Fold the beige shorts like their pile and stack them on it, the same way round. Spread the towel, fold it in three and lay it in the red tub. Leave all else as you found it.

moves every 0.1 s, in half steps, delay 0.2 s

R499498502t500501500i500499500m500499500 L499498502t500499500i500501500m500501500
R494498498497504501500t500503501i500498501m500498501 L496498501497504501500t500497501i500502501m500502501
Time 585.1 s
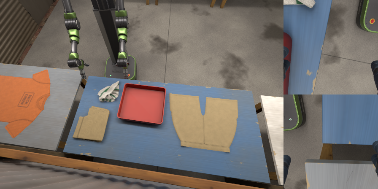C564 R341804465500600500499500400126t500425646i512574647m488574647e337718529 L445803462500600500501500600126t500575645i512426647m488426647e445716525

R488500492492510504500t500509503i500493502m500493502 L486498498495510503500t500492503i500506502m500506502
R482500486489516507500t500502501i500498501m500498501 L479496493494518504500t500496501i500503501m500503501
R477500482489520509500t500512504i500491503m500491503 L473496491492520504500t500488504i500510503m500510503
R475498481486522510500t500499498i500500499m500500499 L472494489492522506500t500501499i500499499m500499499
R473498479486522510500t500499497i500500498m500500498 L470496490492524506500t500490502i500508502m500508502
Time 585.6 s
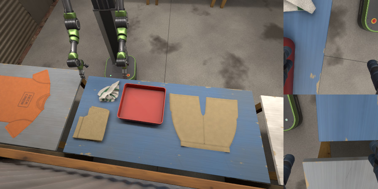C564 R339804463497600496493495400122t500430647i512570648m488570648e336718529 L443803461498600498507502600122t500569647i512430648m488430648e444716526

R473498481486524510500t500496497i500502498m500502498 L470494490492526506500t500504497i500498498m500498498
R471496478484524510500t500501498i500499498m500499498 L469494492490526505500t500502499i500499499m500499499
R469494479484526510500t500504499i500497499m500497499 L466494493490528505500t500493501i500506501m500506501
R466494481484528510500t500505500i500496500m500496500 L465494493490530505500t500500498i500500498m500500498
R464494480484530510500i500498500m500498500 L462494494492530506500i500501499m500501499
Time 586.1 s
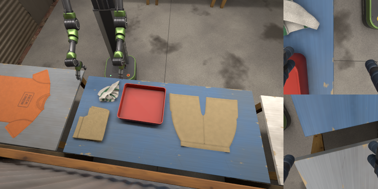C564 R333804457488598487477484404117t500432646i512567647m488567647e335718530 L436802458493599492525510596117t500567647i512433648m488433648e442717527

R464494480482532509500t500511502i500492502m500492502 L460492493491532508500t500503497i500499498m500499498
R464492480482532509500t500504500i500496500m500496500 L460490495492532506500t500499500i500501500m500501500
R462490481482534509500t500506501i500496501m500496501 L460490495490534505500t500487502i500510501m500510501
R461488483483536507500t500514501i500489501m500489501 L459490497492536506500t500497500i500503500m500503500
R461486483483536507500t500501500i500501500m500501500 L458490499492536506500t500492501i500506501m500506501
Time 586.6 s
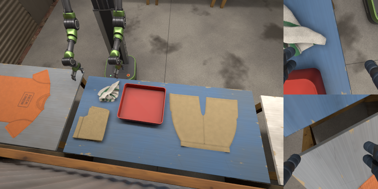C564 R325803452477595479457471415101t500442646i512560647m488560647e333720532 L427801456486598488547517587111t500564646i512436647m488436647e439718530

R461486485481536506500t500509500i500494500m500494500 L458488501492538506500t500484500i500512501m500512501
R460486487481538506500t500495498i500501498m500501498 L457488503492538504500t500498500i500501500m500501500
R460486487481540506500t500498499 L457488503492540504500t500490500i500508500m500508500
R460484487482540505500t500498499i500502499m500502499 L456486505491540503500t500503499i500498499m500498499
R459484489482542505500t500511500i500494501m500494501 L456486507492540504500t500506498i500498498m500498498
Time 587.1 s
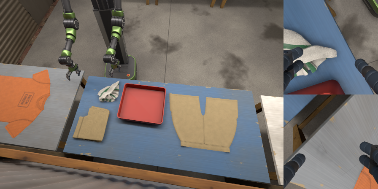C564 R316800448466590474437458435089t500448646i512554647m488554647e331721535 L418799455479597487568524569087t500550647i512447648m488447648e436720533

R459484491482542503500t500502500i500496500m500496500 L458486507493540502500t500506499i500498499m500498499
R460482493482542503500t500501500i500496500m500496500 L457486509493542502500t500504499
R460482495482542503500t500500499i500501500m500501500 L459486510494542500500t500500499
R461482498481542500500t500511499i500495500m500495500 L460484512494542500500t500498500i500502500m500502500
R463482498481544500500t500502500i500496500m500496500 L461484515494542500500t500489500i500508500m500508500
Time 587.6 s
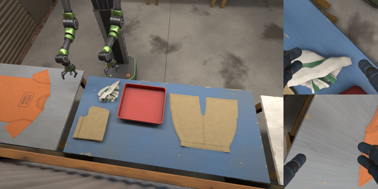C564 R307797445455586475422449464083t500450646i512551647m488551647e329722537 L408796456474596489586528543091t500554646i512446647m488446647e433721536

R465482499482544498500t500501500 L463484517494542498500t500497500i500501500m500501500
R465480499482544498500t500502500i500499500m500499500 L463484515494544498500t500487500i500509500m500509500
R466482500480542496500t500511499i500494500m500494500 L465484516494542498500t500502500i500501500m500501500
R468482502480542496500t500502500i500497500m500497500 L465484516495542496500t500501500i500500499m500500499
R470482503481542494500t500500501i500496500m500496500 L468484519495542496500i500500499m500500499
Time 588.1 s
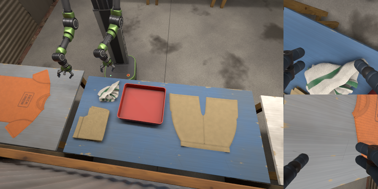C564 R298793445449583480415447498074t500457645i512547647m488547647e328723539 L399793459472596494595528513075t500545646i512453647m488453647e430722540

R472480503481542494500t500503500i500497500m500497500 L470482520494542494500t500499500
R472480503482542492500t500512498i500492499m500492499 L472484520496540494500t500497500i500502500m500502500
R473482504482540492500t500501500i500497500m500497500 L473482518496540494500t500489499i500508500m500508500
R476482503482538490500t500499500i500495500m500495500 L475482517496538494500t500498500i500503501m500503501
R478482503482538490500t500498501i500499500m500499500 L477482518494538494500t500490499i500510500m500510500
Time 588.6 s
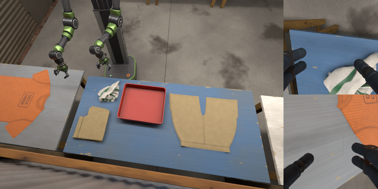C564 R291789445447584485417454533056t500466645i512540646m488540646e326724543 L392790463475597499595525481075t500546646i512454646m488454646e429724544

R478482503482538490500t500502500 L479484518494538492500t500502500i500501500m500501500
R480482504482536490500t500509499i500495499m500495499 L481484519494536492500t500499500i500501500m500501500
R480482502480534489500t500502500i500496500m500496500 L481482519497536491500t500502500i500499500m500499500
R482482503481534487500t500501500i500495500m500495500 L484482518497534491500t500499500i500501500m500501500
R485482501483532488500t500499501i500496501m500496501 L484482516497532491500t500497500i500502500m500502500
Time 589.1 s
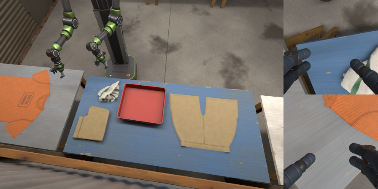C564 R286786445451586488427467560051t500468645i512536646m488536646e325725545 L387786466481598502587518454064t500540645i512460647m488460647e428725548

R487484502483530488500t500507499i500496500m500496500 L486484517496532492500t500493500i500506500m500506500
R487484502483530488500t500515496i500491498m500491498 L489484515494530492500t500497500i500502500m500502500
R487482502483528488500t500504499i500497499m500497499 L489484515495530490500t500502500
R487482500485526489500t500494501i500501500m500501500 L489482513495528490500
R489482501485524489500 L491482514497526491500i500499500m500499500
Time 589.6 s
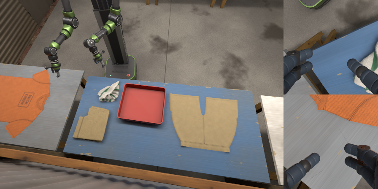C564 R282783445456589488442482579034t500477643i512528646m488528646e325726548 L384783470488599503574511434056t500536645i512463647m488463647e427726551

R489484501485524489500 L492484512497524491500
R491484501485522489500 L494486513497524491500
R492484499487522489500 L494486513496522492500
R494484500487520489500 L494486511496522492500
R496488501490516492500 L496488507496516494500
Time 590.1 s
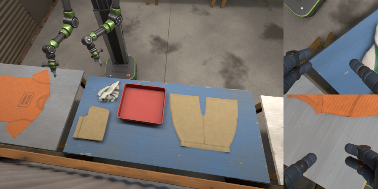C564 R280780445462591485457496590045t500468645i512530646m488530646e324726550 L382780472497600502560503420060t500539645i512462647m488462647e427726553

hold
L501496504
hold
R502496501
hold
R501496503
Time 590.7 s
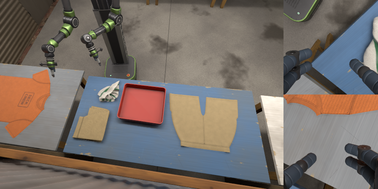C564 R279778444465592484465503593045t500468645i512530646m488530646e324727551 L381778473500600500553500415060t500539645i512462647m488462647e427727555

hold
R503496505 L503498503
R503494505
L503498503
L503498503
hold
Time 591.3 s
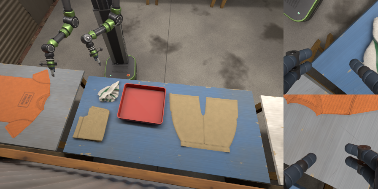C564 R279778445465592484464503593045t500468645i512530646m488530646e324727551 L381778473500600500553500415060t500539645i512462647m488462647e427727555

hold
B501501501
B506504504
R504498501 B514508509
B522512515
B529516520
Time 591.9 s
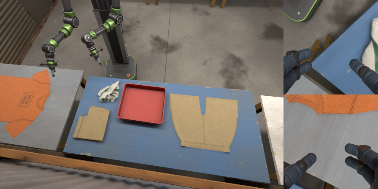C564 R281777443465592483464503593045t500468645i512530646m488530646e325727550 L383777472500600499554500416060t500539645i512462647m488462647e428727554

B535521524
B541524528
B546527531
B549529534
B551531536
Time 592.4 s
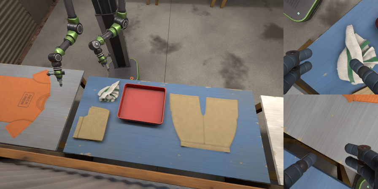C564 R306778415466592480456503590045t500468645i512530646m488530646e339727528 L405778453500600500561500421060t500539645i512462647m488462647e441727541

B553532537
B554533537
B554533537
B552531537
B549529535
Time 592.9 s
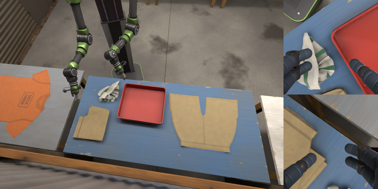C564 R350778377469592476444503583045t500468645i512530646m488530646e366727495 L443778429500600500571500430060t500539645i512462647m488462647e466727521

B546527532
B542525528
B536521525
B529517521
B522513516
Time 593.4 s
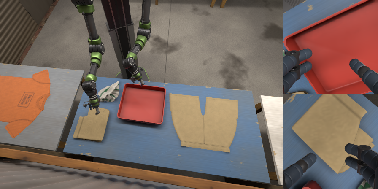C564 R393778349472592472434503575045t500468645i512530646m488530646e396727467 L479778411500600500579500439060t500539645i512462647m488462647e491727506

B515509510
B508504505
hold
hold
hold
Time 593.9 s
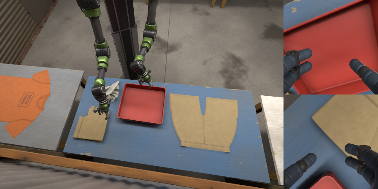C564 R409777340473592471431503572045t500468645i512530646m488530646e409727457 L493778407500600500582500443060t500539645i512462647m488462647e502727500

hold
hold
hold
hold
hold
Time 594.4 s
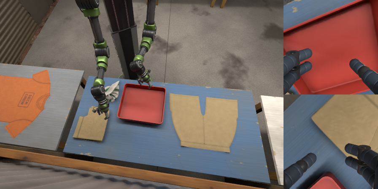C564 R408778341474592471431503572045t500468645i512530646m488530646e409727456 L492778407500600500582500443060t500539645i512462647m488462647e502727500

hold
hold
R501498503 B503502502
B508505506
B515508510
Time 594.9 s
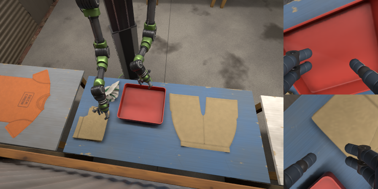C564 R408778341474592471431503572045t500468645i512530646m488530646e409727456 L492778407500600500582500443060t500539645i512462647m488462647e502727500

B520511513
B525515517
B530518520
B535520523
B539522526
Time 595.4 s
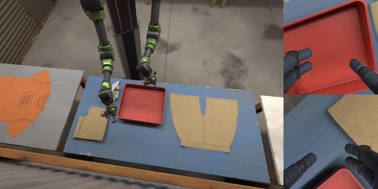C564 R427778332475592470427503569045t500468645i512530646m488530646e420727448 L507778402500600500585500447060t500539645i512462647m488462647e511727496

B543525529
B546528532
B549530534
B552531535
B554532536
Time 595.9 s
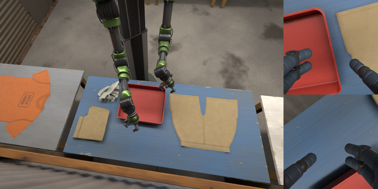C564 R469778315479592467420503560045t500468645i512530646m488530646e448727431 L541778393500600500590500456060t500539645i512462647m488462647e534727488

B555534538
B556534539
B557534539
B557534539
B556534538
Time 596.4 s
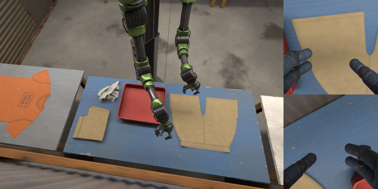C564 R528778300483592465413503549045t500468645i512530646m488530646e490727412 L588778387500600500595500469060t500539645i512462647m488462647e567727480

B554533537
B553532536
B551531535
L499498504 B548529533
B544526530
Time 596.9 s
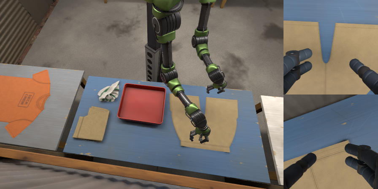C564 R588778293488592463407503536045t500468645i512530646m488530646e534727399 L635778389500600500599500483060t500539645i512462647m488462647e601727478

B541524528
B537522525
B533519522
B528516519
B523513516
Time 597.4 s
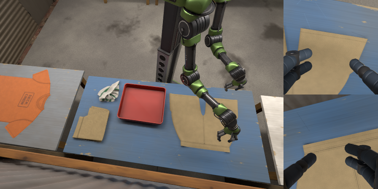C564 R634778294492592462403503526045t500468645i512530646m488530646e570727393 L670778394500600500600500494060t500539645i512462647m488462647e628727479

B517510512
B512507508
B506504504
hold
hold
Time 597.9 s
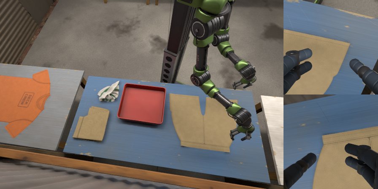C564 R654778296494592461402503521045t500468645i512530646m488530646e588727392 L685778398500600500600500499060t500539645i512462647m488462647e641727481

hold
hold
hold
hold
hold
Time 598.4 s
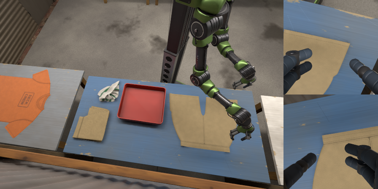C564 R653778296495592461402503521045t500468645i512530646m488530646e589727392 L685778398500600500600500499060t500539645i512462647m488462647e641727481

hold
hold
hold
R499506502e503508497 L499508502e501508498
R501522503e503522497 L501524503e501524498
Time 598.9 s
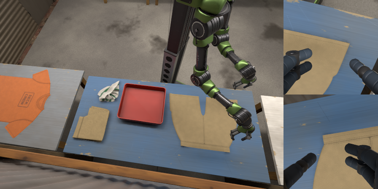C564 R654778296495592461402503521045t500468645i512530646m488530646e589727392 L685778398500600500600500499060t500539645i512462647m488462647e641727481

R501540503e503540499 L501542503e501540498
R501556503e503550499 L501556503e501550498
R499562502e501552498 L499562502e501554498
R499560504e501552498 L499560504e501552498
R499550504e501550498 L499552504e501550498
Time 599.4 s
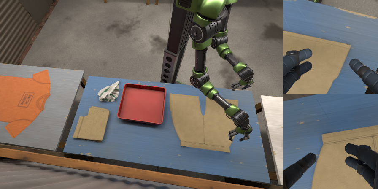C564 R654786296495592461402503521045t500468645i512530646m488530646e589732392 L685786398500600500600500499060t500539645i512462647m488462647e641732481

R499548504e501550498 L499548504e501550498
R499546504e501550498 L499548502e501550498
R499542502e501550498 L499542502e501550498
R499528502e501544498 L499528502e501544498
hold
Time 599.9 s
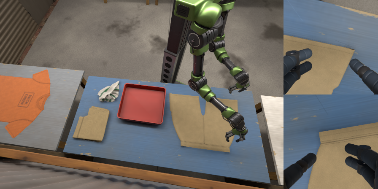C564 R654797296495592461402503521045t500468645i512530646m488530646e589744392 L685798398500600500600500499060t500539645i512462647m488462647e641744481

hold
hold
hold
hold
R502504501502500501500t500502500i500499500m500499500 L504506499t500497500i500502500m500502500
R503508497506498500500t500505499i500496500m500496500 L511512493500502500500t500493500i500505500m500505500
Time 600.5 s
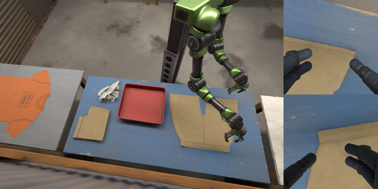C564 R654800296495592461402503521045t500468645i512530646m488530646e589749392 L685800398500600500600500499060t500539645i512462647m488462647e641749481

R507516492508498501500t500502500i500499500m500499500 L519518487499504502500t500497500i500503500m500503500
R508522490513496500500t500506499i500496500m500496500 L522522484499506502500t500490498i500509499m500509499
R510530489515496501500t500498501i500501501m500501501 L525528481499506502500t500500501i500501500m500501500
R511534487515496501500t500498501 L528536478499506502500t500500501
R511542485516496501500 L532544475499508502500i500499501m500499501
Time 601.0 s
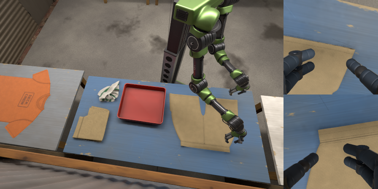C564 R655803295495594467402502519038t500473645i512528646m488528646e591748389 L688803395499600500600501496047t500532645i512468646m488468646e643748478

R511550485516496501500t500499500 L533552475499508502500t500499500
R512556483517496499500 L533558475499508502500t500495499i500504500m500504500
R511562485517496499500i500499500m500499500 L533562477499508502500t500497500i500503500m500503500
R511560487516496501500 L528562478t500494499i500505499m500505499
R508558488515496501500t500501500 L525560481500506500500t500499500i500502500m500502500
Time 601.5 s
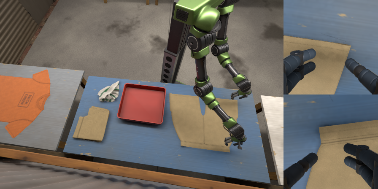C564 R658815291495598479401499516042t500470645i512529647m488529647e596743378 L695814389497600500600503491045t500531645i512469647m488469647e647745471

R508548490511498499500 L521552486500506500500t500495499i500504499m500504499
R504540493509498499500 L516540489t500501500i500501500m500501500
R503522499 L510524495
R499508502 Li500499500m500499500
hold
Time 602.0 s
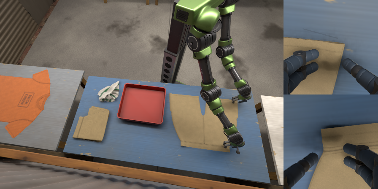C564 R660827288495599488401497514040t500471645i512528647m488528647e603733365 L701826385497600501599503487038t500527645i512473646m488473646e652740462

hold
hold
hold
R499500502 L499502502
R499502504 L499504502
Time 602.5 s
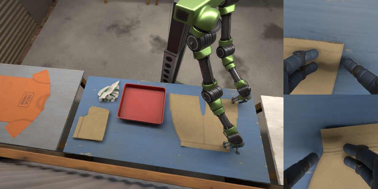C564 R659827288495599489401497514040t500471645i512528647m488528647e604731363 L701827385497600501599503487040t500529645i512472646m488472646e653739461

R499506504 L499508502
R499508504 L501510503
R499508504 L501510503
R499506504 L501510504
hold
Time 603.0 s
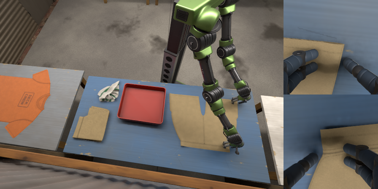C564 R660829288495599489401497514040t500471645i512528647m488528647e605730361 L701829385497600501599503487040t500529645i512472646m488472646e653738460

hold
R499504504500500500500 Lt500500501m500500501
Li500501501
Ri500500499 Lt500501501m500501501
Ri500499499 L499506504t500499500i500503500m500503500
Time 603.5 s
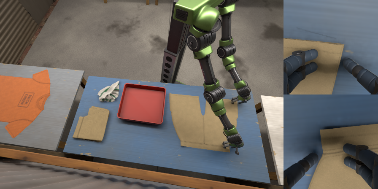C564 R659829288495599489401496514040t500471645i512528647m488528646e606728359 L701829385497600500599503487040t500528645i512471646m488471646e654738459

R496504505t500504499i500496499m500497499 L497506503t500495499i500504499m500504499
Rt500511497i500491498m500492498 L494506504t500489497i500508498m500509498
R494504506t500521493i500484496m500484496 Lt500480494i500515496m500515496
R494502506t500522491i500482494m500481495 L494506506t500480492i500516495m500517495
R492500506t500526487i500478492m500476492 L494504504t500475488i500522492m500523492
Rt500516493i500485495m500483495 L492502504t500484493i500516495m500517495
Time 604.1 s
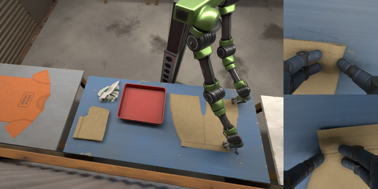C564 R659830288495599489401496514016t500485641i512517644m488520644e606728360 L701830384497600501599503487017t500515642i512481644m488481644e653738459

R492498504t500505500i500493499m500491499 L492500506t500494500i500508499m500508499
R492498506t500499503i500497501m500497501 L492498506t500499502i500503501m500504500
R492498506t500496505i500500502m500500502 L492500506t500502503i500501501m500502501
R492498506t500490506i500506503m500506503 L492502506t500503503i500500501m500501501
R492498504t500486507i500510504m500509504 L492502504t500504503i500499501m500500501
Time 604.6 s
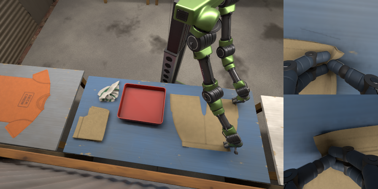C564 R658830288495599489401497514000t500498637i512505642m488506642e604730361 L699830385497600501599503487000t500504639i512491643m488490643e653738460

R492498504t500490505i500507504m500507504 Lt500502503i500500501m500501501
R492500504t500493503i500505502m500507503 L492502506t500499501i500502500m500502500
R492502506t500501500i500498500m500501501 Lt500496499i500504499m500504499
R492502506t500510496i500491496m500494498 L492504506t500490495i500509497m500509496
R490502505t500519491i500484494m500487495 L492504504t500488494i500511496m500511495
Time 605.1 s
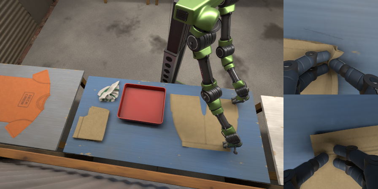C564 R657829288495599488401497514007t500488644i512513646m488510645e603732363 L698829385497600500599503486000t500506642i512491644m488491644e652739460

Rt500525485i500479490m500481491 L492504504t500483490i500515493m500515493
R492500504i500483492m500484492 L492502506499500502500t500482490i500515493m500516493
Rt500514492i500487494m500487494
Rt500509496i500490496m500491496 Lm500515493
Rt500488508i500508505m500508505 Lt500483491i500514494
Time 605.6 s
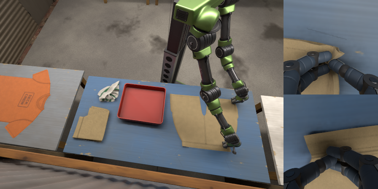C564 R655830289495599489401497514000t500501638i512502642m488502642e602733364 L697830385497600500599503486000t500505641i512493644m488493644e651739461

Rt500494504i500503502m500504503 Lt500480488i500516492m500517491
R499498504t500492505i500503503m500505504 Lt500478486i500518491m500519490
Rt500497504i500499502m500501503 Lt500477486
hold
Rt500500502i500497501m500500502 Li500519491
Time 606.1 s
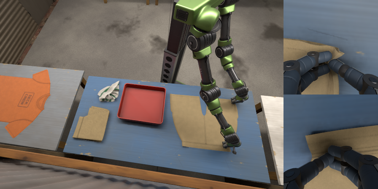C564 R655829289495599489401497514000t500496642i512505645m488503644e602733364 L697830385496600500599504486000t500505641i512493644m488493644e651740462

Rt500502501i500496500m500498501 Lm500520490
Rm500498501
Rt500501500i500497499m500500501 L499504504i500519490
Rt500514492i500486493m500490495 Lt500477485
Rt500525484i500477487m500480489
Rt500530478i500473483m500476485
Rt500527480
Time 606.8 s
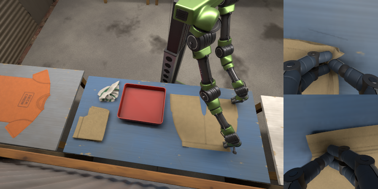C564 R655829289495599489401497514000t500497645i512503647m488502646e602733364 L697830385496600500599504486000t500505641i512494644m488493644e651740461

Rt500524482i500477485m500479487
Rt500519486i500483489m500484490
hold
hold
hold
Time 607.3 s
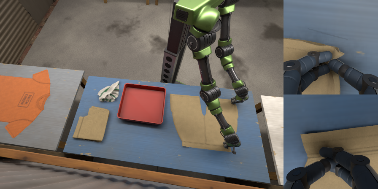C564 R655830289495599489401497514000t500507638i512492641m488494641e602733364 L697830385496600500599504486000t500505641i512494644m488493644e651740462

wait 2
R499492502 L499502504
R499486502t500517488i500486491m500486492
R499480502t500509494i500493496m500493496 L499500504
R501478503t500496502i500505502m500504502
R501482503t500479507i500520505m500520505 L498498506
R503488503t500486506i500514504m500512504
R501492503t500479506i500521505m500520505 L499498504
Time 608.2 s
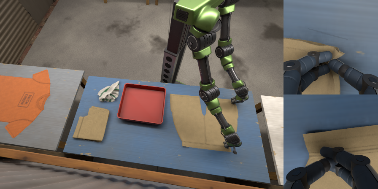C564 R655828289495599489401497514000t500506639i512494642m488495642e601734365 L697829385496600500599504486000t500505641i512494644m488493644e651740462

R501494503t500484506i500514505m500513505
R501492503t500475506i500523506m500522506
R501492503t500482506i500517506m500516506
R501492503t500474507i500525507m500525507
R501494503t500481508i500519508m500519508
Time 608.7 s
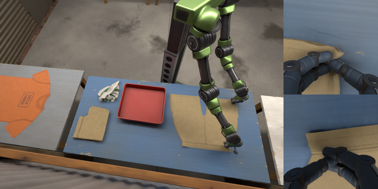C564 R656826289495599489401497514000t500504638i512496640m488497640e601735366 L697829385496600500599504486000t500505641i512494644m488493644e651740462

R503494503t500472507i500526508m500527508
R503492503t500481506i500519507m500517506
Rt500484502i500517502m500514501
R501492503t500495501i500507500m500505500
Rt500488501i500512500m500512500
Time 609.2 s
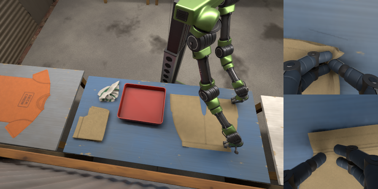C564 R657825289495599489401497514019t500481644i512516647m488518647e601735366 L697829385496600500599504486000t500505641i512494644m488493644e651740462

R501492503i500509500
hold
R503494503
R501494503
Ri500500499m500500499
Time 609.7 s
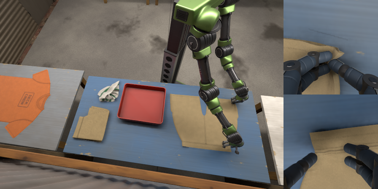C564 R657824288495599489401497514044t500469645i512530647m488530647e601735366 L697829385496600500599504486000t500505641i512494644m488493644e651740462

hold
hold
hold
L499496504
R499496504e500508500 Le500510500
Re498522506 Le498522506
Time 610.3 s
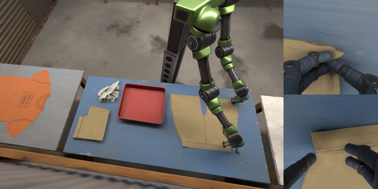C564 R657824288495599489401497514046t500468645i512530646m488531646e601735366 L697829385496600500599504486000t500505641i512494644m488493644e651740462

Re495538509 Le498536508
Re494546511 L499496502e497544509
Re495552509 Le497550509
Re495552509 L501498503e497550509
Re498548508 Le498548508
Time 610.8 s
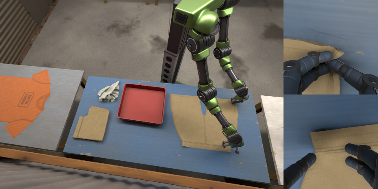C564 R657824288495599489401497514046t500468645i512530646m488531646e600741368 L697829385496600500599504486000t500505641i512494644m488493644e650745464

Re499540504 Le499540504
R501498503 L499500502
Re503514499 Le501516498
L499500504
hold
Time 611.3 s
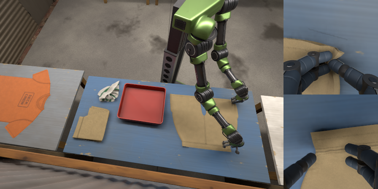C564 R657824288495599489401497514046t500468645i512530646m488531646e599751370 L697829385496600500599504486000t500505641i512494644m488493644e649755466

hold
hold
R501502498502500501500
R504508495506500502500
R508512488509500503500
R511514487509502503500
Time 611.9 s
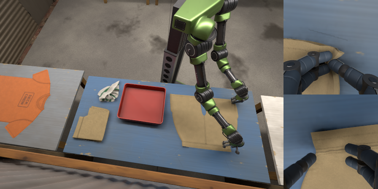C564 R657824288495599489401496514046t500468645i512530646m488531646e599752370 L697829385496600500599504486000t500505641i512494644m488493644e649756467

R509514486509502503500
R508512490508502502500
R504506495
R502504501502500501500
R499504504
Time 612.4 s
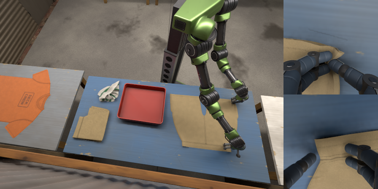C564 R659828285492600497401493514046t500468645i512530646m488531646e604744361 L697829385496600500599504486000t500505641i512494644m488493644e649756467

R499506504
R499506504
R499504502
hold
hold
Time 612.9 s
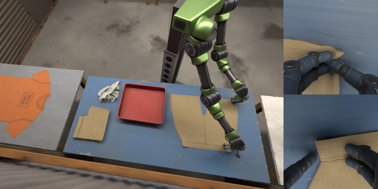C564 R660829285492600497401493514045t500469645i512530646m488531646e605742360 L697829385496600500599504486000t500505641i512494644m488493644e649756467

hold
R495504503
Rt500505500i500496500m500496500
R492502504501500503500t500516496i500488497m500488497
R490504505501500504500t500520494i500484496m500485496
R490502505t500527489i500478493m500478493
Rt500517494i500485496m500485496
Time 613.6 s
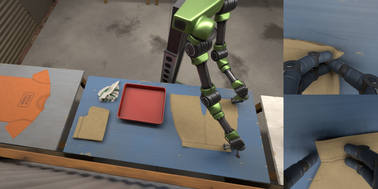C564 R659829285493600497401493514037t500473644i512527646m488528646e605742359 L697829385496600500599504486000t500505641i512494644m488493644e649756466

R494496504499500502500t500508499i500491499m500491499
R494496504499500504500t500500503i500497501m500497501
R492496504t500496504i500500502m500500502
R492498504501500504500t500491505i500505503m500504503
R492498504t500488505i500508503m500507503
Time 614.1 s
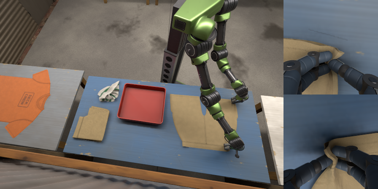C564 R658830285490599497401491514000t500494639i512510643m488512643e605742360 L697829385496600500599504486000t500505641i512494644m488493644e649756467

R492498504t500491504i500506503m500505503
R492498504501500503500t500493503i500505502m500504502
R494500504501500504500m500503502
Rt500495502i500502501
Rt500495502i500501500
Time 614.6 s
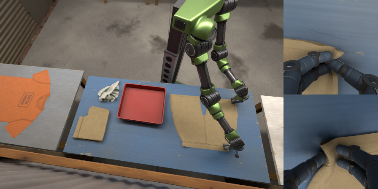C564 R657829285488599498402489514016t500484644i512517646m488516646e605742360 L697829385496600500599504486000t500505641i512494644m488493644e649756467

R496504505i500499500
hold
Rt500495502
Rt500498501m500499500
R496504505499500502500t500506498i500494498m500493498
R494504504501500504500t500514494i500489496m500487495
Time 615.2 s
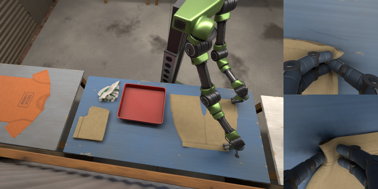C564 R656829285487599498402487514018t500482645i512517647m488518647e605742359 L697829385496600500599504486000t500505641i512494644m488493644e649756466

R492504506501500509500t500524488i500481492m500480491
R492500504501500509500t500527484i500478490m500477489
Rt500522487i500481491m500480491
Rm500481491
R497498503499500502500
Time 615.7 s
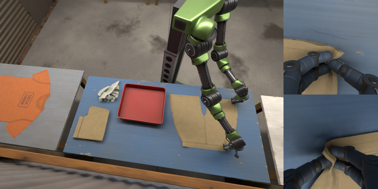C564 R655830286483599499402483514000t500494640i512507643m488507643e606741359 L697829385496600500599504486000t500505641i512494644m488493644e649756466

hold
Ri500482491
R499498504
hold
Rt500521487
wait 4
R497488503503500499500 L499486504498500499500
R497478503505500497500 L497472503494500500500
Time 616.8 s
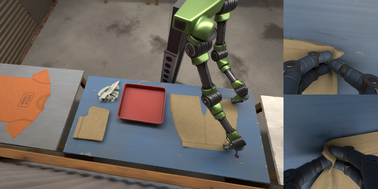C564 R655830286482598499403482514000t500494640i512507644m488507644e606741359 L697829385496600500599504486000t500505641i512494644m488493644e649756467

R495470503508500496500 L494458504489500501500
R493466502508502496500m500481490 L492450504487500502500
R491466503510502495500 L485444506487500502500
R487464502510502495500 L479440506484500503500
R482464503513502494500 L470438507484500503500
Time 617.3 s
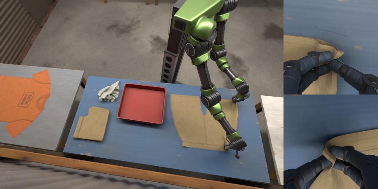C564 R654825286484599503402484513000t500494640i512507644m488507644e605741358 L696822385496600494599503486000t500505641i512494644m488493644e648758470

R478466503513502494500 L463438509482500503500
R471468505513502494500 L455440510482500503500
R467468506513502494500 L446442512482500503500
R462472506513502494500 L437444513482500503500
R458474505513502494500 L430450513484498503500
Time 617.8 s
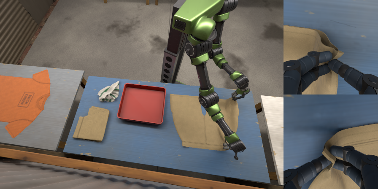C564 R650819286488599512402487513000t500494640i512507644m488507644e601742358 L688809386494598482599503486000t500505641i512494644m488493644e644762479

R456480507513502494500 L424456515484498503500
R453484508510502495500 L422462514486500504500
R453488510510500495500 L419468516486500504500
R453492510508500496500 L419474516489500503500
R453494508508500496500 L422482514491500503500
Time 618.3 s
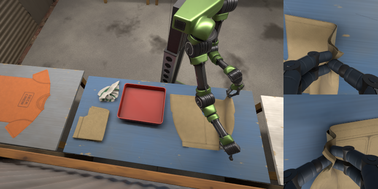C564 R641814287493598521401490514000t500494640i512507644m488507644e596744357 L673799388493595470599503486000t500505641i512494644m488493644e638765488

R458498507506500496500 L426486514493500502500
R460498506505500497500 L435490512493500502500
R467500506 L444494511
R477498505503502499500 L464496507
hold
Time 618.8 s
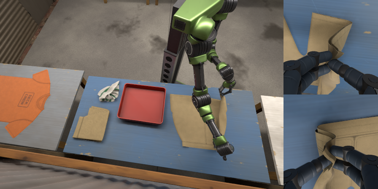C564 R632814288496597526401493513000t500494640i512507644m488507644e591746358 L657796391492593464599504486000t500505641i512494644m488493644e634766496

L494500504499500502500
hold
hold
hold
hold
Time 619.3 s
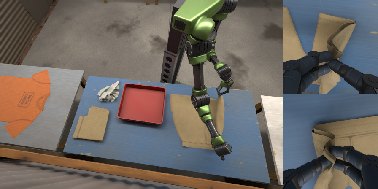C564 R630814289497596527401493514000t500494640i512507644m488507644e589747359 L653796391491593463599504486000t500505641i512494644m488493644e634767497

L499496502
R499490502e501488496 L499488502e501492498
R499474502e501472496 L499474502e500476500
R499454502e501458498 L499456502e500460500
R499440504e501450498 L499444504e501450498
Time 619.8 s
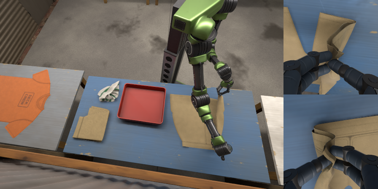C564 R630813289497596527401493514000t500494640i512507644m488507644e589747359 L653795391491593463599504486000t500505641i512494644m488493644e634766497

R499438504e501448498 L499440504e501448498
R499444504e501446498 L499446504e501448498
R499460504e501450496 L499460502e499454502
hold
hold
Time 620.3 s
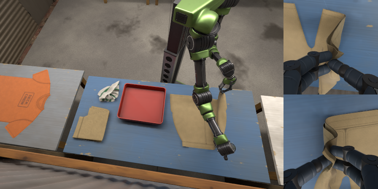C564 R630802289497596526401493514000t500494640i512507644m488507644e589737359 L653783391491593463599504486000t500505641i512494644m488493644e634757497

hold
hold
hold
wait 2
R495494503 L490486505498500499500
R488490504503498499500 L479472506499500497500
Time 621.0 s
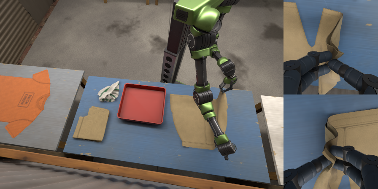C564 R630800289497596527401493514000t500494640i512507644m488507644e589733359 L653782391491593463599504486000t500505641i512494644m488493644e634753497

R482488505 L466460508
R477486505 L459456510
R473486506503500499500 L451454509499500497500
R468486506505500497500 L446456510499500496500
R464486507 L439458512
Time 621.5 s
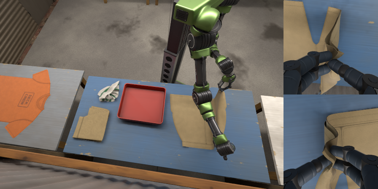C564 R627799289497596528401493513000t500494640i512507644m488507644e588734359 L647775392492592463599503486000t500505641i512494644m488493644e633753497

R462486506 L435462512501500498500
R458488507503500499500 L429470512501500498500
R455490508 L427476512
R455496508503500499500 L424490513501500498500
R455502508 L424506513
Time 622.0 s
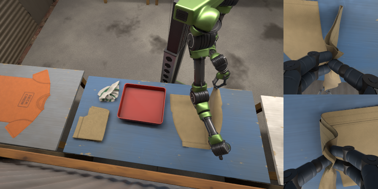C564 R619796290499595530401494513000t500494640i512507644m488507644e584735360 L634767394495593463599500486000t500505641i512494644m488493644e631753495

R458508507501500498500 L426522514503500499500
R460512508 L429532512
R461516508 L430538513
R463518509 L435540512502502501500
R466518508 L439540512504500501500
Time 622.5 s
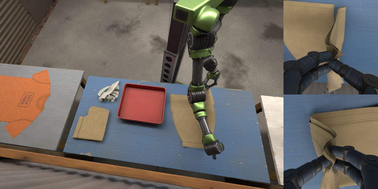C564 R609798291500595531401496513000t500494640i512507644m488507644e580737362 L618771396496593464599499487000t500505641i512494644m488493644e628752494

R470516507498500499500 L444540511504500501500
R473514506 L451536509
R477512505 L459532510502500501500
L473522506
R492502504
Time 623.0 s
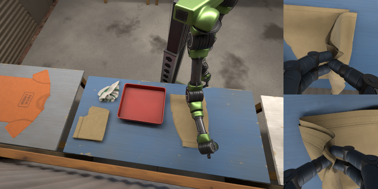C564 R602802292500595530401496513000t500494640i512507644m488507644e577738363 L605780397496594466599500486000t500505641i512494644m488493644e626752494

hold
hold
L501498504
hold
hold
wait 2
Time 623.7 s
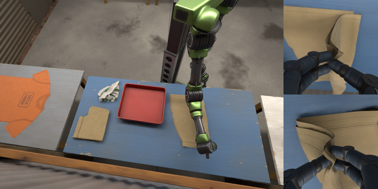C564 R601803292500595530401496513000t500494640i512507644m488507644e577738363 L603782398495594466599500486000t500505641i512494644m488493644e626752493

hold
R492502504498500499500 L486510504503500499500
R486508504 L473524506
R479516506496500499500 L457538509
R475518506 L451544509502500501500
R470522507496500499500 L444552511504500501500
R467524506494500500500 L440556510506500500500
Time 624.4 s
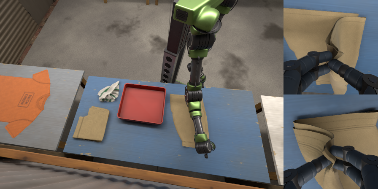C564 R599805293500596529401497513000t500494640i512507644m488507644e576739364 L598786398496595468599499486000t500505641i512494644m488493644e625752493

R466526508492500499500 L437562511506502500500
R464528507492500499500 L436564510506502500500
R463528509492500499500 L435564512508500501500
R461530508489500501500 L435562512508500501500
R461530508487500500500 L436562510510500501500
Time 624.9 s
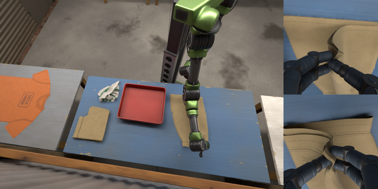C564 R592811293501597525401498513000t500494640i512507644m488507644e573741367 L585800400496596472599500486000t500505641i512494644m488493644e620751489

R463530509487500500500 L438562509512500502500
R466530508487500500500 L440558510514500502500
R468528506487500502500 L446554510514500502500
R472526508487500502500 L451548507515500501500
R475522506487500502500 L458542507515500501500
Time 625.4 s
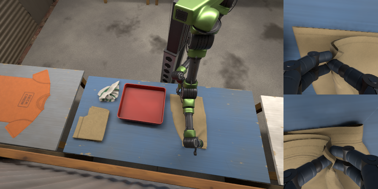C564 R584818294501599516401499513000t500494640i512507644m488507644e570743372 L571813402496598480599502486000t500505641i512494644m488493644e612748482

R479518506487500500500 L467536506515502501500
R484516505487500500500 L471532505512502502500
R488512504489500501500 L477526505512500502500
R490510505491500501500 L482520505510500501500
R492506504 L489512503
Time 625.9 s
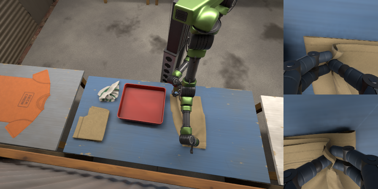C564 R579823295500600507401500513000t500494640i512507644m488507644e569746377 L563823403495599491599503486000t500505641i512494644m488494644e603742474

L495504503
hold
hold
hold
hold
R500498500
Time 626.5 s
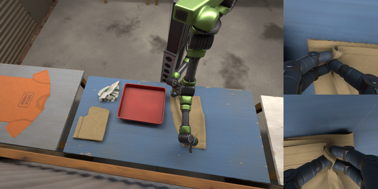C564 R578825295500600504401499513000t500494640i512507644m488507644e569746379 L561825403495600494599504486000t500505641i512494644m488494644e600740470

R502498501
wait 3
R499498502
hold
Rt500521488m500482491 Lt500477486
Rt500513493i500489494m500488494 Lt500485492i500512494m500513494
Rt500498501i500502500m500501500 Lt500501500i500499500m500499499
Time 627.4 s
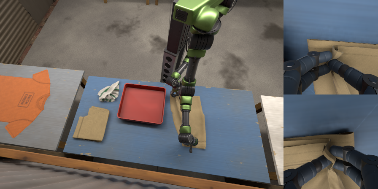C564 R578825295500600504401499513000t500494640i512507644m488507644e569746379 L561825403495600494599504486000t500505641i512494644m488493644e600740470

Rt500487505i500511503m500511503 Lt500513504i500490502m500490502
Rt500484505i500513503m500512503 Lt500515504i500488502m500488502
Rt500485504i500511502m500512502 Lt500515504i500488502m500489502
Rt500493502i500505501m500505501 Lt500506501i500495501m500495501
Rt500499500i500501500 Lt500501500
R499498504t500499500i500502500m500501500 L499500502t500499500
R492498506502500501500 L495500503501500504500
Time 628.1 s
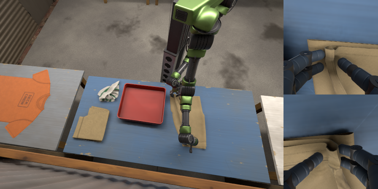C564 R578825295500600504401499513025t500478646i512520647m488520647e569746379 L561825403495600494599505486022t500520646i512481646m488482646e600740470

R482498509503500503500t500497500i500504500m500504500 L491498503499500508500t500501500i500499500m500499500
R473498510505500504500m500503500 L488498504498500512500
R468498513507500504500t500497500i500503500m500504500 L485498506498500514500t500502500i500498500m500498500
R467496512506500506500t500497500i500503500m500503500 L484498505498500514500
R464496513506500506500t500496500i500503500m500503500 L484498505499498516500t500502500i500498500m500498500
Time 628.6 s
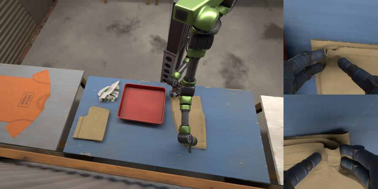C564 R575825296499600505401498513030t500476646i512523647m488523647e568746379 L559825403491599494599508486023t500520645i512481647m488481647e601740471

R464496513506500506500t500496500i500504500m500504500 L484500503499498516500
R464498513508502507500 L484500505499500516500t500502500i500498500m500498500
R464498513508502507500t500496500i500504500m500504500 L482500503497500516500t500501500i500499500
R466498514506500506500i500504500m500503500 L484500505499500515500t500501500i500498500m500498500
R468498513506500506500t500495500i500505500m500505500 L486500504498500514500t500501500i500499500m500499500
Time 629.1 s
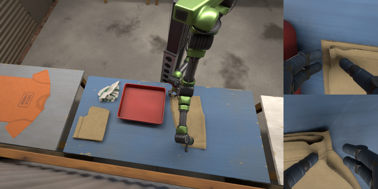C564 R568825299494599510401493513039t500471646i512527647m488528647e567746378 L556825404479598493597520487027t500523646i512479647m488479647e604742473

R473496512 L490496505498498512500t500503500i500497500m500498500
R475484511506500502500t500496500i500504500m500504500 L498478508496498507500i500498500m500498500
R475472511505500497500t500497500i500504500m500504500 L507458511492498499500t500503500i500497500m500497500
R476462509506500494500t500497500 L514442515489498494500
R478458510505500491500t500497500i500504500m500504500 L517436514488498492500t500503500i500497500m500496500
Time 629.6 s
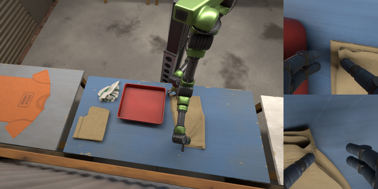C564 R561824301491598515401489513051t500465646i512533647m488533647e565745377 L553824404470595491595528487033t500525646i512476647m488476647e606744476

R478456510505502491500 L518436514488498492500m500497500
R480460510505502491500t500497500i500503500m500503500 L519440513490498492500t500503500i500496500m500496500
R484466510504500495500 L530452506491496495500
R489474509501498496500t500498500i500502500m500502500 L543464497496496494500t500503500i500496500m500497500
R494478511499496497500 L558470490497494495500t500503500
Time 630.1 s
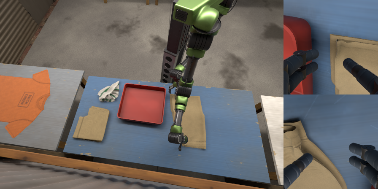C564 R556816303497598519401494514059t500461646i512537647m488537647e562745377 L556811407475595483596523486040t500529646i512472647m488472647e611748483

R496478513497496497500t500498500i500502500m500502500 L567470488499494496500t500504500i500497500m500497500
R493476515497496497500 L578470488499492496500
R493474515497496497500t500498500i500502500m500502500 L583466485497492495500t500503500i500497500m500496500
R493472515497496497500 L585466486498492493500
R493472515497494497500t500498500i500502500m500502500 L583464483498492493500t500503500i500496500m500496500
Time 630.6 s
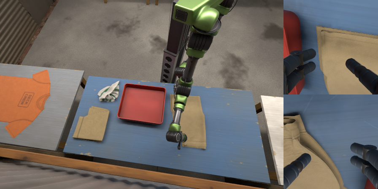C564 R554811305499598518401497511064t500459646i512540647m488539647e562746379 L569803404479596480598519490049t500533646i512468647m488468647e616750486

R493474515497494497500 L581468484498492493500t500503500i500497500
R493476515497496497500t500498500i500502500m500502500 L578468486498492493500t500504500i500496500m500497500
R494478513497496497500 L569472489497494495500
R494482511 L558476492497494495500m500498500
R496486507499498497500 L537484495
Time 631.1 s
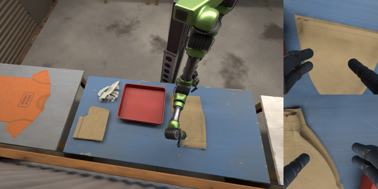C564 R553805307501599516400499508068t500457646i512542647m488541647e562747382 L587796401484596478599515495057t500537646i512464647m488464647e622751488

hold
hold
hold
hold
hold
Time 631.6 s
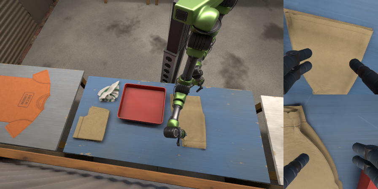C564 R552803308502599515400501506069t500456646i512542647m488542647e562747383 L595793399487596476599513498060t500539646i512462647m488462647e624751489

R501500503 L501500503
Re500488500 Le500488500
Re500478500 L499502502e500478500
Re499468497 Le500468500
Re499462497 L499502504e501464503
Re499456497 Le501458503
Re497452495 Le501454503
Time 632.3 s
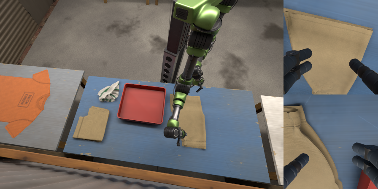C564 R552803308502599515400501506069t500456646i512542647m488542647e562744383 L595793399487596476599513498060t500539646i512462647m488462647e624748489

Re498448493 Le500450500
Re496446492 Le500450500
Re497446491 Le499450497
Re497450491 Le499454497
Re497456491 L499498502e499458497
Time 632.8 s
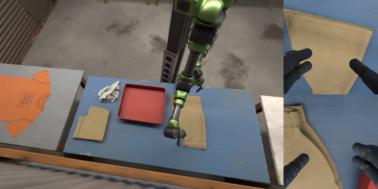C564 R552803308502599515400501506069t500456646i512542647m488542647e561734382 L595793399487596476599513498060t500539646i512462647m488462647e624739490

Re496462492 Le497464495
R499496502e498470493 L501496503e497472495
Re497480495 Le499482497
hold
hold
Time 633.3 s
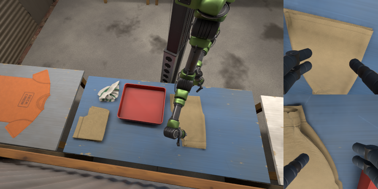C564 R552803308502599515400501506069t500456646i512542647m488542647e561725380 L595793399487596476599513498060t500539646i512462647m488462647e624730490

hold
L504500493499492502500
L509504484500484506500
L514506477499478508500
L516506476499474510500
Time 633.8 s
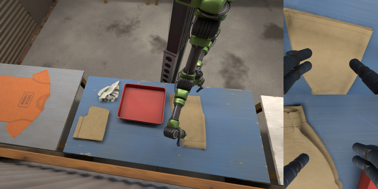C564 R552803308502599515400501506069t500456646i512542647m488542647e560724380 L595793398487596476599513500060t500539646i512462647m488462647e624729489

L517506474497472509500
R501498504 L518506470497470509500t500501500i500499500m500499500
R502498513497494501500 L519506468499470510500
R502498520495486503500 L521508469499468510500
R504498527492480504500 L521508467498468512500
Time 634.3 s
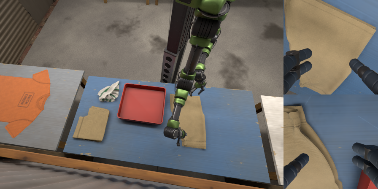C564 R552803308502599515400501506069t500456646i512542647m488542647e560724380 L599795392485595472596521520061t500539646i512462647m488462647e623728484

R505500529490478505500 L521508467498466512500
R506500533490476505500 L522508465498466512500
R505500535490474505500t500501500i500499500m500499500 L522508465498464512500
R505500537490472505500i500499500m500500499 L522508465498464512500
R504500539490470505500i500499500 L523510463498464512500t500501500i500499500m500499500
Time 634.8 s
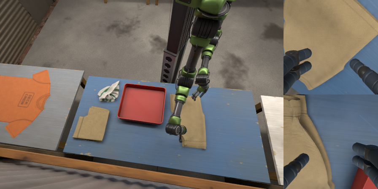C564 R553803314497600508400498491069t500456646i512542647m488542647e563726386 L604797384485593467586529543061t500540646i512462647m488462647e623726477

R505500542489468507500i500501500 L523510463496464511500
R505500544487468506500i500500499 L523510463496462511500
R505500544487466506500i500500499m500500501 L523508463498464512500
R507500544487466506500i500499500 L523508463498464512500i500499500m500499500
R507500544487464506500i500500501 L522508465498464512500
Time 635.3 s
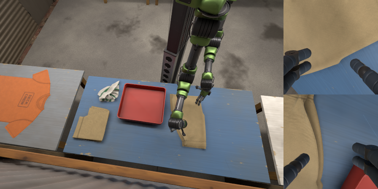C564 R554804322491600498405491469068t500457646i512542646m488542646e567729397 L609800375486591461568537564063t500540646i512461647m488461647e624722469

R506502546487464506500t500501500i500499501m500499500 L520508464498464512500
R505502548487464506500i500500501 L519508466498466512500
R505502548487464508500 L519508468498468512500t500501500
R506502546487464508500 L519506468496470511500
R506500546487464508500i500499500 L518506470497470509500
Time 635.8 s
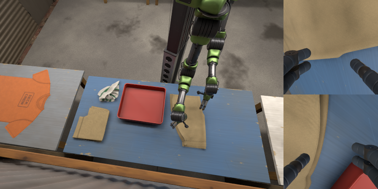C564 R555804331489598486418483446067t500457646i512542647m488542647e571731409 L614802367489590457545543578063t500540646i512460647m488460647e625718459

R504500546487466506500 L518506472497470509500
R505500544487468506500 L517506474499472510500i500499500m500499500
R503502541487468506500 L517506474499474510500
R503502541489468507500t500501500m500499500 L514506477499476508500
R504502539490470505500 L509502486
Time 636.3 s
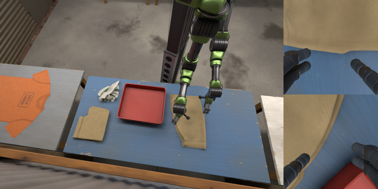C564 R557805340489596473436472428067t500457646i512541647m488542647e575731423 L618804360492588453523547585064t500541646i512460647m488460647e626712451

R505500537490472505500 L504500495499492502500
R503500537490474505500
R503500535490476505500t500501500
R503500530492478506500
R502500526492480504500
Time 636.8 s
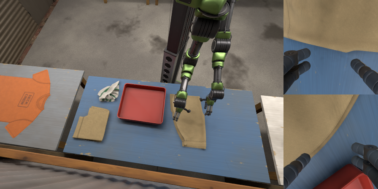C564 R558805347492593464454464419066t500458646i512541647m488541647e578729433 L619805357494588452513548587065t500541646i512460647m488460647e627708445

R501500517495486503500
R501500511
hold
hold
R499498502
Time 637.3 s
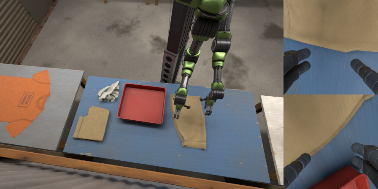C564 R558805351494591459464460416065t500459646i512541647m488541647e580727439 L619805357494588452513548587065t500541646i512460647m488460647e627707445

hold
L501498503
R501498503 B500500499
R504500501 L505498504 B500500498
R506500502500498500500 L504498506 B500500496
R508498502 L508498507500498500500 B500500495
R510498501 L508498507 B500499495
R512498502500498500500 L510498508500496500500 B501499495
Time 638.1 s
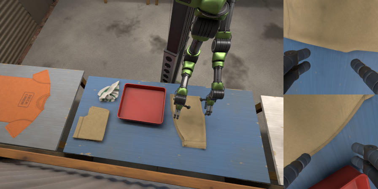C564 R558806351494591459464460416065t500459646i512541647m488541647e580727439 L619805357493588452514548587065t500541646i512460647m488460647e627708445

R513500500500496500500 L512498508 B501500493
R515498501 L514500509500496500500 B500500492
R517498499498496499500 L516498509498496499500 B500499491
R518498502498494499500 L518498510498494499500 B501499491
R519498500 L520498511500494500500 B501499490
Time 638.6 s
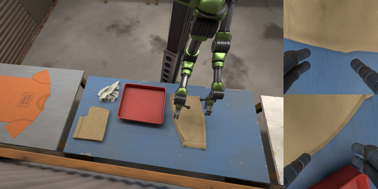C564 R558806351494591459464460416065t500459646i512541647m488541647e578727440 L619805357493588453514548587065t500541646i512460647m488460647e628710446

R523498499500494500500 L522500511500494500500 B500499489
R524498497500494500500 L523498512500494500500 B500499488
R526500498500494500500 L523498512500494500500 B501500487
R527498501500494500500 L525498514500494500500 B501500486
R530498499500492500500 L527498515500494500500 B500499485
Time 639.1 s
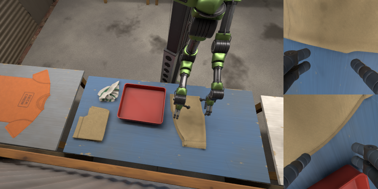C564 R557805351494591459464460416065t500459646i512541647m488541647e575727441 L619805356493588452514548587065t500541646i512460647m488460647e629712447

R530498499500492500500 L529498514498492499500 B500499485
R530498497500492500500 L529498516500492500500 B501499484
R532500498500492500500 L530500516500492500500 B501499484
R537498497498492499500 L533498515500492500500 B501498483
R537498497498490499500 L537500516500490500500 B501498482
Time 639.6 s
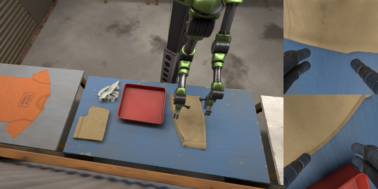C564 R557805351493591459464460416065t500459646i512541647m488541647e570727442 L619804357493588452514548586065t500541646i512460647m488460647e630716448

R539498498499490497500 L537498516498490499500 B501499481
R539498498501490498500 L536498518500490500500 B501499481
R540498500500490500500 L537498521500490500500 B501499480
R540498499500490500500 L540498519500490500500 B501499479
R543500497500490500500 L540500519500490500500 B501499479
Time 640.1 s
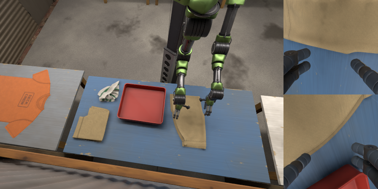C564 R557806351494591459464460416065t500459646i512541647m488541647e565727443 L618805356493588452514548587065t500541646i512460647m488460647e632719449

R543498497500490500500 L542498520498490499500 B501498479
R546498496500490500500 L542498520498490499500 B501498478
R545498498500488500500 L542498520500490500500 B501498478
R545498498499488497500 L544500521500488500500 B501499477
R547498497499488497500 L544500521500488500500 B501499477
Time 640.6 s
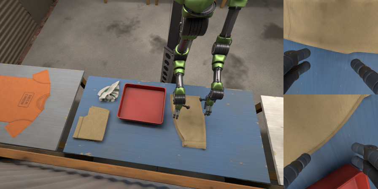C564 R557805351493591459463460416065t500459646i512541647m488541647e558727443 L618804356493587452515548586065t500541646i512460647m488460647e633722450

R549498497500488500500 L545500523500488500500 B501498476
R549498497500488500500 L548498522500488500500 B501498476
R550500495500488500500 L546498521500488500500 B501498476
R550500495501488498500 L548498522500488500500 B501499476
R550498495500488500500 L548498522500488500500 B501498475
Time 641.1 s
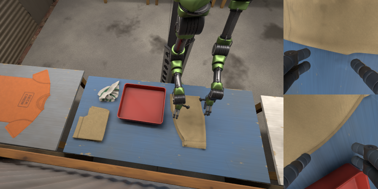C564 R557805351493591459463460416065t500459646i512541647m488541647e552728444 L618804356492588452515548586065t500541646i512460647m488460647e635725450

R549498497500488500500 L549500523500488500500 B501498475
R551498498498488499500 L548498522498488499500 B501498475
R552500496499486497500 L548500522498486499500 B501499475
R552498496501486498500 L548498522498486499500 B502499475
R552498496500486500500 L549500523500486500500 B502498475
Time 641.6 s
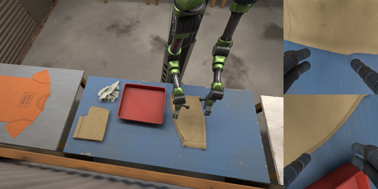C564 R556805351493591459463460416065t500459646i512541647m488541647e545728443 L618805356492588453515548586065t500541646i512460647m488460647e637727450

R552498494500488500500 L549500523500488500500 B501498475
R552500496500488500500 L549500523501488498500 B501498475
R552498496501488498500 L547498524501488498500 B501498475
R552498496500488500500 L549498524500488500500 B501498475
R552498496498488499500 L548498522500488500500 B501499475
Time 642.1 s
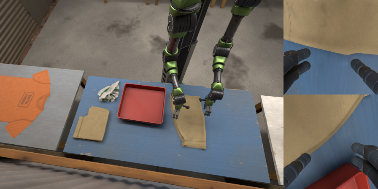C564 R556806351493591459463460416065t500459646i512541647m488541647e540729443 L618805356492587452515548586065t500541646i512460647m488460647e638729450

R552498496498486499500 L549500523500488500500 B501499475
R551500498501486498500 L550498521500488500500 B501498475
R550498495501488498500 L549500523500488500500 B501498475
R548500495500488500500 L546498521500488500500 B501498476
R548498495500488500500 L546500521500488500500 B501499476
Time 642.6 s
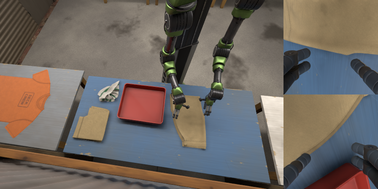C564 R556805352493591459463459416065t500459646i512541647m488541647e535730442 L618804356492588452515548586065t500541646i512460647m488460647e639730450

R549498497500488500500 L546498521498488499500 B502499477
R549498497500488500500 L546498519498488499500 B502498477
R547500497500488500500 L546500519501488498500 B501498477
R546500496500488500500 L542500518501488498500 B501499477
R544498495501490498500 L542498520500488500500 B501499478
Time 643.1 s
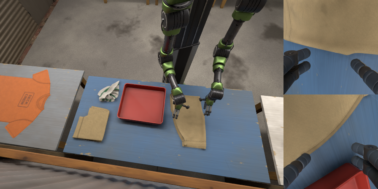C564 R556805351493591459463459416065t500459646i512541647m488541647e532730441 L618804356492587452515549586065t500541646i512460647m488460647e640731450

R546498496501490498500 L542498520500488500500 B501498479
R544498495500490500500 L541498518500490500500 B501498479
R543500497500490500500 L538500519500490500500 B501499479
R541498497500490500500 L539500517500490500500 B501499480
R541498497500490500500 L539500517498490499500 B501499481
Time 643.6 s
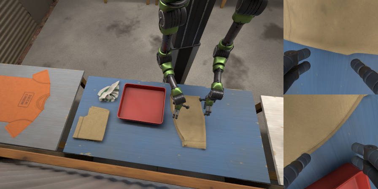C564 R556805351493591459463460416065t500459646i512541647m488541647e529731441 L617804356492588453515548586065t500541646i512460647m488460647e640731450

R539498498500490500500 L539500517498490499500 B501499482
R537500497499490497500 L535498516500490500500 B500499482
R535498497499490497500 L534498518500492500500 B500498482
R534498499500492500500 L530498516500492500500 B501498483
R532498498500492500500 L531498514501492498500 B501499484
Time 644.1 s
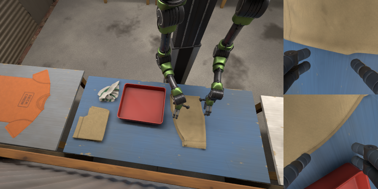C564 R556805351493591459463460416065t500459646i512541647m488541647e528731440 L618804356492587452515549586065t500541646i512460647m488460647e640731450

R530500497500492500500 L530500512500492500500 B501499485
R531500495500492500500 L529500514500492500500 B501499486
R530498497500494500500 L527500513500494500500 B501499486
R528498499500494500500 L525498513500494500500 B500499487
R523500499500494500500 L523498512500494500500 B500499488
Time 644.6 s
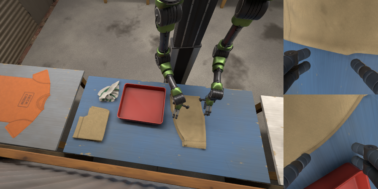C564 R556805351493591459463460416065t500459646i512541647m488541647e527731440 L618804356492588452515548586065t500541646i512460647m488460647e639731450

R523498499500494500500 L522498511498494499500 B501500489
R521498499501494498500 L520500511498494499500 B501500489
R520498498 L520500509500494500500 B500499490
R520500498500496500500 L518500508 B500499492
R515500501500496500500 L514498509501496498500 B501500493
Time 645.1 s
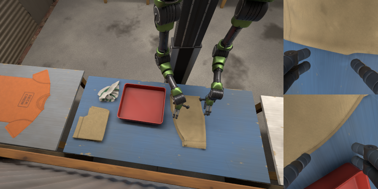C564 R556805352493591459463460416065t500459646i512541647m488541647e526731440 L618804356492587452515549586065t500541646i512460647m488460647e638731451

R515500501500496500500 L512498508 B501500493
R513498500500496500500 L513498506500496500500 B500499493
R511498499 L511500506 B500499495
R508498501498498499500 L509500505 B500500496
L505498504500498500500 B500500497
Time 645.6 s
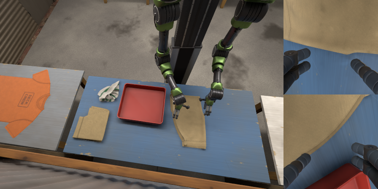C564 R556806351494591459463460416065t500459646i512541647m488541647e526731440 L618804356493588452515548586065t500541646i512460647m488460647e638730451

R506500502 L505498504 B500500497
R504498501500498500500
hold
hold
hold
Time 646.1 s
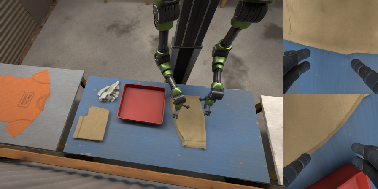C564 R556805352494591459463460416065t500459646i512541647m488541647e526731440 L618804357493588453515548586065t500541646i512460647m488460647e637730451

R503506505504498499500 L498506499504500499500
R506512508508494501500 L497512495509500499500
R508518509513492500500 L495520490515498499500
R509522511515490501500 L496524488518498497500
R509526511517490499500 L496526488520498496500
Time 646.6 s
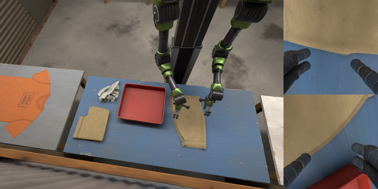C564 R557807352495592462465462414065t500459646i512541647m488541647e526731439 L618806356493589455515545588065t500541646i512460647m488460647e637730449

R511528512519490500500 L495528490520498496500
R510528514519488500500 L495528490522498497500
R510528514519488500500 L495530490524498497500
R510530514521488499500 L496530488524498497500
R510530509521488499500 L495532490524498497500
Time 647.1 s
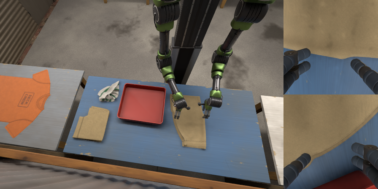C564 R560813355497596474472474407065t500459646i512541647m488541647e529730432 L617812354496595470514531594065t500541646i512460647m488460647e634731437

R508530509521488499500 L495532490524498497500
R506530506519488500500 L494530492522500497500
R506528506517488499500 L496528492522500497500
R504524506516488501500 L497526495520500498500
R503520505515490501500 L499522497518498497500
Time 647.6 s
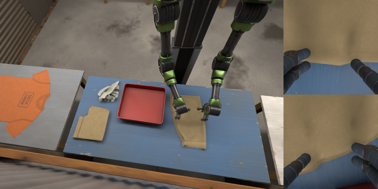C564 R562820357499599489481489402065t500459646i512541647m488541647e532728422 L616820351498599487513513598065t500541646i512460647m488460647e631729421

R503518505513492500500 L498520499513498498500
R501518504509496499500 L498516499509498499500
R501516503504498499500 L499516502504500499500
R499516502 L499516502
R499518502 L501518503
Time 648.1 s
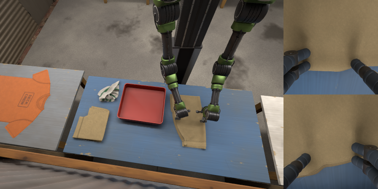C564 R562825358500600499487499401065t500459646i512541647m488541647e536725412 L615825351500600498512502599065t500541646i512460647m488460647e629726409

R499518504 L499518502
R499516502 L499516502
R499510502 L499510502
hold
hold
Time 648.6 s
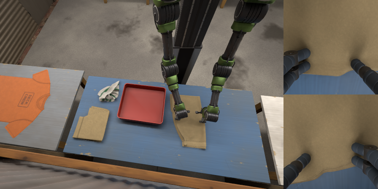C564 R562829358500600499487499401065t500459646i512541647m488541647e537723408 L615828351500600499513501599065t500541646i512460647m488460647e628725405

Ri500499499
hold
Rt500499500
Lt500501500
Rm500499500
Lt500499500
Rt500508499i500494500m500494499 Lt500493500i500505500m500505500
Rt500517497i500487499m500488498 Lt500485498i500511499m500511499
R501502503497500501500t500529493i500478497m500478496 L501504503498500499500t500475494i500519497m500520497
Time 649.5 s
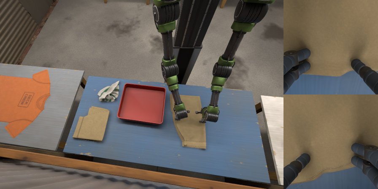C564 R562829357500600499487499401065t500458645i512541646m488540647e537723407 L615829351500600499513501599065t500542645i512460646m488460646e628724404

R499502502t500532490i500474494m500475494 Lt500471491i500524495m500524495
Rt500521494i500480496m500481496 L501502504t500481494m500519496
Rt500508498i500489498m500490498 Lt500492499i500510499m500511499
Rt500496504i500501502m500501502 Lt500504503i500500501m500500501
Rt500487506i500508503m500508504 Lt500512506i500493503m500493503
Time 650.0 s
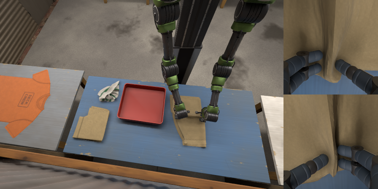C564 R562829357499600498487498401008t500491637i512516642m488515642e537723408 L616829351500600498513502599014t500513638i512482643m488481643e628725405

Rt500479507i500516504m500516505 Lt500518505i500486503m500487503
Rt500486505i500511503m500510503 Lt500514504i500490503m500490503
Rt500488503i500512503m500510502 Lt500512503i500490502m500490502
R499502502498500499500t500494502i500507502m500505501 Lt500506502i500495502m500495502
Rt500494501 Lt500505502m500495502
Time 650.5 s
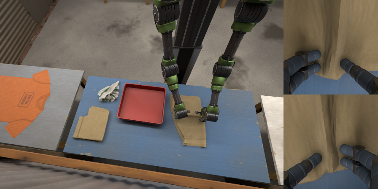C564 R562829357499600498487498401032t500476644i512524645m488524646e537723408 L616829351500600498513502599033t500526644i512475645m488476646e628725405

Rt500498501i500502501 Lt500497500i500502500m500502500
Rt500507498i500494499m500494499 L499504502497500501500t500487496i500511497m500510497
Rt500516495i500487497m500487497 Lt500477492i500518495m500518495
Rt500522492i500482495m500482495 Lt500478492i500518495m500518495
Rt500516494 Lt500489497i500510498m500511498
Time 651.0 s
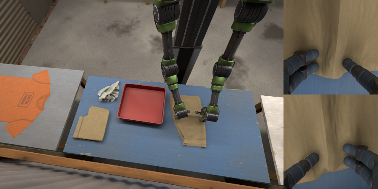C564 R562829357500600497487497401037t500473645i512527647m488527647e537723408 L616829351500600497513503599034t500525645i512475646m488475646e628725405

Rt500506499i500493499m500494499 Lt500499501i500503500m500504500
Rt500498503i500499501m500500501 L501498504t500504503i500500501m500500501
Rt500495504i500501502m500502502 Lt500504504i500499502m500499502
Ri500502501m500502502 Lt500504503i500498502m500499502
Rt500496503i500502502m500502502 Lt500504502m500498501
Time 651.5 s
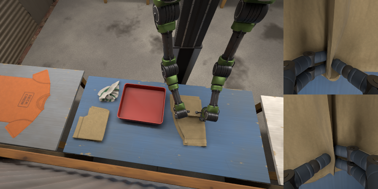C564 R562829357500600497487497401005t500491640i512513644m488512643e537723409 L615829351499600497513503599005t500510641i512488643m488488644e628725406

Rt500497502 Lm500499501
Ri500502501m500502501 Lt500502501i500499501
R499500502t500498501 Lt500502501m500499501
Rt500498501i500502501 Li500498501
Rt500495501i500504501m500504501 Lt500505501i500496501m500496501
Rt500494501i500505501m500505501 L499502502t500506501i500495501m500495501
Rt500485501i500514501m500514501 Lt500515501i500486501m500485501
Rt500492501i500507501m500506501 L499502502503500499500t500507501i500493501m500493501
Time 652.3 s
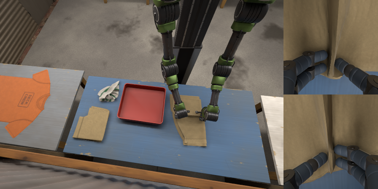C564 R562829357500600497487497401012t500486644i512514645m488515645e537723409 L616829351499600497513503599012t500515644i512486645m488486646e628725406

R499502502t500484501i500515501m500513501 Lt500514501i500485501m500484501
Rt500490501i500509501m500508501 Lt500509502i500490501m500489501
R499502502502500501500t500482501i500517501m500515500 Lt500517501i500482500m500481500
Rt500488501i500511501m500510500 Lt500511501i500488501m500487501
Rt500484500i500515500m500514499 Lt500516500i500484500m500484500
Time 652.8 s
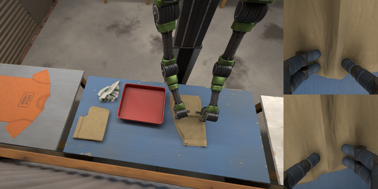C564 R562829357500600497487497401037t500473645i512527646m488527646e537723409 L616829351500600498513502599036t500527645i512474646m488474646e628725405

Rt500486500i500512500m500511500 Lt500514500i500488500m500487500
Rt500485499i500514499m500511499 Lt500516499i500487499m500487499
Rt500485500i500514499m500508500 Lt500515499i500488499m500488499
Rm500500501
Rt500489500i500509500m500499501 Lt500512500i500491500m500491500
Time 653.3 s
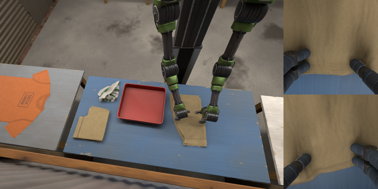C564 R562829357500600498487498401067t500458645i512541646m488543646e537723408 L615829351500600498513502599066t500541645i512458646m488458646e628725405

Rt500497500i500502500 Lt500504501i500497501m500497501
Rt500513500i500489501m500492500 Lt500490500i500508501m500508501
Rt500528497i500477499m500483498 Lt500477498i500519500m500519500
Rt500538492i500469497m500474496 Lt500465493i500529497m500528497
Rt500530492i500474496m500478496 Lt500468492i500528496m500528496
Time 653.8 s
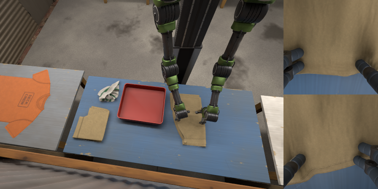C564 R562829357499600498487498401077t500452645i512549646m488543647e537723408 L615829351500600498513502599080t500548645i512450646m488451646e628725405

Rt500517496i500482497m500485497 Lt500480494i500521496m500521496
Rt500503502i500491500m500493500 Lt500493500i500511499m500512499
Rt500496505i500498502m500499502 Lt500502504i500504501m500504501
Lt500505505i500500502m500500502
R499500504t500496503
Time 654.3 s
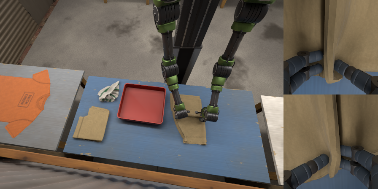C564 R562829357499600498487498401011t500489639i512518643m488516643e537723408 L615829351500600498513502599014t500512638i512481643m488481643e628725405

Ri500501501m500501501 Lt500504502i500499501m500499501
R499502504t500498501i500501501 Lt500503502m500499501
Rt500497501m500502501 Lt500503502i500499501
Ri500502501 Lt500503502m500499501
Rm500502501 Li500499501
Rt500497501
hold
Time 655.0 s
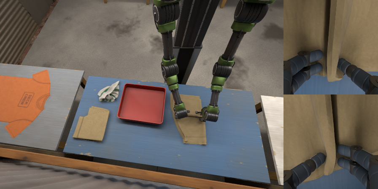C564 R562829358499600498487498401018t500483644i512518645m488518645e537723408 L615829351500600498513502599022t500518644i512479646m488480646e628725405

R499502504498500499500t500497502m500502501 Lt500502501
R499504504496500501500t500497502 L501504503496500501500t500503501
R498504506494500500500t500496502i500502502m500503501 L501504504493500502500t500504501m500499501
R499504508t500495501i500502501 L502504507
R499504510t500494501i500502501 L501504511t500504502i500500501
R500504513t500493502i500503501m500502501 L503504511498500499500t500505502
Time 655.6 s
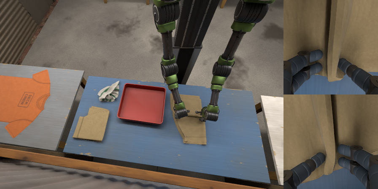C564 R562829358500600495487495401019t500483644i512519646m488519646e536724410 L615829351499600496513505599023t500519644i512479646m488479646e628725407

R499504515t500493502m500502501 L502504513
R501504517t500493502 L503506518t500505502
R500504519t500492502m500502500 L502506520t500506502m500501500
R502504520 L502506520i500502500
R502506520t500492503 L502506520t500507502m500502500
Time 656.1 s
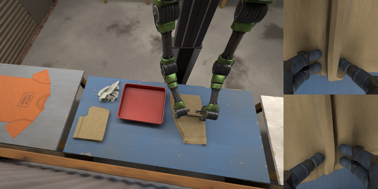C564 R562829359500600495487495401024t500481644i512522647m488521647e536725413 L616829352499600494513506599025t500519645i512477647m488478647e629726410

R502506520 L504506520i500503499
R501506517t500492502 L504506520t500507502
R501506517t500492502m500499500 L504506520t500507502i500503499m500502500
R501506517 L503506518i500503499
R501506517t500492502i500499500 L503506518t500507502
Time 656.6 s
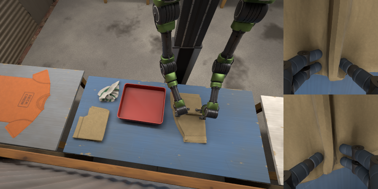C564 R563829362500600495487495401026t500479645i512522647m488522647e535726416 L616828355499600494513506599026t500521645i512478647m488478647e629728413

Lm500502499
R499506510
Rt500492502
hold
Rt500492502
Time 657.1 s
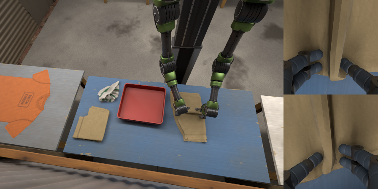C564 R563829364500600495487495401026t500478645i512521647m488521647e534727418 L616828357499600494513506599026t500522645i512479646m488480647e630728416

hold
R498502506 L500502506
R498494506502500501500 L500496506502500501500
R498488506 L500490506t500506502m500501500
R499484504 L501486504502500501500i500501500m500499500
R499484502t500495500i500503500m500502500 L501486504t500504500i500497500m500497500
R501490504t500501499 L501488504t500500499
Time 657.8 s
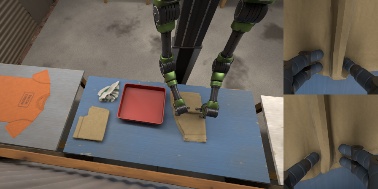C564 R563828364500600496487496401032t500472647i512521647m488521647e534727419 L616827357499600496513504599030t500527647i512480646m488480646e630728416

R500494506i500505500m500505500 L500492506i500494500m500495500
R501498509t500503499i500503500 L501496509
R501498509t500500499i500505500m500505500 L501500509t500501499i500495500m500495500
Ri500503500 L501500509
R499500508t500496500i500505500m500505500 L499500508t500504499i500495500m500495500
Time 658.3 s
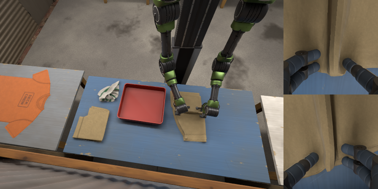C564 R563826365499600496487496401036t500472646i512525647m488525647e533728421 L617826358499600496513504599036t500528646i512475646m488475646e630729418

R501500509t500497500 L499498508
R501500511t500495500i500505500m500505500 L499498508t500505500i500495500m500495500
R501498509 L501500509
R499500508
R501504504 L501504504
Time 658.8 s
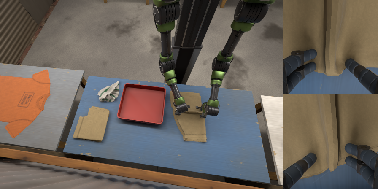C564 R563826367499600496487496401047t500468646i512531647m488531647e533728422 L617826360499600496513504599047t500532645i512469646m488469646e631729420

R499508502 L501508504
R500512500 L499512502
R499514502 L499514502
R499514502 L499512502
R499512502 L499510502
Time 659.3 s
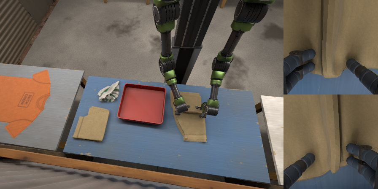C564 R563827367500600496487496401050t500466646i512533647m488533647e533728422 L617827360499600496513504599050t500534645i512468646m488467646e631729420

L499506502
R499508502 L499506502
hold
hold
hold
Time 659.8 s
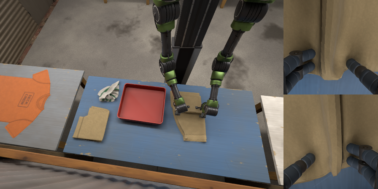C564 R563829367500600496487496401050t500466645i512533647m488533647e534727421 L617829361499600496513504599049t500534645i512468646m488467646e630729418

Lt500501501i500499501
hold
R500506500t500507499i500494499m500494499 L500504500498500499500t500493499i500505499m500505499
R499506497t500515496i500487497m500488497 L499506497t500484496i500512497m500512498
R499506496t500527491i500479494m500479494 L499506496t500473491i500521494m500521495
R497506495t500532487i500474492m500475492 L499504496t500469487i500525492m500525492
R497502495497500501500t500522492m500481495 L501502496t500479492i500519495m500520494
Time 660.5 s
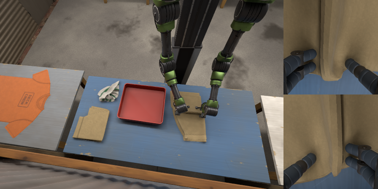C564 R563829367500600497487497401041t500471644i512529646m488528646e534727420 L617829360499600496513504599041t500529644i512471646m488471646e630729418

R499500497t500509498i500489498m500490498 L499500497497500501500t500491497i500510498m500511497
R498500499497500501500t500500502i500497500m500497500 L499500497t500498501i500504500m500504500
R499500497t500491506i500504503m500505503 L499500497t500507505i500497503m500497503
R499500496498500499500t500485507i500510504m500510504 L499500496498500499500t500513506i500491504m500491504
R498502493498500499500t500486507i500509504m500509504 L500502494t500511506i500493504m500493504
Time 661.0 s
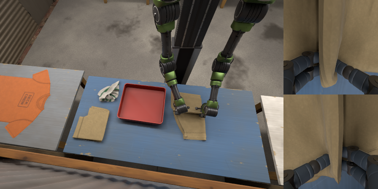C564 R563829366499600495487495401002t500492638i512512643m488512642e534727419 L616829359499600495513505599006t500510639i512487642m488487643e630729417

R497502495t500488505i500508503 L500502494498500499500t500510504i500493503m500493503
R497504497497500501500t500493503i500504502m500502501 L499504496t500503503i500498502m500498502
R499506497t500502500i500497499m500495499 L499504496497500501500t500496499i500504499m500505499
R499508497497500501500t500511497i500489497m500489497 L499506496t500487495i500512496m500512496
R497508495496500501500t500521491i500482493m500482493 L499506496496500501500t500478490i500519493m500519493
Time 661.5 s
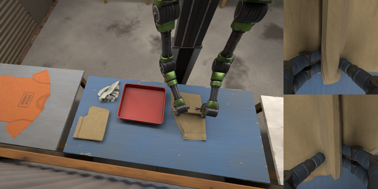C564 R563829364499600494487494401021t500482644i512520646m488520647e534727419 L616829358499600494513506599022t500520645i512480647m488480647e630728416

R498506493t500526486i500477490m500477490 L498504493t500476487i500520491m500520491
R497502495496500501500i500480492 L499502496496500501500t500478488i500519492m500519492
R499502497496500501500t500520489i500481492m500482492 L499502496496500501500t500478488
R499502497496500501500i500480491m500481491 L499502496496500501500t500477487i500519492m500520491
R499504496496500501500t500521488 L499502496496500501500i500519491
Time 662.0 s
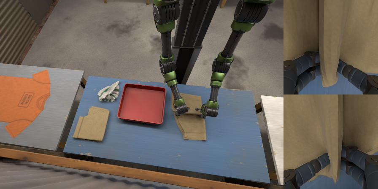C564 R563829363499600492488492401001t500493640i512511644m488510644e534727419 L616829356499600492513508599005t500511641i512489644m488489644e630728416

R497504495m500480491 Lt500476486i500520491
L499502497498500499500
hold
Ri500480490
hold
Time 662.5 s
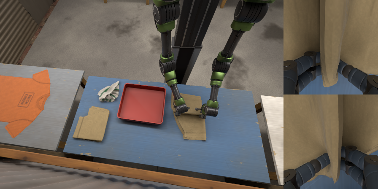C564 R563829363499599489488489401000t500493640i512510644m488510644e534727420 L616829356498599489512511599004t500511641i512490644m488490644e630729417

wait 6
R498494499 L500494500
R498488499t500521488 L500486500t500476487i500519491
R500488500t500511495i500490495m500490495 Lt500486493i500510495m500510495
Rt500490503i500508501m500509501 Lt500507501i500492501m500492501
Rt500475505i500521502m500522502 L501496503t500521504i500479503m500479503
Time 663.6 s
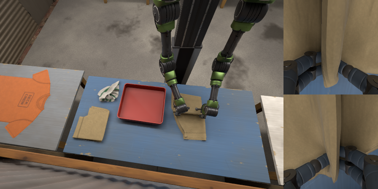C564 R562829362498599489488489401000t500493640i512510644m488510644e534728420 L616828355499599489513511599004t500511641i512490644m488490644e630729418

R499498502t500471505i500524502m500524502 Lt500524504i500477503m500477503
Rt500479503i500518502 Lt500520503m500482502
Ri500508501m500508501 Lt500508501i500493500m500492500
Rt500495500m500502500 Lt500502500
R499496502 L499496502
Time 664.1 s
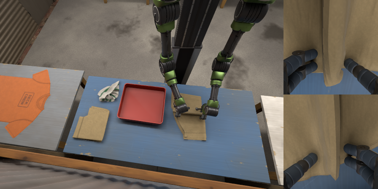C564 R562828362498599489488489401047t500468645i512531646m488531646e534728421 L616827355499599489513511599047t500532646i512469647m488469647e630729419

R499478502498500499500 L499476502497500501500
R499456502496500501500 L499456502496500501500
R500442500494500500500t500503500i500497500m500498500 L499442502494500500500
R499440502491500501500t500508499i500494499m500495499 L499442504494500500500
R499446502491500501500t500502500i500498500m500498500 L499446502491500501500
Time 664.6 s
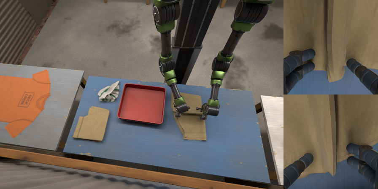C564 R562824362498599489488488401053t500463645i512533647m488533647e533728423 L616824355498599488512512598051t500534646i512467647m488467647e631729421

R499452502491500501500i500502500m500501500 L500452500491500501500
R499460502489500501500 L500460500491500501500
R501466504487500502500t500501500i500501500m500501500 L499466497489500501500t500499500i500501500m500501500
R507472517485502501500 L491472489487500502500t500495499i500504499m500504499
R517478533483506501500t500503500i500498500m500498500 L483476475485500501500t500497500i500503500m500503500
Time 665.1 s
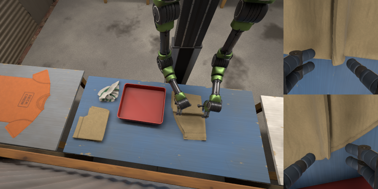C564 R562813362498598482488482402049t500466645i512532647m488532646e530730431 L616813355498598482512518598051t500534646i512467647m488467647e633731429

R529482552479510499500t500505499i500495499m500496499 L470480456484500503500t500492498i500506499m500506499
R538484565475512498500t500503500i500497500m500497500 L461484441482500503500t500498500i500502500m500502500
R543488569475512498500t500506499i500495499m500496499 L454488434485500501500t500495500i500503500m500504500
R543492561478510497500t500514496i500489497m500489498 L453492438487500502500t500489498i500508499m500508499
R543502543484508499500t500503500i500498500m500498500 L452500446491500501500t500498500i500502500m500502500
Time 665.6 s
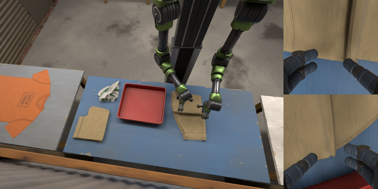C564 R567808369496595468483468407042t500470645i512529646m488529646e525731444 L612808348496596472512529595039t500528644i512472646m488472646e632731429

R541510528488506498500t500496501i500503501m500502501 L452510455493500502500t500504501i500498501m500498501
R542522518490506499500t500492503 L452522461496500501500m500496501
R544532514491504497500 L451532465496500501500
R542538512492504498500 L453540470i500499500
R537540510492504498500t500499500 L456544475497500501500
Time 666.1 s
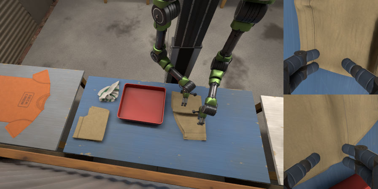C564 R576809378494590457477457413037t500473645i512527646m488527646e520731449 L601809336496594465512535593037t500527645i512473647m488473647e628729418

R529540507 L464542482497500501500
R522538505 L475538487
R513532504 L487532496
R505528504 L496528501
R501524503 L499524502
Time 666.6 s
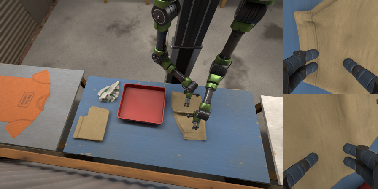C564 R583817379494588453474453416040t500471646i512528646m488528646e523731446 L593818330496593463512537592040t500529646i512472647m488472647e622725408

R500522500 L499522502
R499522502 L499520502
R499520502 L499520502
R499520502 L500518500
R499516502 L501514503
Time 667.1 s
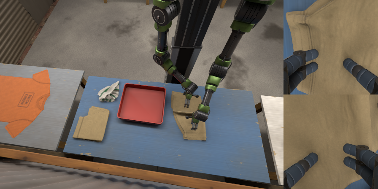C564 R584823379494588453474453416040t500471645i512528646m488528646e525731444 L592824330495593463512537592040t500529646i512472647m488472647e621723404

R499510502 L501508503
hold
R500504500
Lt500503501
Rt500497501
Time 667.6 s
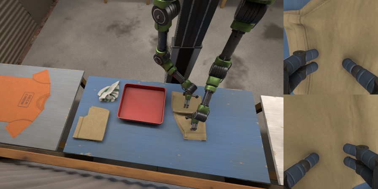C564 R584826380494588453474453416038t500473645i512528646m488528646e526731443 L592826330495593463512537592038t500527645i512472647m488472647e620722402

Rt500496501 Lt500504501
R499502504 L501504498
R499502508 L499504496t500504501
R500502513t500495501 L500504494t500504501
R501502517t500494502 L500504494t500504501
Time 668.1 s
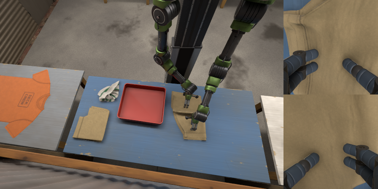C564 R584826380494588453474453415038t500473645i512528646m488528646e526731443 L592826330495593464512537592039t500528645i512472647m488472647e620722401

R502502520 L500504494t500504501
R501502521t500493502 L501504492
R501504523 L501504492
R501504523t500492501 L499504489
R501504523 L499504489
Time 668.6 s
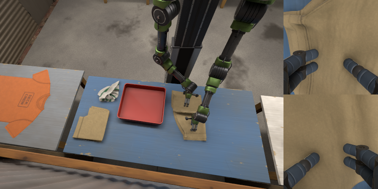C564 R585826383494588453474453416038t500473645i512528646m488528646e524731444 L592826328495593464512536593040t500529645i512472647m488472647e619721399

R503504524t500491501 L499504489
R502504526 L499504489
R502504526 L500504487t500503502
R499504527t500490502 L500506487
R500504525 L500506487t500502502
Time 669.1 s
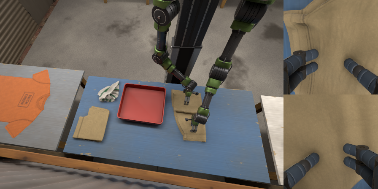C564 R586826387494588453474453416038t500473645i512528646m488528646e523731445 L591826326495593464512536593041t500530645i512472647m488472647e618719396

R500504525t500489502 L500506487t500501501
R500504525 L500506487t500500501
R501506523 L500508487
R501506523t500489501 L500508487t500499500
R499506521 L500508487
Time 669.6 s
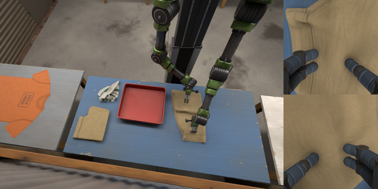C564 R586826392494588452474453416039t500472645i512528646m488528646e521731447 L591826324496594465512535593042t500531646i512472647m488472647e617717392

R499504521t500488501 L501506490t500498500
R498504518t500488502 L502506488
R499504516t500488502 L501506492
R498506514t500488502
hold
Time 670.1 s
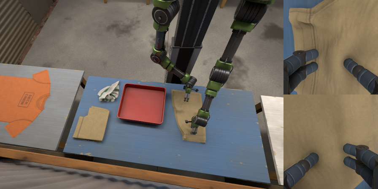C564 R587826395494588453474453416039t500472645i512528646m488528646e519731447 L591826322496594465512535593041t500530645i512472647m488472647e615714388

R498506506 Lt500499501
Rt500487501
hold
R496502505t500486502 L502502494
R496488505 L501488496t500498501
R497472503 L503474497t500498500
R495464503 L505466504
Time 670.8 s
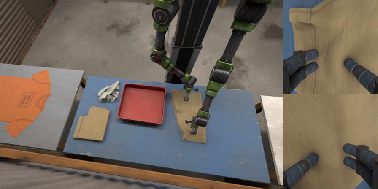C564 R587826396494588452474453416039t500472645i512528646m488528646e519731447 L591826321496594465512535593041t500530646i512472647m488472647e615713387

R496466501t500492500i500503500m500503500 L507464511t500502499i500497500m500497500
R486476498502500501500t500504499 L515472518500500500500
R479484493504498501500t500500498i500499500m500499500 L529480522503500499500t500504500i500497500m500497500
R463490484510496501500t500509498i500492499m500492499 L547488530506500500500t500504500i500497500m500496500
R452494478514492502500t500502499i500506500m500506500 L561492539511500499500t500504500i500497500
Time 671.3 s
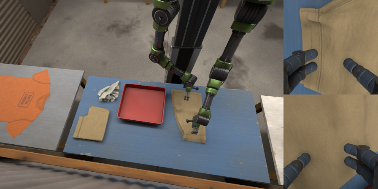C564 R585820396494588453475453415054t500459647i512530646m488530646e516731449 L592820322495593464512536592043t500530646i512470647m488471647e619720397

R444496473518492502500t500502500 L570494548513500498500t500505500i500495500m500495500
R442496471521490501500 L572494555516500497500
R449496469523490501500t500497500i500507500m500507500 L564496561516500497500t500505500i500495500m500495500
R457496465523492501500t500497500 L553496564516500497500
R469500458523494501500t500497500i500504500m500504500 L537500567516500497500t500503500i500496500m500496500
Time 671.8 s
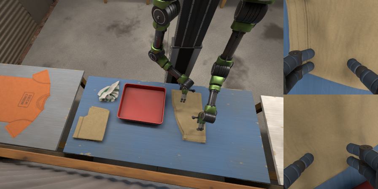C564 R575818391496593463479463409054t500463645i512534646m488534646e516730452 L604818331496596471512529595054t500536646i512466647m488465647e626725406

R476502450523494499500t500497500i500503500m500504500 L527504572518500497500t500503500i500496500m500496500
R483508442526494498500 L518508580520500498500m500497500
R483510437526494498500t500497500i500503500m500503500 L516510585522500497500t500503500i500497500m500497500
R485514436526496498500 L514514585520500496500
R486516441523496499500t500497500i500503500m500503500 L514516578518500497500t500503500i500497500m500497500
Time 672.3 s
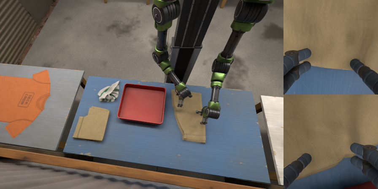C564 R568819382498598480485480403063t500460645i512539646m488540646e524731445 L613819346498599484512516598064t500541646i512460647m488460647e629728416

R490516453519498500500 L510518564515500499500i500498500m500498500
R494516468513498500500 L508518547511500499500
R495516484 L504516527
R497516495 L500516513503500499500
R498516499 L498516506
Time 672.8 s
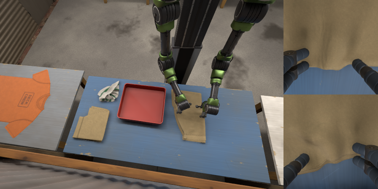C564 R566822370500600497487497401069t500456645i512542646m488543646e532729426 L616822361499600497513503599069t500544646i512458647m488457647e631730422

R499516502 L499516504
R500516500 L499516502
R499518502 L500518500
R499518502 L500518500
R499518502 L499518502
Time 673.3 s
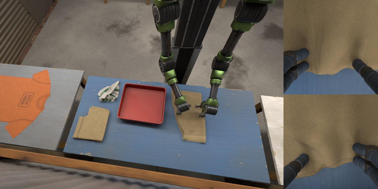C564 R566826369500600498487498401069t500456645i512542646m488543646e534728422 L616826363500600498513502599070t500544646i512457647m488457647e631729421

R499512502 L499512502
hold
hold
hold
R501506504t500505500i500497500m500496500 L501504504t500495500i500503500m500503500
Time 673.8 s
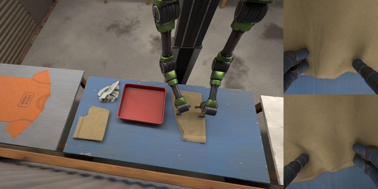C564 R566829369500600498487498401070t500456645i512543646m488543646e535727420 L616829363500600498513502599070t500544645i512457647m488457647e630729419

R499506508t500515498i500489499m500489499 L501504509t500484498i500512499m500512499
R501506511t500528494i500479497m500479497 L501506511t500471494i500522497m500522497
R501504511t500537489i500470494m500471494 L501504511t500463488i500530493m500530493
R501504511t500530490i500473494m500475494 L501504511t500470489i500527493m500527493
R501502511t500517494i500482496m500483496 L501502511t500484494i500517496m500517496
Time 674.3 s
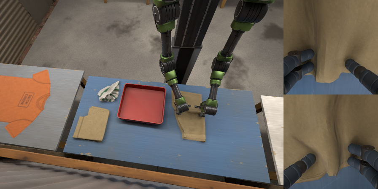C564 R566829370500600498487498401039t500474642i512531645m488530645e535728421 L616829364500600498513502599038t500525642i512470645m488470645e630729420

R501500511t500501501i500496500m500497500 L501500511t500500502i500504500m500503500
R501500511t500489506i500506503m500506503 L500500513t500511506i500494503m500494503
R501500511t500480508i500513504m500513504 L500500513t500520508i500487504m500487504
R501500511t500482507i500511504m500511504 L501500511t500517507i500490504m500489504
R501500511498500499500t500486505i500510503m500509503 L501500509497500501500t500514505i500491504m500490504
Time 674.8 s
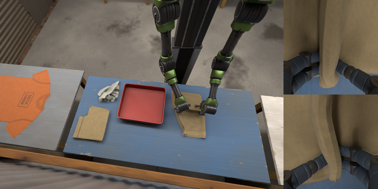C564 R566830372500600498487498401014t500486640i512517643m488518643e534728423 L616829365500600498513502599015t500514640i512482644m488483643e631730422

R499504510t500493503i500505502m500504502 L501504509t500506503i500496502m500496502
R499506508t500505499i500496499m500495499 L501506511t500495499i500505499m500504499
R501506511t500515495i500487497m500487497 L501506511t500486495i500513496m500513496
R501506511t500526489i500478493m500478493 L503506511t500475490i500522493m500521493
R501504511497500501500t500529486i500475491m500476491 L501504509498500499500t500472486i500525491m500524491
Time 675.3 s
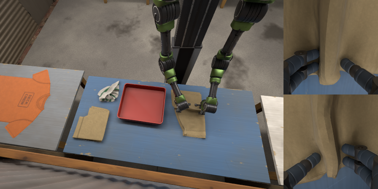C564 R566829374500600497487497401031t500477644i512524646m488524646e533729425 L616829367500600497513503599030t500523644i512475646m488476646e631730424

R501502511t500522489i500480492m500480492 L501502509t500477488i500521492m500520492
R501500511t500518491i500482493 L501500511t500482490
R501500511498500499500t500518491i500481493m500482493 L500500513497500501500t500482491i500518493m500518494
R501502511498500499500 L500500513
R500502513t500520490i500481492m500481492 L501502511497500501500t500481490m500518493
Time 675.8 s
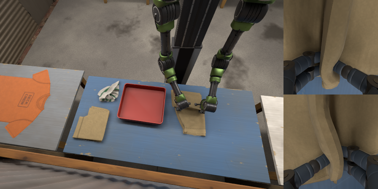C564 R567829375499600496487496401004t500492639i512513643m488513643e533729427 L617829369500600496513504599003t500508639i512488643m488488642e632730426

R501502511498500499500t500520489i500480491 L501502511t500480489i500519492m500519492
R501502511m500480492 L501502511498500499500t500479489
R501502511 L501502511
Rt500521489m500480491 L501502509i500520491
Ri500479491m500480491 Lt500479488i500521491m500520491
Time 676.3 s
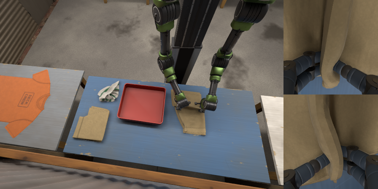C564 R567829377500600494487494401004t500492640i512513644m488513644e532730430 L617829370499600494512506599003t500508640i512488644m488488644e632731429

hold
Rt500521488m500479491 L501502504
Ri500478490 Lm500521491
R499504504m500479490
hold
Rt500522487
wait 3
R499490504496500501500 L501488504496500501500
R497476503491500501500 L501474503491500501500
R497462501489500503500 L501462503487500502500t500478487i500521490
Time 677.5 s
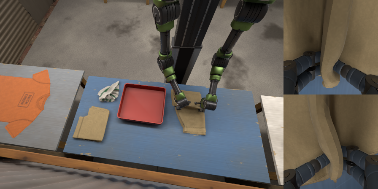C564 R567829377500600494487494401004t500492641i512513644m488513645e531730430 L617829371499600494512506599003t500508641i512488644m488488644e633731430

R498454499487500502500 L502456501485500501500
R498452499485500501500 L501452498482500503500i500521490
R496450499485500501500 L501450496482500503500
R497448497484500503500m500478490 L501448496482500503500
R497446495484500503500 L501448496483500501500m500521490
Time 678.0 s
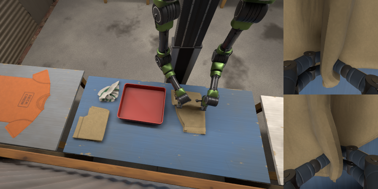C564 R566821377498599484488484402003t500492641i512512645m488513645e528731438 L617821370498599483512517598003t500508641i512488645m488489644e635731439

R499444496482500503500 L499444496482500503500
R499440496480500502500 L499440496480500502500
R499438497480500502500 L499436497480500502500
R499434496480500502500 L499434497479500501500
R499430496480500502500 L497432495478500503500
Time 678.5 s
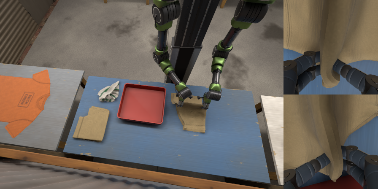C564 R566809375496596472488472405003t500492641i512512645m488512645e523731446 L617809369496595470512530595003t500508641i512488645m488489645e637730449

R498430493478500503500 L498430493478500503500
R499428491478500503500 L499428491478500503500
R499428491478500503500 L499428491478500503500
R497430491478500503500 L499430491478500503500i500522489
R497432491478500503500 L497430489478500503500
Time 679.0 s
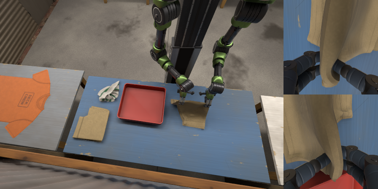C564 R566794373495590457489457410003t500492641i512512645m488513645e519731452 L617793367494589455511545589003t500508641i512488645m488489645e640729458

R498434487478500503500i500478490 L498434487480502502500
R497434484479502501500 L497436482480502502500
R496438480480502502500 L497438478480502502500
R495440477480502504500i500478489 L494438473480502502500
R495440475480502504500 L493438470480502502500
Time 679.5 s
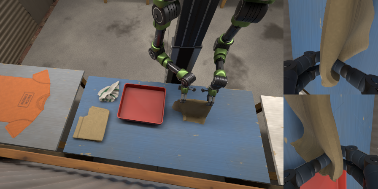C564 R565779370493582443489443419003t500492640i512512645m488513645e516730456 L616779363492581442511558581003t500508641i512488645m488488645e642727464

R494440473480504504500 L492440466482502503500
R493440470480504504500 L493440464482502503500
R493444470480504502500 L493444464482504503500
R494462479487502502500 L495460475
R497480491m500477489
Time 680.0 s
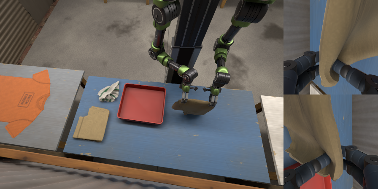C564 R564766363490573432489431428003t500492640i512512645m488513645e516730455 L615765355490573432511569572002t500507640i512488645m488488645e642728463

L499492497497500501500
hold
hold
hold
Rt500522488
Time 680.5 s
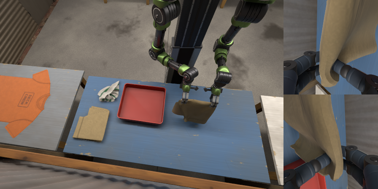C564 R563762361489570429489428431003t500492640i512512645m488513646e516730455 L614762353489570429511572569002t500507640i512488645m488488645e641728462

hold
L499500502
hold
hold
Rt500522487
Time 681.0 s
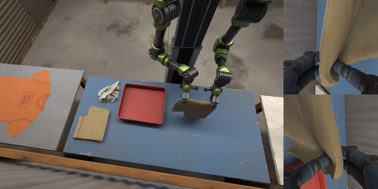C564 R563762361489570429489428431003t500493641i512512645m488513646e516730455 L614762353489570429511572569002t500507640i512488645m488488645e641728462

L499498504
hold
hold
L499498502
hold
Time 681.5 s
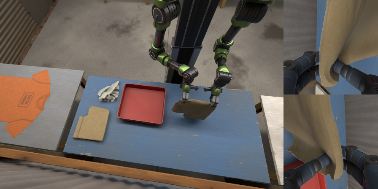C564 R563762361489570429489428431003t500493640i512512645m488513646e516730455 L614762353489570429511572569002t500507640i512488645m488488645e641728462

hold
hold
hold
hold
hold
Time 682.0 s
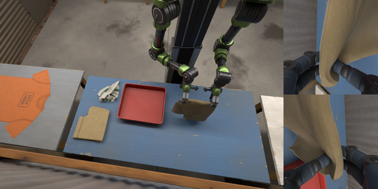C564 R563762361489570429489428431003t500493640i512512645m488513646e516730455 L614762353489570429511572569002t500507640i512488645m488488645e641728462

hold
hold
hold
hold
hold
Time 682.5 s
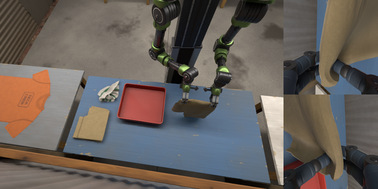C564 R563762361489570429489428431003t500493640i512512645m488513646e516730455 L614762353489570429511572569002t500507640i512488645m488488645e641728462

hold
hold
hold
hold
R499494497498500499500 L499494496
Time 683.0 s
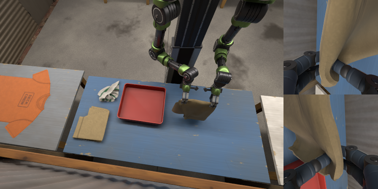C564 R563762361489570429489428431003t500493640i512512645m488513646e516730455 L614762353489570429511572569002t500507640i512488645m488488645e641728462

R497490491496502501500 L497490489497502501500
R495484484 L494484479496502501500
R495480477493504502500 L492480472493504502500
R493474470491504501500 L491474463491504501500
R492470466491506501500 L489468456491506501500
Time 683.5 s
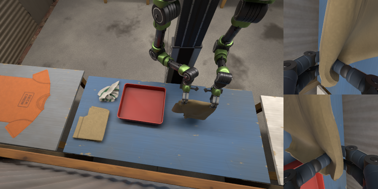C564 R563760359488569428489427432003t500493640i512512645m488513646e517730454 L613760350488569428511573568002t500507640i512488645m488488645e641728460

R490464461489506503500 L487464449489506503500
R491462457489508503500 L486462445489508503500
R490460455486508504500 L488460441486508504500
R488458452486508504500 L486458439486508504500
R488456452486508504500 L485456436486508504500
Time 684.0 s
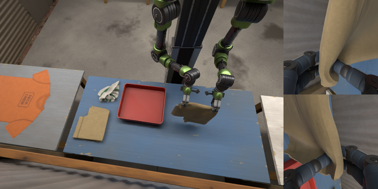C564 R561753350484563424487422438003t500493640i512512645m488513646e520731450 L611753339483563424513578561002t500507640i512488645m488488645e638730452

R489456450486508504500 L485456438487508502500
R488458452487508502500 L485456438487508502500
R488458454487508502500 L486458441489506503500
R488460458489508503500 L486460445489506503500
R490464461489506503500 L489464450489506503500
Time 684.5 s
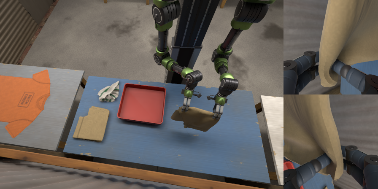C564 R559744339477555420486416447003t500493640i512512645m488513646e525731443 L608744325477555420515584553002t500507640i512488645m488488645e635731440

R492470466491506503500 L491470457491506503500
R492474472491504503500 L491472463491506503500
R494478479493504502500 L492478472
R496482486 L494482481496502501500
R498488493497502501500 L497488491
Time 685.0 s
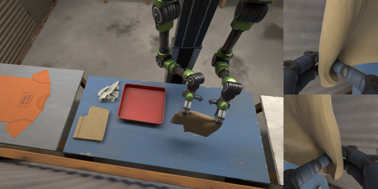C564 R557738330473548417485412454003t500493640i512512645m488513646e529731437 L605737314472549417515587546002t500507640i512488645m488488645e633731430

R499494497
hold
R499498502498500499500
hold
hold
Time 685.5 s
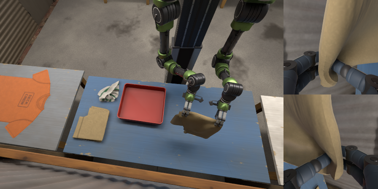C564 R556736328472547417485412455003t500493640i512512645m488513646e530730435 L605736312472548417515588545002t500507640i512488645m488488645e632730427

R499498504
hold
hold
B501497496
B503492488
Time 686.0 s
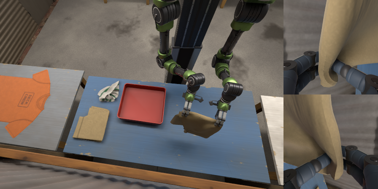C564 R556736328472547416485412456003t500493640i512512645m488513646e530730435 L605736312472548417515588545002t500507640i512488645m488488645e632730427

B505485477
B507478467
B510472458
B511466450
B512461442
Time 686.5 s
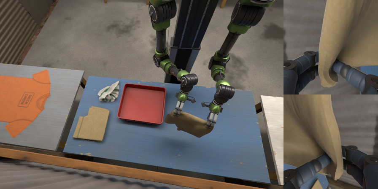C564 R539736329465547419482412457003t500493640i512512645m488513646e522730437 L586736308465547419518588544002t500507640i512488645m488488645e624730422

B513456435
B515453429
B515450425
B515448422
B515446420
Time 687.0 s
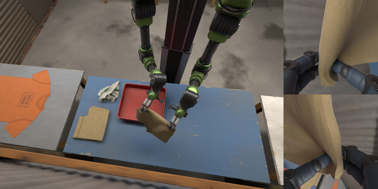C564 R484736338447547429472412462003t500493640i512512645m488513646e496730446 L525736307447548430528588538002t500507640i512488645m488488645e592730409

B516446419
B516447421
B515449424
B514451427
Ri500478489 B513454432
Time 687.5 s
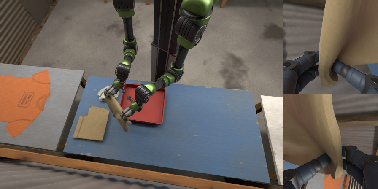C564 R422736368428547448462412473002t500493640i512512645m488513646e465731467 L451736326429548448539588528002t500507640i512488645m488488645e546730404

B513459438
B511464445
B510469453
B508475463
B507482472
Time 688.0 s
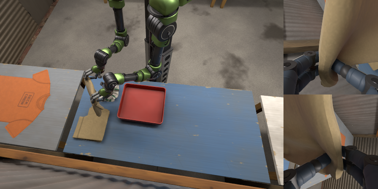C564 R381736404418547467456412482002t500493640i512511645m488513646e446731491 L400736356419548467544588518002t500507640i512488645m488488645e509730410

B504489482
hold
hold
hold
hold
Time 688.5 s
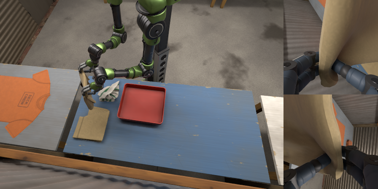C564 R370736417416547473455412486002t500493640i512511645m488513646e440730501 L385736368416548473545588515002t500507640i512488645m488488645e495730414

hold
hold
hold
hold
L504498501
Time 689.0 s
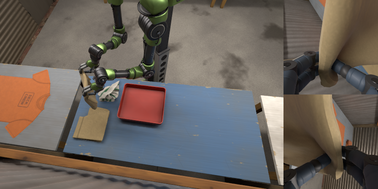C564 R370736416416547473455412486002t500493640i512511645m488513646e440730501 L386736367416548473545588515002t500507640i512488645m488488645e495730414

hold
hold
hold
hold
hold
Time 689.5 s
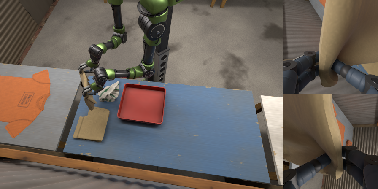C564 R371736416416547473455412486002t500493640i512511645m488513646e440730501 L386736367416547473545588515002t500507640i512488645m488488645e495730414

hold
hold
hold
hold
hold
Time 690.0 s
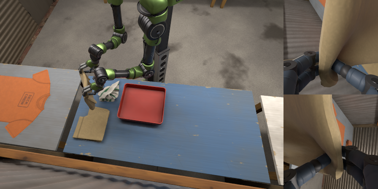C564 R370736416416547473455412486002t500493640i512511645m488513646e440730501 L386736367416548473545588515002t500507640i512488645m488488645e495730414

hold
hold
hold
hold
hold
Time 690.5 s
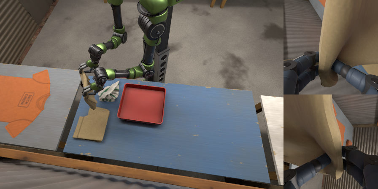C564 R370736416416547473455412486002t500493640i512511645m488513646e440730501 L386736367416548473545588515002t500507640i512488645m488488645e495730414

hold
hold
hold
hold
hold
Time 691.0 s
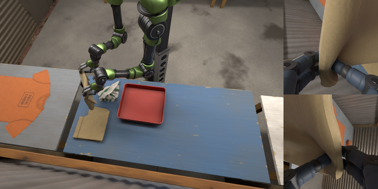C564 R370736416416547473455412486002t500493640i512511645m488513646e440730501 L386736367416548473545588515002t500507640i512488645m488488645e495730414

hold
hold
hold
hold
hold
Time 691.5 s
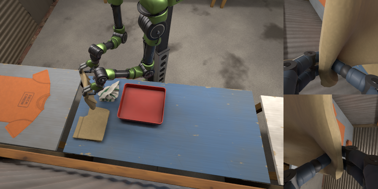C564 R370736416416547473455412486002t500493640i512511645m488513646e440730501 L386736367416548473545588515002t500507640i512488645m488488645e495730414

hold
hold
hold
hold
hold
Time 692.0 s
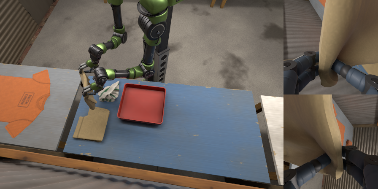C564 R370736416416547473455412486002t500493640i512511645m488513646e440730501 L386736367416548473545588515002t500507640i512488645m488488645e495730414

hold
hold
hold
hold
hold
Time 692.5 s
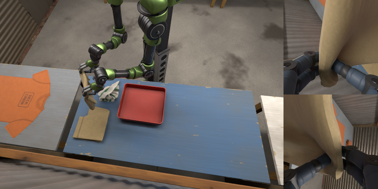C564 R370736416416547473455412486002t500493640i512511645m488513646e440730501 L386736367416548473545588515002t500507640i512488645m488488645e495730414

hold
hold
hold
hold
hold
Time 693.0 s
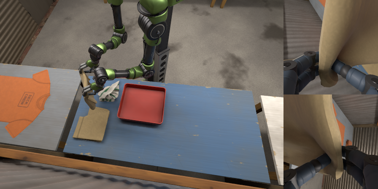C564 R370736416416547473455412486002t500493640i512511645m488513646e440730501 L386736367416548473545588515002t500507640i512488645m488488645e495730414

hold
hold
hold
hold
hold
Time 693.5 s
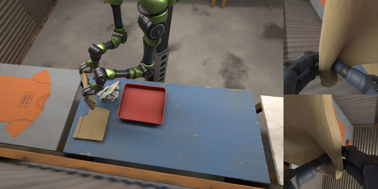C564 R370736416416547473455412486002t500493640i512511645m488513646e440730501 L386736367416548473545588515002t500507640i512488645m488488645e495730414

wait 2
R500498500500502500500 L498498499500502500500
R497498495 L496498494
R495496490500504500500 L491496489500504500500
R492496487500506500500 L486496485500504500500
R489496484500506500500 L480496479500506500500
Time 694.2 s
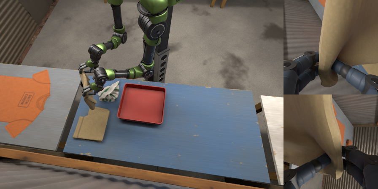C564 R370736416416547473455412486002t500493640i512511645m488513646e440730500 L385736367416548473545588514002t500507640i512488645m488488645e495730413

R486494479500506500500 L475494475499506502500
R483492474500506500500 L470492471499508502500
R480492470498508499500 L466490468500508500500
R478490465499510497500 L462488462500510500500
R475488462499510497500 L457488458500510500500
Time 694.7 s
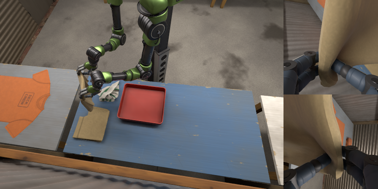C564 R367735411415547477455412487002t500493640i512511645m488513646e438729494 L380735362415547477546588513002t500507640i512488645m488488645e489729410

R473484460501512498500 L454486453500512500500
R471482459501512498500 L452484453498512499500
R470480456501512496500 L449480452498512499500
R469480454499512496500 L447478449500512500500
R468478451500512494500 L445476448500512500500
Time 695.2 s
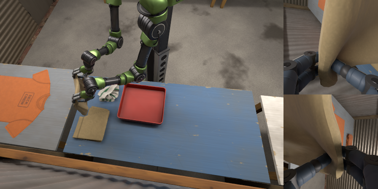C564 R361733403414548484453412491002t500493640i512511645m488513646e432726483 L371733353413548484547588509002t500507640i512488645m488488645e478725402

R466476451501514492500 L444476446500512500500
R466472449501514492500 L444474446500514500500
R466472449501514490500 L443472448500514500500
R466472449499512489500 L445472448498514499500
R468472451500512487500 L445472450498512499500
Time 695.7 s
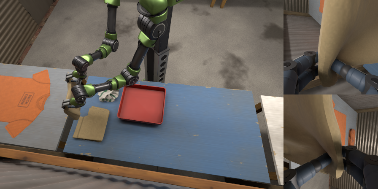C564 R354729392415553493448415495002t500493640i512511645m488513646e425718467 L358729341413548492548588504002t500507640i512488645m488488645e465717391

R469470454498512487500 L447472451498512499500
R468470456499512485500 L448470453500512500500
R470470456499512485500 L451470457501512498500
R471472459499510485500 L454472460500510500500
R475472462498510487500 L457474463500510500500
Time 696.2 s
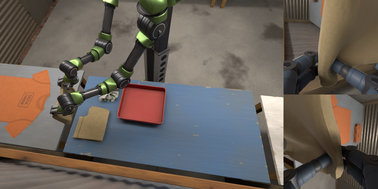C564 R346723380420560501440420501002t500493641i512511645m488513646e416706453 L346723329412548501548588499002t500507640i512488645m488488645e453704379

R477474467498508487500i500478489 L461476466498508499500
R480476470498508487500 L466476470498508499500
R481478475498508487500 L472478476498506499500
R484482478497506489500 L477480480500506500500
R487484483497504491500 L480484485500504500500
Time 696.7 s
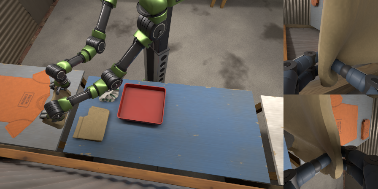C564 R341718371427568507432427506002t500492641i512511645m488513646e409691443 L336719320413549508549587496002t500507640i512488645m488488645e444689370

R491488489498504493500 L485486489500504500500
R494488494498502493500 L491488495
Rm500477488 L496490499
L501494503
R503496505500500500500
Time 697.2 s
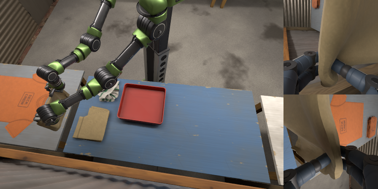C564 R338716367433573509427432509002t500492641i512511645m488513646e404681438 L331716316413549511549587494002t500507640i512488645m488488645e439678366

hold
hold
hold
hold
R500498506
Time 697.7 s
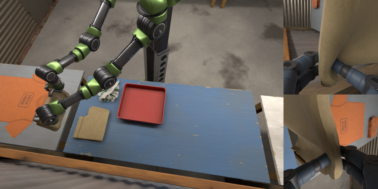C564 R337715367433574509427433509002t500492641i512511645m488512646e404680438 L331716316413549511549587494002t500507640i512488645m488488645e439677365

L504494508
hold
R502496507
hold
hold
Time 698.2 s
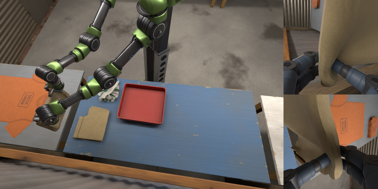C564 R337715367433574509427433509002t500492641i512511645m488512646e404681438 L331715316413549511549587494002t500507640i512488645m488488645e439677366

hold
L503496505
hold
R503500505 L503498505
R503506505e497502497 L503506505e495496496
R503518505e497514497 L504518506e495508496
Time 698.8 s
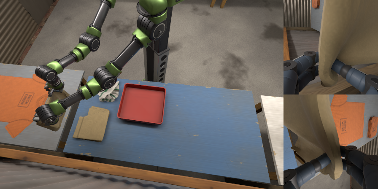C564 R337715367433574509427433509002t500492641i512511645m488512646e404681438 L331715316413549511549587494002t500507640i512488645m488488645e439677366

R501534504e497528497 L504532506e495524496
R501546504e497538497 L503544505e495532496
R501558504e496546499 L503556505e495538496
R501558504e496546499 L503556505e495540496
R503554505e496546499 L503552505e495540496
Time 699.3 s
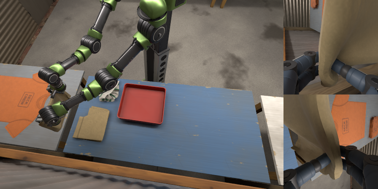C564 R337722367433574509427433509002t500492641i512511645m488512646e404686438 L331722316414549511549587494002t500507640i512488645m488488645e439682366

R503552505e496546499 L504552506e495540496
R503548505e497544497 L504548506e495538496
R503548505e497542497 L504548506e495538496
R503544505e497542497 L503544505e495536496
R501546504e497542497 L503546505e495536496
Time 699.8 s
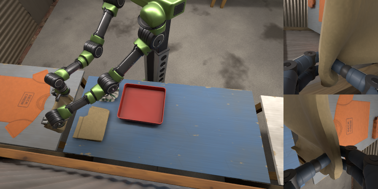C564 R337735367433574509427433509002t500492641i512511645m488512646e404698438 L331735316414549511549587494002t500507640i512488645m488488645e439694366

R501548504e497542497 L503546505e495538496
R501548504e497544497 L503548505e495538496
R503550505e496546499 L503548505e495540496
R503548505e497546497 L503546505e495540496
R503550505e497546497 L504548506e497542497
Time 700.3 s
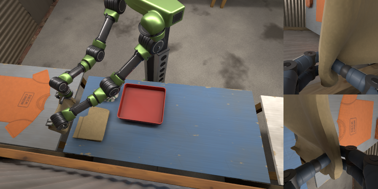C564 R337746367433574509427433509002t500492641i512511645m488512646e404709438 L331746316414549511549587494002t500507640i512488645m488488645e439705366

R501548504e497544497 L505548504e497540497
R501548504e496544499 L505550504e497540497
R501544504e497542497 L503544503e495538496
R503536505e495540496 L503534505e495538496
R503522505e495526496 L503518505e495522496
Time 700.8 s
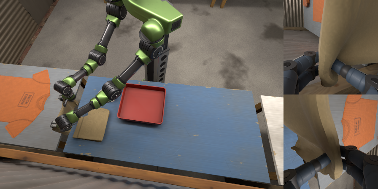C564 R337757367433574509427433509002t500492641i512511645m488512646e404720438 L331757316414549511549587494002t500507640i512488645m488488645e439716366

hold
hold
hold
hold
R501498504
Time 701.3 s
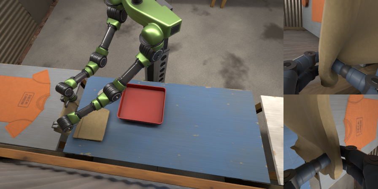C564 R337761367433574509427433509002t500492641i512511645m488512646e404726438 L331761316413549511549587494002t500507640i512488645m488488645e439723366

hold
hold
hold
hold
hold
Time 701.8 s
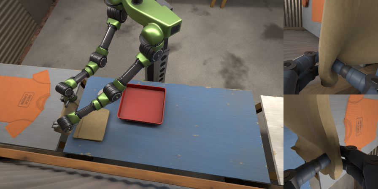C564 R337761367433574509427433509002t500492641i512511645m488512646e404726438 L331761316413549511549587494002t500507640i512488645m488488645e439723366

hold
hold
hold
R509502503 L509502503
R516506501 L518506502498502499500
R525510500 L527510501499502497500
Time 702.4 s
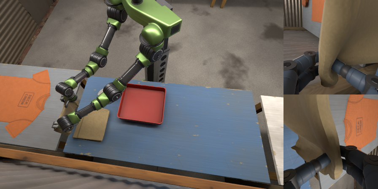C564 R337761367433574509427433509002t500492641i512511645m488512646e404726438 L331761316413549511549587494002t500507640i512488645m488488645e439723366

R527512501499502497500 L530510499
R531514502 L532514500499500496500
R534518500499500497500 L534516500
R536520499499500497500 L536520499499500496500
R538524500 L539524498499500496500
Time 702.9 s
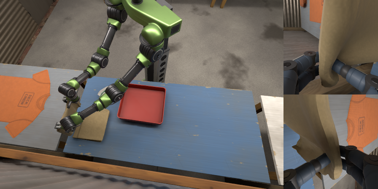C564 R342764366434574509426433510002t500492641i512511645m488512646e406729438 L336764315414550511550586493002t500507640i512488645m488488645e442727366

R540530499499500496500 L543528497499500496500
R543534497 L545532498499500496500
R545538498 L547538499499500496500
R547542499499500497500 L547540499499500496500
R547544499499500496500 L547544499499500496500
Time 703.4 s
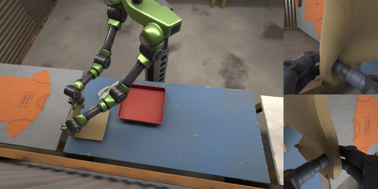C564 R350770365435576508425435510002t500492641i512511645m488512646e410733439 L344770314416553511553585493002t500507640i512488645m488488645e447735367

R549546499 L547544497497500495500
R547546497 L547546497497500495500
R547546499499500497500 L547544497499500496500
R545544498499500496500 L545544498499500496500
R542542499 L541540497499500496500
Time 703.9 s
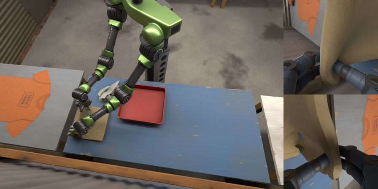C564 R360780364437577508423436510002t500492641i512511645m488512646e415738440 L354780313418556510556583493002t500507640i512488645m488488645e453742368

R538538500 L539538498499500496500
R536536499499500497500 L536534499499500496500
R534530499 L534532500499500496500
R530528499499500497500 L530528499
R527526501499500497500 L528524499499500496500
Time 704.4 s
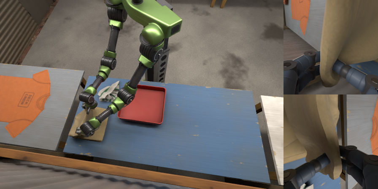C564 R369789363438578508422438510002t500492641i512511645m488512646e419741441 L363789312420559510558581493002t500507640i512488645m488488645e458748370

R525522502 L523520499
R516514501499500497500t500523487 L516512501
hold
hold
hold
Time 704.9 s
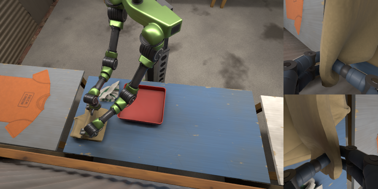C564 R375795362440579508421439510002t500492641i512511645m488512646e422743442 L368795311421561510560579493002t500507640i512488645m488488645e461750371

hold
hold
L499498502
hold
hold
hold
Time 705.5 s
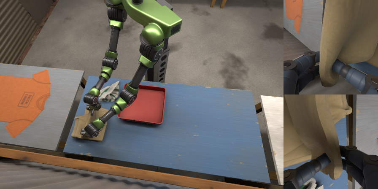C564 R375795362440580508421440510002t500492641i512511645m488512646e422743442 L369796311421561510561579493002t500507640i512488645m488488645e461750371

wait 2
R506504502 L506502502
R512510502 L513508500498502499500
R518516502 L519514500499502497500
R523520501501500498500 L523518499
R525524500 L525522500499500496500
R528526499499500497500 L528526499
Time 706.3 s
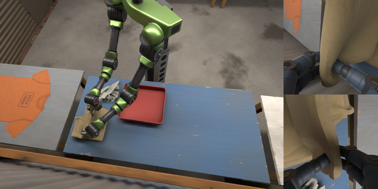C564 R376797362440580508421440510002t500492641i512511645m488512646e423743442 L370797311422561510561579492002t500507640i512488645m488488645e462751371

R530528499499500497500 L530528499499500496500
R534532500499500496500 L534532499
R534534499 L534534499499500496500
R536536499499500496500 L537534497499500496500
R536536499 L535534497497500495500
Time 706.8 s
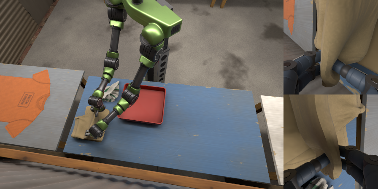C564 R382803361441581508420441510002t500492641i512511645m488512646e425744442 L376803310423564510563577492002t500507640i512488645m488488645e465753372

R536534499499500497500 L536534499497500495500
R534534499499500497500 L534534500499500496500
R532532500497500497500 L532532500499500496500
R530530499 L530530497499500496500
R527528501499500496500 L528528499499500496500
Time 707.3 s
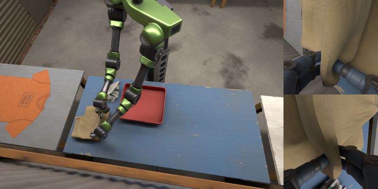C564 R390811360443582508419443510002t500492641i512511645m488512646e428744441 L384811309426566510565575491002t500507640i512488645m488489645e468756373

R525526500 L525524500499500496500
R521522501 L523522501
R519518500499500497500 L519518500499500497500
R516514501 L515514501499500497500
L510508501
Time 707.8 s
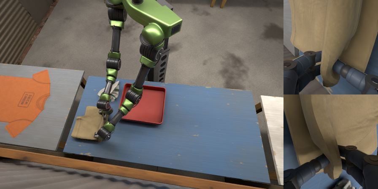C564 R396818359445583507418444510002t500492641i512511645m488512646e429743440 L389818308427568510568573491002t500507640i512488645m488489645e471757373

hold
hold
hold
hold
hold
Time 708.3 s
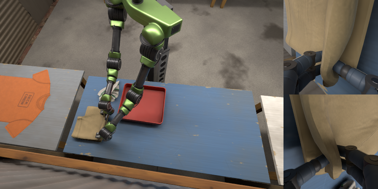C564 R397820359445584507417445511003t500492641i512511645m488512646e430742439 L391820308428569509568572491002t500507640i512488645m488489645e471758373

hold
R505500504 L504500501
R509502503 L508500501
R512502502 L513502500
R512502502 L513502500i500522490
Rt500516492i500484493m500483493 Lt500485493i500516493m500515493
Rt500502500i500496499m500495498 Lt500499501i500504499m500504499
R503500503t500492504i500505501m500503501 Lt500509504i500496501m500496501
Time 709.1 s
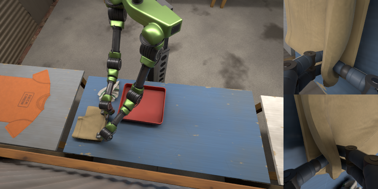C564 R399820358445583507417445511003t500492641i512511645m488512646e431743439 L393820308428569509568573491002t500508641i512488645m488489645e472758374

Rt500490504i500506501m500505501 Lt500510504i500495501m500494501
Rt500491503m500505501 L501498504t500510503i500495501m500494501
Rt500491501i500505500m500506500 L501500504501500498500t500513503i500494501m500493501
R505496504499500491500i500503500m500503500 L507500504498500487500t500513503i500496500m500496500
R512492502498500480500t500493500i500503500m500503500 L512498502497500476500t500515503i500496500m500497500
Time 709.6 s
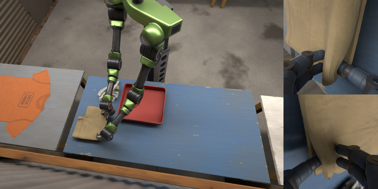C564 R400820358446584507417445511016t500483646i512517646m488516647e431742439 L393820307428569509568573491013t500513644i512483646m488483646e472758374

R515492501496500473500t500494500i500503500m500503500 L516498501496500467500t500516503
R515494499495500471500t500495500i500504500m500504500 L519498500497500465500t500517503i500497500m500498500
R517496499497500472500t500499500i500503500 L523500501497500465500t500517502i500498500
R519494500496500473500t500501500 L523498501495500469500t500509501m500498500
R523492501497500478500i500501500 L528492499494500473500t500496499
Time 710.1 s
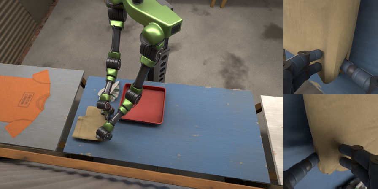C564 R402820358457590505411457512030t500474646i512521646m488521647e429743440 L396820307440580508579560490029t500524646i512478647m488478647e469756372

R524492504497500482500i500501500m500501500 L532494500496500480500t500496499i500501500m500502500
R525492502 L536494499498500487500t500489497i500507498m500507498
R523488501t500499500i500502500m500502500 L536494499t500497499i500498500m500499500
R519478500 L537486497t500498500
R515468501t500498500i500502500m500502500 L532476498t500502501i500494501m500494501
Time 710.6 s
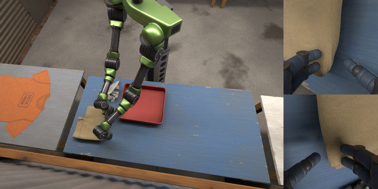C564 R407819358472596504405471512032t500475646i512524647m488524647e427743440 L402820306456589506589545488034t500528646i512478646m488477647e467755372

R510456501 L528458499m500496500
R507452504 L523448501m500498500
R503464505 L514458502
Lm500501500
L501492503
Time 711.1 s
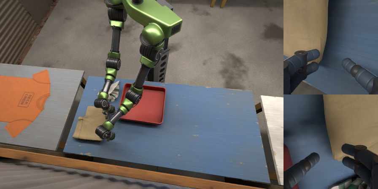C564 R410812357472596504405472512036t500473646i512526647m488526647e428745442 L409814305457590505589544488036t500527646i512474647m488473647e471758374

hold
hold
hold
R501492503 L501492503
R501480504e499480497 L501480503e497482497
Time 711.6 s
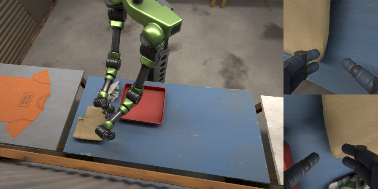C564 R410810357472596504405472512036t500473646i512526647m488526647e428745442 L410811305457590506589544488036t500527646i512474647m488474647e471758374

R501466503e499464497 L501466503e497466497
R501454504e499450497 L501452503e497452497
R501444504e499446497 L501442504e497446497
R501436504e499444497 L501436504e497444497
R501438503e497444497 L501438503e497444497
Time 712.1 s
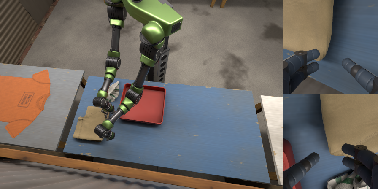C564 R410805357472596504405472512036t500473646i512526647m488526647e428741442 L410807305457590506589544488036t500527646i512474647m488474647e471754373

R501444503e497444497 L501444503e497446497
R501446503e497446497 L501446503e497446497
R501450503e497446497 L501450503e497446497
R501448504e497446497 L501448503e497446497
R501450504e497444497 L501450503e497446497
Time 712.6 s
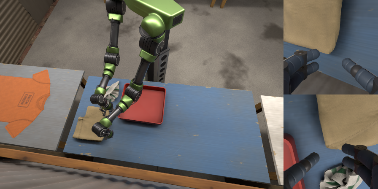C564 R410793357472596504405472512036t500473646i512526647m488526647e429730442 L410794305457590506589544488036t500527646i512474647m488474647e471742373

R501448504e497444497 L501448504e497446497
R501448503e497444495 L501448504e497446497
R501448503e497444495 L501448504e497446497
R501448503e497444495 L501448503e497446497
R501448504e497444497 L501448503e497446497
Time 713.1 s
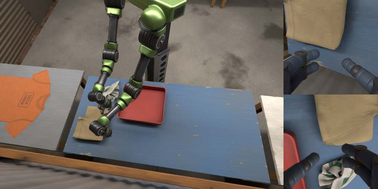C564 R410782357472596504405472512036t500473646i512526647m488526647e429719442 L410783305457590506589544488036t500527646i512474647m488474647e471731374

R501446504e497444497 L501446503e497444497
R501446504e497444497 L501444503e497444497
R501448504e497444497 L501446504e497444497
R501454504e497442495 L501454504e497444497
R501466503e497448495 L501466504e497450497
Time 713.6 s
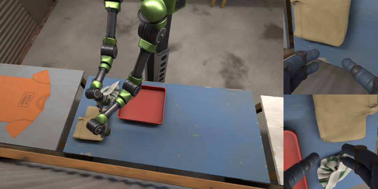C564 R410771357472596504405472512036t500473646i512526647m488526647e429708442 L410772305457590506589544488036t500527646i512474647m488474647e471720374

R501480503e497464495 L501480503e497468497
hold
hold
hold
R505504531499490504500
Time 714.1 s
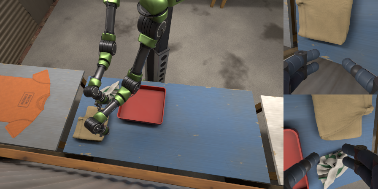C564 R410764357472596504405472512036t500473646i512526647m488526647e429699442 L410766305457590506589544488036t500527646i512474647m488474647e471712374

R512514561499482508500t500499500i500501500
R517522583498474512500
R517522588498472514500
R516522587500472513500
R515524583500474513500m500501500
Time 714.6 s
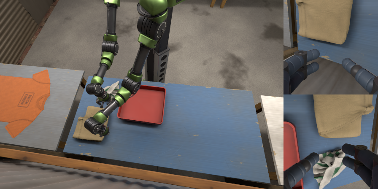C564 R411767364468595500405468504037t500472646i512526647m488526647e431708450 L410766305457590506589544488036t500527646i512474647m488474647e471712374

R514526580500474513500 L499498502
R514526580498474512500
R514526580498474512500
R516524581499476510500t500499500i500501500m500501500
R514526578499476510500
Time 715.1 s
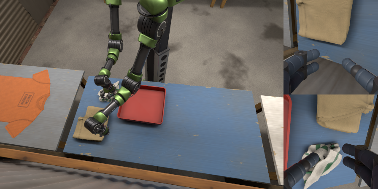C564 R414772382460591492410459485037t500472646i512527647m488527647e437721469 L410766305457590506589544488036t500527646i512474647m488474647e471712373

R515526576499478510500
R514528574499478510500
R512528573499478510500
R512528573497478509500
R512528573498478508500
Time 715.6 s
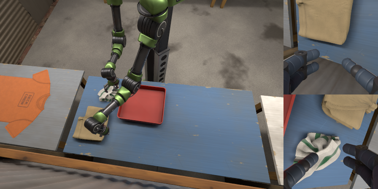C564 R417778398456588483417452470039t500471646i512527647m488527647e441728488 L410766306457590506589544488036t500527646i512474647m488474647e471712373

R512528573498478508500
R512528573498478508500
R513528576496478507500
R514528578496478507500
R514528580496476507500
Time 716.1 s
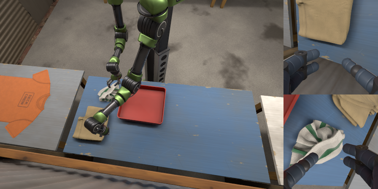C564 R419784413454585473426447458039t500471646i512527647m488527647e444731506 L410766305457590506589544488036t500527646i512474647m488474647e471712373

R513528582496476507500
R511530582494476506500
R512530580494478504500
R511530575494478504500
R510530571494480504500
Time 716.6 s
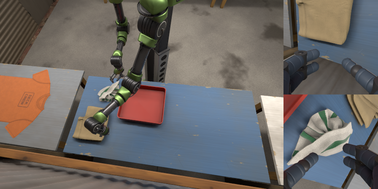C564 R422791430456581462438442448039t500471646i512527647m488527647e447730528 L410766305457590506589544488036t500527646i512474647m488474647e471712373

R510532566496482505500
R510532560496484505500
R510532554496486505500
R508534547497488503500
R507534536497490501500
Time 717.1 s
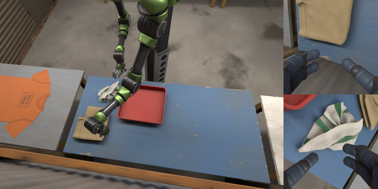C564 R424798445459578453448438441039t500471646i512527647m488527647e449725544 L410765306457590506589544488036t500527646i512474647m488474647e471712373

R504536527497494501500
R503536516
R503538511
R504538508
R502540507
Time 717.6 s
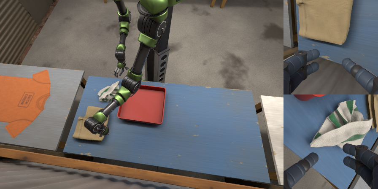C564 R425805452461577449453436439039t500471646i512527647m488527647e450722550 L410765306457590506589544488036t500527646i512474647m488474647e471712373

R502542507
R503542505
R503542503
R501540503
R501528503
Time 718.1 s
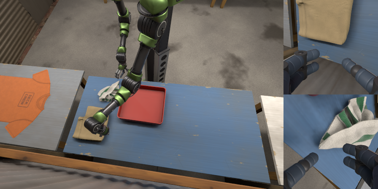C564 R425814453461576449453436439039t500471646i512527647m488527647e449723548 L410765306457590506589544488036t500527646i512474647m488474647e471712373

R501514503
hold
hold
hold
hold
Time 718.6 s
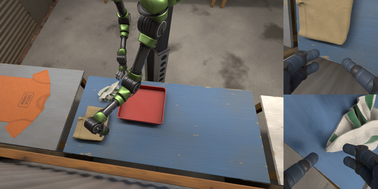C564 R426820453461577449453436439039t500471646i512527647m488527647e449724546 L410765306457590506589544488036t500527646i512474647m488474647e471712373

hold
R503500499
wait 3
R498508499
R496516499
R495520496
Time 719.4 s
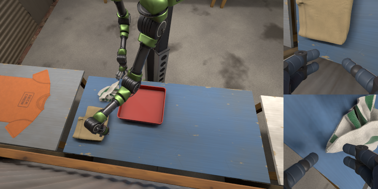C564 R426820453461577449453436439039t500471646i512527647m488527647e449724546 L410765306457590506589544488036t500527646i512474647m488474647e471712373

R496520494
R494516492
R492512491
R491508489
R489504488
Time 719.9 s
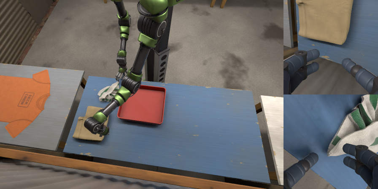C564 R424824451461577449453436439039t500471646i512527647m488527647e449725543 L410765306457590506589544488036t500527646i512474647m488474647e471712373

R487502483
R485500480
R484500478
R484500478
R489500484
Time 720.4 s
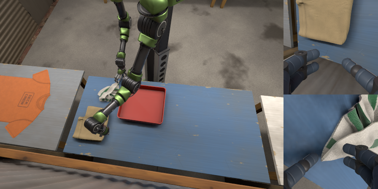C564 R421825448461577449453436439039t500471646i512527647m488527647e450727539 L410765306457590506589544488036t500527646i512474647m488474647e471712373

hold
R497500501
hold
hold
hold
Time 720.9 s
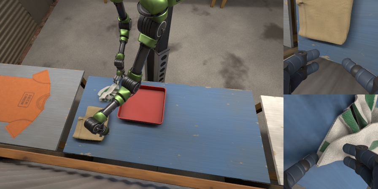C564 R419825445461577449453436439039t500471646i512527647m488527647e450728535 L410766305457590506589544488036t500527646i512474647m488474647e471712373

hold
Rt500503499i500498499m500498499
Rt500508498i500494499m500494499
Rt500502500i500498500m500498500
Rt500512497i500491498m500491498
Rt500500501i500499501m500499501
Rt500508498i500494499m500494499
Rt500498502i500500501m500500501
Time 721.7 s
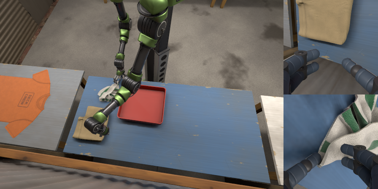C564 R419825445461577449453436439029t500477645i512523646m488523646e450728535 L410766306457590506589544488036t500527646i512474647m488474647e471712373

Rt500504499i500497499m500497499
Rt500499502i500499501m500499501
Rt500505498i500496499m500496499
Rt500513495i500490497m500489497
Rt500502500i500499500m500499500
Rt500506499i500495499m500495499
Rt500495503i500503502m500502502
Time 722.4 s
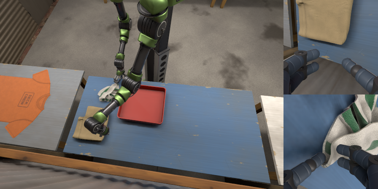C564 R419825445461577449453436439013t500486643i512516645m488516645e450728535 L410765306457590506589544488036t500527646i512474647m488474647e471712373

Rt500504499i500496499m500495499
Rt500510496i500491497m500491497
Rt500518491i500484494m500485494
hold
Rt500518489i500486494m500483492
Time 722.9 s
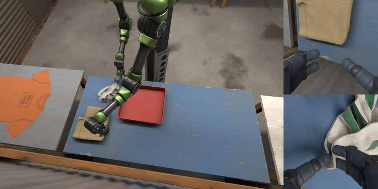C564 R419825445461577449453436439000t500493642i512509644m488509644e450728535 L410765306457590506589544488036t500527646i512474647m488474647e471712373

Rt500517491m500483493
Rt500519488i500488494m500481491
Rt500520488i500487494m500480491
Rt500520487i500487493m500479490
Ri500487493
Rt500520487i500487493
hold
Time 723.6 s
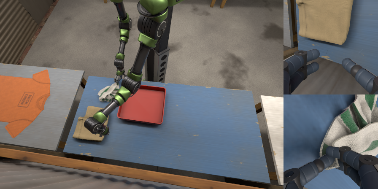C564 R419825445461577449453436439000t500497640i512501642m488507644e450728535 L410765306457590506589544488036t500527646i512474647m488474647e471712373

hold
Ri500487493
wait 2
R501486498
R499474496
R496462492
R495456490
R494450487
R492446485
R489438484499498502500
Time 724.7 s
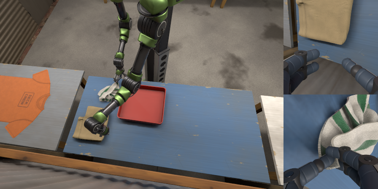C564 R419820444461577449453436439000t500497640i512501642m488507644e451727537 L410765306457590506589544488036t500527646i512474647m488474647e471712373

R487432481497496501500
R484424478497494503500
R482418473494492504500
R480412472492492506500
R478410470492490506500
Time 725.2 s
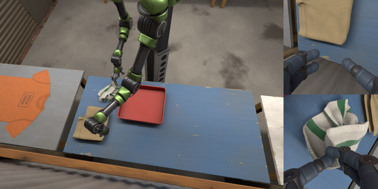C564 R416806439462576447455435439000t500497640i512501642m488507644e452727538 L410766306457590506589544488036t500527646i512474647m488474647e471712373

R478408472492492506500
R476408471489494507500
R477410474489498509500
R477412474487498508500
R476414475486500510500
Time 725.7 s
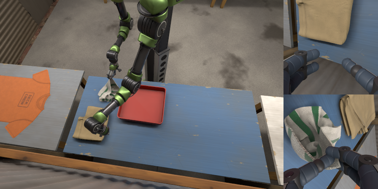C564 R411787433462571441461430440000t500497640i512501642m488507644e453727537 L410765306457590506589544488036t500527646i512474647m488474647e471712373

R476414477484500511500
R476414477481500513500
R475414479479500512500m500479489
R473414479479500512500
R473416479479500512500
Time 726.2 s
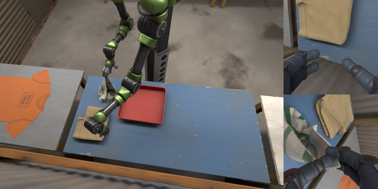C564 R406768427458561433467421448000t500497640i512501642m488507644e454727536 L410766305457590506589544488036t500527646i512474647m488474647e471712373

R473416479481500513500
R475418479481500513500
R475420479481500513500
R475420479481502513500
R475420479481502513500
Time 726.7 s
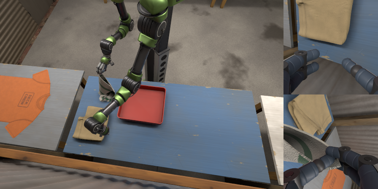C564 R400749421453547425475412460000t500497640i512501642m488507644e454728533 L410766306457590506589544488036t500527646i512474647m488474647e471712373

R477422482481500513500
R477424482481500513500
R475424481481500513500
R475426481482500511500t500520487
R475428481482500511500
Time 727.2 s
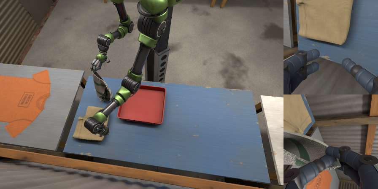C564 R394732416449532420483405473000t500498640i512501642m488507644e453729529 L410766305457590506589544488036t500527646i512474647m488474647e471712373

R477432482484500510500
R477434482486500510500
R477436482487500508500
R477440482487500508500
R477442482489500507500
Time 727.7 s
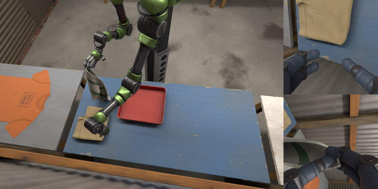C564 R388716411448518417490402485000t500498640i512501642m488507644e451730523 L410766305457590506589544488036t500527646i512474647m488474647e471712373

R477444482489500507500
R477444482490500505500
R477446482490500505500
R478448482492500506500
R478450482492500506500
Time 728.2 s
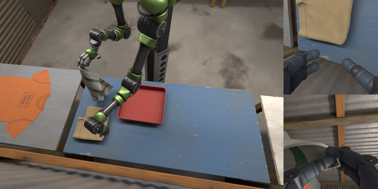C564 R383703407447508416495400494000t500498640i512501642m488507644e447731514 L410766305457590506589544488036t500527646i512474647m488474647e471712373

R476452484492502504500
R476454484494502504500
R478456484495500503500
R480460485497500503500
R486472491
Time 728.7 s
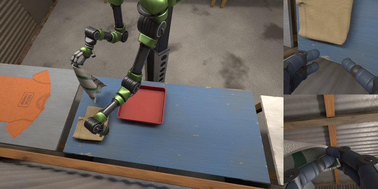C564 R377693402446501416499400499000t500498640i512501642m488507644e441731505 L410766305457590506589544488036t500527646i512474647m488474647e471712373

R493484496497500501500
R499494502
hold
hold
hold
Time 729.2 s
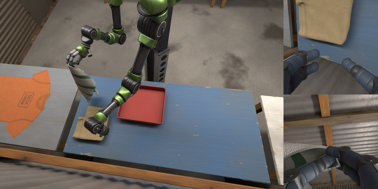C564 R374687399447499416500400501000t500498640i512501642m488507644e437730499 L410766305457590506589544488036t500527646i512474647m488474647e471712373

hold
hold
R501498504
hold
hold
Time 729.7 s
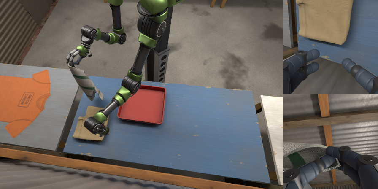C564 R375687400447499416500400501000t500498640i512501642m488507644e438730500 L410766305457590506589544488036t500527646i512474647m488474647e471712373

hold
hold
hold
hold
hold
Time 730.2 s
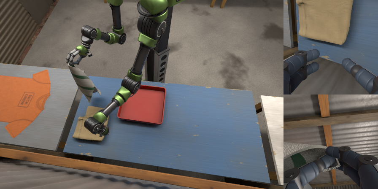C564 R374687400447499416500400501000t500498640i512501642m488507644e438730500 L410765305457590506589544488036t500527646i512474647m488474647e471712373

hold
hold
hold
hold
hold
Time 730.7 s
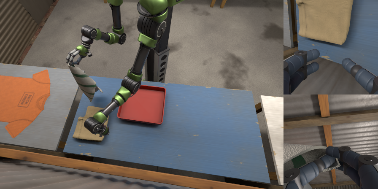C564 R374687400447499416500400501000t500498640i512501642m488507644e438730500 L410766305457590506589544488036t500527646i512474647m488474647e471712373

hold
hold
hold
hold
hold
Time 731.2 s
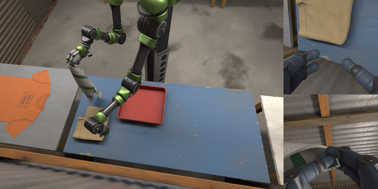C564 R374687400447499416500400501000t500498640i512501642m488507644e438730500 L410766305457590506589544488036t500527646i512474647m488474647e471712373

hold
hold
hold
hold
hold
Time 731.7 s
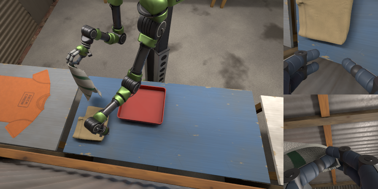C564 R374687400447499416500400501000t500498640i512501642m488507644e438730500 L410766305457590506589544488036t500527646i512474647m488474647e471712373

hold
hold
hold
hold
hold
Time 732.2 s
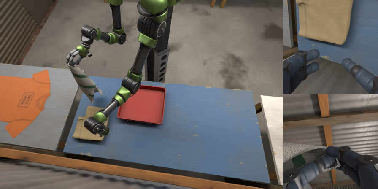C564 R374687400447499416500400501000t500498640i512501642m488507644e438730500 L410766305457590506589544488036t500527646i512474647m488474647e471712373

hold
hold
hold
hold
hold
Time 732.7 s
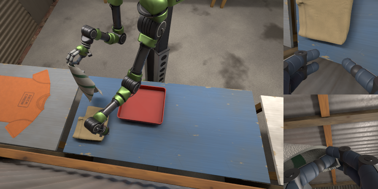C564 R374687400447499416500400501000t500498640i512501642m488507644e438730500 L410766305457590506589544488036t500527646i512474647m488474647e471712373

hold
hold
hold
hold
hold
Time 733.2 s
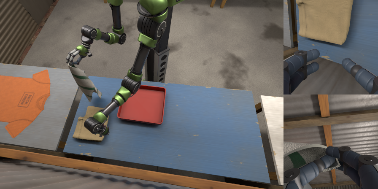C564 R374687400447499416500400501000t500498640i512501642m488507644e438730500 L410766305457590506589544488036t500527646i512474647m488474647e471712373

hold
hold
hold
hold
hold
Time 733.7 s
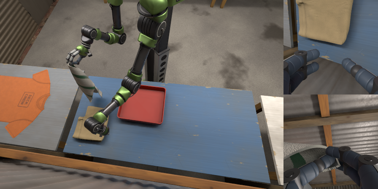C564 R374687400447499416500400501000t500498640i512501642m488507644e438730500 L410766305457590506589544488036t500527646i512474647m488474647e471712373

hold
hold
hold
hold
hold
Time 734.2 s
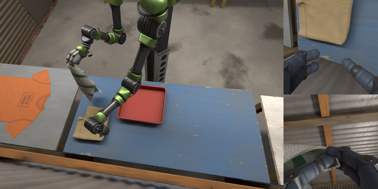C564 R374687400447499416500400501000t500498640i512501642m488507644e438730500 L410766305457590506589544488036t500527646i512474647m488474647e471712373

hold
hold
hold
hold
hold
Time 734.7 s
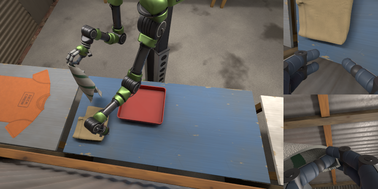C564 R374687400447499416500400501000t500498640i512501642m488507644e438730500 L410766305457590506589544488036t500527646i512474647m488474647e471712373

hold
hold
hold
hold
hold
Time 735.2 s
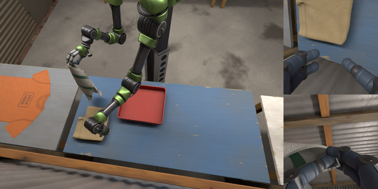C564 R374687400447499416500400501000t500498640i512501642m488507644e438730500 L410766305457590506589544488036t500527646i512474647m488474647e471712373

hold
hold
hold
hold
hold
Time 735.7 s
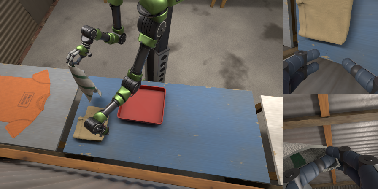C564 R374687400447499416500400501000t500498640i512501642m488507644e438730500 L410766305457590506589544488036t500527646i512474647m488474647e471712373

hold
hold
hold
hold
hold
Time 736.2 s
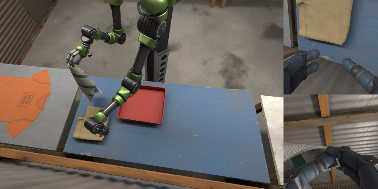C564 R374687400447499416500400501000t500498640i512501642m488507644e438730500 L410766305457590506589544488036t500527646i512474647m488474647e471712373

hold
hold
hold
hold
hold
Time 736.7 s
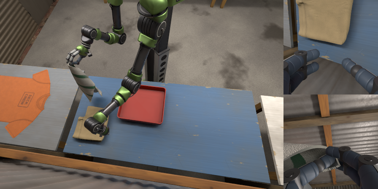C564 R374687400447499416500400501000t500498640i512501642m488507644e438730500 L410766305457590506589544488036t500527646i512474647m488474647e471712373

hold
hold
hold
hold
hold
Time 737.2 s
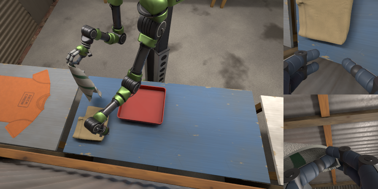C564 R374687400447499416500400501000t500498640i512501642m488507644e438730500 L410766305457590506589544488036t500527646i512474647m488474647e471712373

hold
hold
hold
hold
hold
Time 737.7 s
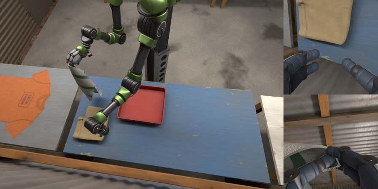C564 R374687400447499416500400501000t500498640i512501642m488507644e438730500 L410766305457590506589544488036t500527646i512474647m488474647e471712373

hold
hold
hold
hold
hold
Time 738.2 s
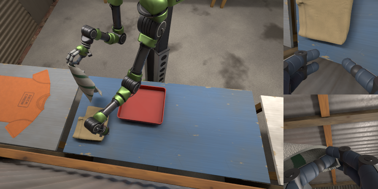C564 R374687400447499416500400501000t500498640i512501642m488507644e438730500 L410766305457590506589544488036t500527646i512474647m488474647e471712373

L501498504t500501500
R499490504499504502500 L494502513502496507500i500499500m500499500
R497480503497508503500 L486504525504492514500t500502500i500498500m500498500
R495470503495512503500 L481506534506488519500t500502500
R495468503495512503500 L479506537508486521500t500503500i500497500m500497500
R493468502495514503500 L478504541509484524500m500498500
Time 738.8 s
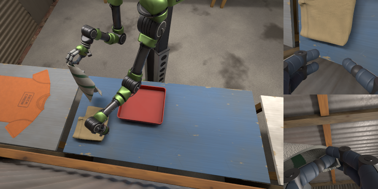C564 R374686400445498417501400502000t500498640i512501642m488507644e437730499 L409766307454588506588547490038t500528646i512473647m488473647e472713374

R492472504495514503500 L477504545509484524500t500502500i500497500m500498500
R491474501497514503500 L476500547511484525500
R489474503497514503500 L476498549513482525500t500502500i500498500m500498500
R487476500497516503500 L477494551516482528500m500498500
R487478500497516503500 L477492556518480529500t500503500i500498500m500497500
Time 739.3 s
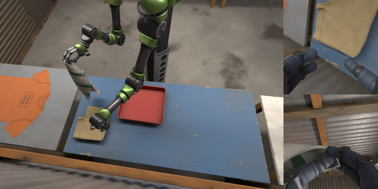C564 R372680400437494423503400505000t500498640i512501642m488507644e436729495 L403767315439579505579561504044t500531646i512470647m488470647e476718381

R487482500497516503500 L481488559518480529500
R487486502497516501500 L483484560520480530500t500503500i500497500m500497500
R487488500499518502500 L486478563522480528500i500498500m500498500
R485488499499518502500 L488476563524480529500t500502500i500497500m500498500
R484490499499518502500 L490472564527480528500i500498500m500498500
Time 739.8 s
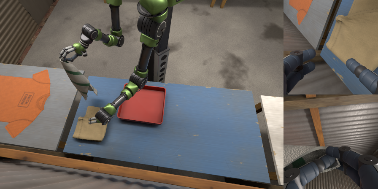C564 R369675399428491431506400506000t500498640i512501642m488507644e434728490 L398765327423564503563574523050t500534646i512468647m488467647e483724389

R482490496499518502500 L491468565529480528500t500502500i500498500m500497500
R482492496499520502500 L495462566530480529500i500498500m500498500
R480490496499520502500 L499460567533480528500t500503500i500498500m500497500
R478492495500520500500 L503456568534482526500t500502500i500498500m500498500
R478492495500520500500t500520487 L507454568536482525500t500503500i500497500m500497500
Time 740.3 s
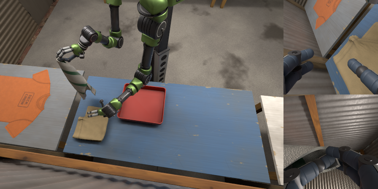C564 R365674398420490441508400506000t500498640i512501642m488507644e433727484 L395759340411546501541578547055t500536646i512465647m488464647e490728399

R477492493500522500500 L509452568536484525500m500498500
R475492492499522502500 L512450567537486523500t500502500i500497500m500498500
R473492491499522502500 L514446566537488523500
R472492491499522502500 L519444565539488521500t500502500i500498500m500498500
R472492489499524502500 L521444564539490521500m500498500
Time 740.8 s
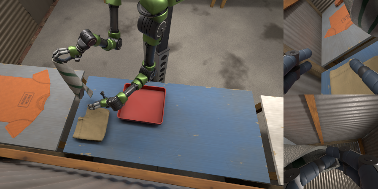C564 R359672397411490455509401504000t500498640i512501642m488507644e431724477 L396749355404529498519568571061t500540646i512462647m488462647e499731411

R472494489499524502500 L522444562538492519500t500503500i500498500m500497500
R470494488500524500500 L522444560536494518500i500498500
R468494487500524500500 L525444559537494516500t500503500i500497500m500497500
R466494487500526500500 L526444557537496516500m500498500
R465496486499526502500 L527446553537496514500t500501500
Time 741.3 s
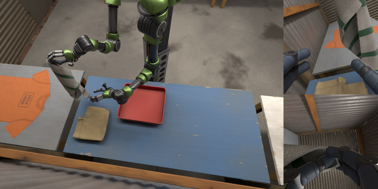C564 R353671394405489471511401503000t500498640i512501642m488507644e429720469 L400736368401516497504546588067t500542646i512459647m488459647e508731421

R465496486499526502500 L527446551535498514500
R463496486497526501500 L528448549532500513500
R463496484498528499500 L527450547530502512500
R461496483500528500500 L525452544528502511500
R459496482500528500500 L525454540528502509500
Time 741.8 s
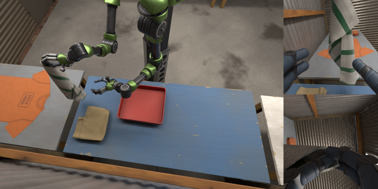C564 R344670391401488490512401501000t500498640i512501642m488507644e425714459 L405724379400507497498521598070t500544646i512457647m488457647e515730430

R461498483499526502500i500486492 L524458537525502508500
R473498491499518502500 L517472526517502506500
R488498498
hold
hold
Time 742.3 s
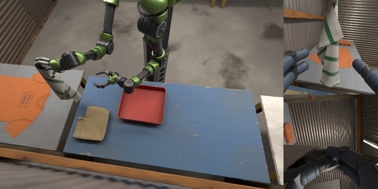C564 R336670387401487510513401499000t500498640i512501642m488507644e421705450 L410715387400501498498501600070t500544646i512457647m488457647e520728437

hold
hold
hold
hold
hold
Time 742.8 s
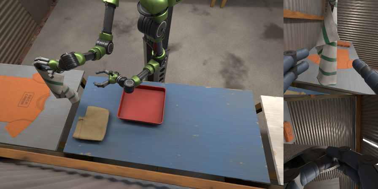C564 R336670387401487511513401498000t500498640i512501642m488507644e420704449 L410715387400500499499500600070t500544646i512457647m488457647e520728437

hold
hold
hold
hold
hold
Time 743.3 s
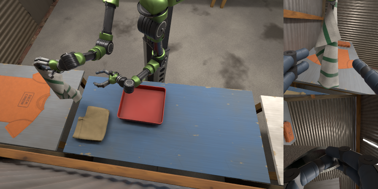C564 R336670387401487511513401498000t500498640i512501642m488507644e420704449 L410715387400500499499500600070t500544646i512457647m488457647e520728437

hold
hold
hold
hold
hold
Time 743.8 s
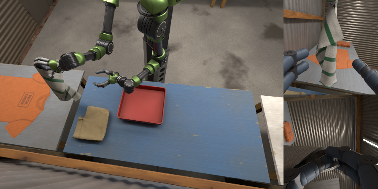C564 R336670387401487511513401498000t500498640i512501642m488507644e420704449 L410715387400500499499500600070t500544646i512457647m488457647e520728437

hold
hold
hold
hold
hold
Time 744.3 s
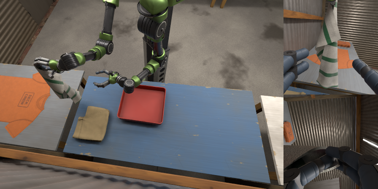C564 R336670387401487511513401498000t500498640i512501642m488507644e420704449 L410715387400500499499500600070t500544646i512457647m488457647e520728437

hold
hold
hold
hold
hold
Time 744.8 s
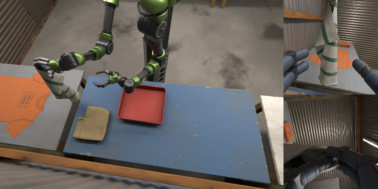C564 R336670387401487511513401498000t500498640i512501642m488507644e420704449 L410715387400500499499500600070t500544646i512457647m488457647e520728437

hold
hold
hold
hold
hold
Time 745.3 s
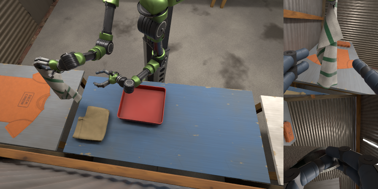C564 R336670387401487511513401498000t500498640i512501642m488507644e420704449 L410715387400500499499500600070t500544646i512457647m488457647e520728437

hold
hold
hold
hold
hold
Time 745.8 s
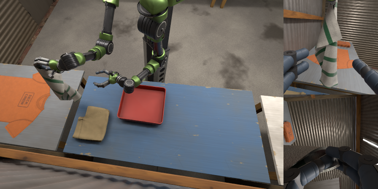C564 R336670387401487511513401498000t500498640i512501642m488507644e420704449 L410715387400500499499500600070t500544646i512457647m488457647e520728437

hold
hold
hold
hold
hold
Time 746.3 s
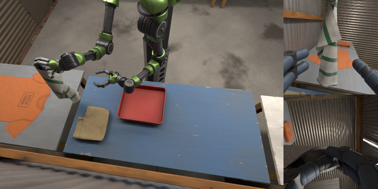C564 R336670387401487511513401498000t500498640i512501642m488507644e420704449 L410715387400500499499500600070t500544646i512457647m488457647e520728437

hold
hold
hold
hold
hold
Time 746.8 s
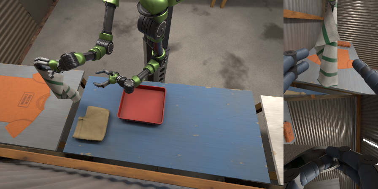C564 R336670387401487511513401498000t500498640i512501642m488507644e420704449 L410715387400500499499500600070t500544646i512457647m488457647e520728437

hold
hold
hold
hold
hold
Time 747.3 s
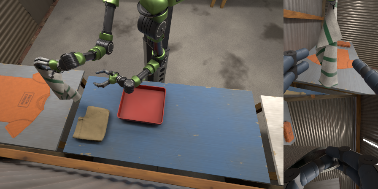C564 R336670387401487511513401498000t500498640i512501642m488507644e420704449 L410715387400500499499500600070t500544646i512457647m488457647e520728437

hold
hold
hold
hold
hold
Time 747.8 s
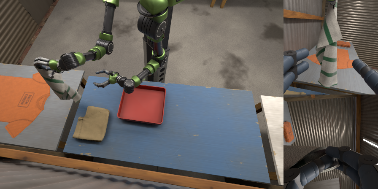C564 R336670387401487511513401498000t500498640i512501642m488507644e420704449 L410715387400500499499500600070t500544646i512457647m488457647e520728437

hold
hold
hold
hold
hold
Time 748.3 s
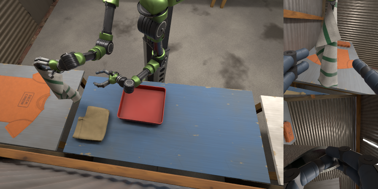C564 R336670387401487511513401498000t500498640i512501642m488507644e420704449 L410715387400500499499500600070t500544646i512457647m488457647e520728437

hold
hold
hold
hold
hold
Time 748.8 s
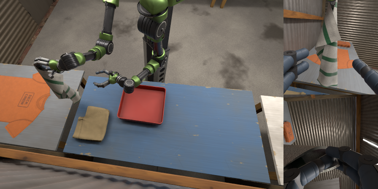C564 R336670387401487511513401498000t500498640i512501642m488507644e420704449 L410715387400500499499500600070t500544646i512457647m488457647e520728437

hold
hold
hold
hold
hold
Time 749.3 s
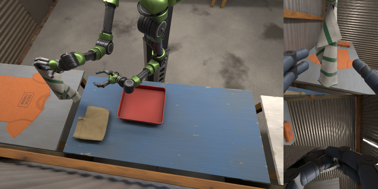C564 R336670387401487511513401498000t500498640i512501642m488507644e420704449 L410715387400500499499500600070t500544646i512457647m488457647e520728437

hold
hold
hold
hold
hold
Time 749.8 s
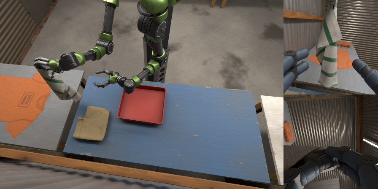C564 R336670387401487511513401498000t500498640i512501642m488507644e420704449 L410715387400500499499500600070t500544646i512457647m488457647e520728437

hold
hold
hold
hold
hold
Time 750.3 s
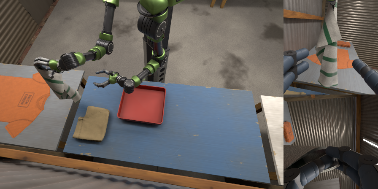C564 R336670387401487511513401498000t500498640i512501642m488507644e420704449 L410715387400500499499500600070t500544646i512457647m488457647e520728437

hold
hold
hold
hold
hold
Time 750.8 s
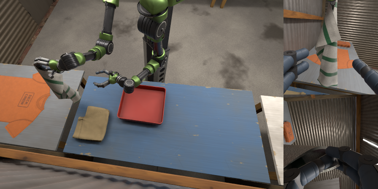C564 R336670387401487511513401498000t500498640i512501642m488507644e420704449 L410715387400500499499500600070t500544646i512457647m488457647e520728437

hold
hold
hold
hold
hold
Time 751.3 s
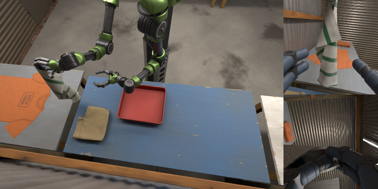C564 R336670387401487511513401498000t500498640i512501642m488507644e420704449 L410715387400500499499500600070t500544646i512457647m488457647e520728437

hold
hold
hold
hold
hold
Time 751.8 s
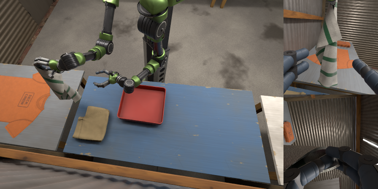C564 R336670387401487511513401498000t500498640i512501642m488507644e420704449 L410715387400500499499500600070t500544646i512457647m488457647e520728437

hold
B499501501
B497506507
B494513516
B490521525
B485529534
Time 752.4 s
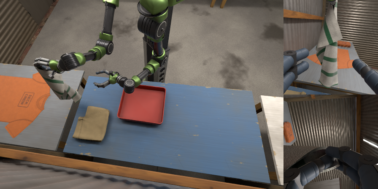C564 R337670386401487510513401499000t500498640i512501642m488507644e421704448 L411715386400500498498500600070t500544646i512457647m488457647e522728437

B481536542
B478542550
B475547556
B472551561
B470554566
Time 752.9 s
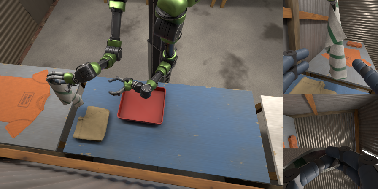C564 R367670356401487496513401500000t500498640i512501642m488507644e443704430 L441715368401500484484500599070t500544646i512457647m488457647e543728433

B468557570
B467559572
B466560572
B467559572
B467558570
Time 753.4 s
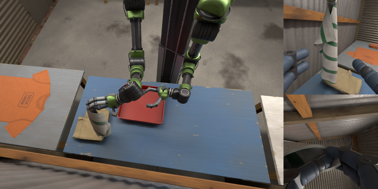C564 R433670315405487472512401503000t500498640i512501642m488507644e487704406 L501715344408500460460500592070t500544646i512457647m488457647e584728433

B469556568
B471553564
B474548559
B477543552
B480537545
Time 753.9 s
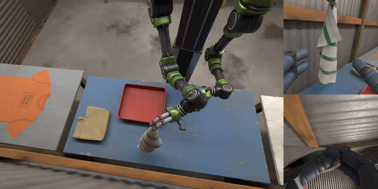C564 R510670291415487448511401507000t500498640i512501642m488507644e538704393 L569715338422500438438500578070t500544646i512457647m488457647e624728444

B484531537
B488524529
L493498502 B492517520
B495509510
hold
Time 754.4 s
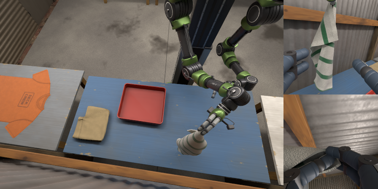C564 R559670287425487435510401508000t500498640i512501642m488507644e569704391 L609715342433500426426500567070t500544646i512457647m488457647e647728456

hold
hold
hold
hold
hold
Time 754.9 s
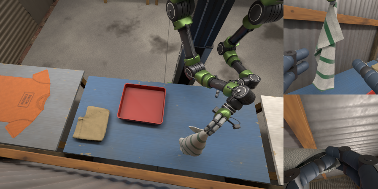C564 R562670287426487434510401508000t500498640i512501642m488507644e573704392 L612715343434500425425500566070t500544646i512457647m488457647e650728458

hold
hold
hold
hold
hold
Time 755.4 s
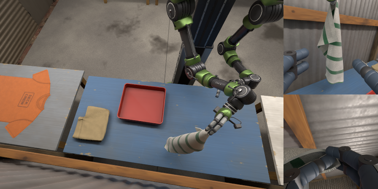C564 R564670287426487434510401509000t500498640i512501642m488507644e574704392 L614715343434500425425500566070t500544646i512457647m488457647e649728458

hold
hold
hold
hold
hold
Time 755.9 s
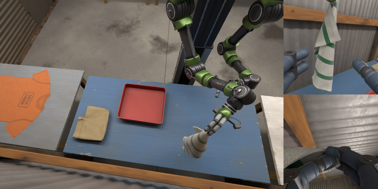C564 R563670287426487434510401509000t500498640i512501642m488507644e573704392 L613715343434500425425500566070t500544646i512457647m488457647e649728458

hold
hold
hold
hold
hold
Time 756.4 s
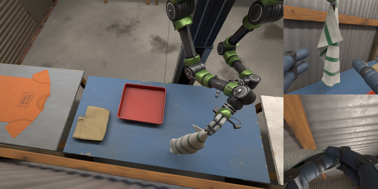C564 R563670287426487434510401509000t500498640i512501642m488507644e573704392 L613715343434500425425500566070t500544646i512457647m488457647e649728458

hold
hold
hold
hold
hold
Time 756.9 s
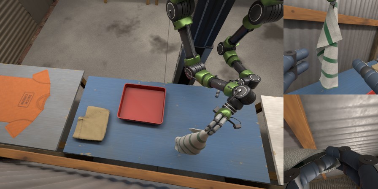C564 R564670287426487434510401509000t500498640i512501642m488507644e573704392 L613715343434500425425500566070t500544646i512457647m488457647e649728458

hold
hold
hold
hold
hold
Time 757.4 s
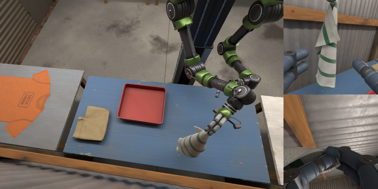C564 R564670287426487434510401509000t500498640i512501642m488507644e573704392 L613715343434500425425500566070t500544646i512457647m488457647e649728458

hold
hold
hold
hold
hold
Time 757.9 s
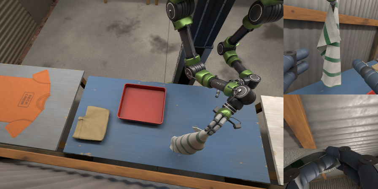C564 R564670287426487434510401509000t500498640i512501642m488507644e573704392 L613715343434500425425500566070t500544646i512457647m488457647e649728458

hold
hold
hold
hold
hold
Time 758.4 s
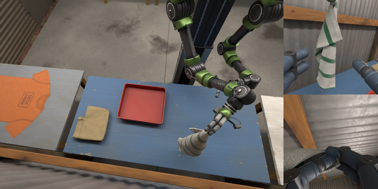C564 R564670287426487434510401509000t500498640i512501642m488507644e573704392 L613715343434500425425500566070t500544646i512457647m488457647e649728458

hold
hold
hold
hold
hold
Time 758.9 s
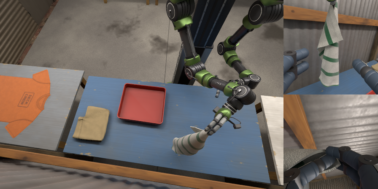C564 R564670287426487434510401509000t500498640i512501642m488507644e573704392 L613715343434500425425500566070t500544646i512457647m488457647e649728458

hold
hold
hold
hold
hold
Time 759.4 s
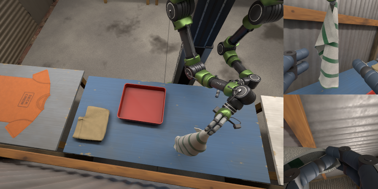C564 R564670287426487434510401509000t500498640i512501642m488507644e573704392 L613715343434500425425500566070t500544646i512457647m488457647e649728458

hold
hold
hold
hold
hold
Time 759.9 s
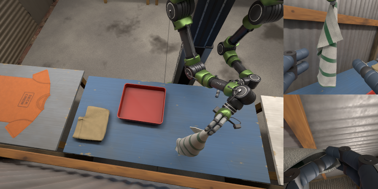C564 R564670287426487434510401509000t500498640i512501642m488507644e573704392 L613715343434500425425500566070t500544646i512457647m488457647e649728458

hold
hold
hold
hold
hold
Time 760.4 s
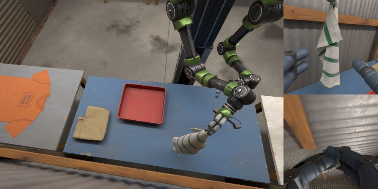C564 R564670287426487434510401509000t500498640i512501642m488507644e573704392 L613715343434500425425500566070t500544646i512457647m488457647e649728458

hold
hold
hold
hold
hold
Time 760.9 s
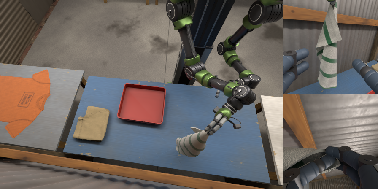C564 R564670287426487434510401509000t500498640i512501642m488507644e573704392 L613715343434500425425500566070t500544646i512457647m488457647e649728458

hold
hold
hold
hold
hold
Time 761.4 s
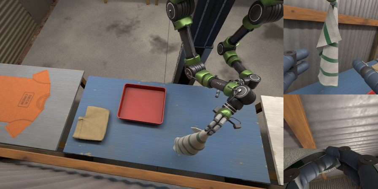C564 R564670287426487434510401509000t500498640i512501642m488507644e573704392 L613715343434500425425500566070t500544646i512457647m488457647e649728458

hold
hold
hold
hold
hold
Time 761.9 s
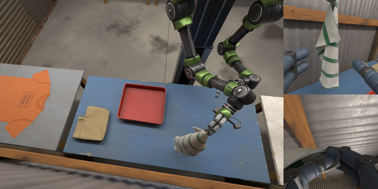C564 R564670287426487434510401509000t500498640i512501642m488507644e573704392 L613715343434500425425500566070t500544646i512457647m488457647e649728458

hold
hold
hold
hold
hold
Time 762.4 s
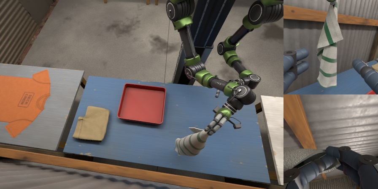C564 R564670287426487434510401509000t500498640i512501642m488507644e573704392 L613715343434500425425500566070t500544646i512457647m488457647e649728458

hold
hold
hold
hold
hold
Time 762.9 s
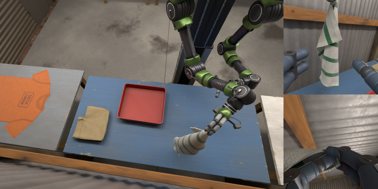C564 R564670287426487434510401509000t500498640i512501642m488507644e573704392 L613715343434500425425500566070t500544646i512457647m488457647e649728458

hold
hold
hold
hold
hold
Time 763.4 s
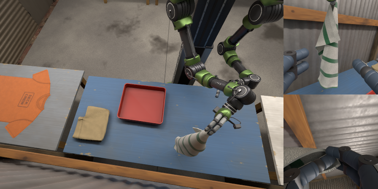C564 R564670287426487434510401509000t500498640i512501642m488507644e573704392 L613715343434500425425500566070t500544646i512457647m488457647e649728458

hold
hold
hold
hold
hold
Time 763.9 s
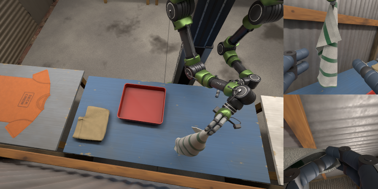C564 R564670287426487434510401509000t500498640i512501642m488507644e573704392 L613715343434500425425500566070t500544646i512457647m488457647e649728458

hold
hold
hold
hold
hold
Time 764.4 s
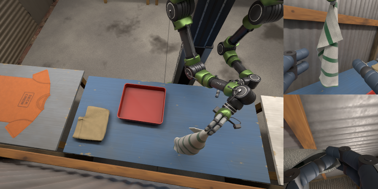C564 R564670287426487434510401509000t500498640i512501642m488507644e573704392 L613715343434500425425500566070t500544646i512457647m488457647e649728458

hold
hold
hold
hold
hold
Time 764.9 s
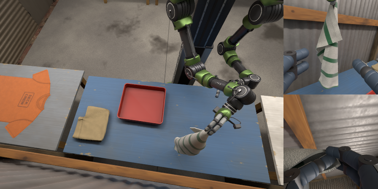C564 R564670287426487434510401509000t500498640i512501642m488507644e573704392 L613715343434500425425500566070t500544646i512457647m488457647e649728458

hold
hold
hold
hold
hold
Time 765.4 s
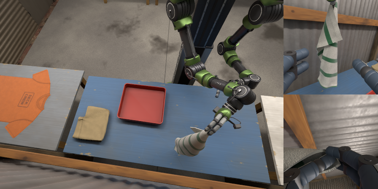C564 R564670287426487434510401509000t500498640i512501642m488507644e573704392 L613715343434500425425500566070t500544646i512457647m488457647e649728458

hold
hold
hold
hold
hold
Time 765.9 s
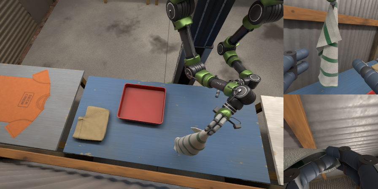C564 R564670287426487434510401509000t500498640i512501642m488507644e573704392 L613715343434500425425500566070t500544646i512457647m488457647e649728458

hold
hold
hold
hold
hold
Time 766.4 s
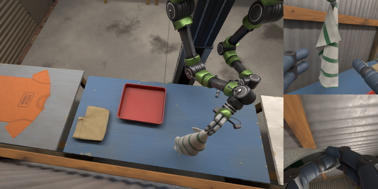C564 R564670287426487434510401509000t500498640i512501642m488507644e573704392 L613715343434500425425500566070t500544646i512457647m488457647e649728458

hold
hold
hold
hold
hold
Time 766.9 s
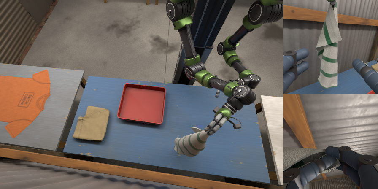C564 R564670287426487434510401509000t500498640i512501642m488507644e573704392 L613715343434500425425500566070t500544646i512457647m488457647e649728458

hold
hold
hold
hold
hold
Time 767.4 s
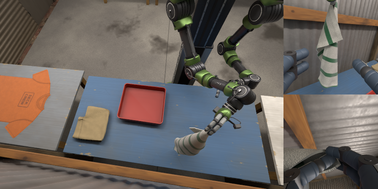C564 R564670287426487434510401509000t500498640i512501642m488507644e573704392 L613715343434500425425500566070t500544646i512457647m488457647e649728458

hold
hold
hold
hold
hold
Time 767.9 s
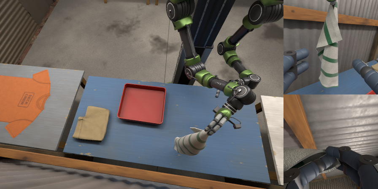C564 R564670287426487434510401509000t500498640i512501642m488507644e573704392 L613715343434500425425500566070t500544646i512457647m488457647e649728458

hold
hold
hold
hold
hold
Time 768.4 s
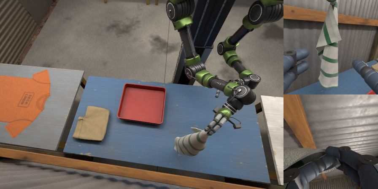C564 R564670287426487434510401509000t500498640i512501642m488507644e573704392 L613715343434500425425500566070t500544646i512457647m488457647e649728458

hold
hold
hold
hold
R497498501500502500500 L492502493500496500500t500495500i500505500m500505500
L485508482502492501500t500491499i500507499m500507499
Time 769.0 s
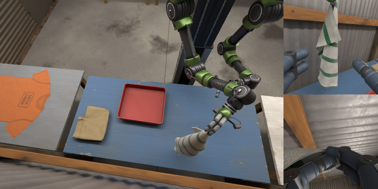C564 R564670287426487434510401509000t500498640i512501642m488507644e573704392 L613715343434500425425500566070t500544646i512457647m488457647e649728458

R498498499500504500500 L479512474504488501500t500497500i500503500m500503500
R498498499500504500500 L476514471504486499500t500491499i500507500m500507500
R497498497500506500500 L473514468503484499500t500501500i500500501m500500501
R497498497500506500500 L469516465503484499500
R497498497500508500500 L466518463502482501500i500498500m500498500
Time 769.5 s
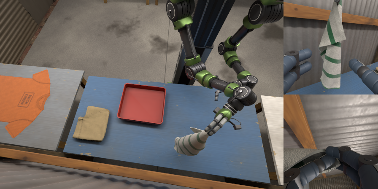C564 R563670286425487435510401508000t500498640i512501642m488507644e574703391 L610717339439501421421499561058t500538645i512462646m488462646e651728457

R497498497500508500500 L464518461502482501500
R497498497498510499500 L461518460501480498500
R497498497500510500500 L459520459501480498500
R497498495500510500500 L456520460499478497500
R497498495500508500500 L454522462499478497500
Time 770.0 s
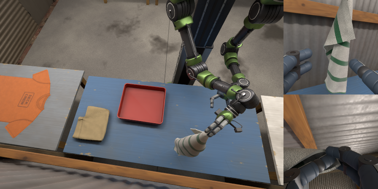C564 R563670285421487440511401508000t500498640i512501642m488507644e575700388 L604721329450503413413498550059t500539645i512463647m488463647e655729455

R497498495500510500500 L449520462496478499500
R497496495500510500500 L448518466496478499500
R498496493500510500500 L445516469494476498500
R496498492500510500500 L444516471492476498500
R496498492498512499500 L443514475492476498500
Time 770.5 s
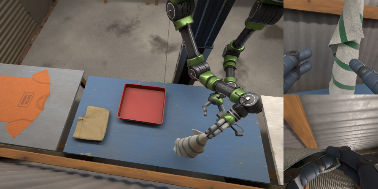C564 R563670283417487446511401507000t500498640i512501642m488507644e577696385 L594725320465502406406500535059t500539645i512462647m488462647e658730448

R496498494499512497500 L442510479490476499500
R497498495501510498500 L440506483490476499500
R497498495500510500500 L441506487488476498500
R497498495500510500500 L442502491487476500500
R497498495500510500500 L442500496487478502500
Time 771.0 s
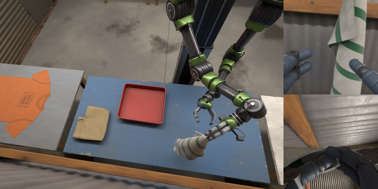C564 R563670281413487453511401506000t500498640i512501642m488507644e578691381 L582728313483496402401503517059t500539645i512462647m488462647e656731439

R497498495500510500500 L444498498487478502500
R497498495500510500500 L444498503487478500500
R497498495500510500500 L448496506485478499500
R497498495500508500500 L451494509487480500500
R499498497500508500500 L454492512487482502500
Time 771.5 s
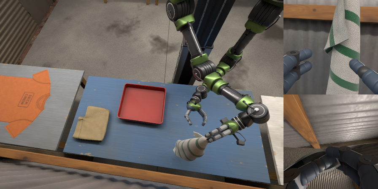C564 R562670279409487460512401505000t500498640i512501642m488507644e579685378 L570729312501486401400503499059t500539645i512462647m488462647e648731429

R499498497500506500500 L455492515487482502500
R499496497500506500500 L459492516487484500500
R499496497498506499500 L463492515487484500500
R498498499 L468492515489486501500
R498498499500504500500 L470492513491488501500
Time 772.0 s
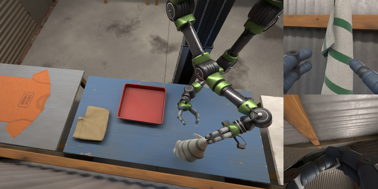C564 R562670278407487466513401504000t500498640i512501642m488507644e580679375 L561727314515476404401501484059t500539645i512462647m488462647e637729423

L479494512494492500500
hold
hold
hold
hold
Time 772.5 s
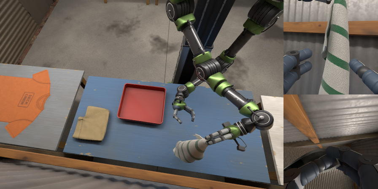C564 R562670277406487468513401504000t500498640i512501642m488507644e581676373 L555726316523470407403500476059t500539645i512462647m488462647e630727420

hold
hold
R501498504 L501500503
hold
hold
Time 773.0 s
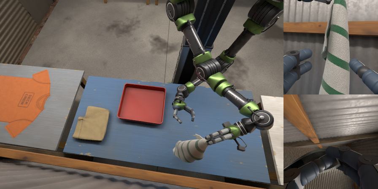C564 R562670277406487468513401504000t500498640i512501642m488507644e581676373 L555726316523470407403500476059t500539645i512462647m488462647e630727420

hold
hold
hold
hold
hold
hold
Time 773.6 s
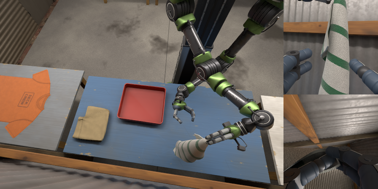C564 R562670277406487468513401504000t500498640i512501642m488507644e581676373 L556726316523470407403500476059t500539645i512462647m488462647e631727420

hold
L503498497
L504496489500498500500t500494500i500505500m500505500
L506494481500496500500t500497500i500503500m500503500
L507492477500494500500t500493499i500505499m500505499
L509490472500492500500t500483496i500514497m500514497
L510488470500492500500t500496500i500505500m500505500
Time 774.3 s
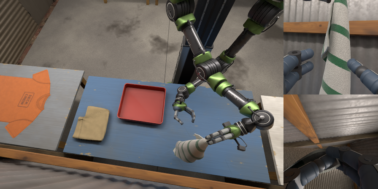C564 R562670277406487468513401504000t500498640i512501642m488507644e581676373 L556726313524470408403500475053t500535645i512465647m488465647e630727419

L511490468500492500500t500501501i500500501m500500501
L511490466500492500500t500497500i500503500m500503500
L512488464500492500500t500499501i500502500m500502500
L511490466500492500500t500493499i500506499m500506499
L510490470500492500500t500500501i500501501m500501501
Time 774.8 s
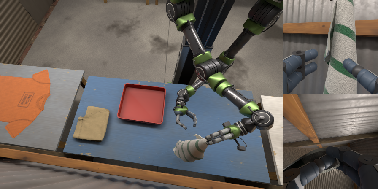C564 R562670277406487468513401504000t500498640i512501642m488507644e581676373 L559724306530470409405500469037t500527644i512473646m488473646e627725415

L509492473500492500500t500495499i500503500m500503500
L509492478500494500500t500486495i500511497m500511497
L506492483t500500501i500501500m500501500
L505496491500498500500t500491497i500509498m500508498
Lt500506503i500498502m500498502
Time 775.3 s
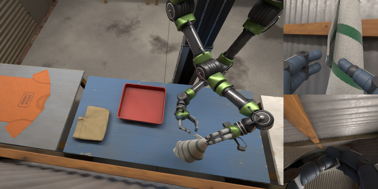C564 R562670277406487468513401504000t500498640i512501642m488507644e581676373 L561722299534470411407500464020t500517642i512480645m488480645e624723411

Lt500495499i500504500m500504500
Lt500506503i500497502m500497502
hold
Li500497501
hold
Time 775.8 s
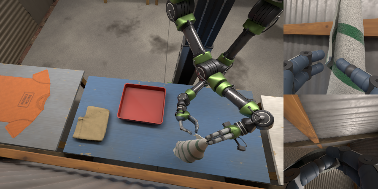C564 R562670277406487468513401504000t500498640i512501642m488507644e581676373 L562722298535470411407500463020t500518644i512481646m488481646e623723410

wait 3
L503496497
L507492492
L511488485
L517486480
L518486477
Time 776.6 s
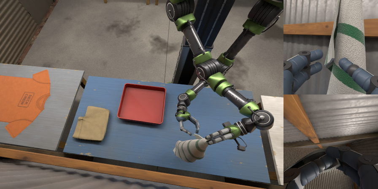C564 R562670277406487468513401504000t500498640i512501642m488507644e581676373 L562722297535470411407500463026t500522646i512479647m488479647e623723409

L521486475
L521486475
L518486477
L517486480
L511488485
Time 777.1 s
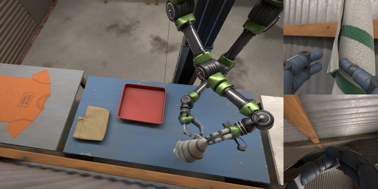C564 R562670277406487468513401504000t500498640i512501642m488507644e581676373 L566719291535470411407500463026t500522646i512479647m488479647e625723408

hold
L503496499
L501498503
hold
hold
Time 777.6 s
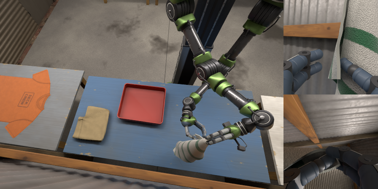C564 R562670277406487468513401504000t500498640i512501642m488507644e581676373 L568718288535470411407500463026t500522646i512479647m488479647e625722406

hold
hold
hold
hold
hold
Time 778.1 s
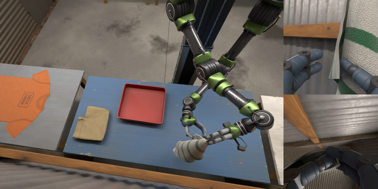C564 R562670277406487468513401504000t500498640i512501642m488507644e581676373 L569718288535470411407500463026t500522646i512479647m488479647e625722406

hold
hold
hold
hold
hold
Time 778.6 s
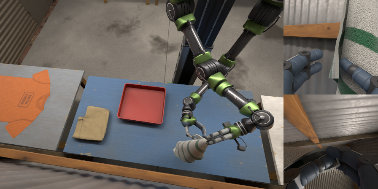C564 R562670277406487468513401504000t500498640i512501642m488507644e581676373 L569718288535470411407500463026t500522646i512479647m488479647e625722406

hold
hold
hold
Lt500499500i500501500m500501500
Lt500497499i500502499m500502499
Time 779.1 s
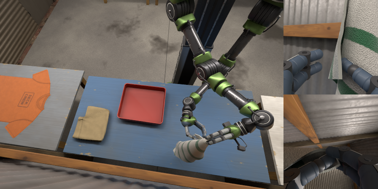C564 R562670277406487468513401504000t500498640i512501642m488507644e581676373 L569718288535470411407500463026t500522646i512479647m488479647e625722406

L497498501t500491497i500507498m500507498
L496498501t500498500i500502500m500502500
Lt500490497i500508498m500508498
L495498503t500500501i500501501m500501501
Lt500498501i500503501m500503501
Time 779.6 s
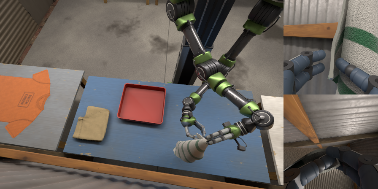C564 R562670277406487468513401504000t500498640i512501642m488507644e581676373 L568718288535470411407500463017t500517644i512483646m488483646e625722406

L495498503t500500502i500502501m500502501
Lt500498501i500504500m500504500
L496498501t500496500i500505500m500505500
Lt500495500i500504500m500504500
L497498501i500504500m500504500
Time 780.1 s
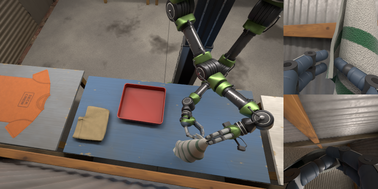C564 R562670277406487468513401504000t500498640i512501642m488507644e581676373 L567718288535470411407500463008t500513645i512488646m488488646e624722406

Lt500496500i500505500m500505500
Lt500495500
Lt500495500i500505500m500505500
Lt500494500i500506500m500506500
Lt500499499i500507499m500507499
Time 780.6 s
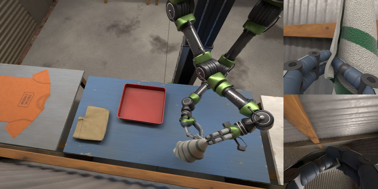C564 R562670277406487468513401504000t500498640i512501642m488507644e581676373 L567718288535470411407500463000t500508646i512493647m488492647e624722405

Lt500490495i500508496m500508496
Lt500476487i500518491m500518491
Lt500465478i500526485m500526485
Lt500464475i500528483m500529483
hold
hold
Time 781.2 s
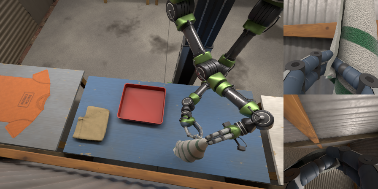C564 R562670277406487468513401504000t500498640i512501642m488507644e581676373 L567718288535470411407500463000t500507646i512495647m488494647e624722405

hold
hold
hold
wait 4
R498496506497498495500 L501494504499502497500
R498496508496496492500 L502492507499504496500
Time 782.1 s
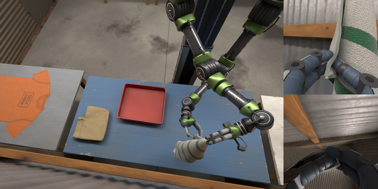C564 R562670277406487468513401504000t500498640i512501642m488507644e581676373 L567718288535470411407500463000t500507646i512496647m488495647e624722405

R497496509495494490500 L506490508498506493500
R497498509495492490500 L507492511498508493500
R497496509496490488500 L507492511497510491500
R497498509496490488500 L506492513497510489500
R494498511496488486500 L508492513499512485500
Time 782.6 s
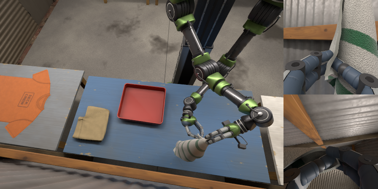C564 R562670278407492465506400507000t500498640i512501642m488507644e580679375 L568716289530468410406503467000t500507646i512496647m488495647e626723407

R494498511496486486500 L511490512497512484500
R494496513496484486500 L515492513497512482500
R494496513496482488500 L515490513498512480500
R493496515497480489500 L515490513499512479500
R493496515497480489500 L515490511497514478500
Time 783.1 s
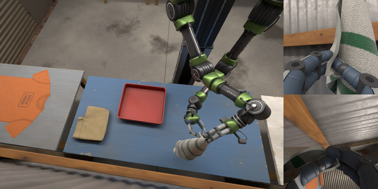C564 R561670279411500455495401510000t500498640i512501642m488507644e578686378 L570715291519464409404514475000t500507646i512496647m488495647e632726411

R493496515497478489500 L515488511497514476500
R493496515497476489500 L518490510498514474500
R492498516499476491500 L518488508499512472500
R492498516499474491500 L518490508499512470500
R491498516498474493500 L520486509499512470500
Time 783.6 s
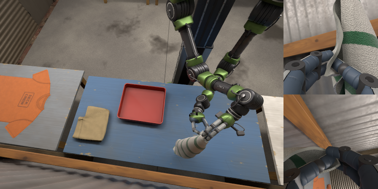C564 R560669281420507441485402510000t500498640i512501642m488507644e574695383 L573713292502461408406531485000t500507646i512496647m488495647e639728416

R491498516500472494500 L523486507499512470500
R490500518499472496500 L527484507497510470500
R490500518501470496500 L528486505498510468500
R490504518501470498500 L528486503500510468500
R488506517500470500500 L530486499500510466500
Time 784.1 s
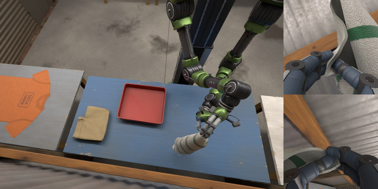C564 R559670284434510426478403506000t500498640i512501642m488507645e569702387 L578711293486462409414551492000t500507646i512496647m488495647e644730420

R491508516500470500500 L530488499500508466500
R489508515502470501500 L530486497500508466500
R490510518503470503500 L529486495502508467500
R488510517503470505500 L528484492503508465500
R490512518501470504500 L526486492503508465500
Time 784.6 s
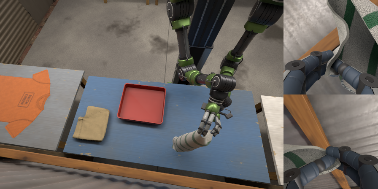C564 R557671287453511413477403500000t500499640i512501642m488507645e562709393 L584709293470468410430571498000t500507646i512496647m488495647e647730422

R491514516501472504500 L524486491502508467500t500466476
R491514516503472505500 L525486489504508468500
R489516515503472505500 L523484489504506468500
R491516516503472505500 L522482490506506468500
R491518516503474505500 L520484490506506470500
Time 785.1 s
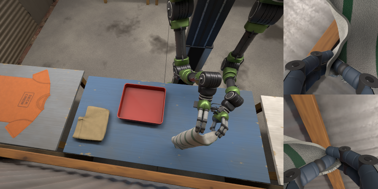C564 R555675290472511405481402494000t500499640i512501642m488507645e556714398 L589706290458479412450586504000t500506646i512496647m488495647e647730418

R491516516501474504500 L520482492505506472500
R491518514501476504500 L518482491505506472500
R491518514501476504500 L517480493507506473500
R491518514503476505500m500478488 L516478497506506475500
R492518512503478505500 L517478499506506477500
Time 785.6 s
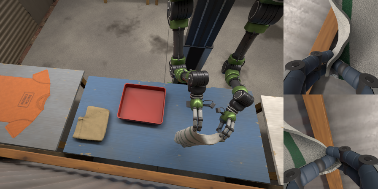C564 R554679292491512401487401489000t500499640i512501642m488507645e550718403 L594703288451493413470595509000t500506646i512496647m488495647e647728411

R492518512503478505500 L516480503505506478500
R492518512501480504500 L515480505505506478500
R492516512501480504500 L514480509504504480500
R494516513501482503500 L512478508504504482500
R494516511501484503500 L512480508505502485500
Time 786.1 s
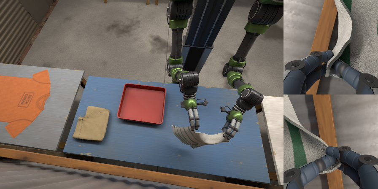C564 R552683294507513401492401486000t500499640i512501642m488507645e546720407 L597699287446506416487598515000t500506646i512496647m488495647e646726404

R496516511501484503500 L512478508504502487500
R495514509499486502500 L510480508504502487500
R495514509500486500500 L508482507502502488500
R496512507500488500500 L508482507501502490500
R496512507502490501500 L506482506
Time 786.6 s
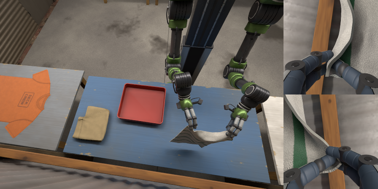C564 R551687296519514403496401485000t500499640i512501642m488507645e543722409 L599696289446515417499598518000t500506646i512496647m488495647e645724399

R498510508501490503500 L506484506499500496500
R498510508 L507486504
R498508506500494500500 L507486504498500499500
R499506504 L508488502497500501500
R501504503 L508490502
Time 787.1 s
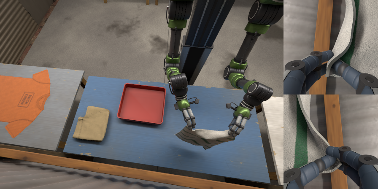C564 R551690297526515405498401484000t500499640i512501642m488507645e541722411 L601693289446517417503598518000t500506646i512496647m488495647e644723396

R501502503
L504496501498498499500
hold
hold
L501498504
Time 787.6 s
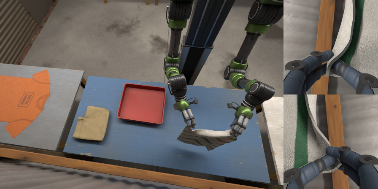C564 R551691297527515405497401484000t500499640i512501642m488507645e541723412 L602691289447516417502599517000t500506646i512496647m488495647e645722396

hold
hold
hold
hold
hold
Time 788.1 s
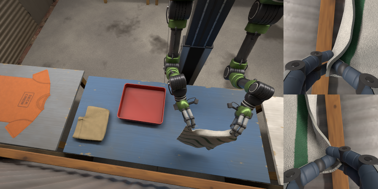C564 R551691297527515405497401484000t500499640i512501642m488507645e541723412 L602691289447516417502599517000t500506646i512496647m488495647e645723396

hold
hold
hold
hold
hold
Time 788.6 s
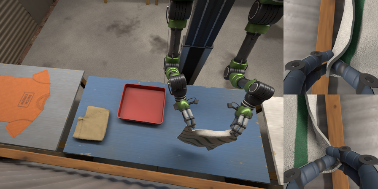C564 R551691297527515405497401484000t500499640i512501642m488507645e541723412 L602691289447516417502599517000t500506646i512496647m488495647e645723396

hold
hold
hold
hold
hold
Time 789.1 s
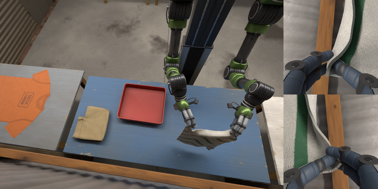C564 R551691297527515405497401484000t500499640i512501642m488507645e541723412 L602691289447516417502599517000t500506646i512496647m488495647e645723396

hold
hold
hold
hold
hold
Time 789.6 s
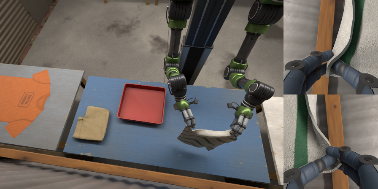C564 R551691297527515405497401484000t500499640i512501642m488507645e541723412 L602691289447516417502599517000t500506646i512496647m488495647e645723396

hold
hold
hold
R502510507501498503500 L503508503499502497500
R504520512501496504500 L506520506499502496500
R508530515503494505500 L508530509499502496500
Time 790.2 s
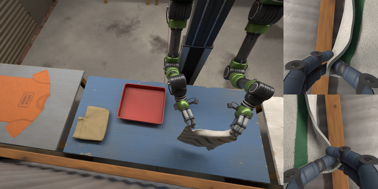C564 R551691297527515405497401484000t500499640i512501642m488507645e541723412 L602691289447516417502599517000t500506646i512496647m488495647e645723396

R509532518501492504500 L509532511500502494500
R508534520501492504500 L510534516500504494500
R508534521500492506500 L510534516500504494500
R507536523500492506500 L509536518500504494500
R507536523501492504500 L509536518500504494500
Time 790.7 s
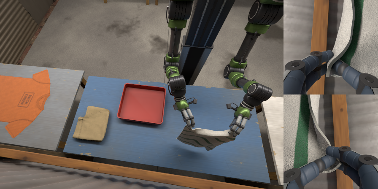C564 R552697299531517406501401483000t500499640i512501642m488507645e541724416 L604697291446517418506598517000t500506646i512496647m488495647e646724400

R508540526501492504500 L508538520502504494500
R508540528501490504500 L508540521502504494500
R507542530503490505500 L509540524502504494500
R506542532503490505500 L510542527502504494500
R508544534503490505500 L509544530502504494500
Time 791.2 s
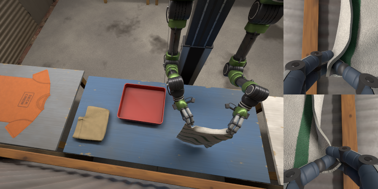C564 R554705304536518408506402483000t500499640i512501642m488507645e541727423 L605706294444520420511598517000t500506646i512496647m488495647e648727406

R508546539501488504500 L510546535502504494500
R509548543503488505500 L510548539504506495500
R510550545503488503500 L512548542504506495500
R510550547505488504500 L512552546506506496500
R511552550505486504500 L511554550506508494500
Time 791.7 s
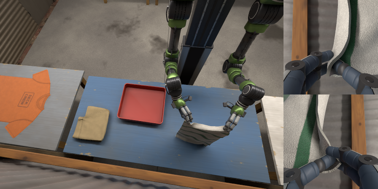C564 R556716312543521412511402482000t500499640i512501642m488507645e542729432 L607716301442524422516597518000t500506646i512496647m488495647e650729415

R510554554505486504500 L512554552506508494500
R511556556505486504500 L512554554506508494500
R511556556505486504500 L512556559506506494500
R510556558505486504500 L514556561506508494500
R510558558507486504500 L514556561508508494500
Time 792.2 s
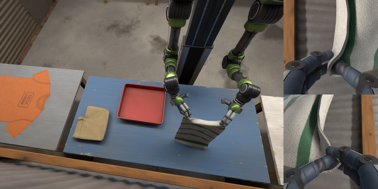C564 R558728322550525417515403480000t500499640i512501642m488507645e543731443 L610728311439530426521595522000t500506646i512496647m488495647e652731426

R512558561508486502500 L514556561508508494500
R512558561508484502500 L513558563508508494500
R511558563507484504500 L513558563508508494500
R511558563507484504500 L512558565508508494500
R511558563507486504500 L513558563506508494500
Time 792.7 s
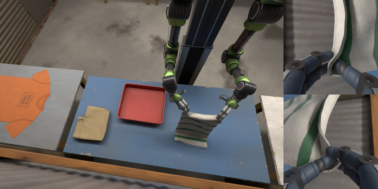C564 R561740335558530425520405477000t500499639i512501642m488507645e544731455 L612741324437537432526593526000t500506646i512496647m488495647e654731439

R510558560507486504500 L513558563506508494500
R510558560507486504500 L513558563508508494500
R510556560507486504500 L511556563509508492500
R510556558505486504500 L512556561509508492500
R511554556504486506500 L510554558507508492500
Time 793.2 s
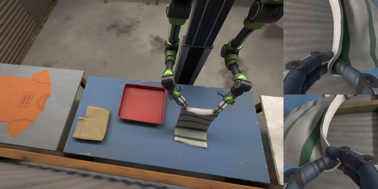C564 R563754348565536433526407475000t500499639i512501642m488507645e546730465 L615754338435543438532590529000t500506646i512496647m488495647e655730452

R509554556504488506500 L511554556506508494500
R509554556504488506500 L511552556506506494500
R508554553504488506500 L510552554507506492500
R510554554504488506500 L510552554507506492500
R508554553506486506500 L510554554507508492500
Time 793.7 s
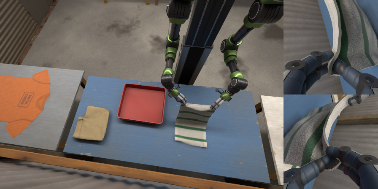C564 R565766360570541441532409474000t500499639i512501642m488507645e548728473 L617766350434550444538587532000t500506646i512496647m488495647e656727462

R510554554506486506500 L510554554507508492500
R508554553504486506500 L510556554507508492500
R510556554504488508500 L510554554506508489500
R510556554504488508500 L509556556506508489500
R510556554504488508500 L509554556506508489500
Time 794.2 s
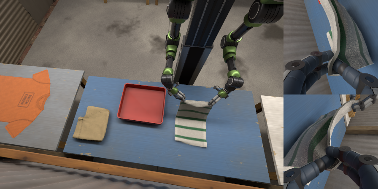C564 R567778372574546450538411474000t500499639i512501642m488507645e549727479 L619778362434556451545583534000t500506646i512496647m488495647e656725469

R510554554504486508500 L510554554508506490500
R508554553504486508500 L510554552508506490500
R508554551504488508500 L508554551508506490500
R508554551504488508500 L508552551506508489500
R508550551504488508500 L508550551506508489500
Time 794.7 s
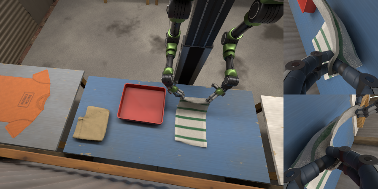C564 R569790384575551459545414476000t500499639i512501642m488507645e550725484 L621791374436563457553577535000t500506646i512496647m488495647e658722475

R507548549504488508500 L508548551506508489500
R507548549504490508500 L509546549505506491500
R507546549504490508500 L508544547505506491500
R508542547504492508500 L508544547505506491500
R507538544502492507500 L507542544507506492500
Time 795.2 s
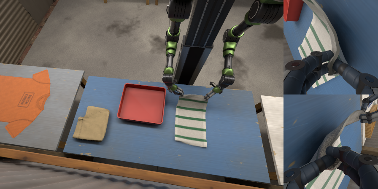C564 R571802395576556467552417478000t500499639i512501642m488507645e549723488 L623802385439570463560571535000t500506646i512496647m488495647e661720479

R507538542502492507500 L505538542505506491500
R505534542503494505500 L506534540505506491500
R506532540503494505500 L506532540505506491500
R505530537503494505500 L506532540505506491500
R505530537503494505500 L505530537504504493500
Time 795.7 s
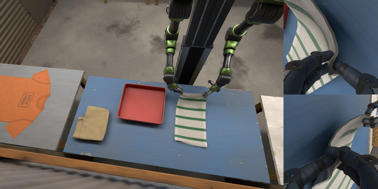C564 R573811405575561473557420480000t500499639i512501642m488507645e547722492 L625811395442575469566566535000t500506646i512496647m488495647e665719480

R505528535503494505500 L505530537504504493500
R505526535 L505528535504504493500
R504524533501496504500 L506526533502506492500
R504522533501496504500 L505524531502506492500
R505520531501496504500 L505522531502504492500
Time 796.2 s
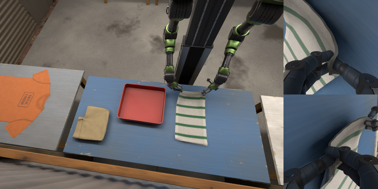C564 R574817413574564477561423481000t500499639i512501642m488507645e545721494 L626818403445579473571561535000t500506646i512496647m488495647e671718480

R505518531501496504500 L503520528504504493500
R503514522 L504514520
hold
L501502504
hold
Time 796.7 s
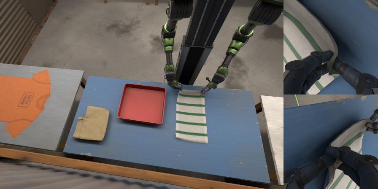C564 R575822420572566479563425482000t500499639i512501642m488507645e541719496 L627822409448582477575557534000t500506646i512496647m488495647e678717477

hold
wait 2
R499500496 L499500497
R500500494
hold
hold
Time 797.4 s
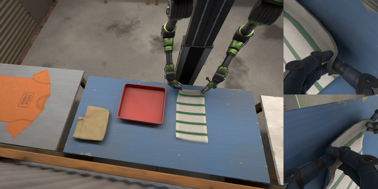C564 R575822420572566479564425482000t500499639i512501642m488507645e540719496 L627823410448582477575557534000t500506646i512496647m488495647e678717477

hold
R500500506 L501500504
R502502513 L503502511
R504502520 L502502520
R503502524 L503502524
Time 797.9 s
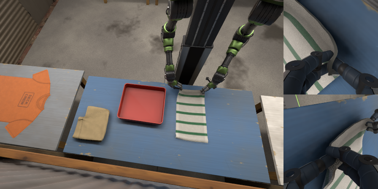C564 R575822420572566479564425482000t500499639i512501642m488507645e540719496 L627823410448583477575557534000t500506646i512496646m488495647e678717477

R504500527 L503500528
R504500527 L504500527
R503502524 L505500525
R502502520 L505502518
L503502511
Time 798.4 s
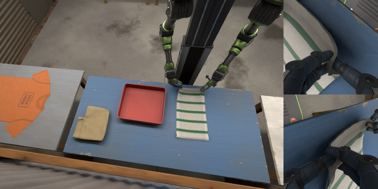C564 R576822425572566479564425482000t500499639i512501642m488507645e537718499 L628823415448582477575557534000t500506646i512496646m488495647e685715476

hold
hold
R500500500
hold
hold
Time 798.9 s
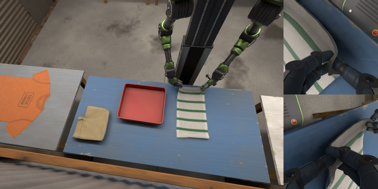C564 R576822427572566479564425482000t500499639i512501642m488507645e535717500 L628823417448582477575557534000t500506646i512496646m488495647e689714475

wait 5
R500500506 L500498506
R502500513 L500498513
R503500518 L502500520
R503500518 L503500518
L502500513
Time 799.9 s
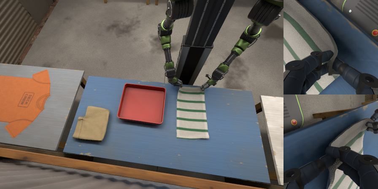C564 R576823428572566479564425482000t500499639i512501642m488507645e533716501 L628823418448583477575557534000t500506646i512496646m488495647e691714473

R500500506
hold
L500500500
hold
hold
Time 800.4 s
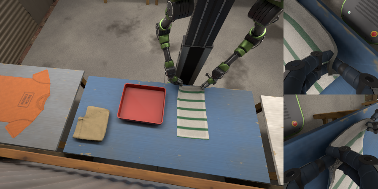C564 R576823431572566479564425482000t500499639i512501642m488507645e529715501 L628823421448582477575557534000t500506646i512496646m488495647e697713468

R503498499t500519488m500478488 L498498499t500467477i500526484m500527483
R505496497t500512493i500492496m500484492 L496496499t500474484i500519489m500521488
R505496497t500498502i500504502m500497498 L495496496t500493495i500503497m500503496
R503496499t500486505i500513504m500506501 L493498496t500502499i500497500m500497499
R501498498501500503500t500482506i500514504m500510501 L496500494501502498500t500513500i500486500m500488499
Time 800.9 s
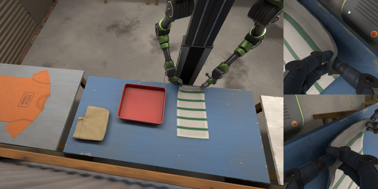C564 R577822431572566479564425482000t500499639i512501642m488508645e528715501 L628823421448582477575557534000t500506646i512496646m488495647e697713468

R498498499503500505500t500482506i500510503m500508501 L499502496t500507501i500492501m500494500
R496500499502500507500t500488503i500509502m500509501 L506502496501502496500t500513500i500486500m500488500
R492500499503498509500t500495500m500505500 L510502495502504494500t500504500i500495500m500495500
R487498500504498512500t500495499i500507500m500506500 L513500494502506492500t500508500i500492500m500491500
R483498501504498514500t500498499i500504500m500503500 L515498492502506492500t500504500i500496500m500496500
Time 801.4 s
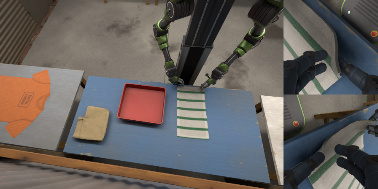C564 R577822431571568480565427482019t500480646i512516647m488517647e524715499 L628823420449583478576556533014t500516646i512485647m488486646e696714469

R480496502505498516500t500495500i500507500m500506500 L518498491502506492500t500507500i500493500m500493500
R480494502505498518500i500505500m500504500 L520496492503506491500t500504500i500496500m500496500
R481490500505498518500t500494500i500507500m500506500 L520492492503508491500t500507500i500493500m500493500
R481486500505498518500t500497500i500504500 L519486494503508491500t500504500i500496500m500496500
R484478499503498516500t500495500i500505500m500505500 L519478494503506491500t500505500i500494500m500494500
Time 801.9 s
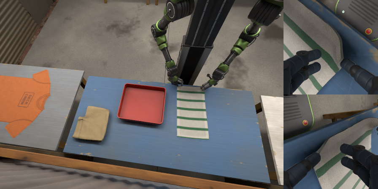C564 R573821431563576483573435481033t500474645i512524647m488524647e520715498 L631823419453586482581551531033t500525645i512476647m488476646e688714476

R485472499504496514500m500504500 L517472493502506492500
R489464490502492513500t500496500i500503500m500504500 L514464488502510492500t500503500m500496500
R490460480503486511500t500497500i500503500m500503500 L511458480502518494500t500503500i500497500m500497500
R490458473501482511500 L506454475500522494500i500498500
R489456469501480511500t500498500i500502500m500502500 L505454472500522494500t500502500i500498500m500498500
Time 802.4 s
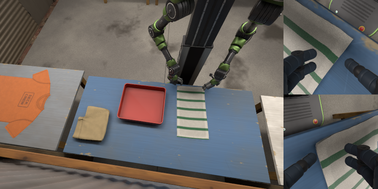C564 R569817431554583487581444481045t500468645i512530647m488531647e516714497 L635818417458590486585545527045t500531645i512469647m488469646e682714481

R491456470501480511500 L505454472501522492500
R492456468501480511500t500498500i500502500m500502500 L505454472502522492500t500502500i500498500m500498500
R491458470503480511500 L505454472502524494500
R491458470500478513500t500498500i500502500m500502500 L502454473500524494500t500502500i500498500m500498500
R491456470501478511500 L502454473500522494500
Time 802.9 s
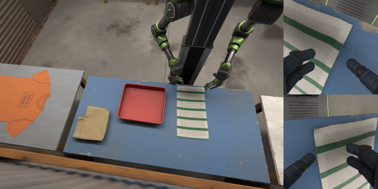C564 R567807425548587495587451493050t500466645i512533647m488533647e521716498 L637808412461592494591540513050t500534645i512467647m488467646e677714484

R490458472501480511500 L504458474500522494500
R494470481 L504470482
R497486491501494504500
L501496498501502498500
hold
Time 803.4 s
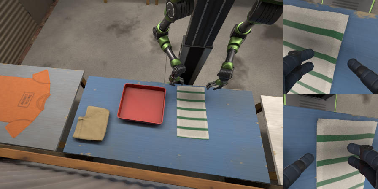C564 R565799419541591502591459506054t500464645i512534647m488535647e524718495 L638799407464593500593536498054t500536645i512465647m488465646e673716483

hold
R498494474499490504500 L495494475499512497500
R499486447498480508500t500501500i500499500m500499500 L491486451499524496500t500499500i500501500
R498482428499472510500 L486482432498534493500m500501500
R498482422499470510500 L486482428499536491500m500500501
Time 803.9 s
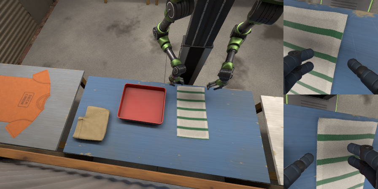C564 R565798418540591503591460508054t500464645i512534647m488535647e525718494 L638798406465594501594535495054t500536645i512465647m488465646e673716482

R498484422499470510500 L486484428499536491500m500501500
R498486423497470509500i500499500 L487486430498536493500
R499488426497472509500t500501500m500499500 L486488432496536492500t500499500
R498488428495472509500 L486488432496534492500
R498490428495472509500t500504499i500496499m500497499 L485490432496534492500t500496500i500503500m500503500
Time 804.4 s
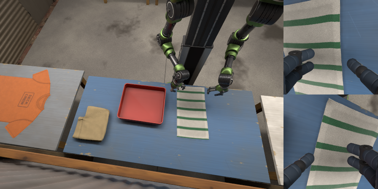C564 R564794402532594510590466528052t500465645i512534647m488534647e532725482 L635795391472596509591530471052t500535645i512466647m488466646e668723470

R498492428495472509500t500501500i500499500m500499500 L485492432496534494500t500499500i500501500m500500501
R499492426495472509500m500499500 L485494432496534494500t500496499i500504499m500503500
R501494427496472507500t500500501i500500501 L485494432496534494500t500501500i500501500m500501500
R500494429496472507500i500501500 L486496434496532494500t500501500
R502496429496472507500i500499500 L486496434496532494500t500501500
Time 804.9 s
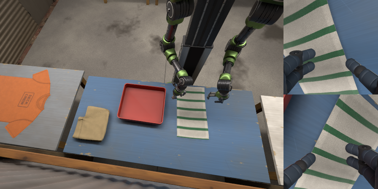C564 R564792386523596513584473548049t500467645i512532647m488533646e538729469 L632793376479597513581524447048t500533645i512468646m488467647e663728457

R502496429494472506500 L485498436496532494500
R502498431494474506500t500501499 L484496434493532496500
R500500430494474506500t500501500m500499501 L484498434493532496500t500499500m500501500
R502500431494474506500m500500501 L483500436495532496500t500500501
R502502429494474504500m500498500 L483502436495530496500t500496500i500503500m500503500
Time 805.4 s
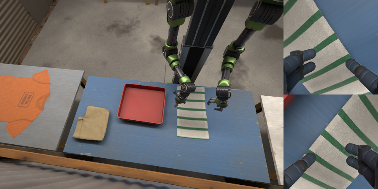C564 R564792370516598514573479565048t500467646i512532647m488532646e542731456 L629792361487598514567519428048t500533645i512468647m488468647e658730445

R502504431494474504500t500501500i500499500 L483504436495530496500t500500501i500501500m500501500
R502506431494474504500 L483506436493530496500t500499500i500501500
R504508432492474504500t500502500 L483508436492530498500
R504510430492474504500t500501500i500499500m500499500 L483512437492530498500
R504512430492474504500t500501500i500498500 L483514437494530498500i500501500m500501500
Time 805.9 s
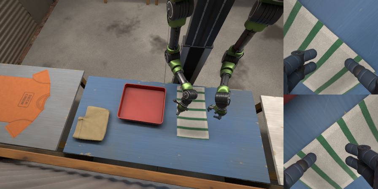C564 R564793354509599513559484579046t500468646i512531647m488531647e546731444 L625793346493599513548515414045t500531646i512470647m488470647e653731434

R504514432492474504500i500499500 L481516437492530498500
R505516432492474504500m500499500 L481516435492530499500t500499500
R505520432491474503500 L481518437492530499500
R505520432491476503500i500499500m500499500 L483520437492528499500i500501500
R505522432491476501500 L483522437492528499500
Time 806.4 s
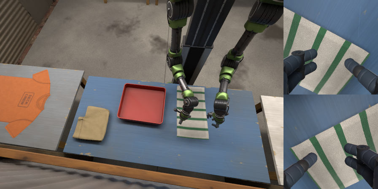C564 R565796338504599510542490590043t500469646i512530647m488530647e549729432 L622797332498600509527510404044t500531646i512470647m488470647e649730424

R505524432491476501500t500501500 L481524437492528499500t500499500
R505526432491476501500m500499500 L481526437492528499500m500501500
R505526432491476501500i500499500 L480526439491528501500
R505528432491476501500t500501500 L480528439491528501500i500501500
R506526437493476502500 L481526441493526502500m500501500
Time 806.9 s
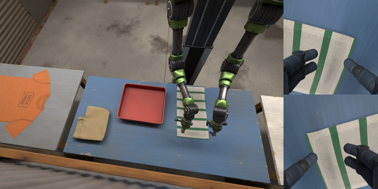C564 R566802323501600504525496597042t500470646i512529647m488529647e551726420 L618802317500600504506504400042t500530646i512471647m488471647e645728412

R504518457496484501500 L488518460496518501500
L494508481
hold
R501498504498500499500
hold
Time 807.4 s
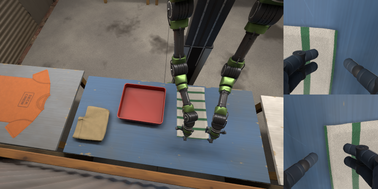C564 R567807311500600501511499599041t500471646i512528647m488528647e553720408 L614807306500600501490501401041t500529646i512472647m488472647e642725402

hold
hold
hold
R499502502 L499504502
R499514502e501516498 L499516502e499516497
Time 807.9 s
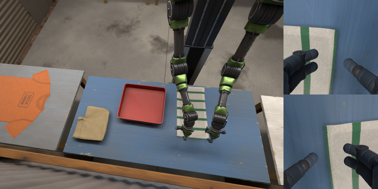C564 R567807311500600500511500599041t500471646i512528647m488528647e553721408 L614807306500600500490500401041t500529646i512472647m488472647e642725402

R499534502e501534496 L499534502e499536497
R499550502e501550496 L501550503e499550497
R499556502e500552494 L499556502e499554496
R499554502e501552496 L499554502e499552497
R499544502e500548500 L499542502e500548500
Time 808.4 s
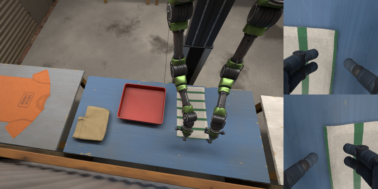C564 R567812311500600500511500599041t500471646i512528647m488528647e553725408 L614812306500600500490500401041t500529646i512472647m488472647e642730402

Re500532500 L499524502e500532500
R501508503 Le501514498
hold
hold
hold
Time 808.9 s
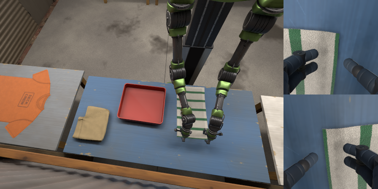C564 R567820311500600500511500599041t500471646i512528647m488528647e553735408 L614821306500600500490500401041t500529646i512472647m488472647e642739402

hold
R499506502502500501500 L502506501502500501500
R499516502504500499500 L502514501504498499500
R499524502507500498500 L500524500507498498500
R500530500509502499500 L500528500509498499500
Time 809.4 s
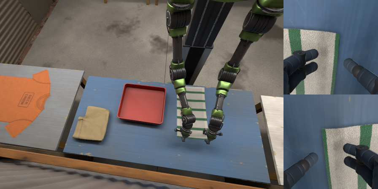C564 R567821311500600501511499599041t500471646i512528647m488528647e553734408 L614821306500600501490501401041t500529646i512472647m488472647e642739402

R500530500509502499500 L500528500509498499500
R500526500509502499500 L502524501
R499520502 L501520503504498499500
R499516504 L501516504
R499512504 L499512502
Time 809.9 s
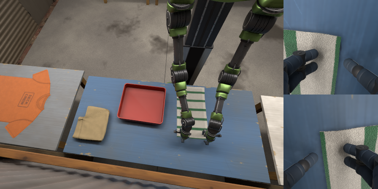C564 R567828311501600507512493599041t500471646i512528647m488528647e554730400 L614827306501600507491507401041t500529646i512472647m488472647e640736396

L499508502
R501506504
hold
Rt500499500
Ri500500499
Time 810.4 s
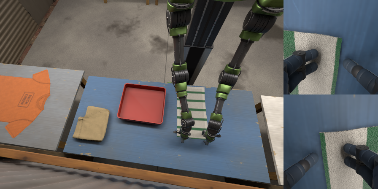C564 R567829310501600507512493599040t500472645i512528647m488529647e555727396 L614829305501600507492507401040t500528645i512472647m488472647e640734393

Lt500502501
Ri500499500 Lt500501501
R500504506t500504499i500495499m500496499 L500504506t500496499i500504499m500504499
R499504508t500511497i500490498m500490498 L501504509504502499500t500490497i500509498m500509498
R501504511504500499500t500521493i500483495m500483495 L501504511t500480493i500516496m500516496
R500502513t500523491i500481494m500481494 L501502511t500479492i500517495m500517495
Rt500525488i500478492m500478492 L501500509502500501500t500475488i500522492m500522492
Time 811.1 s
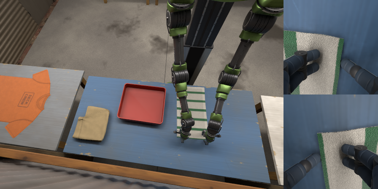C564 R567830311501600507512493599028t500478643i512523645m488523645e555727396 L614829306501600508491508401029t500522643i512477645m488476645e640735393

R501498509502498501500t500515494i500485496m500485496 L499498508502500501500t500485494i500515495m500516495
R501496509t500507499i500492499m500492499 L501498509503500499500t500492498i500509498m500508498
R501496509504500499500t500502501i500496500m500496500 L499498508503500499500t500496501i500506500m500504501
R499498508t500501502i500497500m500498500 L501498509504500499500t500497501i500505500
R499498508504500499500t500499502i500498500m500499500
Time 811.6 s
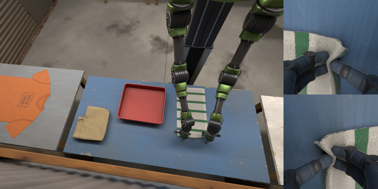C564 R568830312501600510511490599000t500494639i512509643m488509643e555728397 L615830307501600510491510401000t500507639i512489643m488490643e640735394

R499500508504500499500i500498501m500499501 L502500507504500499500t500497500m500504499
R499498508504500499500t500500501i500497500m500498500 L501500509504500499500m500505499
R499500508504500499500t500504499i500494498m500495498 L501500509506500500500t500496499i500506498
R501500511504500499500t500507497i500492497m500492497 L499500508506500500500t500493498i500508498m500507498
R501500511506500500500t500512495i500489495m500489496 L500500506506500500500t500487494i500513495m500512495
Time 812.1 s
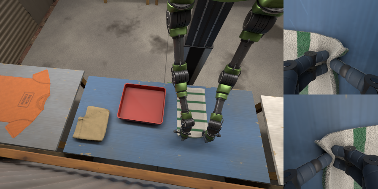C564 R568830313502599513512487598000t500493641i512509644m488510644e555727397 L615829309501599513491513401001t500507641i512489645m488490645e640735394

R501500509507500498500 L500500506506500500500
Rt500511495 L500500506t500488495
Rt500510496i500489496 L501500504t500490495i500511495m500510496
R499498504502500501500t500508497i500490497m500491497 Lt500491496i500510496m500509496
Rt500511495i500488495m500489495 Lt500488495i500513495m500511496
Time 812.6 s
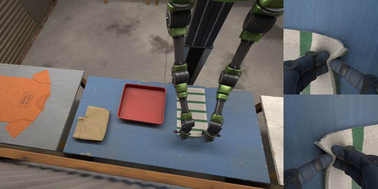C564 R568830314502599517511483598000t500494641i512509644m488509644e555726395 L615829309501599517491517402000t500507642i512489645m488491645e639734392

Rt500517490i500483492m500484492 Lt500481489i500519491m500517492
Rt500517491m500484493 Lt500480488m500518491
Rt500516491i500484492m500485493 Lt500480489
Rt500521487i500480490m500481490 Lt500478486i500522489m500520490
Rt500522486i500479489m500480489 Lt500477485m500521489
Rt500523486 Li500523488
hold
hold
Rm500480489
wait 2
R499492502 L500492500
R498486499 L499486496
R497482495i500479489 L498482493
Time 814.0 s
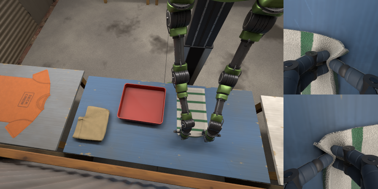C564 R568830314502598518512482598000t500495641i512508645m488508644e555725394 L615829310501598517491517402000t500506641i512490645m488491645e639734392

R498482493 L499482491
R499484491 L497484489
R499486491 L498486487
R497486489 L498488487
R497488489 L498488487
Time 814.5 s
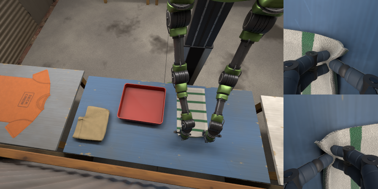C564 R567827313502598518512482598000t500495641i512508645m488508644e554726395 L615827308501598517491517402000t500506641i512490645m488492644e639734392

R497490489 L498490487
R496490486 L497490484
R497492484 L497492482
R497492484 L497494482
hold
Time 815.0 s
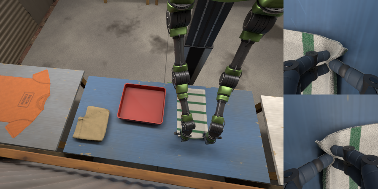C564 R567825310502598518512482598000t500495641i512508645m488508644e555723391 L614825304501598517491517402000t500506641i512491645m488492644e638732388

R499496497 L499496496
hold
hold
hold
hold
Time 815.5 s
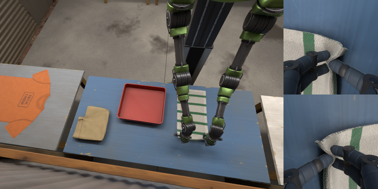C564 R567825307502598518512482598000t500495641i512508645m488508644e555719386 L614824302501598517491517402000t500506641i512491645m488492644e638729385

hold
hold
hold
L501496504
hold
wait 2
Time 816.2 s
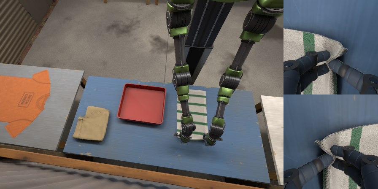C564 R567825307502598518512482598000t500495641i512508645m488508644e555719386 L614824302501599517491517402000t500506641i512491645m488492644e638730385

R500486506 L500490506501500498500
R499476510 L499478508
R499466515 L500468513501500498500
R500462519 L501464517
R501460523 L501462521
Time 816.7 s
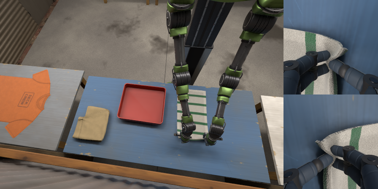C564 R567823308502598518512482598000t500495641i512508645m488508644e555722389 L614823302502598517491518402000t500506641i512491645m488492644e638730387

R502460526503500499500 L503462524503502499500
R503460530 L503460528
R503460535 L502458532
R503460541 L504460539502500501500
R504460546 L505460544
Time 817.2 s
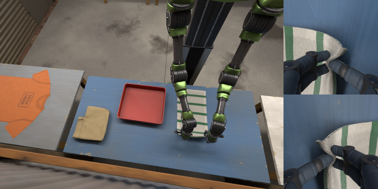C564 R567815312503598518512482598000t500495641i512508645m488508644e553730400 L614815306503598518491518402000t500506641i512491645m488492644e640735394

R505464550497500501500 L507464551497500501500
R507466557493500502500 L507466557493502502500
R507470563489502503500 L507470563489502501500
R507472568487502502500 L507472568487502502500
R508478572487500502500 L508478572485500501500
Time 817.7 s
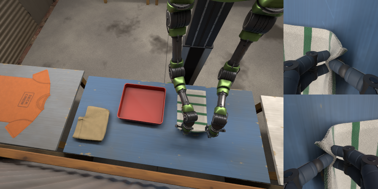C564 R568807322502599517512483598000t500495641i512508645m488508644e552737414 L615807316502599517490517402000t500506641i512491645m488492644e643740406

R509484575485500501500 L509484575484500503500
R508490578480500502500 L509490575480502502500
R508496578476500503500 L509496576476502503500
R508504578473500504500 L509502576473502504500
R510510579473500504500 L508508578473500504500
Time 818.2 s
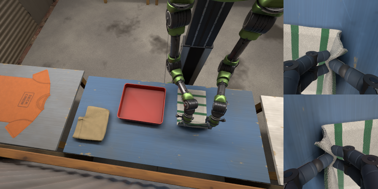C564 R570803337501600505513495599000t500495641i512508645m488508644e548744435 L617802331501600505489505401000t500506641i512491645m488492644e650745426

R509516576473500504500 L509516575473500504500
R508520572472500503500 L508522572473500504500
R507526568473502504500 L508528566473502504500
R507530563473502504500 L507530561473502504500
R506536559474500502500 L507534557473502504500i500521489
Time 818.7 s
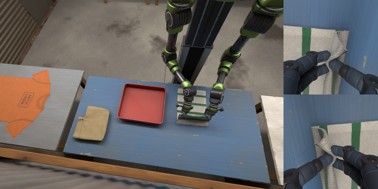C564 R572805353498599485513515598000t500495641i512508645m488508644e541745457 L619804346498599485489485402000t500506641i512491645m488492644e660744449

R505538554476500503500 L505536554473502504500
R505540548476500503500 L505540548476502503500
R505540542478500503500 L505540542478502503500
R503540535480498502500 L503540535480500502500
R503538528483500501500 L501540528482500503500
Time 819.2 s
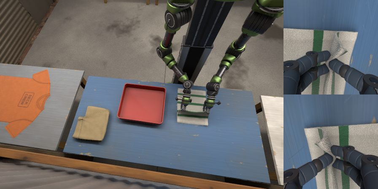C564 R573812365495594466513534593000t500495641i512508645m488508644e532743469 L620812358496594466488466407000t500506641i512491645m488492644e672740461

R503538522485500499500 L501538523487500502500
R502536520489500501500 L501536517489502503500
R501534515493500502500 L501534515
R500530513494500500500 L501530511493500502500
L500520506
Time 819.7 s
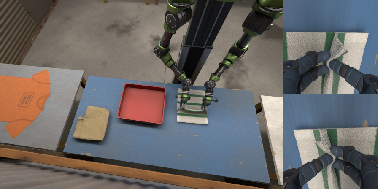C564 R573821371494589455512546588000t500495641i512507645m488508644e527742469 L620820364494589455488454412000t500506641i512491644m488492644e677738461

R501510504
L499502502500500500500
hold
hold
hold
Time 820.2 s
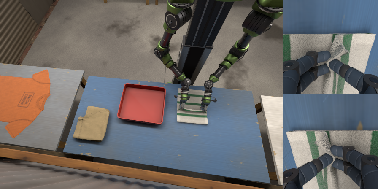C564 R574825372494588452512548587000t500495641i512507645m488508644e527742468 L620825365493588452488452413000t500506641i512491644m488492644e677739459

hold
hold
R499500502
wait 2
R499500508 L501500503
R500500513t500522486m500480490 L501500504t500478487
R501498511t500516491i500485493m500485493 L501498504t500484491i500515493m500514493
R501496504t500501500i500498499m500498499 L499496502t500499500i500503499m500502499
R499496502502500501500t500490504i500507502m500507502 L500494500502500501500t500510504i500494502m500493502
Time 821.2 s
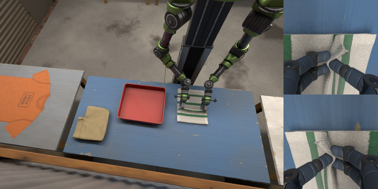C564 R574825373494588452512548587000t500495641i512507645m488508644e526742468 L621825366494588452488452413000t500506641i512491644m488492644e678738460

R499496502504500501500t500487504i500510502m500509502 L500496500504500499500t500513504i500491502m500490502
R499496502508500501500t500483504i500512502m500512502 L499496502507500498500t500516504i500489502m500488502
R501496504511500497500t500492502i500507501m500507501 L501496504511500497500t500508502i500494501m500494501
R499496508516502497500t500494500i500506500m500507500 L501496509515500499500t500506500i500494500m500494500
R502498513518500497500 L502498513518500497500
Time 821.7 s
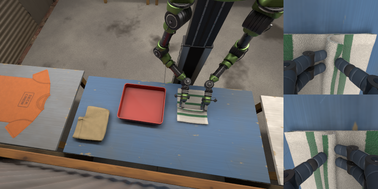C564 R574824374494589454511546588016t500483645i512516647m488516646e526742469 L621824366494589454488454412017t500518645i512484647m488484646e678738460

R503498518520500496500t500495500i500506500m500505500 L501498517520500496500t500505500i500494500m500494500
R503500522524500497500i500504500 L501500521522500497500t500503500i500496500m500496500
R504500527527500496500t500494500i500506500m500506500 L502500526526500498500t500506500i500494500m500494500
R505502531527500496500 L505502531527500496500t500504500m500496500
R505502535524500497500 L505502537527500496500
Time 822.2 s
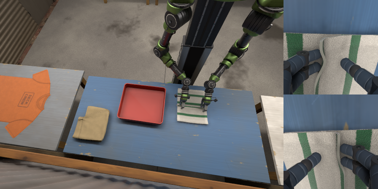C564 R574824377496594467513533593032t500475646i512524647m488523646e526741470 L621824369496594467487466407032t500525646i512476647m488476647e677738461

R505502542522500497500 L505502542524500497500
R506500546522500497500 L506500546521500499500
R507498549520500498500 L507498549518500497500
R508496547518500497500 L507496549518500497500
R507494544516500497500 L506494546516500497500
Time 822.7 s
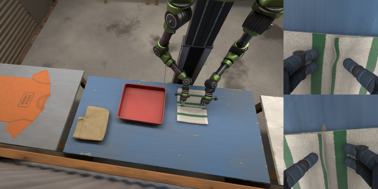C564 R575825385498599485513516598040t500471645i512528647m488528646e526741472 L622824377498599485487485402040t500529645i512472647m488472647e677738463

R506492540513500498500 L504492539515500499500
R503490535511500499500 L505490535511500497500
R503492522509500499500 L503492522
R500496513504500499500
L499498502502500501500
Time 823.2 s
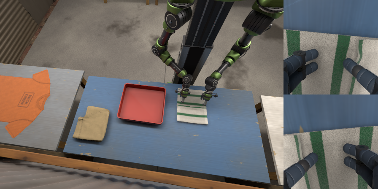C564 R577823395499600496514504599040t500471645i512528647m488528646e522740473 L623823387500600496487496401040t500529645i512472647m488472647e681736464

L500500500
hold
hold
hold
hold
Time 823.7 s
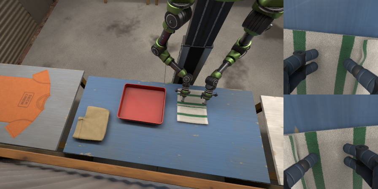C564 R577823396500600498514502599040t500471645i512528647m488528646e522740473 L624823388500600498487498401040t500529645i512472647m488472647e682736465

hold
L500500500
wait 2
R502500513 L501500515
R505498529 L505500531
R507500549 L507500551
R509500562498500499500 L508500564498500499500
R510502573 L509502575
R510506577 L512506580
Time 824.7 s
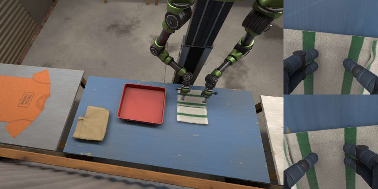C564 R577823402500600497514503599040t500471645i512528647m488528646e519739473 L624823394500600498487498401040t500529645i512472647m488472647e686734464

R511508575498500499500 L512508578497500501500
R509510570 L512510573
R507510561 L509510562
R505510548500500500500 L507508549
R503506530 L505506531500500500500
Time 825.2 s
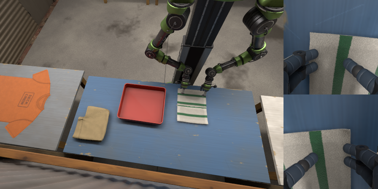C564 R580824418500600495514505599040t500471645i512528647m488528646e507737465 L627824410499600495487495401040t500529645i512472647m488472647e703730447

hold
R500500506
hold
hold
R501510496 L500510500
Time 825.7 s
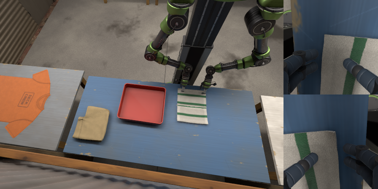C564 R580825423500600495514505599040t500471645i512528647m488528646e505736459 L628825415499600495487495401040t500529645i512472647m488472647e706729433

R501520492 L501518498
R500524494 L501522496
R501520496 L501520498
R500514500 L500514500
R500508500 L497508501
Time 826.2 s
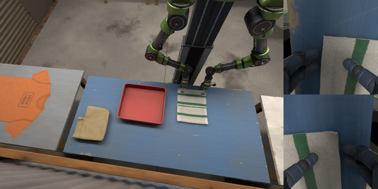C564 R580828422500600495514505599040t500471645i512528647m488528646e507737459 L628828415499600495487495401040t500529645i512472647m488472647e705730434

hold
hold
R500506500502500501500 L498506499503500499500
R500506500504500499500 L498506499504500499500
R499506497504500499500t500505499i500496500m500496500 L499506497504500499500t500495499i500503500m500503500
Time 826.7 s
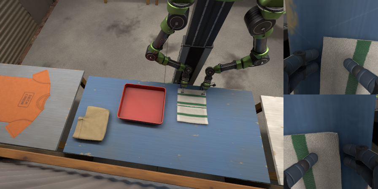C564 R580829422500600495514505599040t500471645i512528646m488528646e507737459 L628829415499600495487495401040t500529645i512473646m488473646e704730434

Rt500513497i500491498m500491498 L499506496t500488497i500508498m500508498
R499506496t500522492i500483495m500483495 L499506496t500479493i500516496m500516496
R497504495t500532486i500475491m500475491 L499506496t500470486i500524491m500524491
R497502495t500526488i500478492m500479492 L499502496t500473487i500523492m500522492
R497500495t500513496i500487497m500487497 L499500496t500485494i500515495m500514495
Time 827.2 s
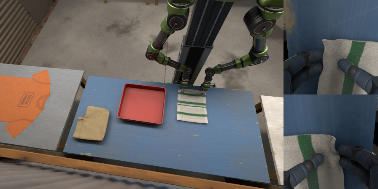C564 R580830421500600497514503599014t500486641i512516643m488517643e508738461 L628830414500600497487497401017t500516641i512482644m488482644e704730438

Rt500506500i500493499m500493499 L499498496t500495501i500508499m500507499
R497500495t500502501i500496500m500496500 L499500496t500500504i500505500m500503501
R497500495t500500502i500497500m500497500 L497500495t500503504i500504500m500501502
R498500493t500498502i500498500m500498500 L497502495t500503503i500503500
R500500494497500501500t500497503i500499501m500499501 L500502494498500499500t500504503i500501501m500499502
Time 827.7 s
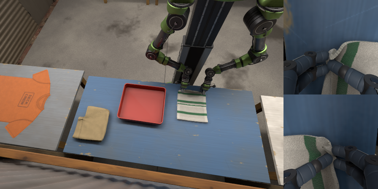C564 R580830420500600498514502599000t500494640i512510644m488511643e508738462 L627830413500600498487498401000t500504639i512490644m488492643e703730441

Rt500499502i500498500m500498500 L500502494
R499502496t500503500i500495499m500494499 L500502494497500501500t500503502m500499501
R497502495t500506498i500492497m500492497 L500502494t500502501m500501500
R498502493498500499500t500509496i500489496m500489496 L500502494t500497500i500504499m500504499
Ri500490496m500490496 L499502496498500499500t500495498i500506498m500505498
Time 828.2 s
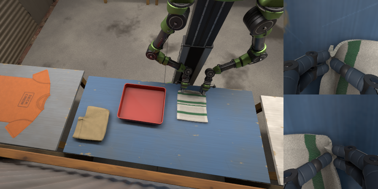C564 R580830419499600497514504599000t500494642i512510645m488510645e509738462 L627830412499600497487496401000t500507642i512490645m488491645e703731442

R499502496t500507497i500491497m500491497
R499502497i500492497m500492497 Lt500498500i500504499m500503500
Rt500505498i500493497m500493497 L501502498t500500501i500502500m500502500
Rt500508497i500491497m500491497 Lt500499500i500503499m500503500
Rt500515492i500485493m500485493 Lt500493497i500508497m500508497
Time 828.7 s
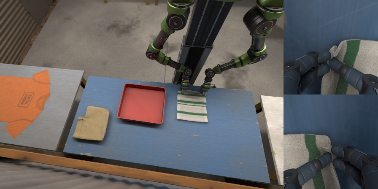C564 R580830418500600496514504599000t500494642i512509645m488509645e509738463 L627830411500600496487496401000t500506642i512492645m488492645e703731443

Rt500516491i500484493m500484493 Lt500492497
Rt500520489i500481491m500481491 Lt500490495i500511495m500510496
Rt500522486i500479489m500479489 Lt500481489i500518491m500517492
Rt500523486m500479489 Lt500477484i500522488m500521489
Ri500478488 Lt500476484i500522488
hold
Rt500522486m500479489
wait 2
R499498502 L500498500
R499492502 L499492502
R499486502 L499486502
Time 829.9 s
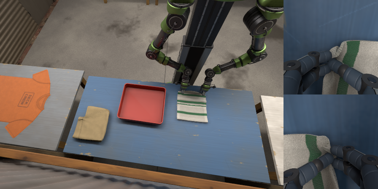C564 R580830418500600496514504599000t500495641i512508645m488508645e509738463 L627830411500600496486496401000t500504642i512493645m488495645e703731443

R499480502 L501480503
R499478502 L501478503
R499476502 L501476503
R499480502 L499480502
R501484503 L499484502
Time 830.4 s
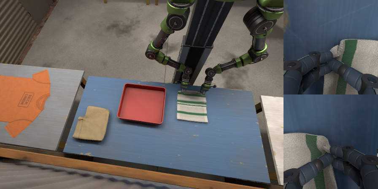C564 R580827418500600496514504599000t500496641i512507645m488507645e508737463 L627827411499600496487496401000t500504642i512494645m488495645e704730443

R499490502 L499490502
hold
hold
hold
R499490497 L501490498
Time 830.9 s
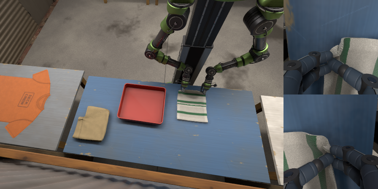C564 R580823418500600496514504599000t500496641i512507645m488507645e507737463 L627823411500600496486496401000t500504642i512494645m488495645e705729442

R499480496497500501500 L500480494497500501500
R499472491496500501500 L499472491496500501500
R497468489 L498468487496500501500
R497466484496500501500 L497466484496500501500
R496464480496500501500 L496464480496500501500
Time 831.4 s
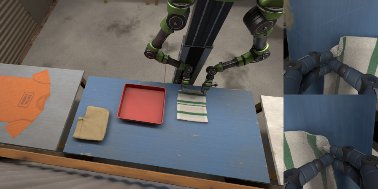C564 R580820417499600494514506599000t500496641i512507645m488507645e506736463 L627820410499600494486494401000t500504642i512495645m488495644e706728443

R495464475493500502500 L497462476494500500500
R497462472 L497462472
R494462467 L494462467
R494462460502500501500 L492464460502500501500
R493466456504500499500 L492464453504500499500
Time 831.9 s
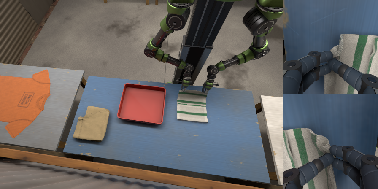C564 R579812412499600491514509599000t500496641i512507645m488507645e506736466 L626812405499600491486491401000t500504642i512495645m488495644e707727449

R493468451507500498500 L493468449507500498500
R493470445507500498500 L492470442507500498500
R490474440509500499500 L491474438509500499500
R490480434509500499500 L490478434509500499500
R491484432511500499500 L491484432511500499500
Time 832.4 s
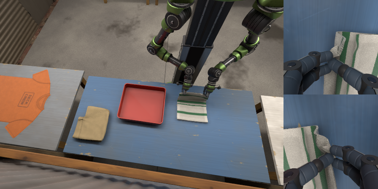C564 R578805402499600495514505599000t500496641i512507645m488507645e513737474 L625805395500600496486496401000t500504642i512495645m488495644e695730465

R491490430515500499500t500522486 L490490429513500498500
R490494429518500497500 L490496427518500497500
R490502429520500496500 L490500427520500496500
R490506429522500497500 L490506427522500497500
R489512431521500499500 L490512429522500497500
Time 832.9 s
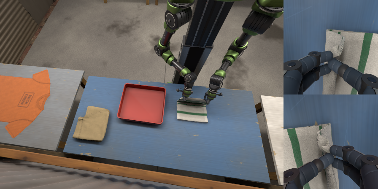C564 R576803387501600507514493599000t500496641i512507645m488507645e528741473 L623803380501600506487506401000t500504642i512495644m488495644e676737465

R490516434520500498500 L490516434522500497500
R491522438520498498500 L493522439520500496500
R492526442520500496500 L493526443520500498500
R492528449520500498500 L494528448520500498500
R492530455520500498500 L492530453520500498500
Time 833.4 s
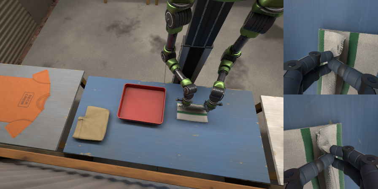C564 R574806372503597523513477596000t500496641i512507645m488507645e541745458 L621806365503597523487523404000t500504642i512495644m488495644e660744449

R494532460518500497500 L493532458518500497500
R495534465516500497500 L495534465516500497500m500520488
R495536469515500499500 L495534469514500496500
R496536473513500498500 L496534473513500498500
R498534480509500499500 L497534478509500499500
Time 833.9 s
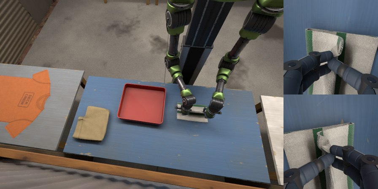C564 R572813363505593537513463592000t500497641i512507645m488507645e546745442 L619813355505593536487537408000t500504642i512495644m488495645e652745432

R499532485507500498500 L497534482506500500500
R497530489504500499500 L497530489504500499500
R497526491504500499500 L499526491504500499500
R499518496 L499518496
hold
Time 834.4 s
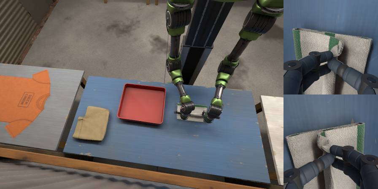C564 R572821359506590543512456589000t500497641i512507645m488507645e549743432 L619821351506590543488543411000t500504642i512495644m488495645e648744422

hold
R499498502
hold
hold
hold
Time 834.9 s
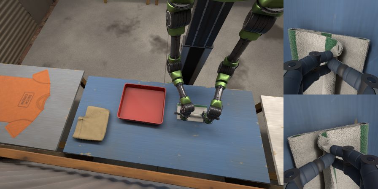C564 R572822358506590544512456589000t500497641i512507645m488507645e549743430 L619822350506590543488544411000t500504641i512495644m488495645e648744420

Rt500519489i500481490m500481490 L501498503t500479487i500518490m500518490
R501498503t500507497i500491496m500491496 Lt500491495i500508496m500508496
Rt500493503i500503500m500503500 L501496503t500507502i500495501m500495501
R499496502497500501500t500487505i500508502m500508502 L499496502498500499500t500514505i500489503m500489503
R500496500494500500500t500482504i500512501m500511501 L498494499496500501500t500517505i500486503m500486503
R499494497491500501500t500489503i500508502m500507502 L499494497491500501500t500509503i500492502m500492502
R499494491489500501500t500492501i500508501m500508501 L499494491489500503500t500509501i500491501m500491501
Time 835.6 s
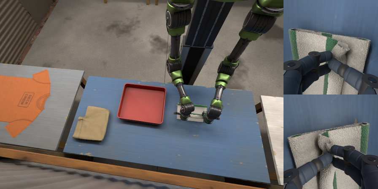C564 R572822358506590544512456589001t500491643i512510645m488510645e549743431 L619822350506590543488544411000t500508643i512492645m488492645e648744421

R499494485485500501500i500504500m500504500 L498494487485500501500t500504500i500496500m500496500
R497494482482500503500t500495500i500506500m500506500 L497494482482500503500t500508500i500492500m500493500
R497494478480500504500t500498500i500503500m500503500 L498494480478500503500t500503500i500497500m500497500
R495492477478500503500t500494500i500506500m500506500 L496494480478500503500t500507500i500493500m500493500
R495492475476500503500t500497500i500503500m500503500 L497492478478500503500t500503500i500497500m500496500
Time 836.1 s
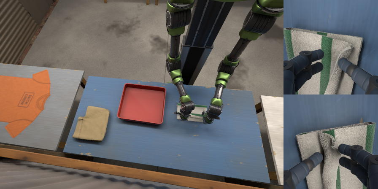C564 R572821355505593535513464593026t500478646i512521647m488521647e549743433 L618821348505594535487535407024t500521646i512480647m488480647e649744423

R496494473478500503500t500493500i500507500m500507500 L495494475478500503500t500507500i500493500m500492500
R497496476480500504500t500497500i500503500m500503500 L497496478480500504500t500503500i500497500m500497500
R497498478482500503500t500493500i500507500m500507500 L496498480482500503500t500507500i500493500m500493500
R497500482485500501500 L497500482485500501500
R497500484489500501500 L499500485489500501500
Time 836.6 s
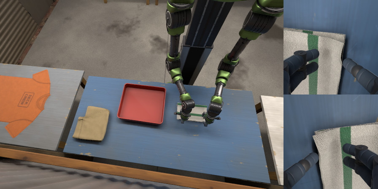C564 R571820349502598520513480597040t500471646i512528647m488528647e548744437 L618820342502598519487520403040t500529646i512472647m488472647e650745427

R497500489493500502500 L497500489493500502500
R498500493496500501500 L500500494496500501500
hold
hold
L499498502
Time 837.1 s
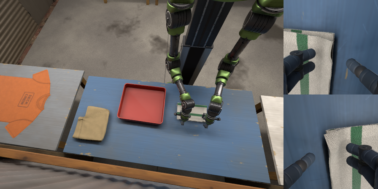C564 R570821346501599512513488598050t500466646i512533647m488533647e548744437 L617820339501599512486512402050t500534646i512468647m488467647e650745428

hold
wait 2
R501506504502500501500t500502500i500499500m500499500 L500506506502500501500t500499500i500501500m500501500
R503514509t500503500i500497500m500497500 L501514511503500499500t500497500i500503500m500503500
R504522514504500499500t500506499i500495499m500495499 L501522515504500499500t500494499i500505499m500505499
R503526516504500499500t500504500i500496500m500496500 L501526517504500499500t500497500i500504500m500504500
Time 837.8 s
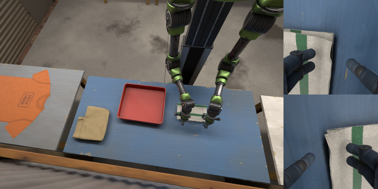C564 R570821346502599512513488598049t500467646i512533647m488533647e548744437 L617821339501599512486512402049t500534646i512468647m488467647e650745428

R503526516505500497500t500506499i500495499m500495499 L501526517504500499500t500494499i500505499m500505499
R502524513504500499500t500512497i500491498m500491498 L501524515504500499500t500488497i500510498m500510498
R501520509t500499500i500499500m500499500 L501520511t500500501i500499500m500501500
R500516506i500502501m500502501 L500516506t500504501i500497501m500498501
R501512504 L499512502m500495501
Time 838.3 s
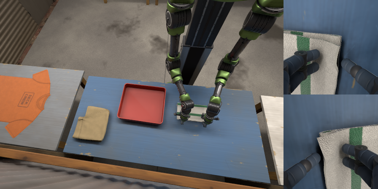C564 R571827348502599516513484598030t500477644i512524646m488524645e548744437 L617827342502599515486516402030t500523644i512476646m488476646e650745428

R499508504i500503501m500504501 L499508502
R499506504i500503500 Lt500501500i500497500m500497500
Ri500504500
Rm500504500 Li500497501m500497501
Ri500503501m500504501 Li500497501
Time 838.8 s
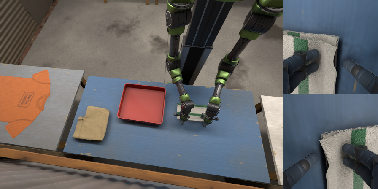C564 R571828349502599516513484598038t500472645i512526646m488526646e548744436 L617828342502599516486516402038t500528645i512473646m488473646e650745427

Lt500502501i500497501m500497501
Ri500502501 L501504504
Rt500498501 Lt500503501
Rt500499500i500501500m500501500 Lt500501500i500499500m500499500
R500504506503500499500t500505499i500496499m500496499 L500504506503500499500t500496499i500503500m500503500
R499504508504500499500t500512497i500490498m500490498 L502504507504500499500t500490497i500507498m500508498
R501504509504500499500t500522492i500482495m500482495 L501504509504500499500t500480493i500515496m500515496
R500502506504500499500t500522492i500481495m500481495 L502502507504500499500t500480493i500516496m500516496
R500502506504500499500t500518492i500482495m500482495 L500502506504500499500t500479491i500519494m500520494
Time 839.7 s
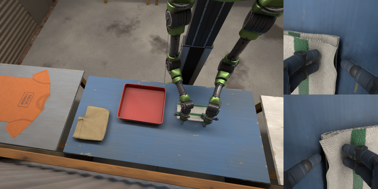C564 R571829349503598517513483598028t500479643i512524645m488524645e548744436 L617829343503598517487517402030t500522644i512475645m488476646e650745427

R500500506504500499500t500511497i500488497m500488497 L500502506504500499500t500488496i500513497m500513496
R500502506506500500500t500505500i500492499m500492499 L502502507506500500500t500493499i500509498m500510498
R499502508506500500500t500504500i500494499m500494499 L502502507506500500500t500495499m500509498
R499504508506500500500t500504500i500494499m500494499 L501504509507500498500t500494499i500508498
R499504510507500498500t500505499 L501504511507500498500t500492497i500510497m500511496
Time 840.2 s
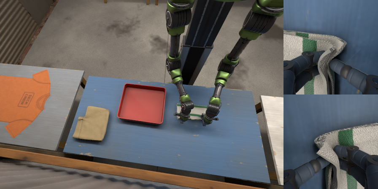C564 R571828350503598521513479597004t500492640i512513644m488512644e549744435 L618828343503598521486521403005t500508640i512486644m488486644e649745426

R501504511509500499500t500506499i500493498m500493498 L503504511509500499500t500490496i500511496m500512496
R501504511511500499500t500510496i500490496m500490496 L503504511509500499500t500486493i500515494m500516494
R499504510511500499500t500513494i500486495m500487495 L503504509511500499500t500482490i500518492m500519492
R499504508511500499500t500517491i500483493m500483493 L501506509513500498500t500481489i500519491m500520491
R499504508513500498500t500521488i500480491m500480491 L501506509513500498500t500480489i500520491m500520491
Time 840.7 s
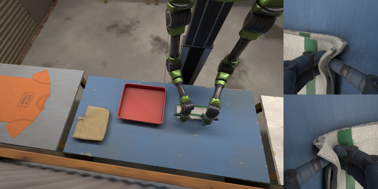C564 R571828351504596527513473595003t500492641i512512645m488512644e549743433 L618828345504596526487526404003t500507640i512487644m488487644e649744424

R499504508513500498500i500479490m500480490 L501506509513500498500
R498504508511500499500t500521488m500480491 Lm500521491
Ri500481491m500481491 L502504507
Rt500519489 L502504507503500499500
Rt500521488i500480491
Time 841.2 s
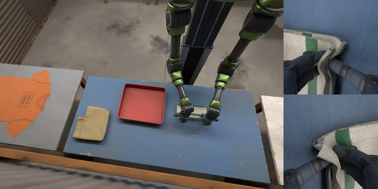C564 R571828352505594534512465593000t500493641i512511644m488511644e550742429 L618828345505594534487534407002t500506640i512487644m488487644e647744420

Rt500521487i500479490m500480490 Li500521491
Rt500522487
Rm500479490 Lt500480489
hold
Lm500522490
Li500521490
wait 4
R498494506 L502496507
R500484506 L502486507
R499476508 L503478509t500479488
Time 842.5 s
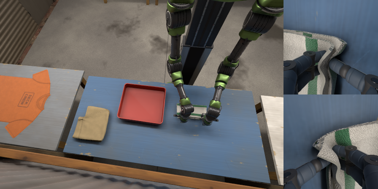C564 R571828352505594535513465593000t500493641i512511645m488510644e550742428 L618828346505594535487535407002t500506640i512488645m488487645e647744420

R499468508498500499500 L501470509
R501464511 L501466511497500501500
R500464513497500501500 L501462511
R502462513497500501500 L502462513497500501500
R502460513497500501500 L502460513498500499500
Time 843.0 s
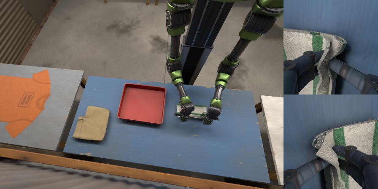C564 R571823354505594534512465593000t500494641i512510645m488510644e549743432 L618823347505594535487535407002t500506640i512488645m488488645e648744422

R501458515496500501500 L501458515496500501500
R503456518496500501500 L502456520494500500500
R502454526494500500500 L504454527493500502500
R505452531491500501500 L505450531491500501500
R505450537489500501500 L506448533491500501500
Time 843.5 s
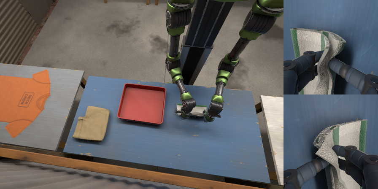C564 R572815356504595532513468594000t500494641i512510645m488510644e548744437 L618815350504595532487532406002t500506640i512488645m488488645e650745428

R505448537489500501500 L506448538489500501500
R504446539489500501500 L506448540489500501500i500521490
R506446540489500503500i500479490 L506446540489500501500
R505444544489500503500 L505444542489500501500
R506442546489500503500 L507442544489500503500
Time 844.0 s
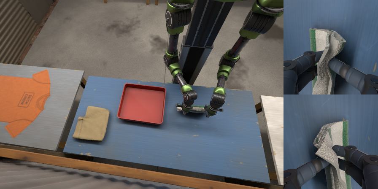C564 R573804363504597524513476596000t500493641i512510644m488510644e545745448 L619804357503597524487525404002t500506640i512488645m488488645e655745439

R505440548489500501500 L507440551489500503500
R507440551489500501500 L507440551489500503500
R506442546491500501500 L506442546489500501500
R506446540491500501500 L506446540491500501500
R505452531493502502500 L505452531494500500500m500522489
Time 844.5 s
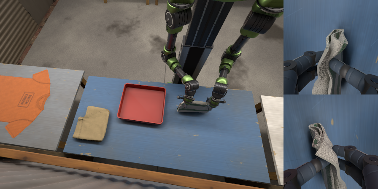C564 R574791373502599515513485598000t500493641i512510645m488510644e540745459 L621791366502599516487516402002t500507640i512489644m488488645e662743451

R503456524 L503456524496500501500
R502462520496500501500t500523486 L502460520496500501500i500521490
R501464515 L503462516496500501500
R502466513496500501500 L501466515
R502466513 L500468513497500501500
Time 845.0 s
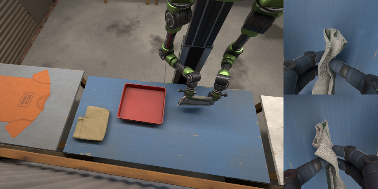C564 R575781379501599510514490599000t500493641i512510644m488510644e536744464 L621781373501599510487510401002t500507641i512489644m488488645e666742457

R501472511 L501472509
R500476506 L502476507498500499500
R499484504 L501484504t500478487
hold
hold
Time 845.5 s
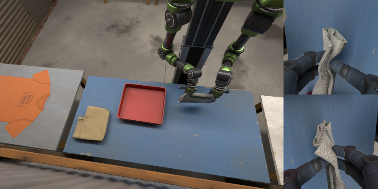C564 R575774381501600508513492599000t500493641i512510644m488510644e536744465 L622774375501600508487508401002t500507641i512489645m488488645e668741458

hold
hold
hold
hold
hold
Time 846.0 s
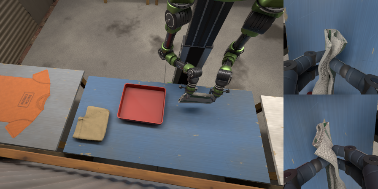C564 R575773381501600508513492599000t500493641i512510644m488510644e536744465 L622773375501600508487508401002t500507641i512489645m488488645e668741458

hold
hold
hold
hold
hold
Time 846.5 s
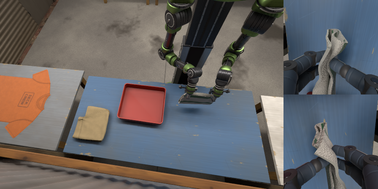C564 R575773381501600508513492599000t500493641i512510644m488510644e536744465 L622773375501600508487508401002t500507641i512489645m488488645e668741458

hold
hold
hold
hold
hold
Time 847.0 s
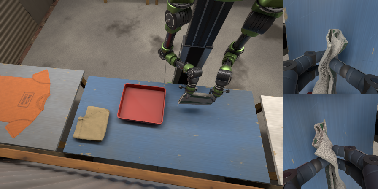C564 R575773381501600508513492599000t500493641i512510644m488510644e536744465 L622773375501600508487508401002t500507641i512489645m488488645e668741458

hold
hold
hold
hold
hold
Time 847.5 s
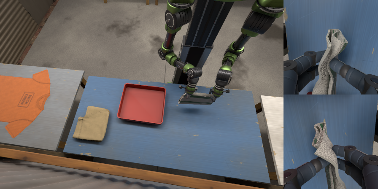C564 R575773381501600508513492599000t500493641i512510644m488510644e536744465 L622773375501600508487508401002t500507641i512489645m488488645e668741458

hold
hold
hold
hold
hold
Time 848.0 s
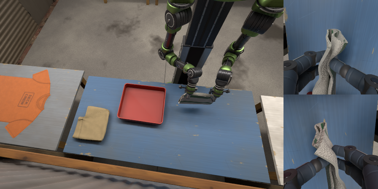C564 R575773381501600508513492599000t500493641i512510644m488510644e536744465 L622773375501600508487508401002t500507641i512489645m488488645e668741458

hold
hold
hold
hold
hold
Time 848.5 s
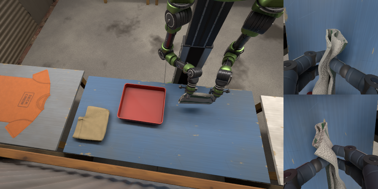C564 R575773381501600508513492599000t500493641i512510644m488510644e536744465 L622773375501600508487508401002t500507641i512489645m488488645e668741458

hold
hold
hold
hold
B500496500
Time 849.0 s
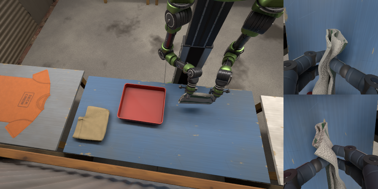C564 R575773381501600508513492599000t500493641i512510644m488510644e536744465 L622773375501600508487508401002t500507641i512489645m488488645e668741458

B499489500
R497500501498500499500 L497498501 B498481500
B498473500
B498464499
B497457499
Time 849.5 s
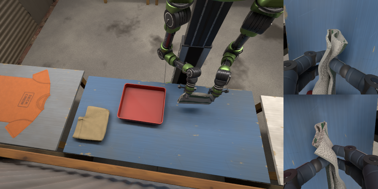C564 R572773382501600508513492599000t500493641i512510644m488510644e531744466 L619773376501600508487508401002t500507641i512489645m488488645e664741459

B496451499
B496446500
B495441500
B495437499
B495435499
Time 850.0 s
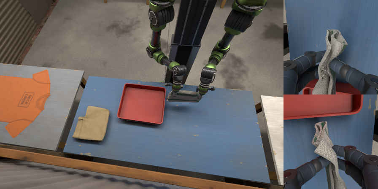C564 R547773387501600508514492599000t500493641i512510644m488510644e508744471 L594773381501600508486508401002t500507641i512489645m488488645e640741463

B495433499
B495432499
B495432499
B495434499
R501498503 B495437499
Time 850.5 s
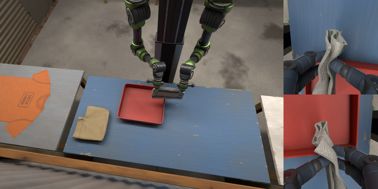C564 R512773396501600508514492599000t500493641i512510644m488510644e473744480 L559773389501600508486508401002t500507641i512489645m488488645e605741471

B495441500
B496445500
B496451499
B497457499
B497464500
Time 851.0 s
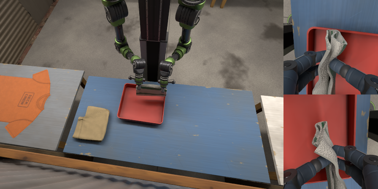C564 R478773404502600508514492599000t500493641i512510644m488510644e440744487 L525773397502600508486508401002t500507641i512489645m488488645e572741479

L506500500499500502500 B498471500
B498479500
B499487500
hold
hold
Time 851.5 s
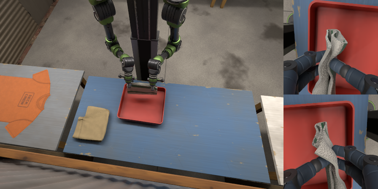C564 R460773408502600508514492599000t500493641i512510644m488510644e422744492 L507773401501600507486508401002t500507641i512489645m488488645e554741483

B500500500
hold
hold
hold
hold
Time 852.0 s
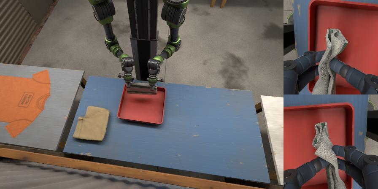C564 R460773408501600508514492599000t500493641i512510644m488510644e421744492 L507773401501600508486508401002t500507641i512489645m488488645e553741484

hold
hold
hold
hold
hold
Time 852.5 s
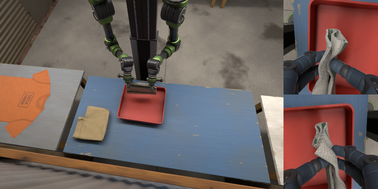C564 R459773408501600508514492599000t500493641i512510644m488510644e421744492 L506773401501600508486508401002t500507641i512489645m488488645e553741484

hold
R501500504 L499500502
R505508510 L505508510
R509518518 L511518518
R512528521 L514528521
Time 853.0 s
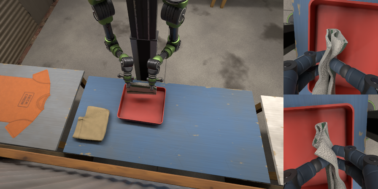C564 R459773408501600508514492599000t500493641i512510644m488510644e421744492 L506773401501600508486508401002t500507641i512489645m488488645e553741484

R512532521502502501500 L512532521502502501500
R511532516 L511534516
R509534511 L511536512
R508538507503500499500 L508538507503500499500
R507540504503500499500 L507540504
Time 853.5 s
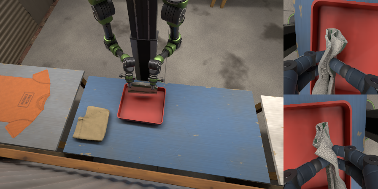C564 R462779412501600508515492599000t500493641i512510644m488510644e418743494 L508779405501600508485509401002t500507641i512489645m488488645e556739489

R506544500504500499500 L506544500504500499500
R506548496504500499500 L506548496504500499500
R503548491506500500500 L503548491506500500500
R500546487506500500500 L501546485506500500500
R498540480507500498500 L500540481506500500500
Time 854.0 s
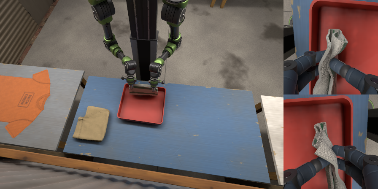C564 R463788412501599511515489598000t500493641i512510644m488510644e418743494 L510788405502599511485511402002t500507641i512489645m488488645e555739490

R496534473507500498500 L498534474507500498500
R496528467507500498500 L495528469507500498500
R494524462509500499500 L494524462509500499500
R494522460509500499500 L494522460509500499500
R493522458509500499500 L495520458509500499500
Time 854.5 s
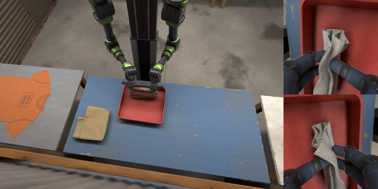C564 R463797408502599517515483597000t500493641i512510645m488510644e422744490 L510797401502599517485517403001t500507641i512489645m488488645e551741485

R494522460506500500500 L494522460507500498500
R495524463506502500500 L494524462506500500500
R494524467506500500500 L495524465506500500500
R494526467507500498500 L494526467506500500500
R494526467507500498500 L496526467507500498500
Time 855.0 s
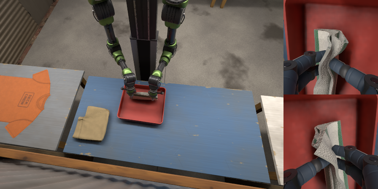C564 R462802399503597523515477596000t500493641i512510645m488510645e427745481 L509802392503597523486523404001t500506640i512489645m488488645e544744475

R494526467506500500500i500479489m500479489 L494526467507500498500
R494528467506500500500 L496528467507500498500
R495530469506500500500 L496530467506500500500
R495532469507500498500 L495532469506500500500
R494534468507502498500 L494534467506500500500
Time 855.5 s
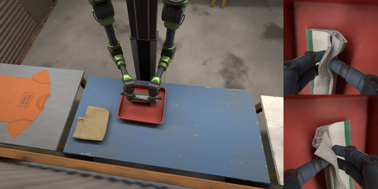C564 R461808391504596529514471595000t500493641i512510645m488510645e431745472 L508808384504596529486529405001t500506640i512489645m488488645e540745465

R494536467 L494536468507502498500
R494536467506500500500 L495536469507502498500
R495536471504500499500 L497536472504500499500
R495534475504500499500 L497534476504500499500
R497530482503500499500 L497530482
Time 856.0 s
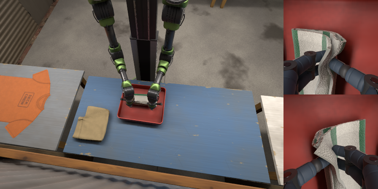C564 R460816384505594534514466593000t500494641i512510645m488510645e434744463 L507816377505594534485535407001t500506640i512489645m488488645e536745454

R498524487 L496524486
R497522491 L497520489500500500500
R499520491500500500500 L499520491
R499518491 L498518493
R499514496 L499514496
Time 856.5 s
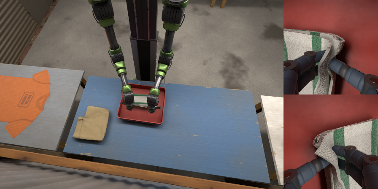C564 R459823379505593536514463592000t500494641i512510645m488510645e435742456 L506823372505593536486537408001t500506640i512489645m488488645e533744448

R498510499 L499510497500500500500
R500504500500500500500 L500504500
hold
hold
hold
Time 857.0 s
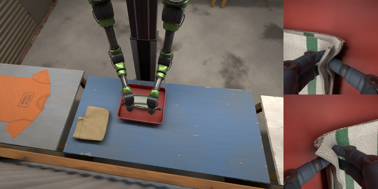C564 R459826378505593536514463592000t500494641i512510645m488510645e436742453 L506826371505593537486537408001t500506640i512489645m488488645e533744445

R499498504t500520489i500481491m500481491 L499498502t500481490i500519491m500520491
R499496504t500508496i500491496m500491496 L499496502t500493497i500509496m500510496
R499496502t500493503i500503501m500503501 L500496500t500507503i500498500m500499500
R499496497497500501500t500487505i500508502m500508502 L501496498497500501500t500514505i500493502m500494501
R498498493496500501500t500484505i500511502m500510502 L500496494496500501500t500516505i500491502m500492501
R499498489494500500500t500487503i500509501m500509501 L499498491494500500500t500514503i500492501
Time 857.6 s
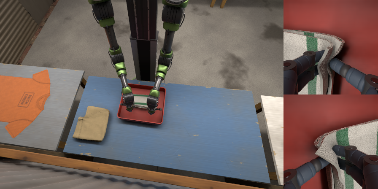C564 R459825378505593536514463592004t500491642i512512646m488512645e436742453 L506825371505593537486537408006t500509642i512487645m488486646e533744445

R498498487491500501500i500506500m500506500 L498498487491500501500t500507501m500495500
R499496485489500503500t500498500 L496496486489500503500t500503500i500496500m500496500
R499496485485500501500t500499500i500503500m500503500 L497496484485500501500
R499496485482500503500t500498499i500503500m500503500 L498496487482500503500t500502500i500497500m500497500
R498494487480500502500i500503500 L498494487480500502500
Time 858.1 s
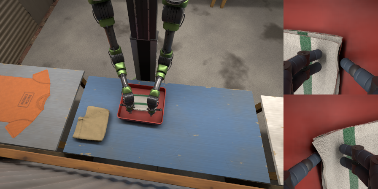C564 R459825375504595531514469594029t500476646i512522647m488522647e436742454 L505825368504595531485531406030t500525646i512478647m488478646e533744446

R497492489478500503500 L498492487478500503500
R497490489478500503500t500499500m500501500 L497490489478500503500m500499500
R497490491478500503500 L499490491478500503500
R498488493478500503500 L498488493478500503500
R499488496480500502500 L499488497482500503500
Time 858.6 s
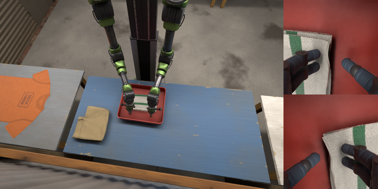C564 R458824371502599516515484598034t500474645i512525647m488525647e435743458 L505824364502599516485516403034t500526646i512475647m488475647e534745451

L501490498489500503500
hold
L500498500
hold
hold
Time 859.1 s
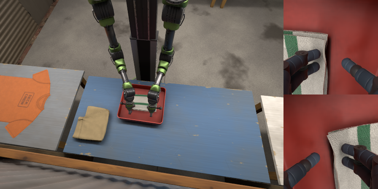C564 R458822370501600506515494599034t500474645i512525647m488525647e434744463 L505822363500600507485506401034t500526646i512475647m488475647e536745456

R499482504t500499500i500501500m500502500 L499484504498500499500t500501500i500498500m500498500
R500466506497500501500t500497500i500503500m500503500 L501468504t500503500i500497500m500497500
R499454508 L502454507
R501452511t500497500i500503500m500503500 L503452509498500499500t500503500i500497500m500497500
R501452511498500499500 L502452513497500501500
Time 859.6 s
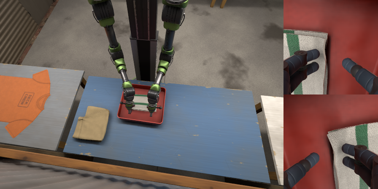C564 R458819370501600506515494599037t500472645i512527647m488527647e433744464 L505819363501600506485506401038t500528646i512473647m488473647e536745457

R500452513498500499500t500497500i500503500m500503500 L502452513t500502500i500497500m500497500
R501452515497500501500t500498500 L504450514497500501500
R501450517497500501500t500496500i500504500m500504500 L505450516496500499500t500503500i500497500m500497500
R499450521496500501500m500503500 L506450519t500503500i500497500m500497500
R499450523t500496500i500504500m500504500 L505450523496498499500t500504500i500497500m500497500
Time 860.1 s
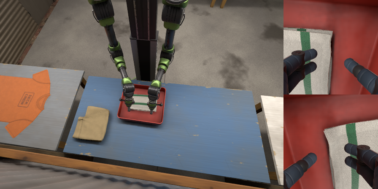C564 R458808372500600504515496599045t500469645i512530647m488530647e432745469 L505809365500600504485504401044t500531646i512470647m488470647e538745461

R497450528496502501500 L508450528497498501500t500504500i500496500m500497500
R495450534t500496500i500504500m500504500 L510450533496498501500m500497500
R493450542496504501500 L515450539496498501500t500504500i500496500m500496500
R491450547t500496500i500504500m500504500 L517450544496496501500i500496500m500496500
R489450553496504501500t500497500i500504500m500504500 L520450549496496501500t500504500i500496500m500495500
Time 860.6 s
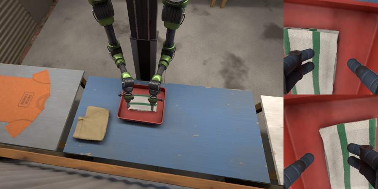C564 R458798378500600501516499599054t500464645i512535647m488535647e430745475 L507798371500600501486501401053t500536646i512466647m488466647e541745467

R487450559496506501500t500496500i500504500m500504500 L520450553496496501500i500496500
R483450564496506501500t500496500i500504500m500504500 L522450560496494501500t500504500i500496500m500496500
R482450568496506501500t500496500i500504500m500504500 L523450564496494501500t500504500i500496500m500496500
R480450573496506501500t500496500i500504500m500504500 L526450568496494501500t500505500i500496500m500496500
R481450578494508500500t500496500i500504500m500504500 L529448571496492501500i500496500m500496500
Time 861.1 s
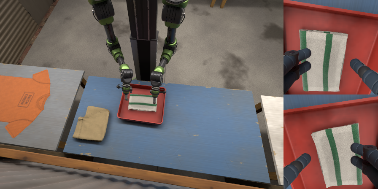C564 R455787390500600497520503598065t500458645i512540647m488540647e425745486 L512787382499600497489497401064t500541646i512460647m488460647e545743479

R477450583494508500500t500496500i500504500m500504500 L532448576494492500500t500504500i500496500m500496500
R478450587494508500500t500496500i500504500m500504500 L533448580493492502500t500504500i500496500m500496500
R476448591496508501500t500496500i500504500m500504500 L533448585493492502500t500504500i500496500m500496500
R478450587496508501500 L533452580495492503500
R484466562497506501500t500499500 L524466556m500498500
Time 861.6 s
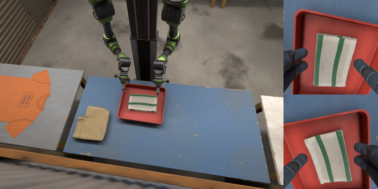C564 R450776407499600492525508596076t500453645i512546647m488546647e417741501 L518776397498600492495492400075t500547646i512455647m488455647e553737495

R492484531497504501500 L512484529498498499500
hold
hold
hold
hold
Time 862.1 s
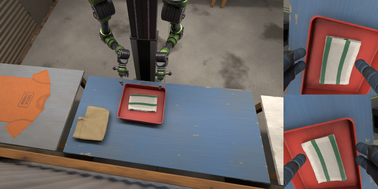C564 R447770417499599490528510595080t500451645i512548647m488548647e408737510 L522770407498599490498490401079t500549646i512453647m488453647e560730506

hold
hold
hold
hold
hold
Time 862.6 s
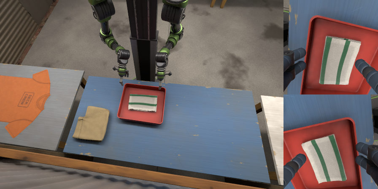C564 R447770417498599490528510595080t500451645i512548647m488548647e408737510 L522771407498599490498490401079t500549646i512453647m488453647e560730506

hold
hold
L500498500
hold
hold
hold
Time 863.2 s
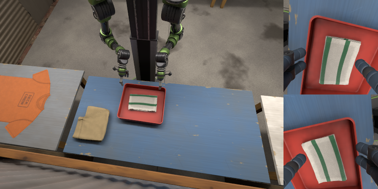C564 R447770417498599490528510595080t500451645i512548647m488548647e408737510 L522771406498599490498490401079t500549646i512453647m488453647e560731506

hold
hold
hold
hold
hold
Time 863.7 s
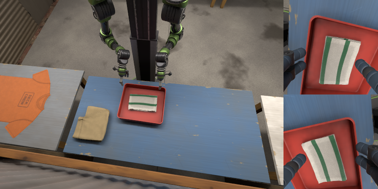C564 R447770417498599490528510595080t500451645i512548647m488548647e408737510 L522770406498599490498490401079t500549646i512453647m488453647e560731506

done
